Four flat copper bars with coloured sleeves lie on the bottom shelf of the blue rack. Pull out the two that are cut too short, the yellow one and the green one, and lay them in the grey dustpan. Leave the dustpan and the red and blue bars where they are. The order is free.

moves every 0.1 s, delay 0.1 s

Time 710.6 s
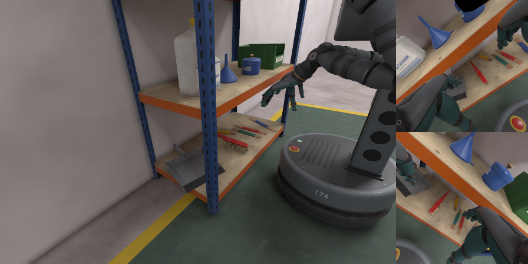C529 R606579474500600500424500565096t515488623i521606624m504606625r487607622l472604602e691542456 L580578437500600500576500435096t515512623i521394624m504394625r487393622l472396602e622535358

hold
L499501499
L495503495499499501500
L487506489497497503500
L478510481495496505500
L470513472494495507500e498495492
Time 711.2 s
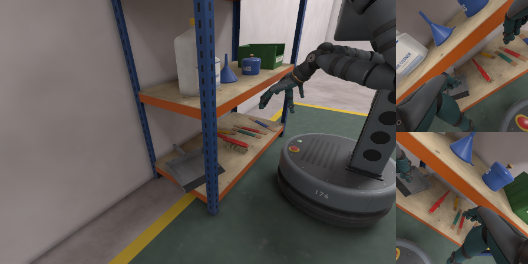C529 R606579474500600500424500565096t515488623i521606624m504606625r487607622l472604602e691542456 L576580433497600497578500437096t515512623i521394624m504394625r487393622l472396602e622534357

L463513463493494509500e499493490
L457512455491493511500e497492489
L451509447489492512500e494491488
L447504439489491513500e494490487
L445498434489491515500
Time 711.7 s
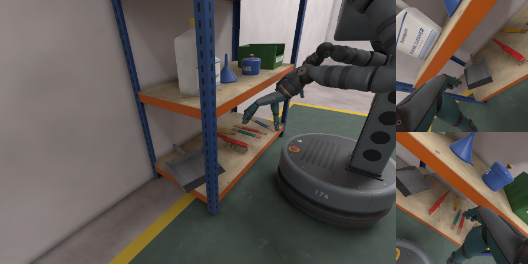C529 R606579474500600500424500565096t515488623i521606624m504606625r487607622l472604602e691542456 L552586409480596480585506447096t515512623i521394624m504394625r487393622l472396602e619530351

L446490430488492515500
L448482429488493515500
L451475431489493515500
L456470434489494515500
L462466439490495514500
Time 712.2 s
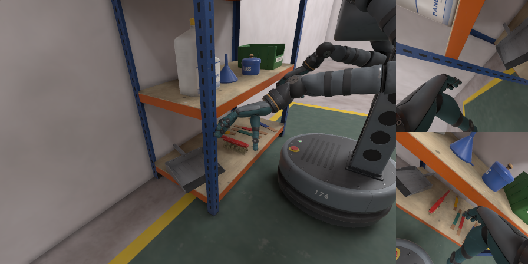C529 R606579474500600500424500565096t515488623i521606624m504606625r487607622l472604602e691542456 L522577370460581458588521457096t515512623i521394624m504394625r487393622l472396602e615524343

L468465446491495512500
L474467456493496510500
L480471465494497509500
L487477475495498507500
L492485485497499504500
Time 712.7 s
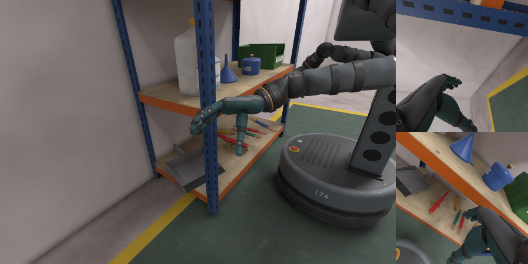C529 R606579474500600500424500565096t515488623i521606624m504606625r487607622l472604602e691542456 L506560345449566444586532460096t515512623i521394624m504394625r487393622l472396602e612519339

L497493493
hold
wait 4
L500499501
L501499501
L501499501
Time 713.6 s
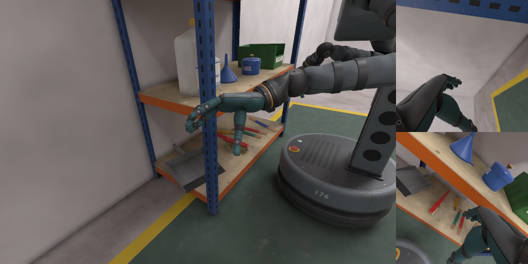C529 R606579474500600500424500565096t515488623i521606624m504606625r487607622l472604602e692542456 L504557342448564443585534459096t515512623i521394624m504394625r487393622l472396602e611518338

hold
hold
R501500501
R508503509502500497500
R523509527508501490500
R543513549514503481500
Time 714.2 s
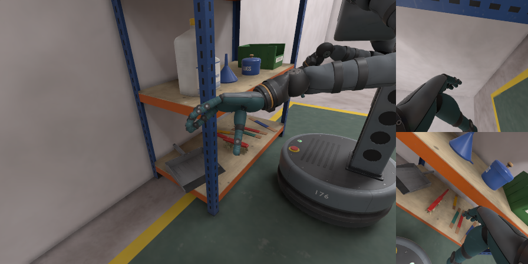C529 R609580477504600503424501565096t515488623i521606624m504606625r487607622l472604602e692542457 L504557342448564443585534459096t515512623i521394624m504394625r487393622l472396602e612518338

R560509568519505474500
R570498579521506469500e517490535
R573484581522508468500e516487539
R567472574521509471500e514485535
R555467559518509476500e511486529
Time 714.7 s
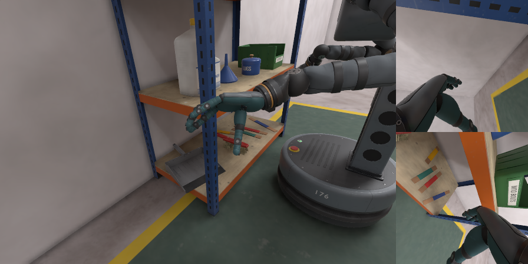C529 R646578516554578532437513576096t515488623i521606624m504606625r487607622l472604602e701537472 L504557342448564443585534459096t515512623i521394624m504394625r487393622l472396602e612518338

R538472539512507483500
R520483520507504491500
hold
R501499501
hold
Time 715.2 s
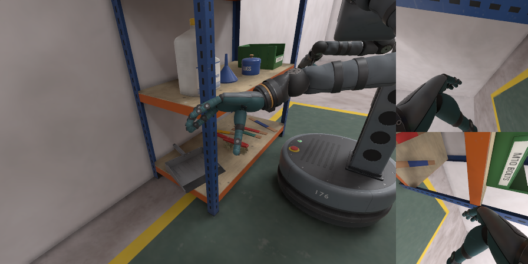C529 R661567530572559537446513583096t515488623i521606624m504606625r487607622l472604602e705532481 L504557342448564443585534459096t515512623i521394624m504394625r487393622l472396602e612518338

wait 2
R500503500 L500502500
R501506500e500506501 L500506500e499506500
R501509500e500511501 L500509500e500510499
R500512500e500514501 L501511501e500512499
R500515500e499516501 L501514501e500515500
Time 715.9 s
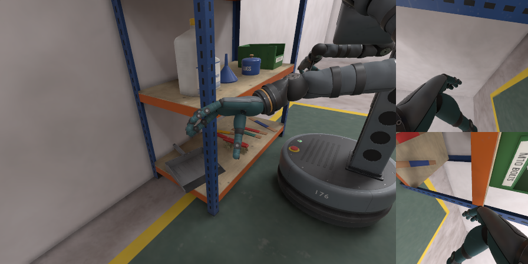C529 R661570530572559537446513583096t515488623i521606624m504606625r487607622l472604602e705534481 L504560342448564443585534459096t515512623i521394624m504394625r487393622l472396602e611520338

R500519500e499519500 L500519500e500518500
R501522500e499520500 L500521500e500521501
R500524500e499521499 L500523500e500523502
R500526500e499521499 L501525500e500524503
R500524500e499521499 L501524500e500523502
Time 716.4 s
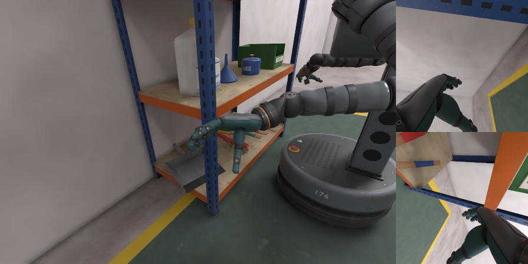C529 R661582530572559537446513583096t515488623i521606624m504606625r487607622l472604602e705544481 L504572342448564443585534459096t515512623i521394624m504394625r487393622l472396602e611531338

R501520500e500521500 L500520500e500521500
R501521500e500521500 L500520500e499521500
R500521500e499521500 L500520501e500521500
R500521500e499521500 L500521501e500521500
R500521500e500521500 L500521500e500521500
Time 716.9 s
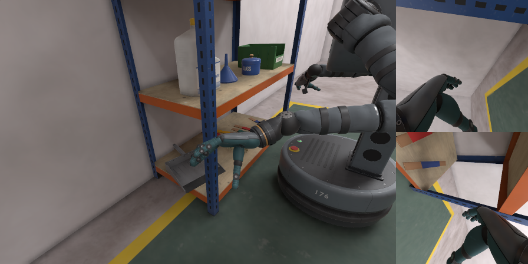C529 R661594530572559537446513583096t515488623i521606624m504606625r487607622l472604602e704556481 L504584342448564443585534459096t515512623i521394624m504394625r487393622l472396602e612543339

R501520500e500521501 L500519500e500520499
R501521500e500521501 L501519500e500520499
R500522500e499522500 L501521500e500521500
R500522500e499522500 L500522500e500522501
R500521500e499521500 L500521500e500521500
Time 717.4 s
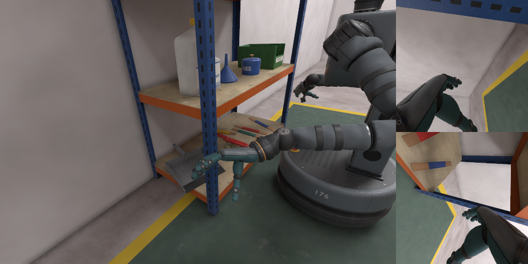C529 R661606530572559537446513583096t515488623i521606624m504606625r487607622l472604602e705568481 L504595342448564443585534459096t515512623i521394624m504394625r487393622l472396602e612555339

R500520500e500521500 L500520500e500520500
R500521500e499521500 L500521500e500521500
R500521500e500521500 L500520500e500521500
R500520500e500521501 L501519500e500520499
R500521500e500521501 L501520500e500521500
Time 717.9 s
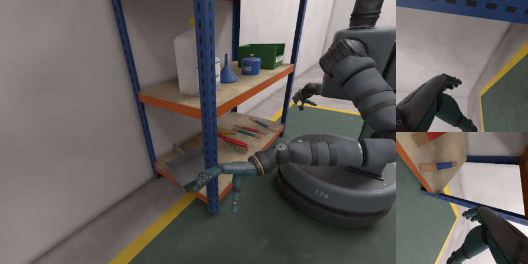C529 R661617530572559537446513583096t515488623i521606624m504606625r487607622l472604602e704579481 L504607342448564443585534459096t515512623i521394624m504394625r487393622l472396602e612566339

R501521501e500521500 L500521500e499521500
R501522501e500521500 L500521500e499521500
R500522500e499522500 L500522500e500522500
R500523500e499522500 L500522500e500522501
R500521500e499521500 L500520500e500521500
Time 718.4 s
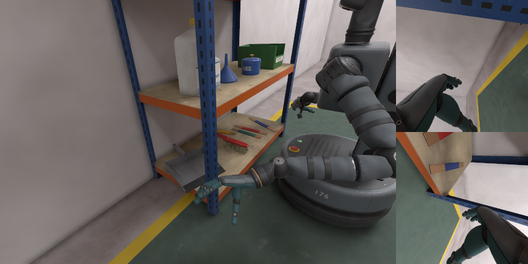C529 R661629530572559537446513583096t515488623i521606624m504606625r487607622l472604602e705591481 L504619342448564443585534459096t515512623i521394624m504394625r487393622l472396602e612578339

R500520500e500521500 L501520500e500520500
R500520500e500521500 L501520500e500520500
R500521500e500521500 L500520501e500521500
R500522500e500521500 L500521500e499522500
R500521500e500521500 L500521500e500521500
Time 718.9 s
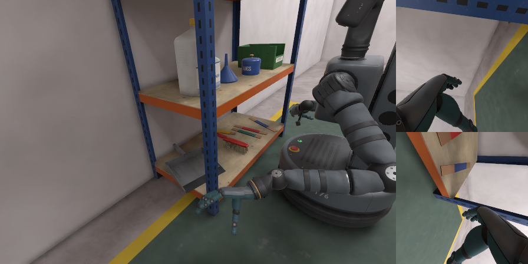C529 R661641530572559537446513583096t515488623i521606624m504606625r487607622l472604602e704603481 L504630342448564443585534459096t515512623i521394624m504394625r487393622l472396602e612590339

R500521500e500521500 L500520500e500520500
R501520500e500521500 L500520500e500520500
R501521500e500521500 L500520500e500520500
R500521500e500521501 L500520500e500520500
R500521500e499521501 L500521500e500521500
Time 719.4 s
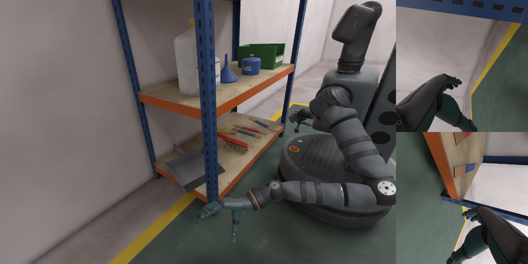C529 R661652530572559537446513583096t515488623i521606624m504606625r487607622l472604602e705614481 L504642342448564443585534459096t515512623i521394624m504394625r487393622l472396602e612601339

R500520500e499521500 L500520500e500520500
R500518500e500520500 L500518501e500519499
R500516500e500520501 L500514500e499516497
R500512500e500516502 L500511500e500513497
R500508500e500510501 L501508500e500508499
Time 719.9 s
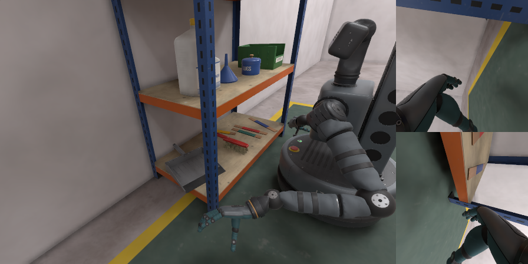C529 R661662530572559537446513583096t515488623i521606624m504606625r487607622l472604602e705626481 L504652342448564443585534459096t515512623i521394624m504394625r487393622l472396602e611612338

R500505500e499505500 L501505500e500505500
L500502500e500502501
Le500501501
hold
hold
hold
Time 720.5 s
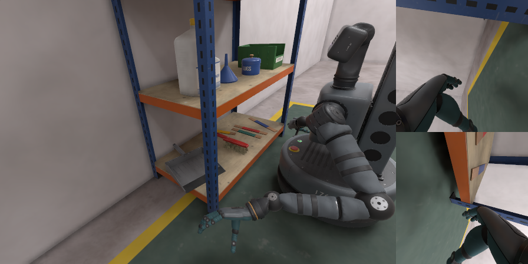C529 R661664530572559537446513583096t515488623i521606624m504606625r487607622l472604602e705628481 L504653342448564443585534459096t515512623i521394624m504394625r487393622l472396602e611614338

hold
Ri499500500m500490500r500497501
Ri497500500m500466493r500476499l501488505
Ri495500500m501446471r501442481l504457504
Ri495500500m502453457r502441455l507438480
Rm502475463r502465451l505452456
Rm501493481r501491469l502480458
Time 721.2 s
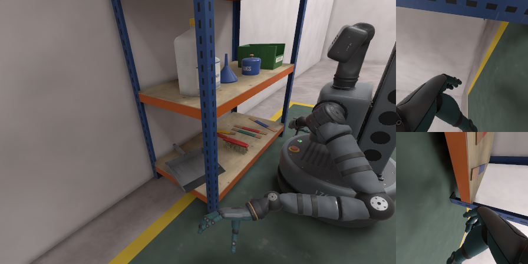C529 R661664530572559537446513583075t515488623i516605624m505551597r489549601l476558604e705628481 L504653342448564443585534459096t515512623i521394624m504394625r487393622l472396602e611614338

Rm500498493r501499490l501499479
Rm500500495r501500498l501501495
Rr500500498l501500498
hold
R497499501500499500500t500504501i500490502r500501496l500501497
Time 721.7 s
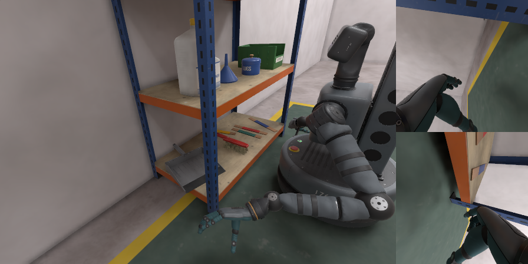C529 R661664530572559537446513583072t515488623i515605624m506544575r490540570l479538562e705628481 L504653342448564443585534459096t515512623i521394624m504394625r487393622l472396602e611614338

R489496503499495502500t500510501i500484501l500501498
R479493505498490504500t500511501i500485496
R472491506498486504500t500511500i500488490
R468491507498484505500t500510495i501489484
R466491506497483505500t500512488i501495491
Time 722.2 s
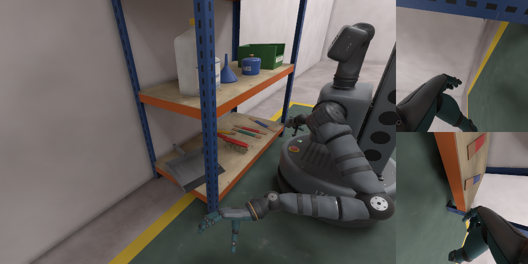C529 R652661533564563545435512575050t515500624i515585620m506544575r490540566l479539560e703628484 L504653342448564443585534459096t515512623i521394624m504394625r487393622l472396602e611614338

R466491505496483505500t500512484i500497493
R466492504496482505500t500507491i499500499
R467492503495482504500t500502501i501495497m500500499r500500499l500500499
R468493502495482503500t500501497i500499499m500499500r500499500l501500500
R468495501495482503500t499501499i500498500r500499500l501500500
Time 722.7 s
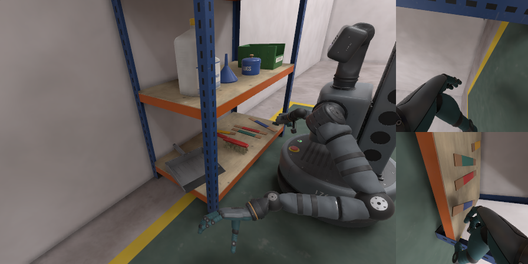C529 R633657536541571557413511549031t516515611i516578609m506544574r490540566l479539559e699627493 L504653342448564443585534459096t515512623i521394624m504394625r487393622l472396602e611614338

R469496501495482503500t500498498i500501500r500500501l500500501
R469497500495482502500t500500498
R470498499494482501500t501501497m500501500
R470499499494482501500
R471499499495482501500
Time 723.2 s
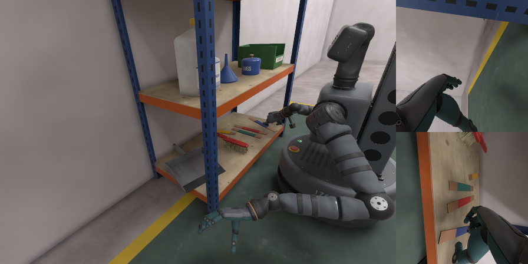C529 R614655537518578560402511516029t516516608i516577608m506543574r490540566l479539560e694625502 L504653342448564443585534459096t515512623i521394624m504394625r487393622l472396602e611614338

R471500499495482501500
R471501499494481500500
R472502499494481500500
R472503499495482500500
R472505500495482500500
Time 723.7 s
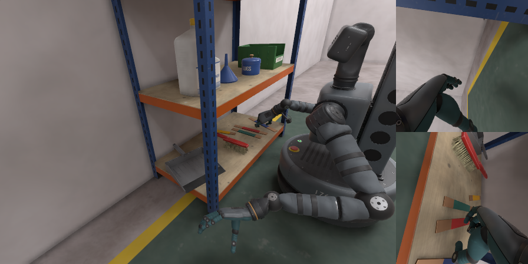C529 R597655536498584554403511480029t516517607i516577608m506544575r490540567l479539560e686622511 L504653342448564443585534459096t515512623i521394624m504394625r487393622l472396602e611614338

R472505500494482500500
R472506501494482500500
R472506502494482500500
R474507503494483500500
R477507503494485500500
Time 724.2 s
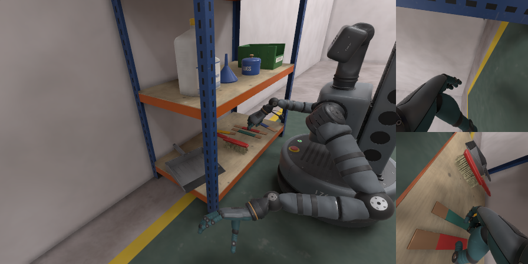C529 R581659536482589541415507448029t516517607i516577608m506544575r490540567l479539560e671620516 L504653342448564443585534459096t515512623i521394624m504394625r487393622l472396602e611614338

R479506503495487500500
R482506504496489500500
R485505504496490500500
R489504503497492500500
R493502502498495500500
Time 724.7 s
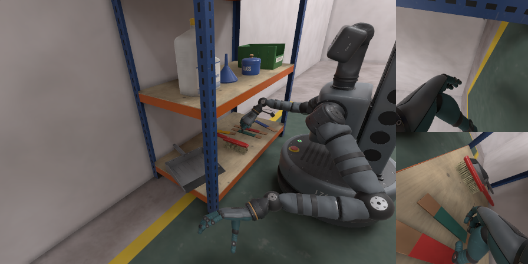C529 R570663538474593527430502429029t516517607i516577608m506544575r490540567l479539560e656619518 L504653342448564443585534459096t515512623i521394624m504394625r487393622l472396602e611614338

R497501501
hold
hold
hold
R500502501
R501504500
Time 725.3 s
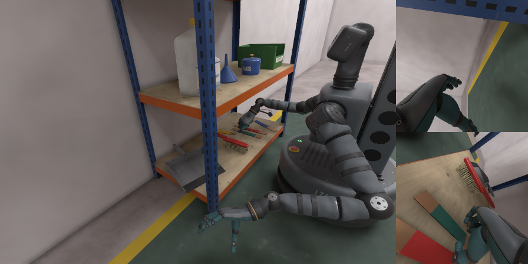C529 R568663538473593524433500425029t516517607i516577608m506544575r490540567l479539560e652618518 L504653342448564443585534459096t515512623i521394624m504394625r487393622l472396602e612614338

R501505499
R501505500499500500500
R500505500
R500505500
R500506500
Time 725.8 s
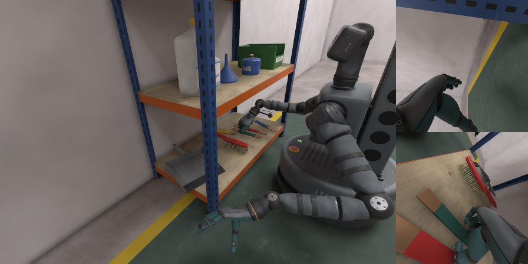C529 R568666538474594523433500426029t516517607i516577608m506544575r490540567l479539560e651619517 L504653342448564443585534459096t515512623i521394624m504394625r487393622l472396602e612614338

R500506500
R501506500
R501499500
hold
Ri500501500
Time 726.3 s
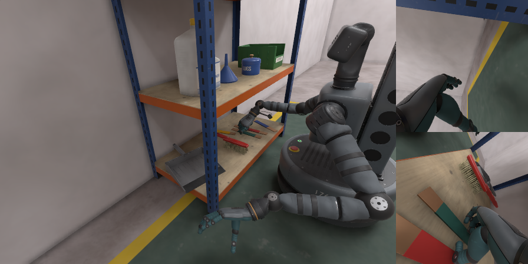C529 R568667538474593524433500426029t516517607i516577607m506544575r490540567l479539560e651619517 L504654342448564443585534459096t515512623i521394624m504394625r487393622l472396602e612614338

hold
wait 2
Rt500505500i500495500
hold
Ri501495500
Rt501503500i501495500
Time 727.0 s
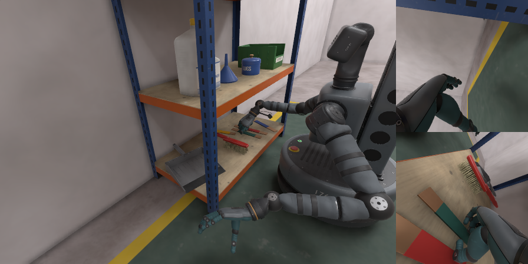C529 R568667538474594524433500425023t516521607i516573607m506544575r490540567l479539560e651619517 L504653342448564443585534459096t515512623i521394624m504394625r487393622l472396602e611614338

Ri501495500
Ri500495501
Rt500502500i500495501
Rt500503500i500501500
Rt500504500
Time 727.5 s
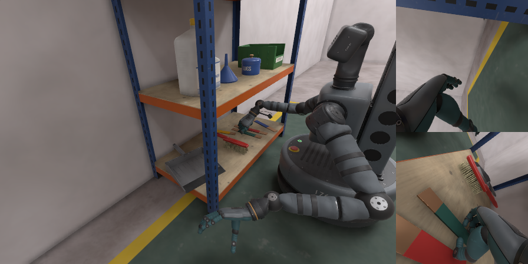C529 R568667538473594523433500425016t517524607i517567608m506544574r490540567l479539560e651619517 L504653342448564443585534459096t515512623i521394624m504394625r487393622l472396602e612614338

Rt501504500
Rt500500499i500499500
R500500499t500501499i500496499m500500499r500500499l500500499
Rt500502499i500495499m500500497r500500497l500500497
Ri501495498
Rt501504498i501495498m500500497r500500497l501500497
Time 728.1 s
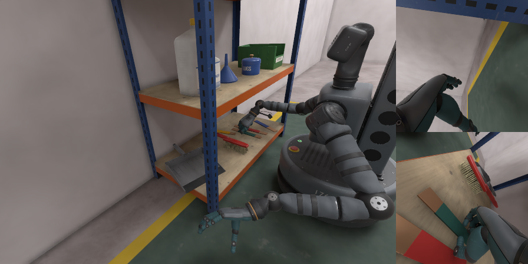C529 R568667538474594524433500425014t517526606i517567608m506544573r490540565l478539559e651619517 L504653342448564443585534459096t515512623i521394624m504394625r487393622l472396602e612614338

Rt501505498i501494498m500500497r500500497
Rt501506498m500500497r500500497l501501498
Rm500500497r500500497l501501498
Rm500500497r500500497l500500498
Rm500500497l500500498
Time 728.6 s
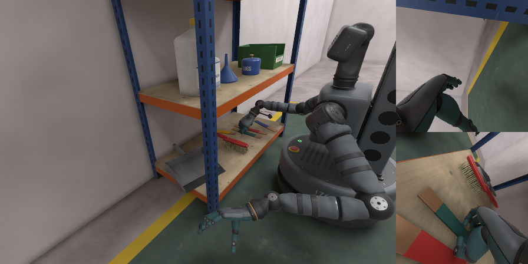C529 R568667538474594524433500425014t517526606i517567608m506544568r490540560l479540554e651619517 L504653342448564443585534459096t515512623i521394624m504394625r487393622l472396602e612614338

R503500498500501500500m500500497r500501497l500500498
R507500495500503500500
R511501491500505500500m500501498l500501499
R515501487500506500500i501493498m500501498r499501499l500501499
R519501482500507500500t501507498
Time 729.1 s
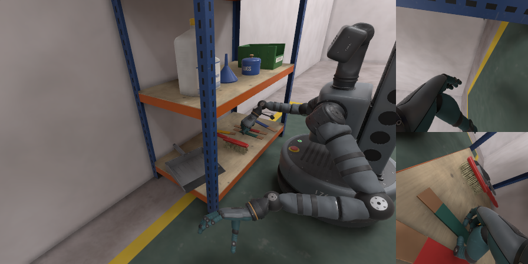C529 R571667535475593525429500429014t517527606i517567608m506545564r491541557l479541552e656621516 L504653342448564443585534459096t515512623i521394624m504394625r487393622l472396602e612614338

R523501479500509500500t501508497i501492497r499501499l500501499
R525501476500511500500t501509497r500502499
R524501474500511499500i502490496
R522500473499510500500t502510496
R521500474499510500500
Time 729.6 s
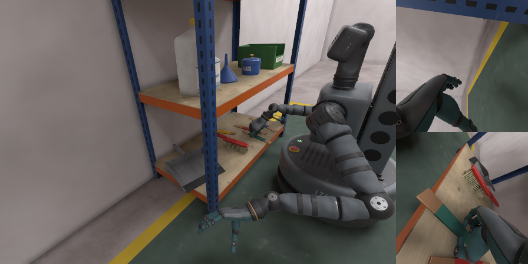C529 R583667523480593529418501443014t517526607i517567608m506545563r490543556l478542551e673623513 L504653342448564443585534459096t515512623i521394624m504394625r487393622l472396602e611614338

R519500476500509500500
R517501479500507500500
R516501483500506500500
R514500486500505500500
R512500489500504500500
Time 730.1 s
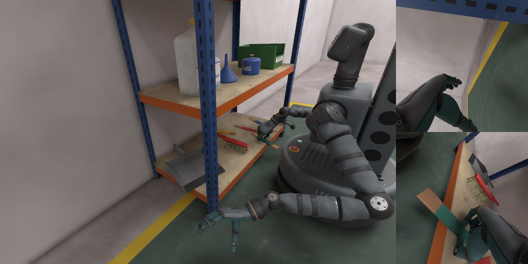C529 R593667511484593532411500455014t517526607i518567608m506545563r490543556l478542551e686624508 L504653342448564443585534459096t515512623i521394624m504394625r487393622l472396602e611614338

R509500492500503500500
R506500495
hold
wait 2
Rt500505498i500495498
Rt499500500i500499500
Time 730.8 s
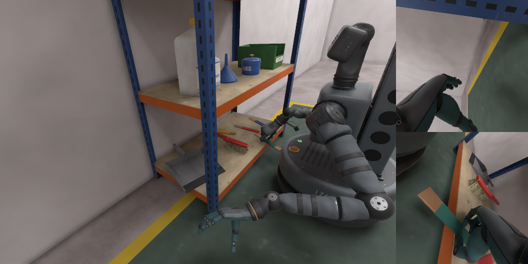C529 R597667508485593532409500458014t517526607i517567608m506545563r490543556l478542551e690624506 L504653342448564443585534459096t515512623i521394624m504394625r487393622l472396602e611614338

Rt500499500i500501500
Rt500498500i500502500
Rt500497500i500503500
Rt500497500i500503500
Rt498492500i499508499m500499505r500498504l500498504
Ri499508499m500499506r500499504l500499503
Rt499495500m500500506r500498506l501498505
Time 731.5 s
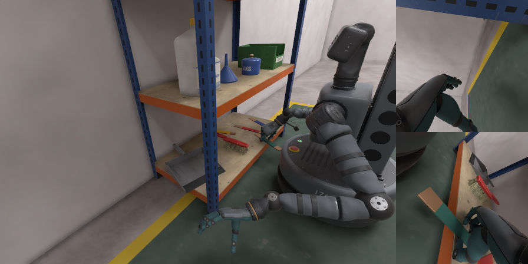C529 R596667508485593532409500458025t516519607i517574608m506544566r490542558l478541553e690624506 L504653342448564443585534459096t515512623i521394624m504394625r487393622l472396602e611614338

Rm500500506r500500504l500500503
Rm500499505r500500504l500500503
R500499500r500500502l500500502
R500495500m500500502r500500502
R500489500l501500501
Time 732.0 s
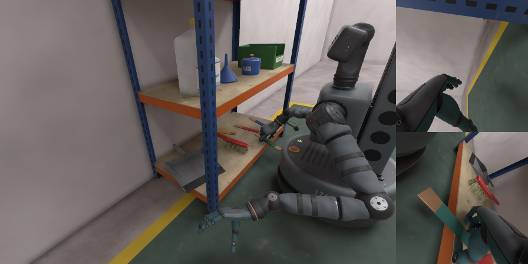C529 R596667508485593532409500458029t516516607i516578607m506543573r490541564l478540558e690624506 L504653342448564443585534459096t515512623i521394624m504394625r487393622l472396602e611614338

R501484500r500499501l501500501
R501481500r500499501
R500484500r500499501l500499501
R500492500
hold
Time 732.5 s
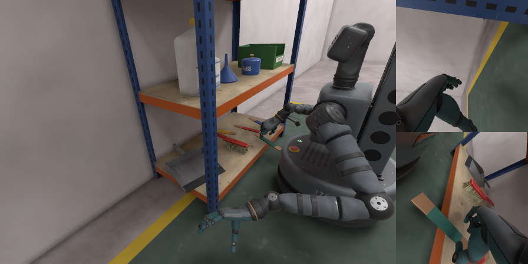C529 R596659508485593533409500458029t516516607i516578607m506544574r490540566l479539559e689622508 L504653342448564443585534459096t515512623i521394624m504394625r487393622l472396602e611614338

hold
Ri500500501
Rt501498504i500503506m500500504
Rt503491512i501512514m499505522
Rt500482516i504521516m499528544
Rt498476511i506521509m500554543
Rt499482504i505510502m501551524
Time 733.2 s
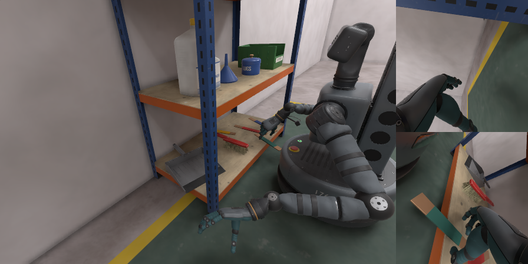C529 R597659508485593532409500458061t517502622i519597625m504559612r490540566l478539559e689622508 L504653342448564443585534459096t515512623i521394624m504394625r487393622l472396602e611614338

Rt499490500i504505500m502535506
Rm501515500
hold
R500500500499500500500t499503501i500493501m500497500
R503500499497500503500t499509501i500487501m500490500
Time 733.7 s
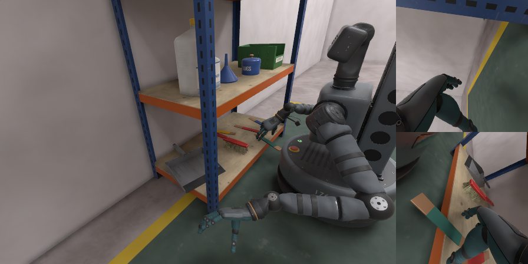C529 R597659508485594532409500458096t515488623i524605624m506606625r490540566l478539559e689622508 L504653342448564443585534459096t515512623i521394624m504394625r487393622l472396602e611614338

R506501498495500506500t500514501i500486501m500488500
R508502496493500509500t500513500i500488500m500489500
R509503496491500511500t500511500i500488500m500488500
R510504496489499512500t500512500i500489500m500488500e525482496
R511504496489499513500t500514500i500488500m500488500e522478499
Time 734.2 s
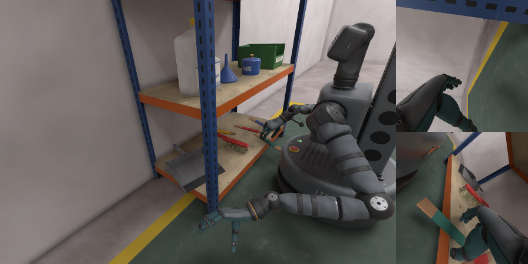C529 R600660506471594520411481459064t515506624i524583625m506587626r490540566l478539559e698617507 L504653342448564443585534459096t515512623i521394624m504394625r487393622l472396602e611614338

R509503497490499512500t500511500i500488500m500488500
R507503498492499510500t500510500i500495500m500488500e509484503
R506504500492500510500t500508500i500495500m500494500e508500492
R506504500491499511500t500503500m500495500e509520474
R506504498490498513500t500503500
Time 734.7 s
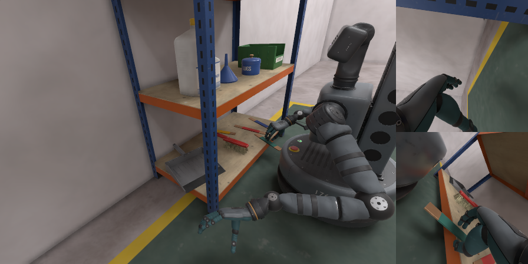C529 R603662504452588504418457464033t515523625i524570626m506571626r490540566l478539559e706609506 L504653342448564443585534459096t515512623i521394624m504394625r487393622l472396602e611614338

R505504497490498514500t501507498i500495499m500494498r500500499l500500499
R504505497490498514500t500502500i500499500m500499500r500500501l501500500
R501505497491497514500r500500501
R499505497491497513500l500500501
R497504497492497511500i500501500
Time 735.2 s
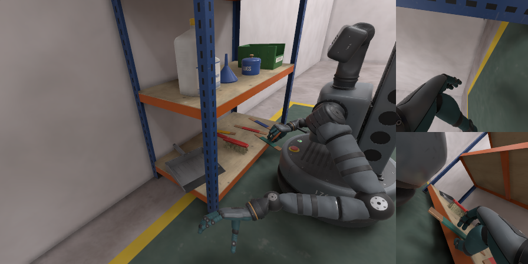C529 R605664502431571487434431471027t515526624i524567625m506568625r490540566l479539559e705626487 L504653342448564443585534459096t515512623i521394624m504394625r487393622l472396602e611614338

R496504497493497510500
R496504498494498509500
R496503498495498508500
R496502498496498506500
R496502498497499504500
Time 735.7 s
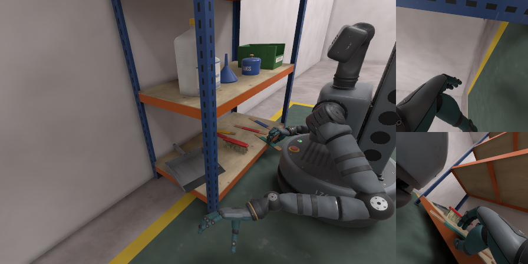C529 R602665501420555476449417478028t515525625i524568625m506568626r490540567l478539560e697634482 L504653342448564443585534459096t515512623i521394624m504394625r487393622l472396602e611614338

R498501499
hold
R500500500500500500500
hold
Rt500504500i500496500m500496500
Rt500506500i500495500m500494500
Ri500495500m500494500
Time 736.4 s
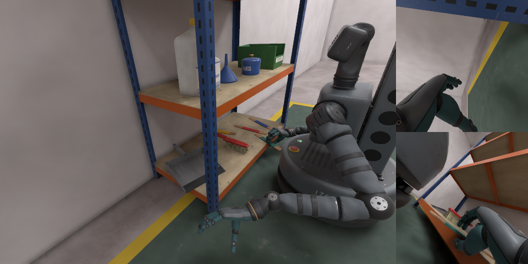C529 R601665500419553474451415479026t515526625i524567625m506567626r490540567l478539560e694635482 L504653342448564443585534459096t515512623i521394624m504394625r487393622l472396602e611614338

Rt500505500i500495500m500494500
Rt500505500i500495500m500494500
Rt500505500i500494500m500494500
Rt500505500i500494500m500494500
Rt500500499i500494500m500499500
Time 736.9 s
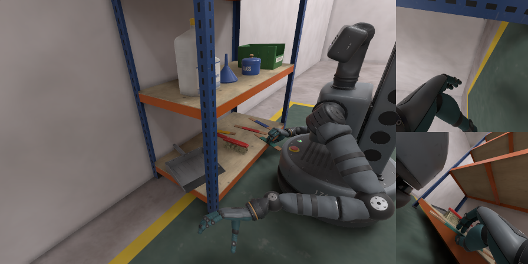C529 R601665500419553474451415479009t515534625i524559626m506558626r490540567l478539560e694635482 L504653342448564443585534459096t515512623i521394624m504394625r487393622l472396602e611614338

Rt501511496i499495498m499494497r500500499l501500499
Rt503527489i497489495m499487493r500500497l501500498
Rt505539479i496482490m499481488l501500497
Rt505536480i496479490m498479487r500500497
Ri494479490m499478487r500500497l501500497
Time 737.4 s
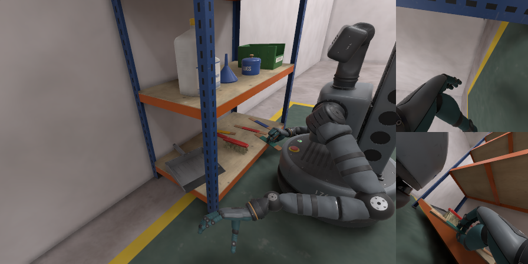C529 R601665500419553474452415479000t516541623i525556625m506556626r490540564l479539558e694635482 L504653342448564443585534459096t515512623i521394624m504394625r487393622l472396602e611614338

Rt505533481i494479490m499478487r500500497
Rr500500497l500500498
Rr500500497l500500498
hold
Ri494479489r500501498l500501498
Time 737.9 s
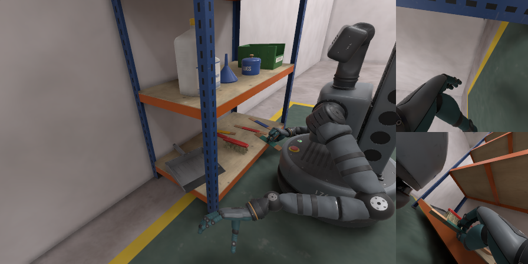C529 R601665500419552474452415479000t515541622i525556625m506556625r491540559l479539554e694635482 L504653342448564443585534459096t515512623i521394624m504394625r487393622l472396602e611614338

hold
R501502501
R501501500r499501498l500501499
R501500500
R501500500
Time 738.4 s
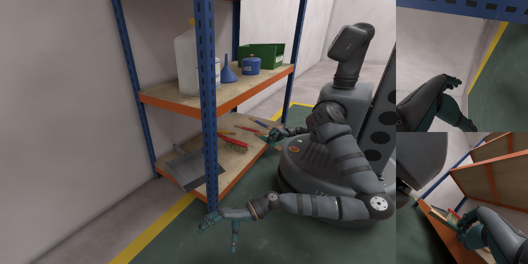C529 R601665500419553474452415479000t516541623i526555625m506555625r490541557l479540552e694635482 L504653342448564443585534459096t515512623i521394624m504394625r487393622l472396602e611614338

R501498500r500502499l500501499
R501496500e504497503
R500493500e505496504
R500492500
R500495500
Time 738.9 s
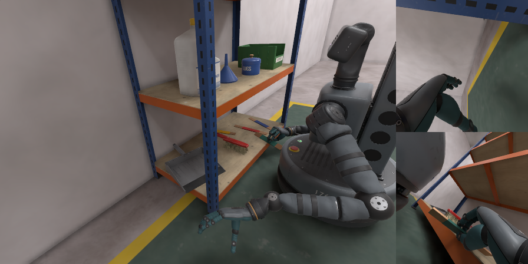C529 R601663500419553474451415479000t516541623i526554625m506554625r490543556l478542551e696634483 L504653342448564443585534459096t515512623i521394624m504394625r487393622l472396602e611614338

hold
R500498500
hold
R499497501
R496490500501499500500
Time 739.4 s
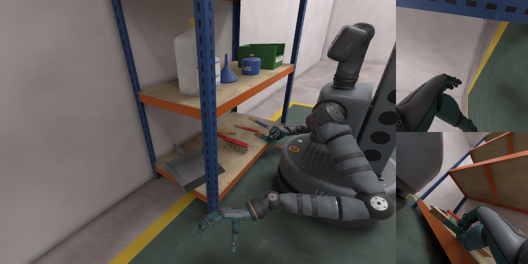C529 R601662500419553474451415479000t516541623i526554625m506554625r490543556l478542551e697634483 L504653342448564443585534459096t515512623i521394624m504394625r487393622l472396602e611614338

R492481499501497499500t505533481i493479489
R487472497501495499500
R483466494501493499500
R480462490500491500500
R478460486499490501500e488494526
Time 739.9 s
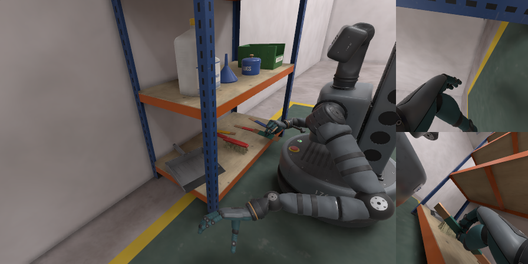C529 R595649498423555468451417473000t517541623i523556625m506552625r490543556l478542551e696631489 L504653342448564443585534459096t515512623i521394624m504394625r487393622l472396602e611614338

R477462482499488501500
R476465477498487502500
R476470472497486504500
R476476468496486504500t503533481m499483488
R475482465496486504500
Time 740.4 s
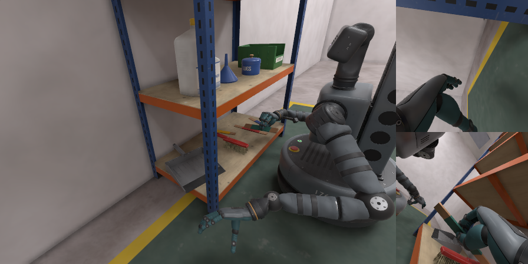C529 R581630485431551448462414466000t517541623i523556625m506552625r490543556l478542551e685631501 L504653342448564443585534459096t515512623i521394624m504394625r487393622l472396602e611614338

R475488462496486503500e460507502
R475495460497486502500
R476502460499487501500
R476509460502489500500t502533482i496477488m499483489
R477514461505491498500
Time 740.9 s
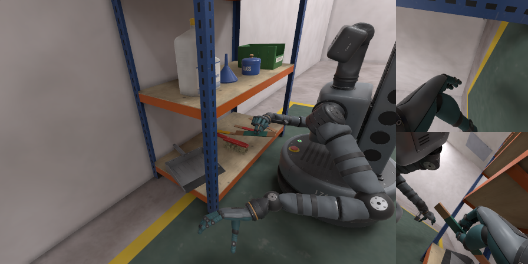C529 R568627463446546429474411462000t517540623i523556625m505552624r490543556l478542551e663635501 L504654342448564443585533459096t515512623i521394624m504394625r487393622l472396602e611614338

R478520464508493497500
R478524468512496496500e472496497
R481526475515499495500e477493502
R484525481517501494500
R486523487517502494500
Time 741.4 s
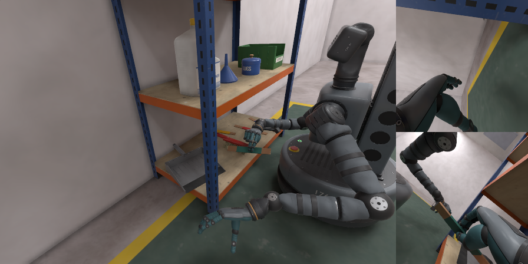C529 R556641445458564436472424442000t517540623i522555625m506552624r490543556l478542551e646634498 L504654342448564443585534459096t515512623i521394624m504394625r487393622l472396602e612614338

R488521490517503495500
R490519493517503496500
R491516496515503496500t501533482m498484489
R492514498513503497500
R494511498512503497500
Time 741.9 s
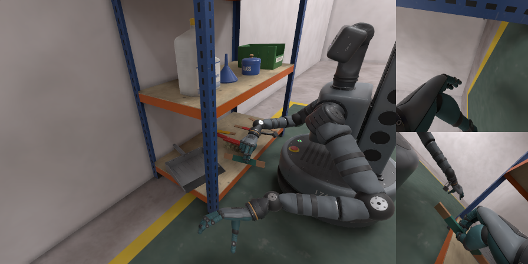C529 R550653442464584461462448424000t516540623i522555625m506552624r490543556l478542551e637629500 L504653342448564443585534459096t515512623i521394624m504394625r487393622l472396602e612614338

R496509498510502497500
R496507499508502498500
R497506500506501499500
R498503500505501499500t500533482
hold
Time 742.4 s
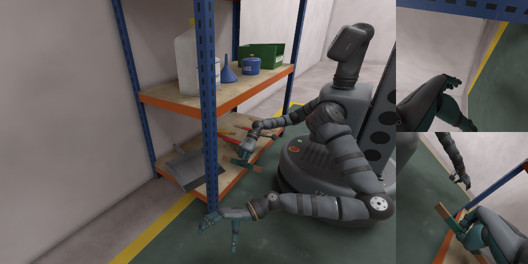C529 R548658442467591476457462418000t516540623i522555625m507552624r490543556l478542551e632626500 L504654342448564443585534459096t515512623i521394624m504394625r487393622l472396602e612614338

hold
hold
hold
R500500501
R500502501500498501500
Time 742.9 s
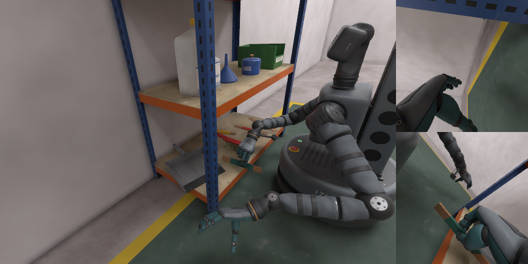C529 R548658442467592477456464417000t516540623i522555625m507552624r490543556l478542551e632626500 L504653342448564443585534459096t515512623i521394624m504394625r487393622l472396602e612614338

R500503500500496501500
R500504500500495500500
R500504500500496500500
R500504500
R501505500500499500500t499532482
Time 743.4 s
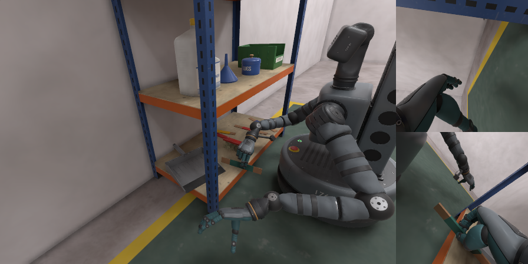C529 R548661442468592475462464415000t516540623i522555625m507552624r490543556l478542551e630626499 L504654342448564443585534459096t515512623i521394624m504394625r487393622l472396602e612614338

R501505500
R501505500
R500499500
hold
R501499500
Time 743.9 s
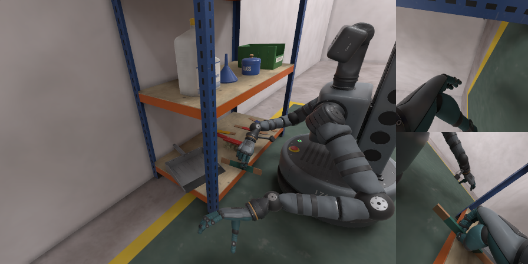C529 R548662442469592475462464415000t515540623i522555625m507553624r490543556l478542551e630626499 L504654342448564443585534459096t515512623i521394624m504394625r487393622l472396602e612614338

hold
hold
hold
R500499501t500527487i497483491m498486492
Rt499511496i499493497m499494497
R501499502t500499500i500501500m499500500
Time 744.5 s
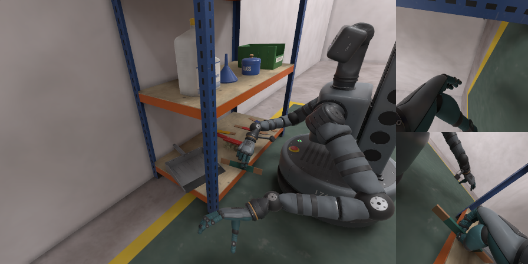C529 R548662442469592475462464415000t515540623i523555625m507553624r490543556l478542551e630626499 L504653342448564443585534459096t515512623i521394624m504394625r487393622l472396602e612614338

Rm499501500
Rt500499499i500502500m500501499
R500498500t500499499i500503500m500502499
R500497500t500496500i500505500m500506500r500500501l500500501
R500494500t500489501i500511501m500512501r500498504l500499504
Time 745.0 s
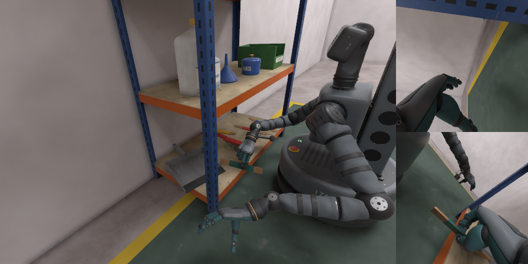C529 R548662442469592475462464415005t515536623i523557625m507555624r490543556l478542551e631626499 L504654342448564443585534459096t515512623i521394624m504394625r487393622l472396602e612614338

R501490501t500486501i501511501m500513501r500499503l501497504
R501484502t500487500r500498506l500499504
R502477504t500492500l500500503
R503471506t500499500r500500504l500500503
R504468508t500504500r500500502
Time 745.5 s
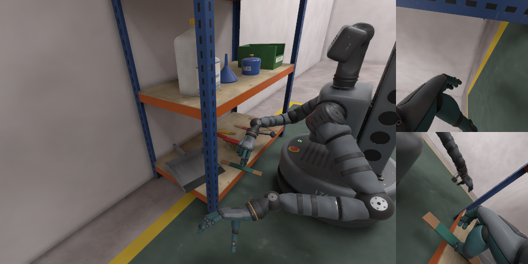C529 R549655443469592475462464415035t515519624i523569626m507570625r490540562l478540556e630624502 L504653342448564443585534459096t515512623i521394624m504394625r487393622l472396602e612614338

R504471508r500500502l501500502
R502482505r500500502
R501494502
Rl500499501
hold
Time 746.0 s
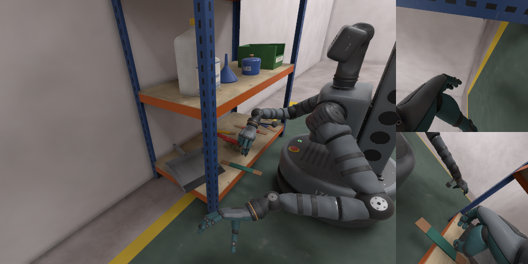C529 R550643446469592475462464415032t515523624i524570626m507570625r490540566l479540559e630620506 L504654342448564443585534459096t515512623i521394624m504394625r487393622l472396602e612614338

Ri500501500
Rt515508500i501513500m500505502r500499501
Rt539525493i503538496m500523504r499500517l500499504
Rt549544478i503556484m499557496r496527548l497508529
Rt535557462i501552475m498570479r493579545l487543544
Rt502558456i500531480r494597513l478573525
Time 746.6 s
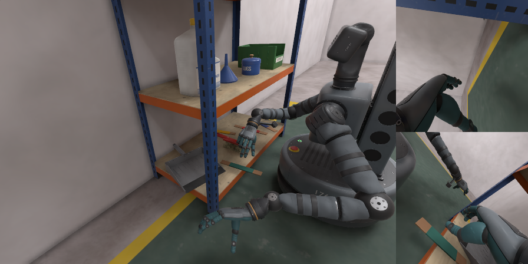C529 R550643446469592475462464415045t563555611i527619617m507613627r488552605l480541581e630620506 L504653342448564443585534459096t515512623i521394624m504394625r487393622l472396602e612614338

R500499500t488537472m498525481r496573482l484569497
Rt488516488i500506494m499505496r500522488l495536487
Rt494502500i501500500m500491507r500503498l500514489
Rt495493509i502492507m500450522r502472516l501497502
Rt490486515i502478517m500405499r505422507l507458514
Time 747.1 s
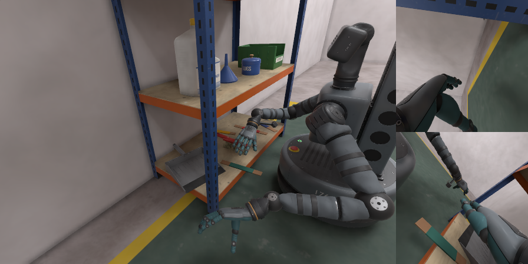C529 R550643446469592475462464415024t557601577i527639601m505642613r483636606l459618590e630620506 L504653342448564443585534459096t515512623i521394624m504394625r487393622l472396602e612614338

Rt482481515i501474517m501408451r507405466l516424493
Rt481486509m502447442r505436441l516432460
Rt487491504i500490505r502481451l517469454
Rt493497500l504496473
Rt498497502m500501494l499500491
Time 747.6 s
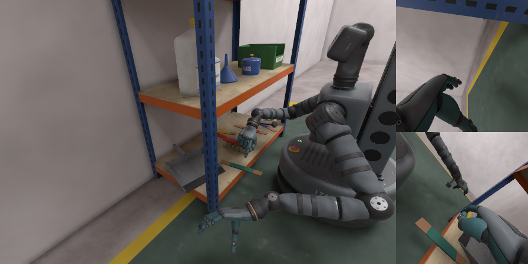C529 R550643446469592475462464415000t534581594i528611620m506539569r490537562l478537560e630620506 L504653342448564443585534459096t515512623i521394624m504394625r487393622l472396602e612614338

Rt500497501r500500498l499501497
Rl501500498 Lr500502500
Li501500500m501500500r500520501l501508504
Rt499500500 Li502500500r501551487l503537506
Li502500500m502500500r502561457l507561486
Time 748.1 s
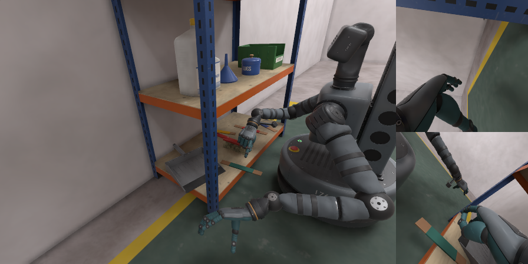C529 R550643446469592475462464415000t533578595i528610621m506540564r490537559l478537554e630620506 L504653342448564443585534459096t515512623i522395624m505394625r488408623l473402605e612614338

Lr502540448l506552460
Ll504524456
Lr501501488l500503472
Lr500500498l500500492
R500499502500501500500 L501499501t500498501i500506501m500503500r500500496l500500496
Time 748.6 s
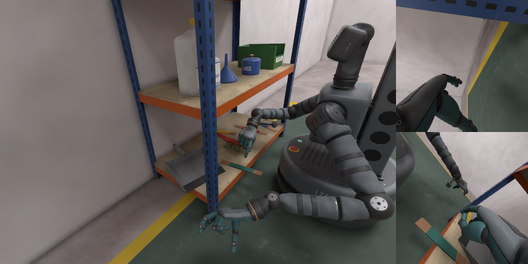C529 R550643446469592475462464415000t532578595i528610621m506540564r490537559l478537554e630620506 L504653342448564443585534459096t515512623i523394624m506394625r490460570l478461562e612614338

R499497512500504499500 L504500508502504502500t500492501i500511501m500508500
R497495523500509499500 L507502516504507504500t500489501i501514500m500512500
R495494534500513498500 L510503523506510505500t500487501i501512500m500512500
R494493541499516497500 L511502527507513505500t500488500i500512500m500512500
R493493545499517497500 L512502529508515505500t500488500i500513500m500512500
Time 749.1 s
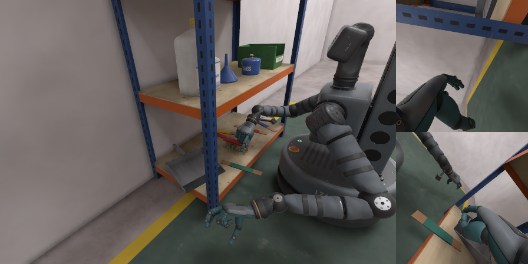C529 R548641458468592479449465422000t532578595i528610621m506540564r490537559l478537554e633619509 L507655350438564454578541452074t515499625i524412625m506408625r490460566l478461560e617617341

R492493547500518497500 L513502530508516504500t500489500i500512500m500512500
R492495548500519497500 L513501530508516504500t500489500i500512500m500512500
R492496548499519497500 L513501529509517503500t500490500i500505500m500512500
R492498548499519497500 L513501528509517502500t500490500i500505500m500510500
R492500547499518497500 L513501527508517502500t500492500i500503500m500505500
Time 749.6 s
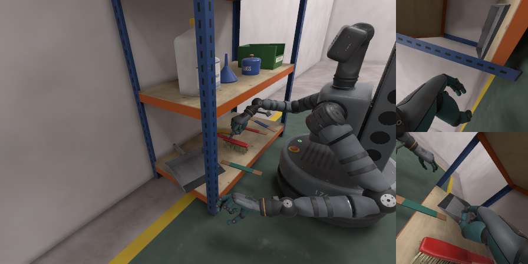C529 R544639484468594489423467445000t532578595i528610621m506540564r490537559l478537554e639615516 L514656368424564486557554439039t515481625i524428625m506427625r490460566l478461559e626620347

R492502547498518498500 L512500526508517501500t500497500i500503500m500503500
R492503546498519498500 L512500526507517500500t500498500m500502500
R493506545499519498500 L512500525507517500500t500490498i499506499m500506498r500499498l501499499
R493508544499519498500 L512500525507518500500t500498500i500501500m501500500r500499500l501500500
R494511543498519498500 L511500524507518499500i500499500m500498500r500500501
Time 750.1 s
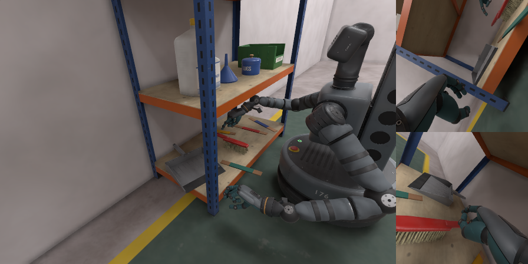C529 R540641510470595497407470477000t532578595i528610621m506540564r490537559l478537554e641613518 L521656383424563519536564432022t515471624i523434625m506434624r490460565l479461559e625619346

R494513542498518498500 L511500524506517498500m500497501l500500501
R494515541498518498500 L511500523506517498500t500502500e485500494
R494517540499519499500 L511501523506518498500
R495519538499519499500 L510501523505518498500
R496521537499518499500 L510501523505518497500
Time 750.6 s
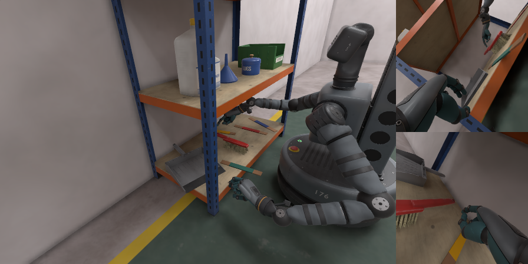C529 R537650534474596503404474512000t532578595i528610621m506540564r490537559l478537554e638613517 L528656397439561550515571431028t515475624i524432625m506431625r490460566l479461560e618618342

R497521533499516500500 L510502522505517497500
R497521528499515500500 L509502522505517497500
R497519523499513500500 L509502521504518497500
R498516519499511500500 L509502521504518496500
R499513515500509500500 L509503522504518496500
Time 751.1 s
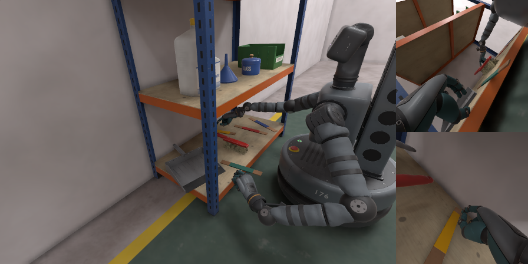C529 R536661550476597506411476539000t532578595i528610621m506540564r490537559l478537554e631613513 L534658410463559572497577436028t515475624i524432625m506431625r490460566l479461560e604619340

R500510511500507500500 L509503522503518496500
R500506505 L509504521503518496500
R500501502 L509504521503517496500
L509505521502517497500
L508505520502517497500
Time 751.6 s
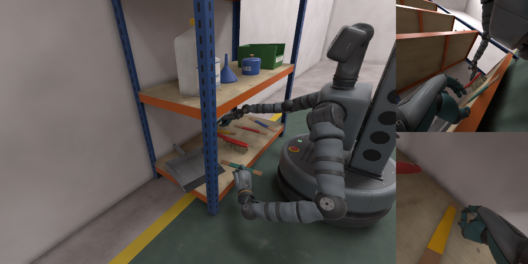C529 R536665554477597508415476546000t532578595i528610621m506540564r490537559l478537554e626611510 L541660423494556583483581444028t515475624i524432625m506431625r490460566l479461560e588622345

L507504518502516496500
L507504517501514497500
L506504514501512497500
L505504512501510498500
L504503510501508498500
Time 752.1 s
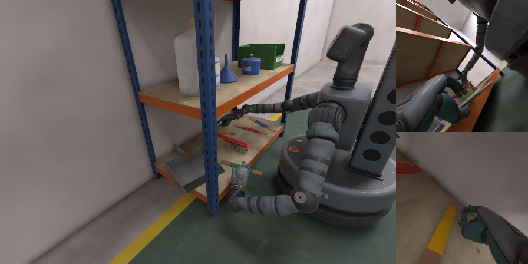C529 R536665554477597508414476546000t532578595i528610621m506540564r490537559l478537554e626611510 L545663432520553583474584453028t515475624i524432625m506431625r490460566l479461560e576626355

L503502508500506499500
L501501504500503499500
L500500501500501500500
hold
hold
hold
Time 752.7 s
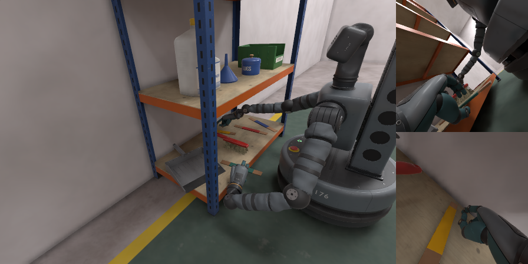C529 R536665554477597508414476546000t532578595i528610621m506540564r490537559l478537554e626611511 L546663434527552581472585455028t515475624i524432625m506431625r490460566l479461560e572627360

hold
hold
L500500499
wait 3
L503500505
L505502510
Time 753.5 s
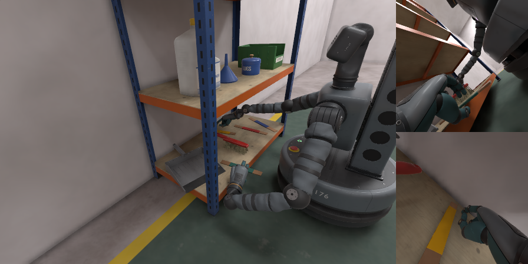C529 R536665554477597508414476546000t532578595i528610621m506540564r490537559l478537554e626611511 L546664434527552581472585455028t515475624i524432625m506431625r490460566l479461560e572627360

L506503511
L506503510
L505502509500500500500
L503501507
L502500504
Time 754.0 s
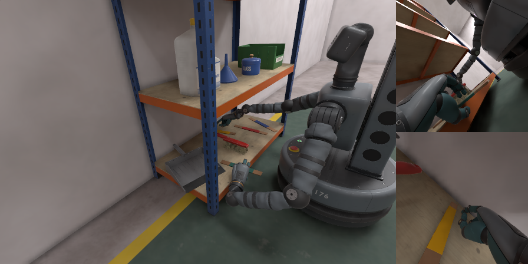C529 R536665554477597508414476546000t532578595i528610621m506540564r490537559l478537554e626611511 L549665440527552581472585455028t515475624i524432625m506431625r490460566l479461560e573629361

hold
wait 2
Lt500495500i500504500m500505500
hold
Lt500495500i500504500m500505500
Lt500496500i500504500m500505500
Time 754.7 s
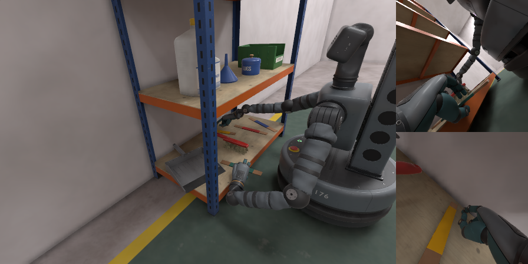C529 R536665554477597508414476546000t532578595i528610621m506540564r490537559l478537554e626611511 L550665440527552581472585455021t515471624i524435625m506435625r490460566l479461560e573630362

Lt500496500i500504500m500505500
Lt500496500i500505500m500505500
Lt500496500i500505500m500505500
Lt500496500i500505500m500505500
Lt500501500i500501500m500506500
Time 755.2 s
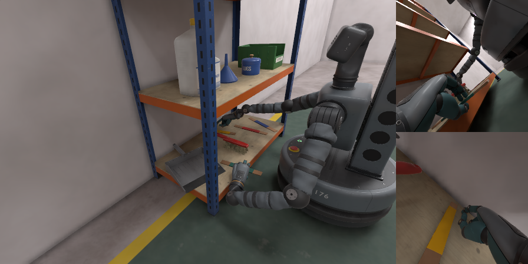C529 R536665554477597508414476546000t532578595i528610621m506540564r490537559l478537554e626611511 L550665440527552581472585455009t515466624i524441626m506443626r490460566l479461560e573630362

Lt501485495i499507497m499507496r500500498l500500499
Lt503469486i497514494m499514491r500500497l500500497
Lt505460477i496519490m498520486r500500497l501500497
Lt505466480i496520490m498521487r500500497l501499497
Lt505468482i496521490m497522487r500500497l501499497
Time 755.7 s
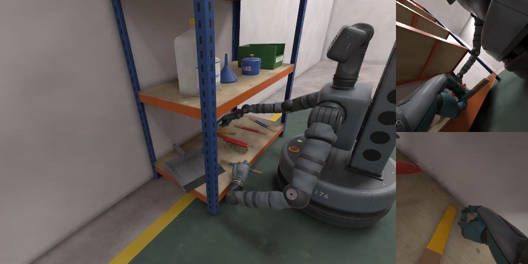C529 R536665554477597508414476546000t532578595i528610621m506540564r490537559l478537554e626611511 L550665441527551581472585456000t515458622i523444625m507444625r490460563l479461557e573630362

Lr500500497
Lr500500497l500500498
Lr500499497l500500498
hold
Lr500499498l500499498
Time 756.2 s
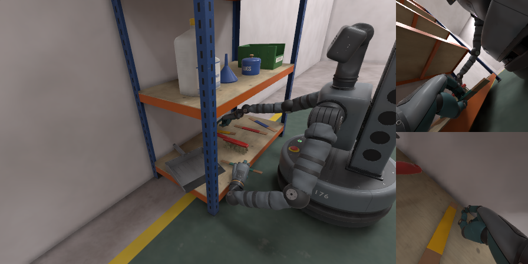C529 R536665554477597508414476546000t532578595i528610621m506540564r490537559l478537554e626611510 L550665440527551581472585456000t515458622i523444625m507444625r490459558l479460553e573630362

hold
L500501499
L500500499r500499499l500499499
L500498500
L500497500
L500495500t505468482r499499499
L500492500
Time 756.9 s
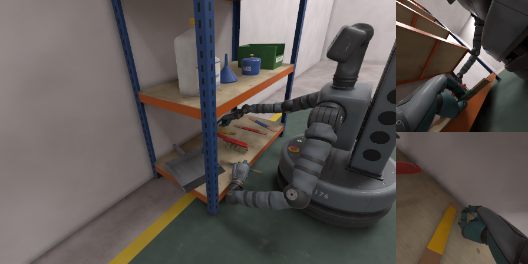C529 R536665554477597508414476546000t532578595i528610621m506540564r490537559l478537554e626611510 L550664440527552581472585455000t515459622i523445625m507445625r490458556l478458551e573629361

L500492500
hold
L500497499
hold
L500499500
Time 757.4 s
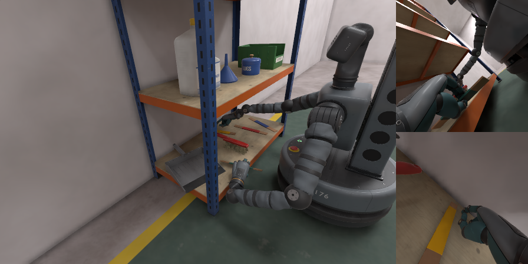C529 R536665554477597508414476546000t532578595i528610621m506540564r490537559l478537554e626611511 L550662440527552581472585455000t515459622i523445625m507446625r490457556l478458551e573628360

L500494500500498500500
L500484499500495500500
L499473497500492501500e514491480
L497464497501488501500e518488476
L494459497502485500500
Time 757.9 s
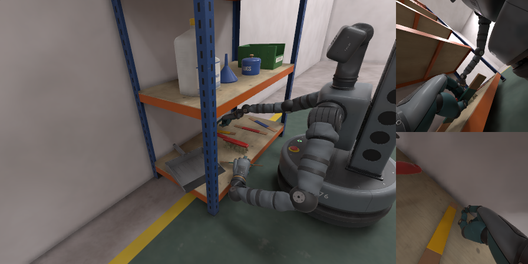C529 R536665554477597508414476546000t532578595i528610621m506540564r490537559l478537554e626611511 L549656440521552583475585453000t517459623i523444625m507447625r490457556l478458551e576626354

L489457498503483500500t501468482i496522489m498516489
L483459499503482500500
L479464500504482500500
L476471501505482500500
L473476502505481500500
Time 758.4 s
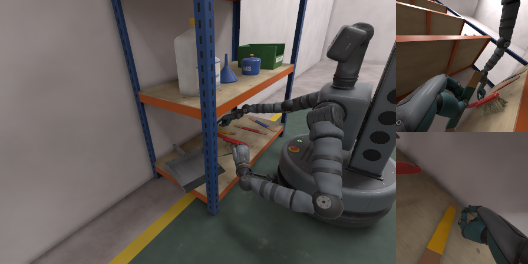C529 R536665554477597508414476546000t532578595i528610621m506540564r490537559l478537554e626611510 L540634439494549587491587451000t518459623i524444625m506448624r490457556l478458551e585620344

L471483503504481501500
L469488504503481501500t500468482m498515490
L467494505501481501500
L467499506500481501500
L467505507498482500500
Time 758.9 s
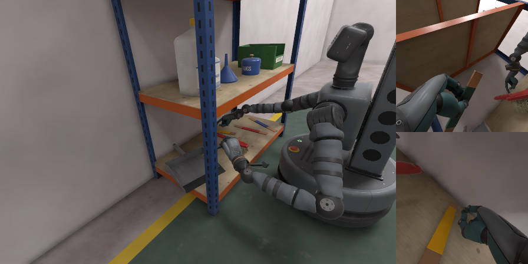C529 R536665554477597508414476546000t532578595i528610621m506540564r490537559l478537554e626611510 L522626441463544582508589456000t518459623i524444625m507448624r490457556l478458551e588625348

L467511507496482500500
L469516508495482499500
L472519508493482498500t499468482m498515491
L474522508491483497500
L476525509490485495500
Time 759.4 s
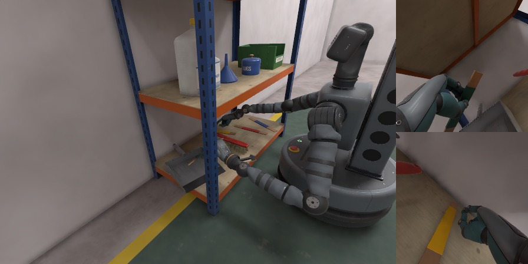C529 R536665554477597508414476546000t532578595i528610621m506540564r490537559l478537554e626611510 L504633445439550562525586455000t518459623i524444625m507448624r490457556l478458551e585632357

L480526509490486494500
L483525508490487494500
L486524507490489494500e481499513
L489521506491490493500
L491518504492492494500t498468482
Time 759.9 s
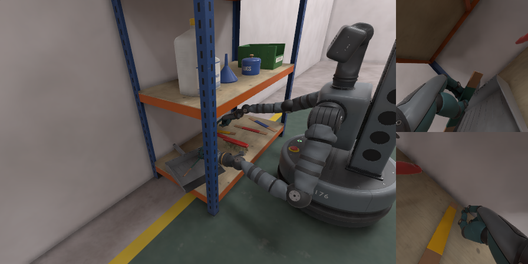C529 R536665554477597508414476546000t532578595i528610621m506540564r490537559l478537554e626611510 L493648448433566534547573450000t517459623i524444625m507448625r490457556l478458551e576633366

L494515504493494495500
L495512503495495496500
L497508503496496496500
L498505502
hold
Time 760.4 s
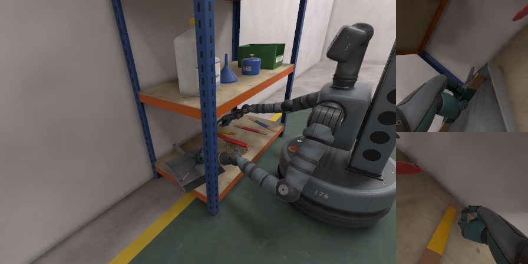C529 R536665554477597508414476546000t532578595i528610621m506540564r490537559l478537554e626611510 L489657450437576518560561448000t516459623i524445625m507447625r490457556l478458551e571633372

L500499499500500500500
L501498500
L501499500
L501500500
L500502500
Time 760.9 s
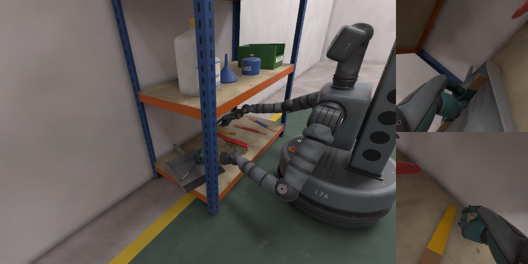C529 R536665554477597508414476546000t532578595i528610621m506540564r490537559l478537554e626611511 L489658450438576517560561448000t516459623i524445625m507447625r490457556l478458551e570633373

L500504500
L500505500
L500505500
L500504500
L501504500
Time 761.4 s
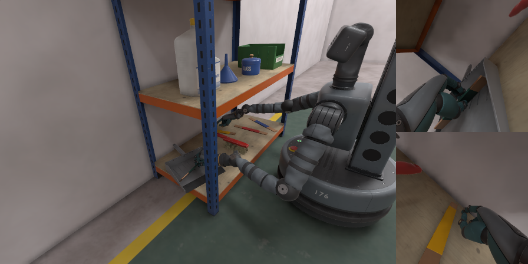C529 R536665554477597508414476546000t532578595i528610621m506540564r490537559l478537554e626611511 L489661450438576517560561448000t515459623i524446625m507446625r490457556l478458551e572634374

L501505500
L500506500
L500499500t501469483m498518489
L501498499
hold
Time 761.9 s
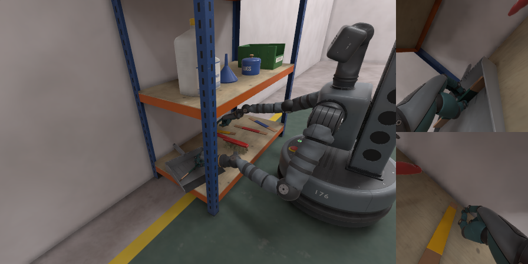C529 R536665554477597508414476546000t532578595i528610621m506540564r490537559l478537554e626611510 L489661450437576517560561448000t514459623i524446625m506446625r490457556l478458551e572635374

hold
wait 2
Lt501480491i497512494m499511494
L499498501t500496499i499502499m500502499
Lt500501500i500499500m500499500
L499498501t500501500i500498500m501498500
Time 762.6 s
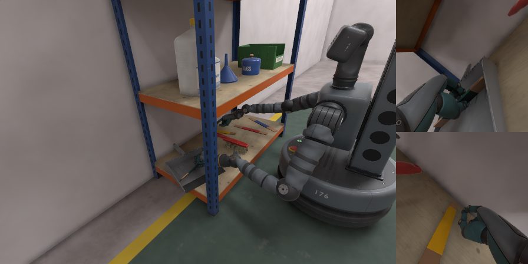C529 R536665554477597508414476546000t532578595i528610621m506540564r490537559l478537554e626611510 L489661450438576517560561448000t514461623i523446624m505446625r490457556l478458551e572635374

Lt500501500i500498500m500498500
L500498500t500501500i500498500m500498500
L501496499t500507500i500492500m500492500r500501502l500501502
L501494499t501515500i500487500m500487500r500501504l500501503
L502490499t501516500r501503505l501502506
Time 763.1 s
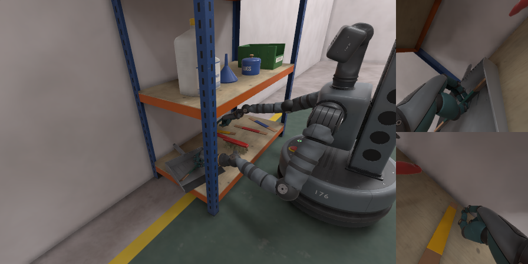C529 R536665554477597508414476546000t532578595i528610621m506540564r490537559l478537554e626611510 L489660450438576517560561448010t514466624i524441625m506441625r490458556l478458551e571634374

L503485498t501513500i500494501m500493500r500501506l501501504
L505478496t500504500l500500503
L506472494t500497501r500499503l500500502
L507468493r500500502
L508471494t500496500r500500502
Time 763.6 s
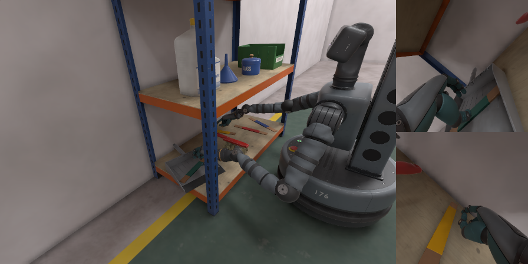C529 R536665554477597508414476546000t532578595i528610621m506540564r490537559l478537554e626611510 L490651448438576517560561448036t515481624i524430626m506429625r490459564l478460557e569631369

L506482496t500498500l501500501
Lr500500501
Ll500501501
Ll500501501
hold
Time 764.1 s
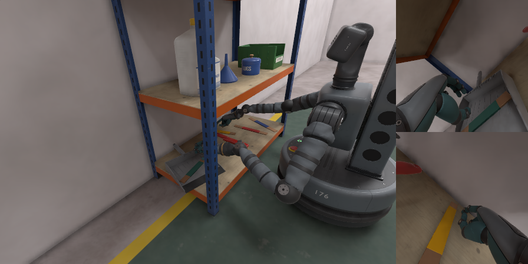C529 R536665554477597508414476546000t532578595i528610621m506540564r490537559l478537554e626611510 L493643446438576517560561448032t515477624i524430626m506429625r490460566l478461559e567628365

R501501499
R501504498
R501505498
R501505498500500501500
R501505498
R501505499
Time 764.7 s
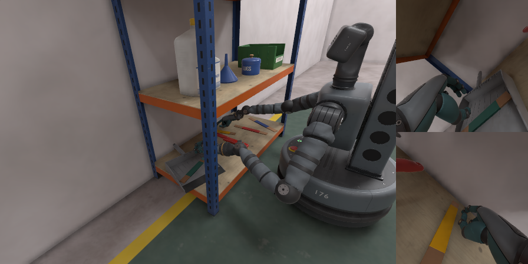C529 R536667553477597508415476546000t532578595i528610621m506540564r490537559l478537554e626612510 L493643446438576517560561448032t515477624i524430626m506429625r490460566l478461560e567628365

R501505500
R501505500500501500500
R500505500
R501506499i500499501
R501499499
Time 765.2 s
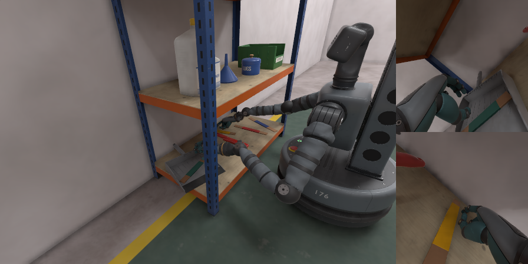C529 R536669553476597508415475547000t532578595i529611621m506540564r490537559l478537554e625612509 L493643446438576517560561448032t515477624i524430626m506429625r490460566l478461560e567628365

R502498499
Ri500497501
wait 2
Ri500497501
R501500498
R499500495i500496501
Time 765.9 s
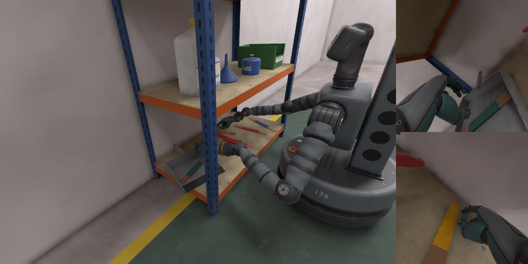C529 R536669553476597508415475547000t532578595i529611621m506540564r490537559l478537554e625612509 L493643446438576517560561448032t515477624i524430626m506429625r490460566l478461560e567628365

R498500492500499499500
R496500488i500497501
R494500485i500497502
R493500482
R493500479
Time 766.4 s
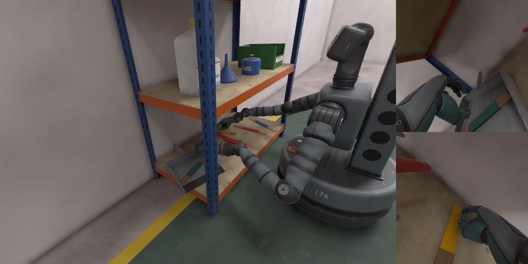C529 R534669549477597508415476546000t532578595i528610621m506540564r490537559l478537554e625614508 L493643446438576517560561448032t515477624i524430626m506429625r490460566l478461560e567628365

R494500478i501497501
R495501478
R496501477
R497500477i502498500
R498500477
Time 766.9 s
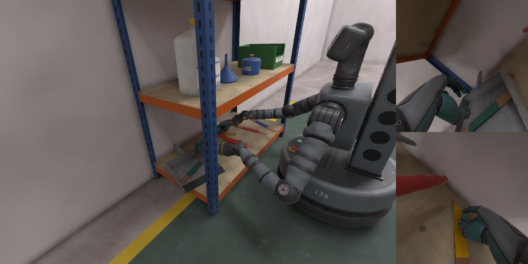C529 R531669538477597509415475546000t532578595i528610622m506540564r490537559l478537554e626618505 L493643446438576517560561448032t515477624i524430626m506429625r490460566l478461560e567628365

R500501477
R501500478i501497501
R503500479
R504500481
R504500484
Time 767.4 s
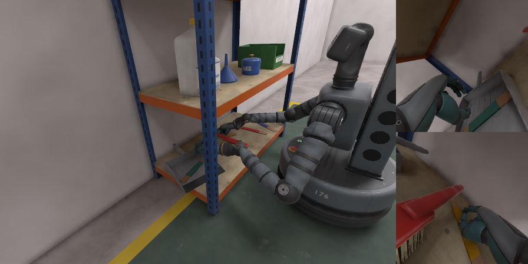C529 R530669526477597508415476546000t532578595i529610621m506540564r490537559l478537554e629623502 L493643446438576517560561448032t515477624i524430626m506429625r490460566l478461560e567628365

R504500487
R503501489
R503500492
R502498493
R502493496i500497501
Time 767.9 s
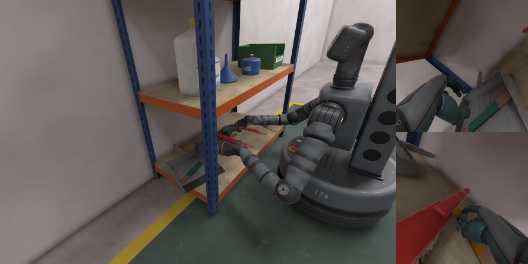C529 R532669519477597508415476546000t532578595i529610621m506540564r490537559l478537554e631626500 L493643446438576517560561448032t515477624i524430626m506429625r490460566l478461560e567628365

R502486498499500499500
R502480499499500499500
R502477499499500498500i500502500e498491509
R502478499498500497500
R502480500498500496500i499502499
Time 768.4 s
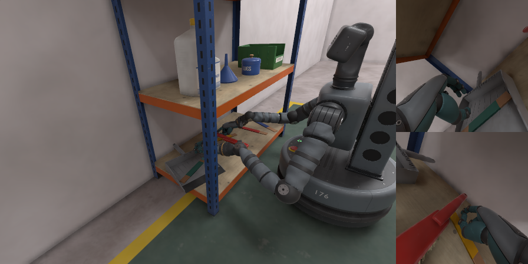C529 R533661518479598507414478547000t532578595i529608622m506540564r490537559l478537554e632625502 L493643446438576517560561448032t515477624i524430626m506429625r490460566l478461560e567628365

R501483500498500496500
R501485499498500496500
R501488499498500496500
R501491499498500497500
R501495500
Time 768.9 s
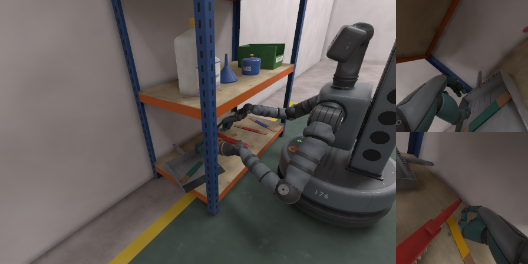C529 R534653517486599503413487547000t532578595i528610621m506540564r490537559l478537554e628620504 L493643446438576517560561448032t515477624i524430626m506429625r490460566l478461560e567628365

hold
hold
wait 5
Rt500499500
Rt500490511i498499501m500500501r500501500
Rt496465527i493498502m500501504r500501501l500501501
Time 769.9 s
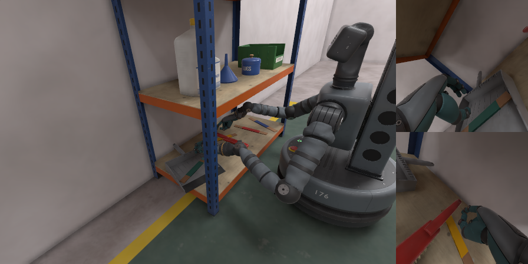C529 R534652517488599502413488547000t532577595i528610621m506540564r490537559l478537554e628619505 L493643446438576517560561448032t515477624i524430626m506429625r490460566l478461560e567628365

Rt490438530i491497503m501502507r500501503l500500501
Rt486426516i491496502m501501506r500502506l500501504
Rt487445502i494497501m500502505l501501503
Rt491469496i496498500m500502504
Rt496488497l500500501
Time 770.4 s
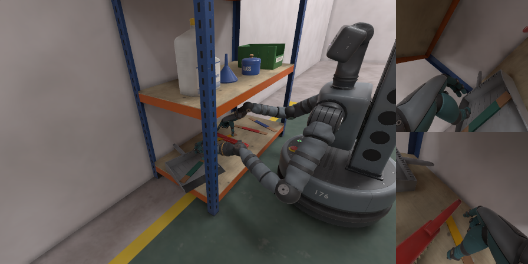C529 R534652517488599502413488547064t518495625i516606624m506542572r490540565l479538558e628619505 L493643446438576517560561448032t515477624i524430626m506429625r490460566l478461560e567628365

Rr500501501l500500501
Ri500501500
Rl500501501
hold
R500499501t500507501i500497501 L502499499
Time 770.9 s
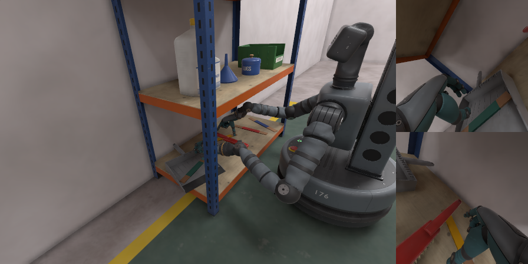C529 R534652517488599502413488547072t515488623i515606624m506544574r490541566l478539559e628619505 L493643446438576517560561448032t515477624i524430626m506429625r490460566l478461560e567628365

R498497502500503499500t500513502i500492502 L510501495501504501500
R496494503499506499500t500514500i500489502 L519504490502509502500
R496492504499508499500t500512495i500487500 L527506486502512502500
R497493506499510499500t500511488i500489494 L532506483503514503500
R498495507498512499500t501511484i500490488 L534506481504517503500
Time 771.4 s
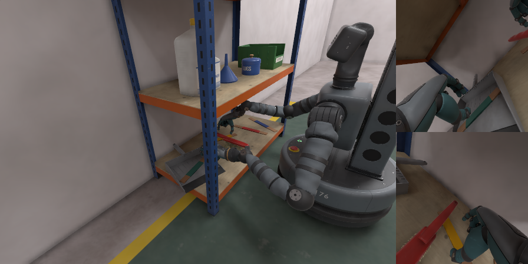C529 R533649519490599502418490556046t515506622i515590625m506544574r490541566l478539560e625617504 L502645442439574528551564442032t515477624i524430626m506429625r490460566l478461560e573625356

R498497508498513499500t500505491i501489484 L533506480504518503500
R499500508498513499500t500505493i500497492 L531505479504517503500
R500504508497513499500i500497494 L530505478505517503500
R501506507497514500500t500502499i500499501l501500500 L527504478505517503500
R501509505498513500500t500500499i500499498 L523504478506517503500
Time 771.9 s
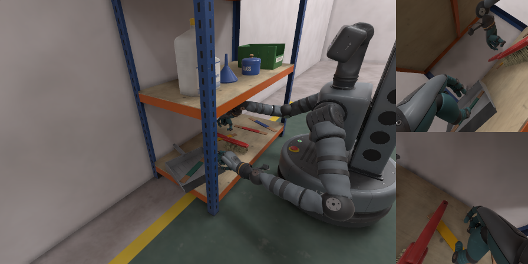C529 R532650523492600499434495575030t516517607i516579609m506544574r490541566l478539560e620615501 L519647431448567553527571435032t515477624i524430626m506429625r490460566l478461560e591619342

R501512504498512500500i500499498 L520503477506518502500
R501513502498511500500 L518503477506518501500
R501514501498510500500 L516502477506517501500
R501515500498508500500e497499497 L514503477506517501500
R501515499499507501500e498497501 L512503477505518500500
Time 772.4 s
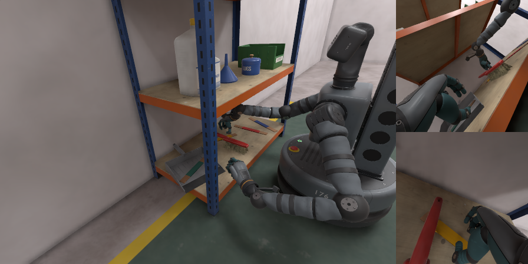C529 R533657524492600497451499587029t516517607i516577607m506544574r490541566l479539559e617615497 L530649419467559574503579439032t515477624i524430626m506429625r490460566l478461560e597616339

R501514498499507501500e498497500 L510503477505517500500e483499502
R501513498499506500500e497497498 L509504479504516499500e483501504
R500510498499504500500e497498498 L507504482504514499500e482501504
R500505499 L506503485503512499500
L505503487502510499500
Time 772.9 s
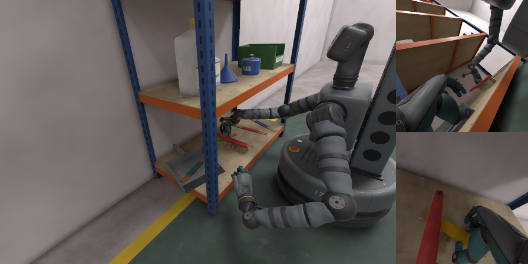C529 R533664524491599496460500592029t516517607i516577607m506544574r490541566l479539559e615613497 L536651408491552585487584447032t515477624i524430626m506429625r490460566l478461560e589615339

L504503489501508500500
L503502492501506500500
L501501496
L500500499500501500500
hold
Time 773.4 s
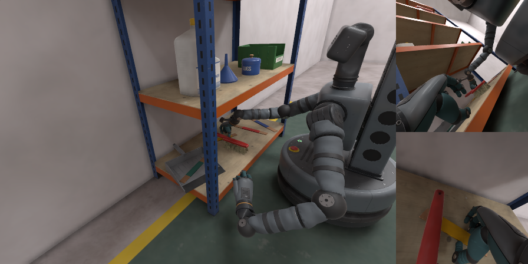C529 R533664524491599496460500592029t516517607i516577607m506544574r490541566l479539559e615613497 L538652403501550586482585451032t515477624i524430626m506429625r490460566l478461560e583615341

hold
R501501500
R500503500
R500505500e499498501
R500505499e499497502
R501505500e500498501
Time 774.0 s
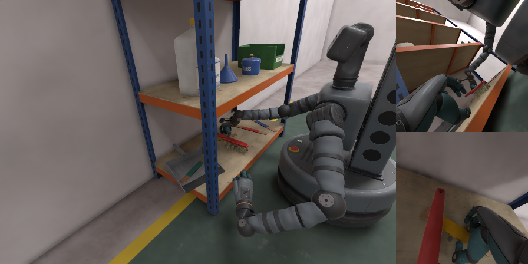C529 R533666523491599496460500592029t516517607i516577607m506544574r490541566l479539559e615613497 L538652403501550586482585450032t515477624i524430626m506429625r490460566l478461560e583615341

R500505500e499498500
R500505500e499498500
R500505500e499498500
R501499500e500501499
Rt501499500
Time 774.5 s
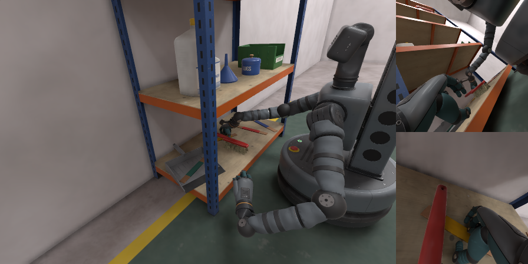C529 R533668523490599496460500592028t515517606i516577607m506544574r490541566l479539559e615612498 L538652403501550586482585451032t515477624i524430626m506429625r490460566l478461560e583615341

hold
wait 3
Rt500503499i500497500
Rt500505499i500495500
Rt500505500
Ri501495500
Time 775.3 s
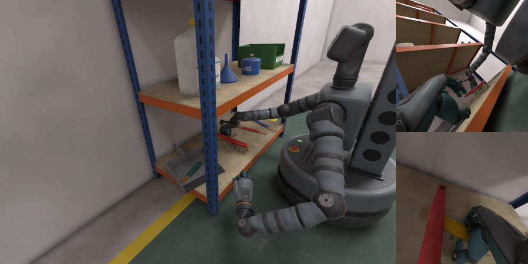C529 R533668523491599496460500592025t516519606i516575607m506544574r490541566l479539559e615613497 L538652403501550586482585450032t515477624i524430626m506429625r490460566l478461560e583615341

Rt501502500i501495500
Ri501495500
Rt500501500i500495500
Rt500503500i500495500
Rt500504500i500501500
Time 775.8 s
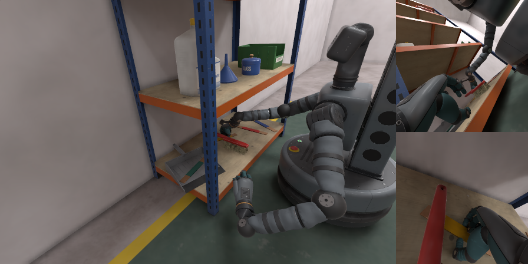C529 R533668523491599496460500592017t517523606i517567607m506544574r490541566l479539559e615613497 L538652403501550586482585450032t515477624i524430626m506429625r490460566l478461560e583615341

Rt501504500i500502500
Rt500501499i500497499
Rt500502499i501494499m500500498r500500498l500500498
Rm500500497r500500497
Rt500504499m500500497l500500497
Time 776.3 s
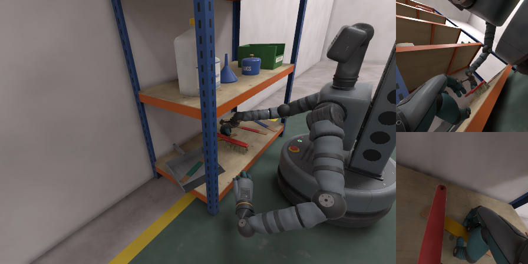C529 R533668523491599496460500592015t517525606i517566608m506544574r490541565l479539559e615613497 L538652403501550586482585450032t515477624i524430626m506429625r490460566l478461560e583615341

Rt500505498i501494498m500500497r500500497
Ri501493497m500500497r500500497l500501498
Rt500506498m500500497l500501498
Ri501492497m500500497r500501498l500501498
R501501501
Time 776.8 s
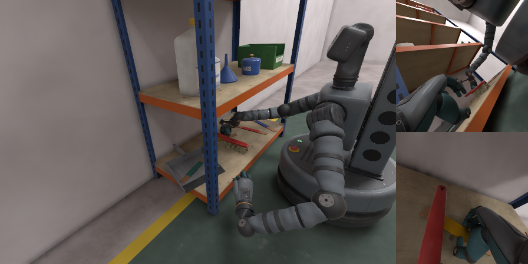C529 R533667523491599496460500592014t517526607i518566608m506544569r490541561l479540555e615613497 L538652403501550586482585450032t515477624i524430626m506429625r490460566l478461560e583615341

R504501504500497501500t500507497i501491496m500500497r499501498l500501498
R508501508500494500500
R512501512500490500500t500509496i502490495m500501498r500501498l500501498
R515501514500487500500
R518501514500485500500m500501498r500501498
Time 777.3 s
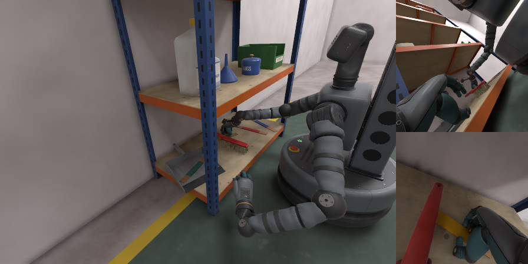C529 R535667526491599495452500588014t519526607i517566608m506544565r490542558l478541552e620614502 L538652403501550586482585450032t515477624i524430626m506429625r490460566l478461560e583615341

R519501513500483500500
R521500510500481500500
R521501507500481500500
R521501503500481500500
R521501500500481500500
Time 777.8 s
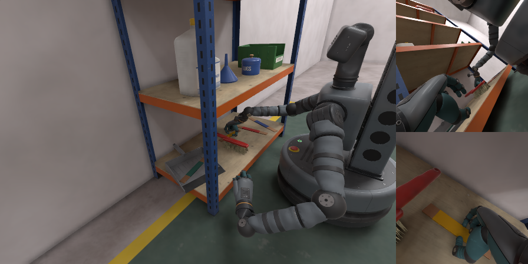C529 R546667532493599492427500568015t519526607i518566608m506545563r490543556l478542552e634617512 L538652403501550586482585450032t515477624i524430626m506429625r490460566l478461560e583615341

R522501497500481500500
R522501494500481500500
R523501490500481500500e524495512
R523501487499481499500
R524501484499481499500
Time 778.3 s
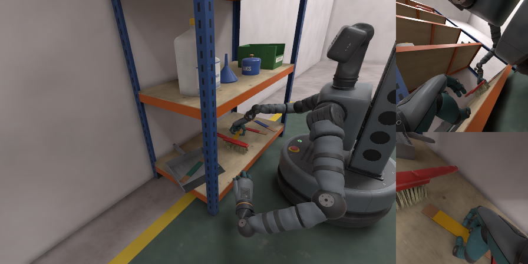C529 R557667529495599491408499539015t518526607i518566608m506545563r490543556l478542552e648616518 L538652403501550586482585450032t515477624i524430626m506429625r490460566l478461560e583615341

R525501481500481500500
R526501479500481500500
R527501477499481500500
R528501475499482500500
R528501475500482499500
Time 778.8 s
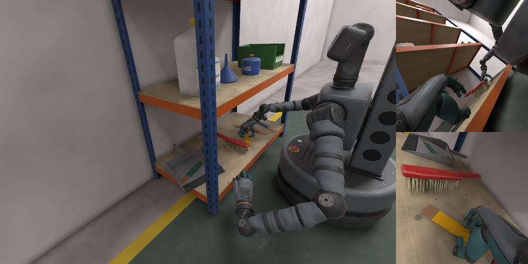C529 R571667519499599490400499504015t518526607i518566608m506545563r490543556l478542552e661614522 L538652403501550586482585450032t515477624i524430626m506429625r490460566l478461560e583615341

R528501476500483499500
R527501478499485500500
R525501480499487500500
R522501483500488499500
R519501486500490499500
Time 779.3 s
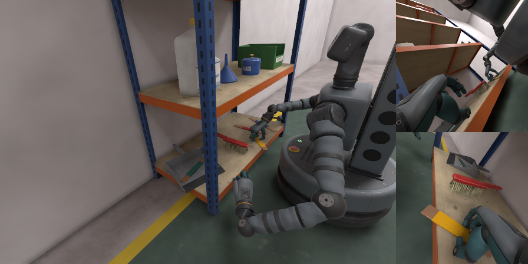C529 R585667507502599490403499475015t518526607i518566608m506545563r490543556l478542552e672612522 L538652403501550586482585450032t515477624i524430626m506429625r490460566l478461560e583615341

R516501488500492500500
R513501491500494500500
R509501494500496499500
R505501497500498499500
hold
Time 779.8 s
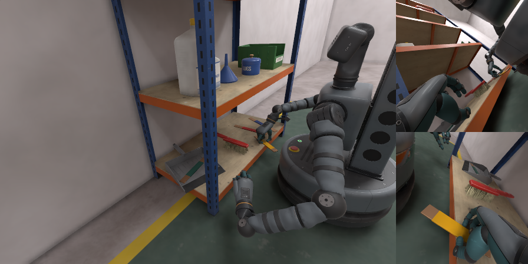C529 R593667501504599490408500462015t518526607i518566608m506545563r490543556l478542552e677610522 L538652403501550586482585450032t515477624i524430626m506429625r490460566l478461560e583615341

hold
Rt499508497i502490497l500500499
R500501500500500500500t499504498i500495498
Rt500499500i499500500l500500501
Ri500501500l500500501
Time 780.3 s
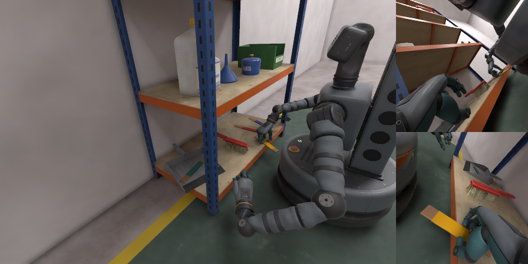C529 R594667500504599490408500461015t518526607i518566608m506545563r490543556l478542551e677610522 L538652403501550586482585450032t515477624i524430626m506429625r490460566l478461560e583615341

Rt500498500i500502500
Rt500497500i500503500
Rt500496500i500504500
Rt498492500i499509500m500499505r500499504l500500501
Rt498494500m500498507l501498505
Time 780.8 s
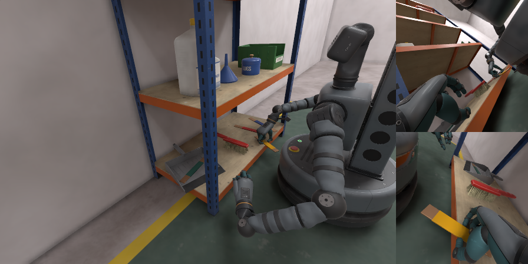C529 R594668500505599490408501461020t518522607i517570607m506545563r490543556l478542552e677610522 L538652403501550586482585450032t515477624i524430626m506429625r490460566l478461560e583615341

Rt498496500i499505500m500498507r500497504l501499503
Rt500498500m500500506r500499505l501498504
R500499500t500499500r500499505l501499504
R500498500m500501503r500501503l501499503
R500494500r500500502l500500502
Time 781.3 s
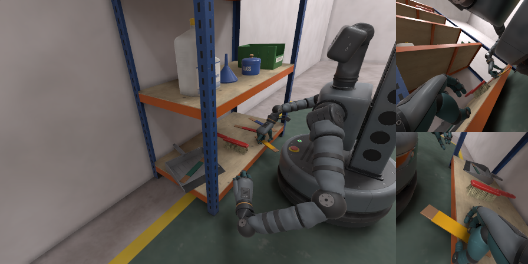C529 R594668500505599490408500461029t516516607i516577608m506543573r490540564l479539558e677610522 L538652403501551586482585450032t515477624i524430626m506429625r490460566l478461560e583615341

R500489500t500501500
R500484500
R500481501
R500484500
hold
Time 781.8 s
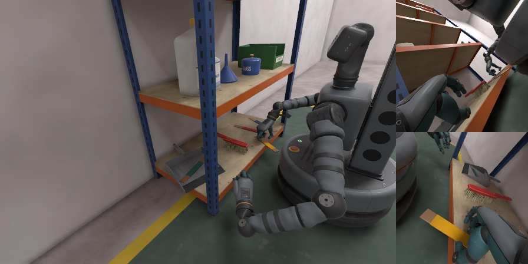C529 R593661500504599490408500461029t516517607i516577608m506544574r490540566l478539559e678607523 L538652403501550586482585450032t515477624i524430626m506429625r490460566l478461560e583615341

hold
R501500500
Rt501499501i500501502m500500501
Rt502495509i500508511m499501514
R500500500t501485515i502518516m498512534
Rt500477514i504523512m499542546
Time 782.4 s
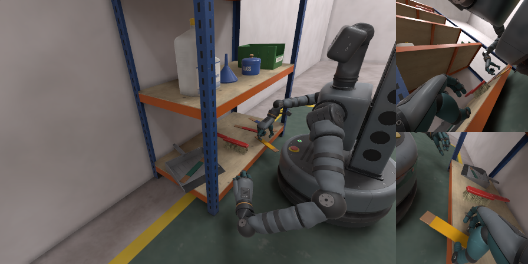C529 R594659500505599490408500461035t517513613i516584616m506543584r490540566l478539559e678607524 L538652403501550586482585450032t515477624i524430626m506429625r490460566l478461560e583615341

Rt498478506i505515505m501554533
Rt500487501i506505502m502547514
Rt499494499i504503500m501525502
Rt499498500
hold
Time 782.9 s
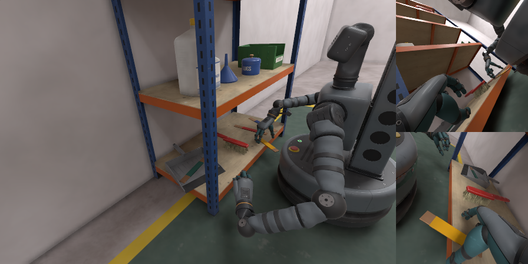C529 R594659500505599490408500461096t516488623i524605625m506605626r490540566l478539559e678607524 L538652403501550586482585450032t515477624i524430626m506429625r490460566l478461560e583615341

hold
R501500500500500501500t500502501i500498501
R503500499499500504500t500507502i500492501m500495500
R505501498498500508500t500512501i500488501m500489500
R507503497497501512500t500512501i500491500m500489500
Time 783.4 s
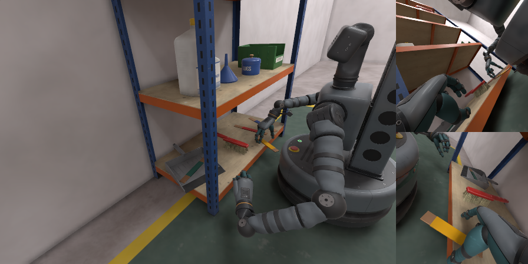C529 R594659500500599489408496461093t515492624i524598627m506603626r490540566l478539559e679606523 L538652403501550586482585450032t515477624i524430626m506429625r490460566l478461560e583615341

R509503496496501514500t500510500i500495499m500489500
R510503496496500515500t500510500i500493499m500489500
R510504497496501516500t500510500i500491500m500488500
R510504497496502517500t500510500i500491500m500488500
R509505498496502517500t500509500i500490500m500488500
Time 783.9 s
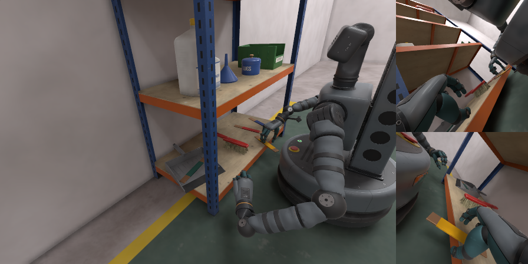C529 R598661498473595483412468464059t515510625i523585626m506583626r490540566l478539559e692603520 L538652403501550586482585450032t515477624i524430626m506429625r490460566l478461560e583615341

R507505499497501517500t500509500i500490500m500488500
R506505498497501517500t500509500i500488500m500494500
R505506498496502517500t500508500i500494500m500495500
R503506499496503517500t500504499i500495499
R501505499496503516500t500502499i500496499m500497499e505535461
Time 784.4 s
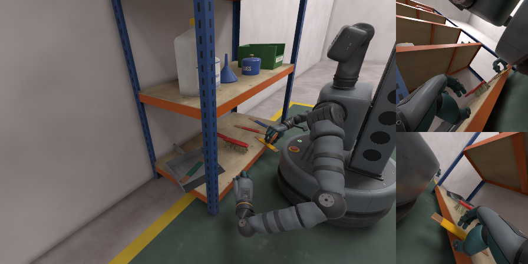C529 R600663497444580478426440471032t515523625i523570626m506570626r490540566l478539559e702612508 L538652403501550586482585450032t515477624i524430626m506429625r490460566l478461560e583615341

R500505498497502515500t500508498i500494499m500495498r500500499l501500499e499533461
R498505497497502514500t500501500i500499500m500499500r500500501l501500500e494528468
R496504498497502512500t500506499i500498499m500498499r500500499l500500499e490523473
R496503498497502510500t500497501i500503501m501502501r500500501l500500501e488519478
R495503498498501509500e488516482
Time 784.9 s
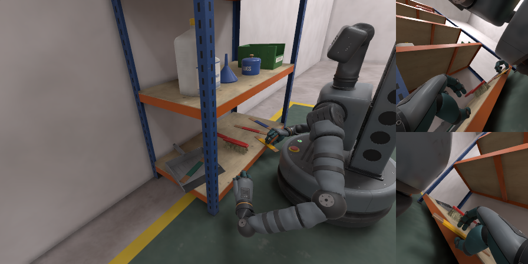C529 R599665496424561477443421478022t515529623i523565625m506566624r490540565l479539559e701628489 L538652403501551586482585450032t515477624i524430626m506429625r490460566l478461560e583615341

R495503499498501507500m500502501
R496502499498501505500i500501500
R498500499499501503500
hold
hold
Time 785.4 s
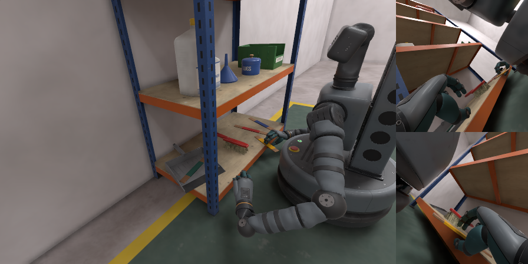C529 R597666495418552477451415481028t515525624i524568626m506568625r490540566l479539560e696634483 L538652403501550586482585450032t515477624i524430626m506429625r490460566l478461560e583615341

hold
Rt500505500i500494500m500495500
hold
Rt500505500i500494500m500495500
Rt500504500i500494500m500495500
Rt500504500i500494500m500495500
Rt500504500i500494500m500494500
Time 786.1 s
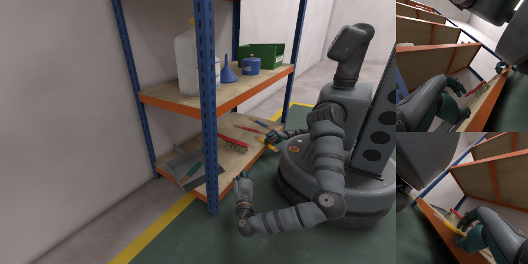C529 R597666495418553477451415481015t515531624i524561626m506562626r490540566l479539560e696634482 L538652403501551586482585450032t515477624i524430626m506429625r490460566l478461560e583615341

Rt500505500i500497500m500494500
Rt499503500i500499499m500494500
Rt501515495i498490496m500493496r500500498l500500499
Rt503530486i497483493m499486491r500500497l500500497
Rt505539478i495478490m498480486r500500497l501500497
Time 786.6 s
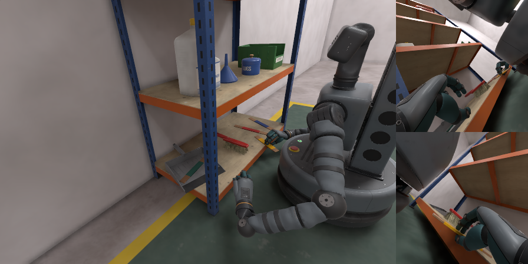C529 R597665495418552477451415481005t515536624i524556625m506557627r490540566l479539560e696634483 L538652403501550586482585450032t515477624i524430626m506429625r490460566l478461560e583615341

Rt505534480r500500497
Rt505533481i494478490m498479488r500500497l501501497
R501503500r500500497
Ri494478489r500500497l500500498
R501503500i496477488m498479487r500500497l500500498
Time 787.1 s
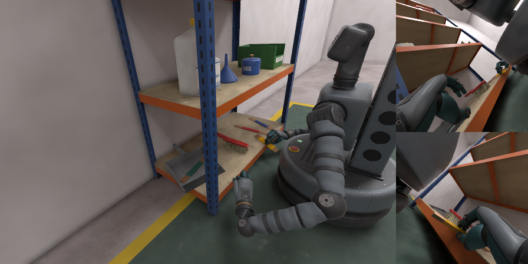C529 R596665495418552477451415481000t515541622i523555626m507556625r490540561l479540555e696634482 L538652403501550586482585450032t515477624i524430626m506429625r490460566l478461560e583615341

hold
Rr500501498l500501498
hold
hold
R501502500r499501499l500501499
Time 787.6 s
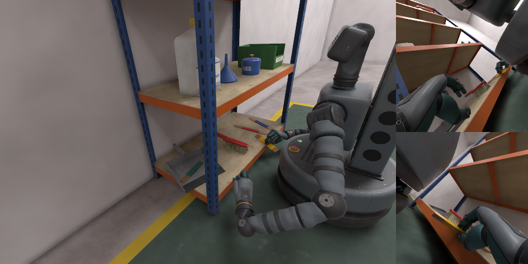C529 R596665495418552477452415481000t515541622i523555626m506555625r490541557l479541552e696634482 L538652403501550586482585451032t515477624i524430626m506429625r490460566l478461560e583615341

R501501500
R501499500
R500498501r500502499
R500496501e500501497
R500493500e500501495
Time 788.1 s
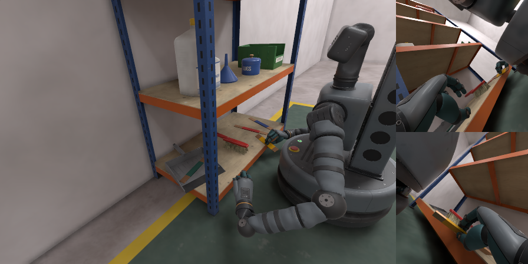C529 R597664495418553477451415481000t515541622i523555625m506555625r490543556l478542551e697634482 L538652403501550586482585450032t515477624i524430626m506429625r490460566l478461560e583615341

R500492499e501500496
hold
R501498501
hold
hold
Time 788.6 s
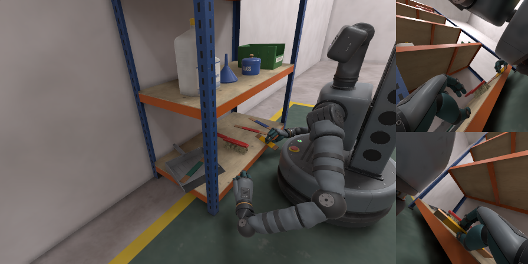C529 R597662495418553477451415481000t515541623i523555625m506554625r490543556l478542551e697634481 L538652403501551586482585450032t515477624i524430626m506429625r490460566l478461560e583615341

R496490499500497500500
R491480498501495499500
R486470496501492499500
R483463494500490500500
R480459490499488501500
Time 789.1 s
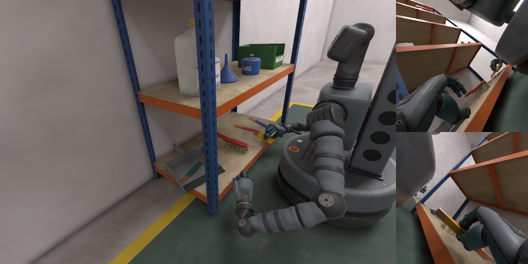C529 R592653494421554470451416476000t516541623i523555626m506553624r490543556l478542551e696632486 L538652403501551586482585450032t515477624i524430626m506429625r490460566l478461560e583615341

R477458485498486501500e479494532
R476460479498484502500e472497529
R476464474497483504500e465502521
R476470469495482504500e459506513
R475478464495482504500e456508506
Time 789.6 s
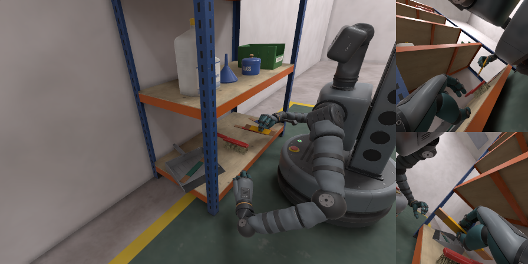C529 R579632482432549446463413467000t516541623i523555626m506553624r490543556l478542551e684631501 L538652403501550586482585450032t515477624i524430626m506429625r490460566l478461560e583615341

R475486460495483504500t504532482i496477488m499482488e455509499
R476494457496485503500e456508493
R477503456499487501500e458506490
R477511457503488499500e461504490
R477519461508491497500e465500492
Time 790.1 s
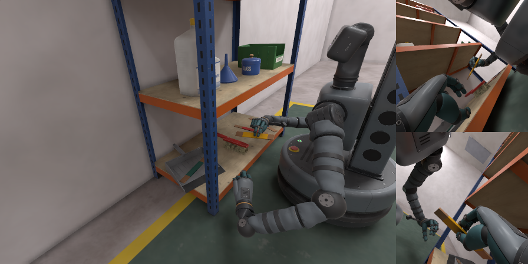C529 R566628458450544425477410463000t516541623i523555625m505553624r490543556l478542551e659635501 L538652403501551586482585450032t515477624i524430626m506429625r490460566l478461560e583615341

R479525465512495496500e470497494
R481527472515498495500e476494498
R483526480518500495500
R486524487519502495500
R488522491518503496500
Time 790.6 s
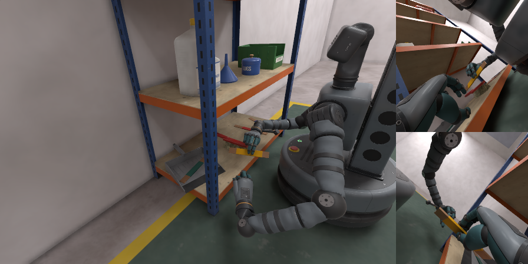C529 R555643442461567436472426439000t516541623i523555625m505553624r490543556l478542551e643633499 L538652403501551586482585450032t515477624i524430626m506429625r490460566l478461560e583615341

R490519494518503496500
R491517496518503496500
R492514498516502497500
R493512499513502498500
R494509500511502498500
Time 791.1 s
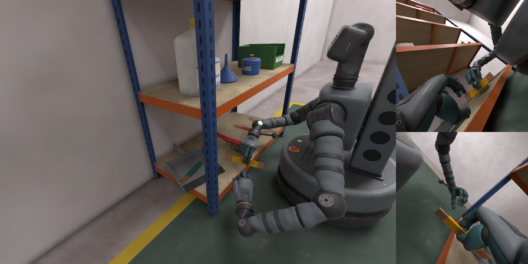C529 R550654441465586463464451421000t516541623i523555625m505553624r490543556l478542551e635627502 L538652403501550586482585450032t515477624i524430626m506429625r490460566l478461560e583615341

R496507500510501498500
R497505501508501499500
R498504500505501500500t503532483m499482489
hold
R500500500501500500500
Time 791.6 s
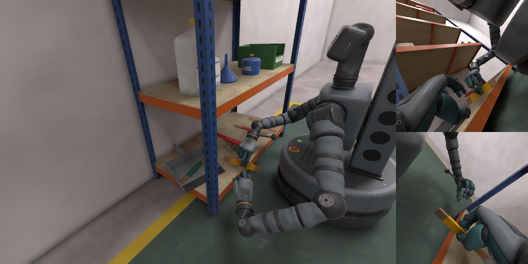C529 R548658441467591476461464415000t516541623i523555625m506554624r490543556l478542551e630624502 L538652403501550586482585450032t515477624i524430626m506429625r490460566l478461560e583615341

hold
hold
hold
R501501500
R501503500500499500500
R500505500
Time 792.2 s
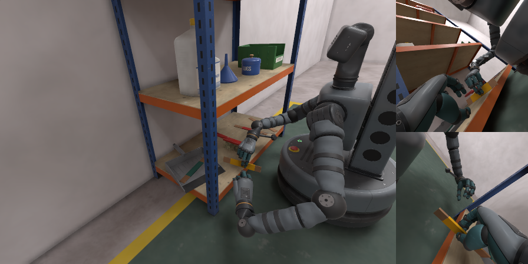C529 R548659441467591477461464415000t516540623i523554625m507554625r490543556l478542551e630624502 L538652403501550586482585450032t515477624i524430626m506429625r490460566l478461560e583615341

R500505500500499501500
R500505501500499501500
R500504501
R500504500
R501504500
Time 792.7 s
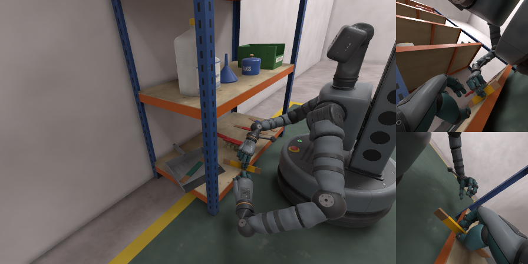C529 R548662441467591476463464414000t516540623i523554625m507554625r490543556l478542551e630625501 L538652403501550586482585450032t515477624i524430626m506429625r490460566l478461560e583615341

R501505500
R500499500
hold
hold
hold
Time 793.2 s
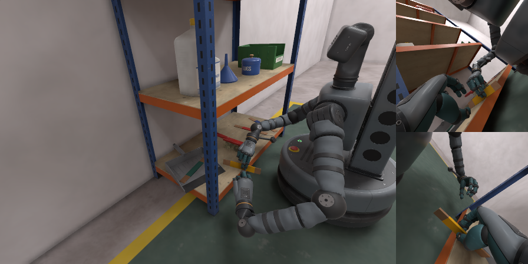C529 R548662441467591476463464415000t516541623i523554625m507554625r490543556l478542551e630625500 L538652403501551586482585450032t515477624i524430626m506429625r490460566l478461560e583615341

hold
hold
R501499501t502527487i496481491m498484490
Rt501512496i498492497m499493497
R501499501t500499500i501500500m501500500
Ri501501500m501501500
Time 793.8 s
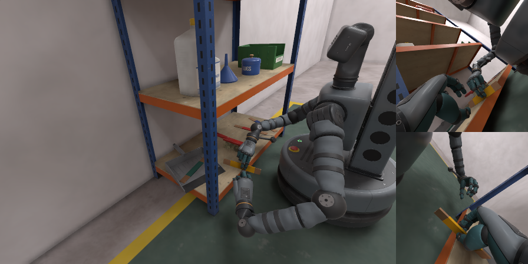C529 R548662441467591476463464414000t515539623i523555626m506554625r490543556l478542551e631625501 L538652403501550586482585450032t515477624i524430626m506429625r490460566l478461560e583615341

R501500501t500499500i500502500m500502500
R501499501t500499500i500502500m500502500
R500497501t500497500i500505500m500505500
R500494500t500489500i500510500m500511500r500500503l500500503
R500490500t499484500i500512500m500513500r500499504l500499504
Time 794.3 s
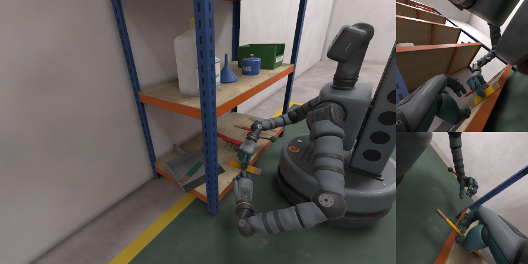C529 R549662442467591476463464414010t516534624i524560626m507559625r490543556l478542551e631625501 L538652403501550586482585450032t515477624i524430626m506429625r490460566l478461560e583615341

R501485502t499485500r500498507l501498506
R502476504t499490499r500499504
R503470506t500500501m499501500r500500503l500500502
R503468508t500504500r500500502l500500502
R504471509t500505500
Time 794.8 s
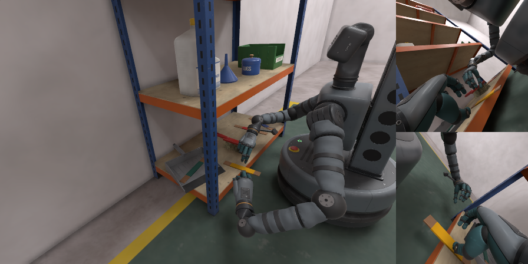C529 R549650444467591476463464415037t515519624i524570626m506570625r490542563l478540558e630621505 L538652403501550586482585450032t515477624i524430626m506429625r490460566l478461560e583615341

R503482505t500503500
Rr500499501
Rl500499501
Rr500499501
R502500500t500497500i500503499m500503500 L500499501t500498500i500502500m500502500
R511498502499504500500t500492500i500508500m500509500 L501498507500502500500t500495499i500503499m500502499l500500499
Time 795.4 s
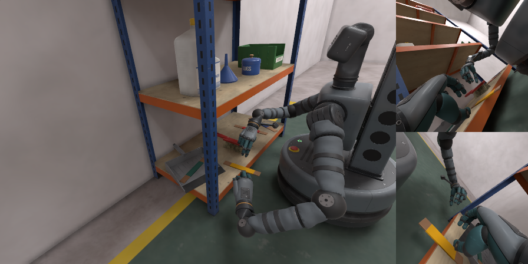C529 R550644446467591476463464414033t515523624i524571626m506570625r490540566l478539560e630618508 L538652403501550586482585450032t515477624i524430626m506429625r490460566l478461560e583615341

R522495506498509501500t500487500i500513500m500514500l501500500 L501497514500504500500t500498500i500501500m500502500l501500500
R532495515497511501500t500484500i500516500m500516500 L502498519500505500500
R538495524496512500500t500482500i500517500m500517500 L503499522500506500500
R539497532496511499500t500482500i500517500m500517500 L504500525500506499500
R538498537496510498500t500484499i500512500m500516500 L505503527499507499500
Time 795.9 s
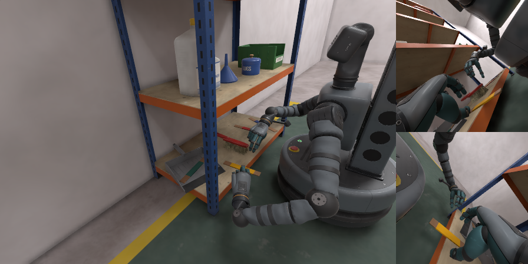C529 R565641454462590478448460424077t515501625i524593626m506593625r490540566l479539560e647620515 L540651412509550586479585452028t515474624i524431626m506432625r490460566l479461560e580616343

R537499540495510497500t500490498i500508499m500511500 L506507526499507500500
R536499540495509497500i500505499 L506509524500506500500
R536498540495508498500 L506511522500506499500
R535498540495508498500 L505512519500506500500
R532497536496508498500 L504512516499505500500
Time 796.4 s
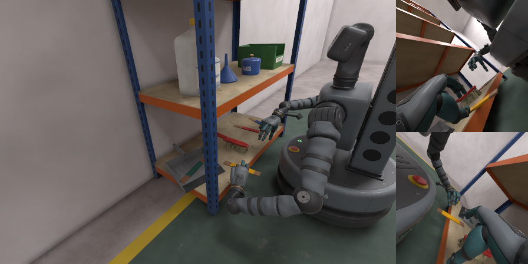C529 R586641475462589476435456439096t515488623i524604625m506606625r490540566l479539560e678611521 L543656426520551584474585455028t515474624i524431626m506432625r490460566l479461560e575621350

R530496531496508498500 L504511514499504500500
R527496524496508498500 L503510511500503500500
R524496518497508499500 L503510509500503500500
R520495512498506499500 L502509508
R516495507498505500500 L501506506500502501500
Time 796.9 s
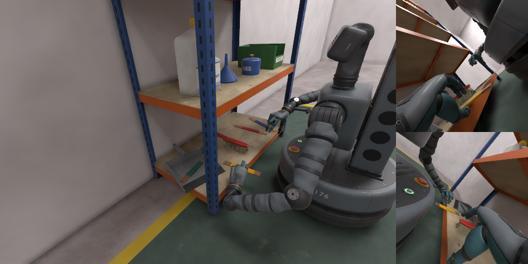C529 R601638488460589476425454453096t515488623i524604625m506607625r490540566l479539560e699593520 L545662432526551582471585456028t515474624i524431626m506432625r490460566l479461560e572626358

R510497503 L501503503
R504499501499501500500
hold
L500500500
hold
hold
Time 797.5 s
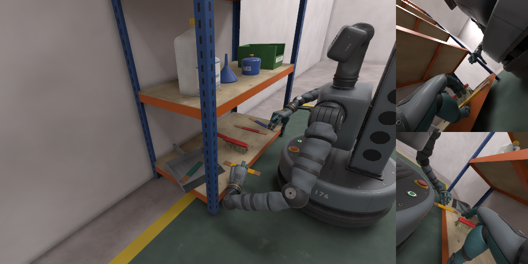C529 R604637490460588476423453456096t515488623i524604625m506607625r490540566l479539560e703585519 L546664434527551581470585457028t515474624i524431626m506432625r490460566l479461560e571627360

hold
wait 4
L503501504
L505503509
L506504511499500499500
L506503510
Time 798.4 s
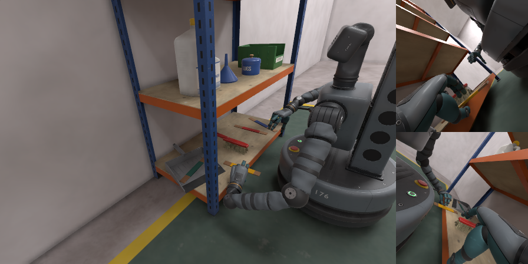C529 R604637490460588476423453456096t515488623i524604625m506607625r490540566l479539560e702585519 L547665436527551581470585456028t515474624i524431626m506432625r490460566l479461560e571628361

L504502508
L503502506
L502501503
L501500501
hold
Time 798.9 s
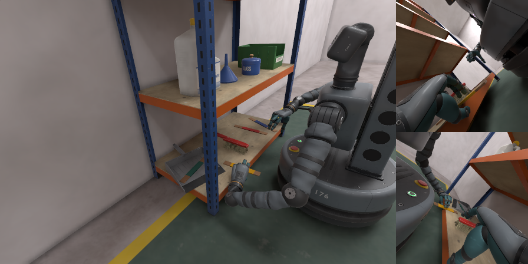C529 R604637490460588476423453456096t515488623i524604625m506607625r490540566l479539560e703585519 L549666439527552581470585456028t515474624i524431626m506432625r490460566l479461560e572629362

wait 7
Lt500497500i500504500m500503500
Lt500495500i500506500m500505500
Li500506500m500505500
Lt500496500i500506500m500505500
Lt500496500i500506500m500505500
Lt500496500i500506500m500505500
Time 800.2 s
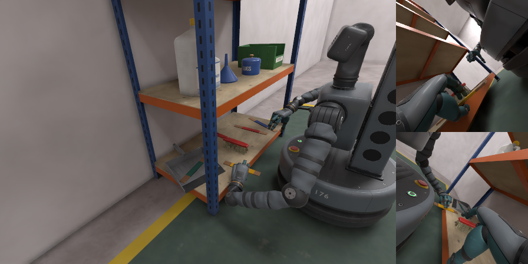C529 R604637490460588476423453456096t515488623i524604625m506607625r490540566l479539560e703585519 L549666439527552581470585456016t515469624i524438626m506437625r490460566l479461560e572629362

Lt500496500i500501499m500505500
Lt499495500m500505500
Lt499500500m500505500
Lt500493498i499507499m500504498r500500499l500500499
Lt501491497i499507499m500504497r500500498
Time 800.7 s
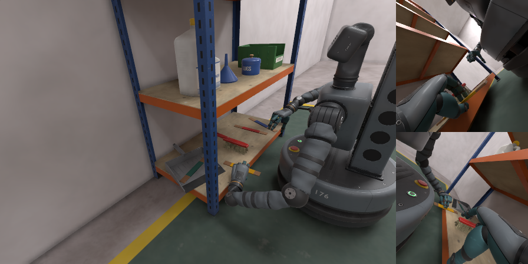C529 R604637490460588476423453456096t515488623i524604625m506607625r490540566l479539560e702585519 L549665439527552581470585456009t515465625i524440625m506443627r490460566l479461560e572629362

Lt501490497i499507499m500506497r500500497l500500498
Lt501491497i499508498m500507497
Lt501491497r500499498l500499498
Lt501490496i498508497m499508496r500499498
Lt501489496i498508497
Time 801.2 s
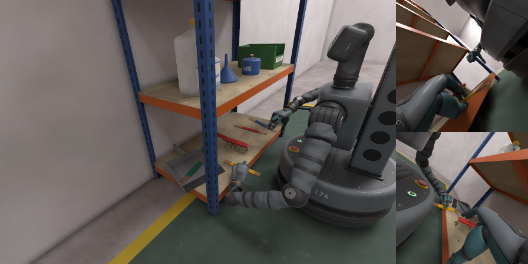C529 R604637490460588476423453456096t515488623i524604625m506607625r490540566l479539560e703585519 L549665439527551581471585456004t515462624i524443626m507443626r490460563l479461557e572629362

Lt501488496i498509497m499509496l500500499
L500501500
Lt502486495i498510496m500509496r500500499
L500500500
L500499500t502484494i497511495m500510495r500500499l501500499
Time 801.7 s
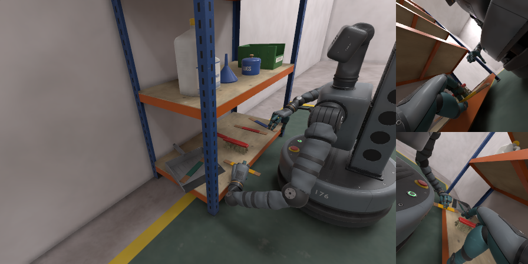C529 R604637490460588476423453456096t515488623i524604625m506607625r490540566l479539560e702585519 L549665439528551581471585456002t515461623i524444626m506444625r490459561l478460556e572629362

L500497499
L500496499t502482493i498511495m499510495l500499499
L500494500t502480492i498512496r500499499
L500492500t503479491i498512495
Lt503477490m499509495l500500499
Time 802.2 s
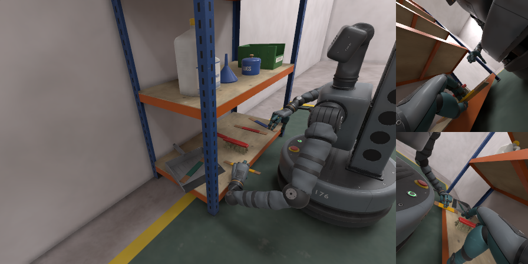C529 R604637490460588476423453456096t515488623i524604625m506607625r490540566l479539560e702585519 L549664439527552581471585456000t515461624i524446625m507446624r490459560l478459554e572628361

hold
L500499500t503476489i497513494m499510495r500500499
hold
Lt504474488m499511494
Lt504473488i495514494m499512494r499500499
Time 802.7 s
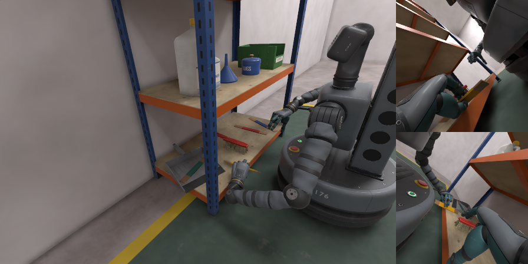C529 R604637490460588476423453456096t515488623i524604625m506607625r490540566l479539560e702585519 L549662439527552581471585456000t515461623i525447625m507446625r490458559l478460554e572628360

Lt504472486i495514493m498513493l501500499
hold
Lt504471485i496517492m498514492r500499499l500499499
hold
Lt505470484m498515492
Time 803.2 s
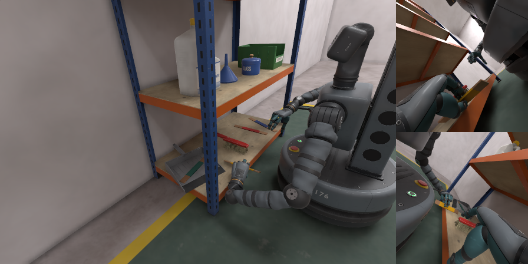C529 R604637490460588476423453456096t515488623i524604625m506607625r490540566l479539560e703585519 L549662439527552581470585456000t515460623i523446625m507446625r490458558l478459553e572628360

L500498500t505468483i497518491r500500499
L499491502500498500500
L497482506500495500500t506467482i498519490
L493473510501492501500t507466480i499521489l500500499
L490466512502490501500t506465480
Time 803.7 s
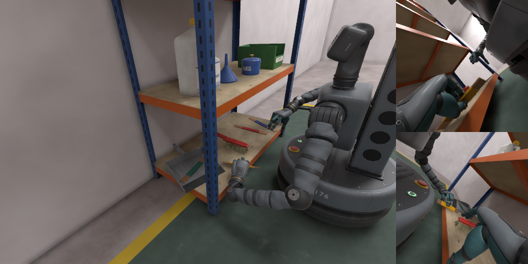C529 R604637490460588476423453456096t515488623i524604625m506607625r490540566l479539560e703585519 L548659441525552582472585455000t515460623i520446625m501448624r490458557l478459552e573627358

L485461514502487500500t504464479i497523488r500499499e508496489
L480459516503484500500e508498493
L475463515505482500500
L471468514505481500500t501464479
L469475512505481500500
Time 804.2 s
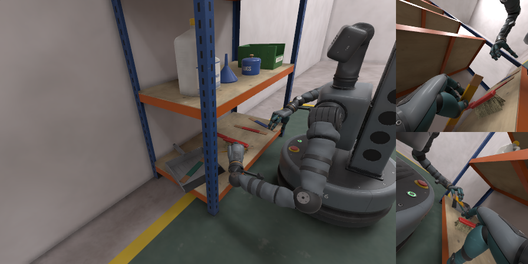C529 R604637490460588476423453456096t515488623i524604625m506607625r490540566l479539560e702585519 L538639449502548588484587453000t517460623i523445625m502449624r490457556l478459551e576624353

L467481510505481500500
L465488508504481501500
L464493508503481501500
L464498507501481501500t500465479i496524487
L464503506500481501500
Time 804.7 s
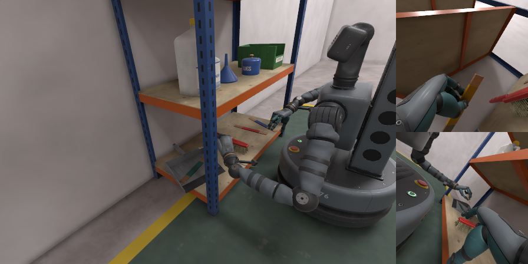C529 R604637490460588476423453456096t515488623i524604625m506607625r490540566l479539560e702585519 L518630455471542586501590456000t517460623i523445625m502449624r490457556l478459551e577629359

L464509505498481500500
L466513504496482500500
L468516504493483499500
L470518504492483498500t499465480i496524487m503513493
L473520503490484497500
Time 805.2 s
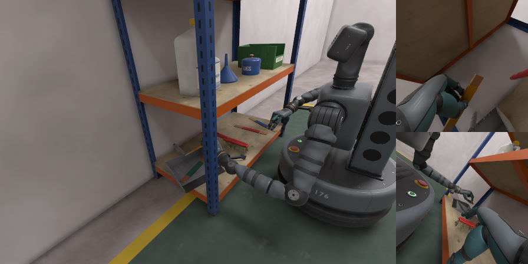C529 R604637490460588476423453456096t515488623i524604625m506607625r490540566l479539560e703585519 L498636457444547568517587454000t516460623i522445625m502449624r490457556l478459551e575634369

L476522503489485495500m502512493
L479522502489487494500m498511493
L482521502489488493500
L486519502489490493500m501515491
L489516502490492494500
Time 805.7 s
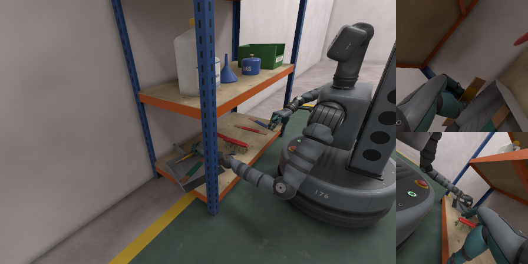C529 R604637490460588476423453456096t515488623i524604625m506607625r490540566l479539560e703585519 L484648458434564541539574445000t514459623i523446625m505445626r490457556l478459551e567632374

L491514501492493494500
L493511500493494495500
L496508500495496496500
L497506500496497497500
hold
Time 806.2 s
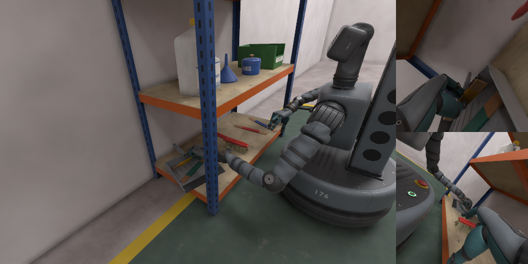C529 R604637490460588476423453456096t515488623i524604625m506607625r490540566l479539560e703585519 L480657458438575522553561441000t513459623i523447624m506445626r490457556l478459551e560627378

hold
L500499500t503466481m499518490
hold
hold
hold
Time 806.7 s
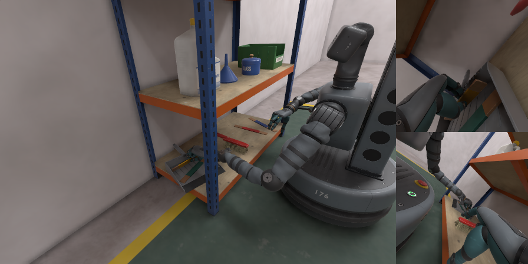C529 R604637490460588476423453456096t515488623i524604625m506607625r490540566l479539560e703585519 L479658458439576520554559441000t513459623i523447624m506445626r490457556l478459551e559627379

hold
hold
Lt504466481
hold
hold
hold
hold
hold
Lt505467481m499518489
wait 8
Lt506467482
hold
hold
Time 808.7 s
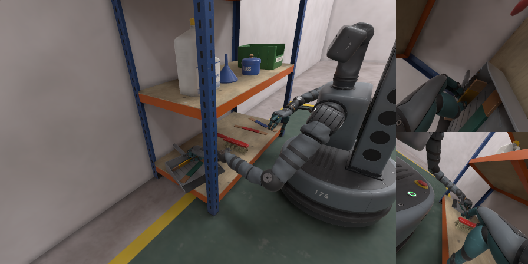C529 R604637490460588476423453456096t515488623i524604625m506607625r490540566l479539560e703585519 L479658458439576520554559441000t514460623i523447624m506445626r490457556l478459551e559627379

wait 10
L500500500499499501500
L501503500498498502500e500501503
L501504501498498502500
L501504501498498502500
L501504501498498503500t506467482m498519489
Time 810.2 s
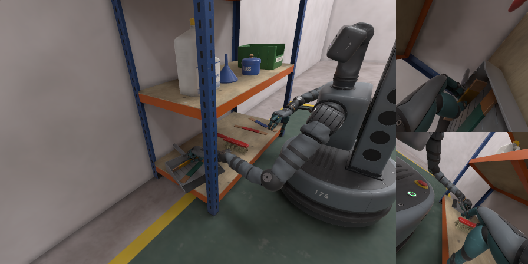C529 R604637490460588476423453456096t515488623i524604625m506607625r490540566l479539560e703585519 L479659458437576517555559441000t514460623i523447624m506445626r490457556l478459551e559627380

L501505500498498503500
L501505500498498502500
L500505500
L500499500500500500500
hold
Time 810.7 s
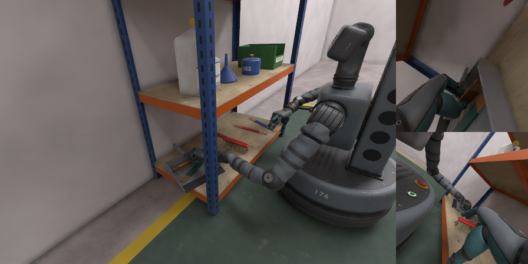C529 R604637490459588476423453456096t515488623i524604625m506607625r490540566l479539560e703585519 L479661458433573513554560441000t514460623i523447624m507445626r490457556l478459551e561630383

hold
hold
hold
Lt507467482m497519488
hold
hold
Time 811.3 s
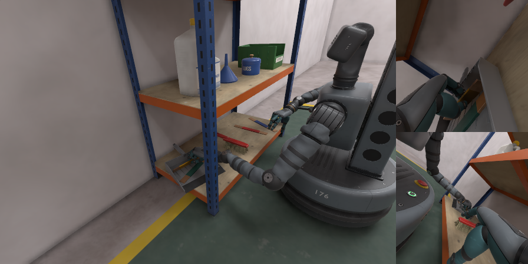C529 R604637490460588476423453456096t515488623i524604625m506607625r490540566l479539560e702585519 L479661458434574513554559441000t514460623i523447624m507445626r490457556l478459551e561630382

hold
hold
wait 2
L500498500t506470485i496520489m498518489
L499498500t503486495i498509496m499508496
L499498501500500500500t500500499i501500500m501500500
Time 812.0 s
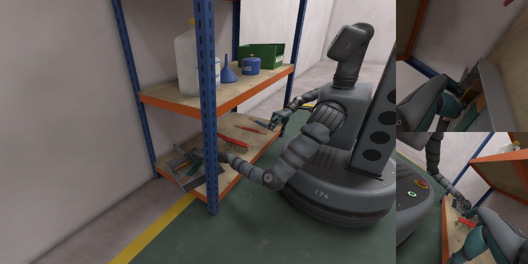C529 R604637490460588476423453456096t515488623i524604625m506607625r490540566l479539560e703585519 L479661458434574513554559441000t514460623i523447624m506446625r490457556l478459551e561630382

L499498501t500500499i500499500m501498500
Lt500500499i500498500m500497500
L500497500t500500499i500498500m500497500
L501496499t500502500i500496500m500496500
L501495499t500509501i500490501m500490500r500502503l500500501
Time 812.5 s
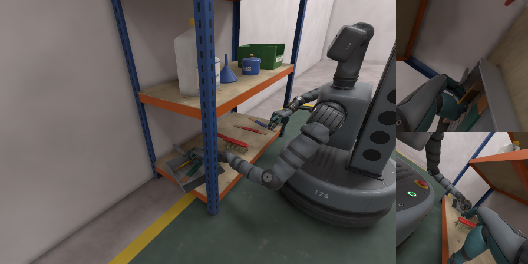C529 R604637490460588476423453456096t515488623i524604625m506607625r490540566l479539560e703585519 L479660459434574513554559441005t514464623i523445625m507443625r490457556l478459551e561629382

L502492498t500515501i500487501m500488500r500501503l501502505
L502485497t501515500r500502506l501501504
L504477495t501511500i501494500m499495500r500501504l501502504
L506472494t500501500l501502503
L507470493t500496501i500499500r500500502l501501503
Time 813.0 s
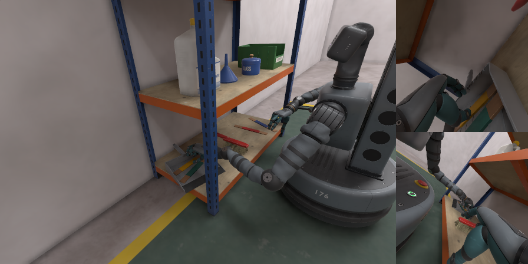C529 R604637490460588476423453456096t515488623i524604625m506607625r490540566l479539560e703585519 L480653457434574513554559441036t515481624i523431626m507430625r490459562l478460556e559627378

L507471493r500500502
L505482495t500497500r500500502
L502494498r500500502l500499501
hold
hold
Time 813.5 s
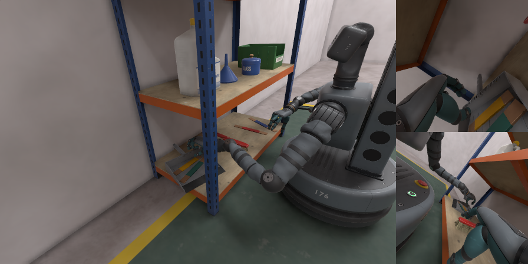C529 R604637490460588476423453456096t515488623i524604625m506607625r490540566l479539560e703585519 L483642455434574513554559440032t515477624i523430626m506429625r490459565l479461559e556622373

hold
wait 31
L509497493501503499500t500505500i500495500m500495500
L520494485502506499500t500511500i500489500m500490500
L529492480502509500500t500515500i500485500m500485500e508480460
L534492478502512500500t500517500i500483500m500484500
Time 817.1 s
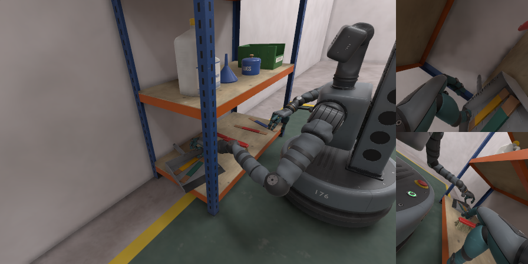C529 R604637490460588476423453456096t515488623i524604625m506607625r490540566l479539560e702585519 L489641450435574518551560438047t515484624i523422626m506422626r490459566l479461559e557620367

L535493479503513501500t500518500i500483500m500483500
L534494482503513502500t500518500i500485500m500483500e516475465
L533495483502513503500t500514498i500487498m500486499
L533496485503513503500
L533498485503513503500m500496500
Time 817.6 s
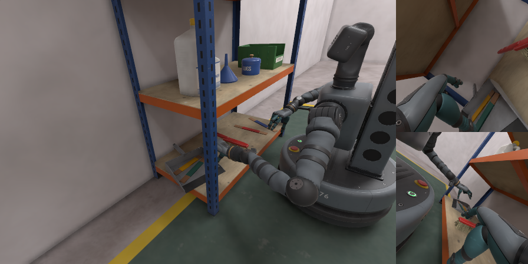C529 R604637490460588476423453456096t515488623i524604625m506607625r490540566l479539560e702585519 L507637441439571537533564431096t515510623i524397625m506396625r490459566l479461559e565607346

L532499483503512504500
L532500483503510504500
L529502484503508504500
L525503486502506503500
L520502489502505502500
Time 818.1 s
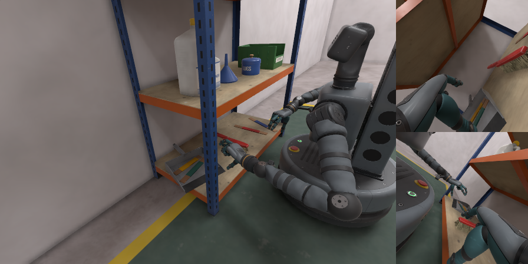C529 R604637490460588476423453456096t515488623i524604625m506607625r490540566l479539560e702585519 L524637432443564552515570430096t515512623i523399626m506393625r490459566l479461559e590613338

L515502491502504502500e528509505
L508502495e517507504
L503501498e505502501
hold
hold
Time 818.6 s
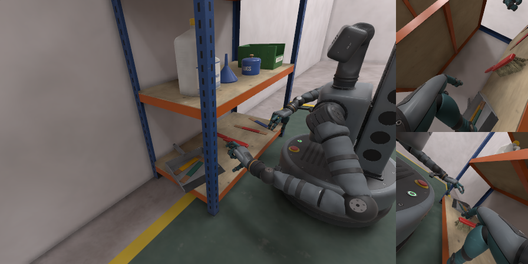C529 R604637490460588476423453456096t515488623i524604625m506607625r490540566l479539560e702585519 L530638429445562556510572431096t515512623i523399626m506393625r490459566l479461559e603617339

hold
hold
hold
hold
hold
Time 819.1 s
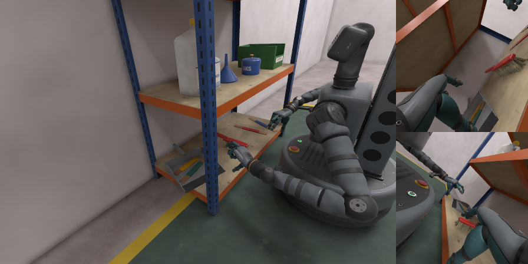C529 R604637490460588476423453456096t515488623i524604625m506607625r490540566l479539560e702585519 L530638429445562556510572431096t515512623i523399626m506393625r490459566l479461559e602617339

hold
hold
hold
hold
hold
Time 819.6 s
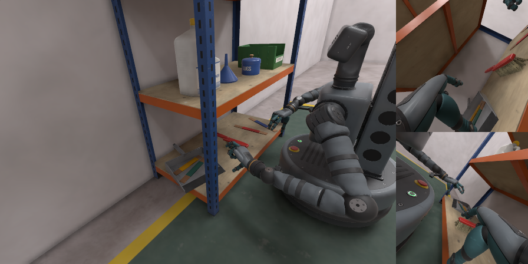C529 R604637490460588476423453456096t515488623i524604625m506607625r490540566l479539560e702585519 L530638429445562556510572431096t515512623i523399626m506393625r490459566l479461559e602617339

done
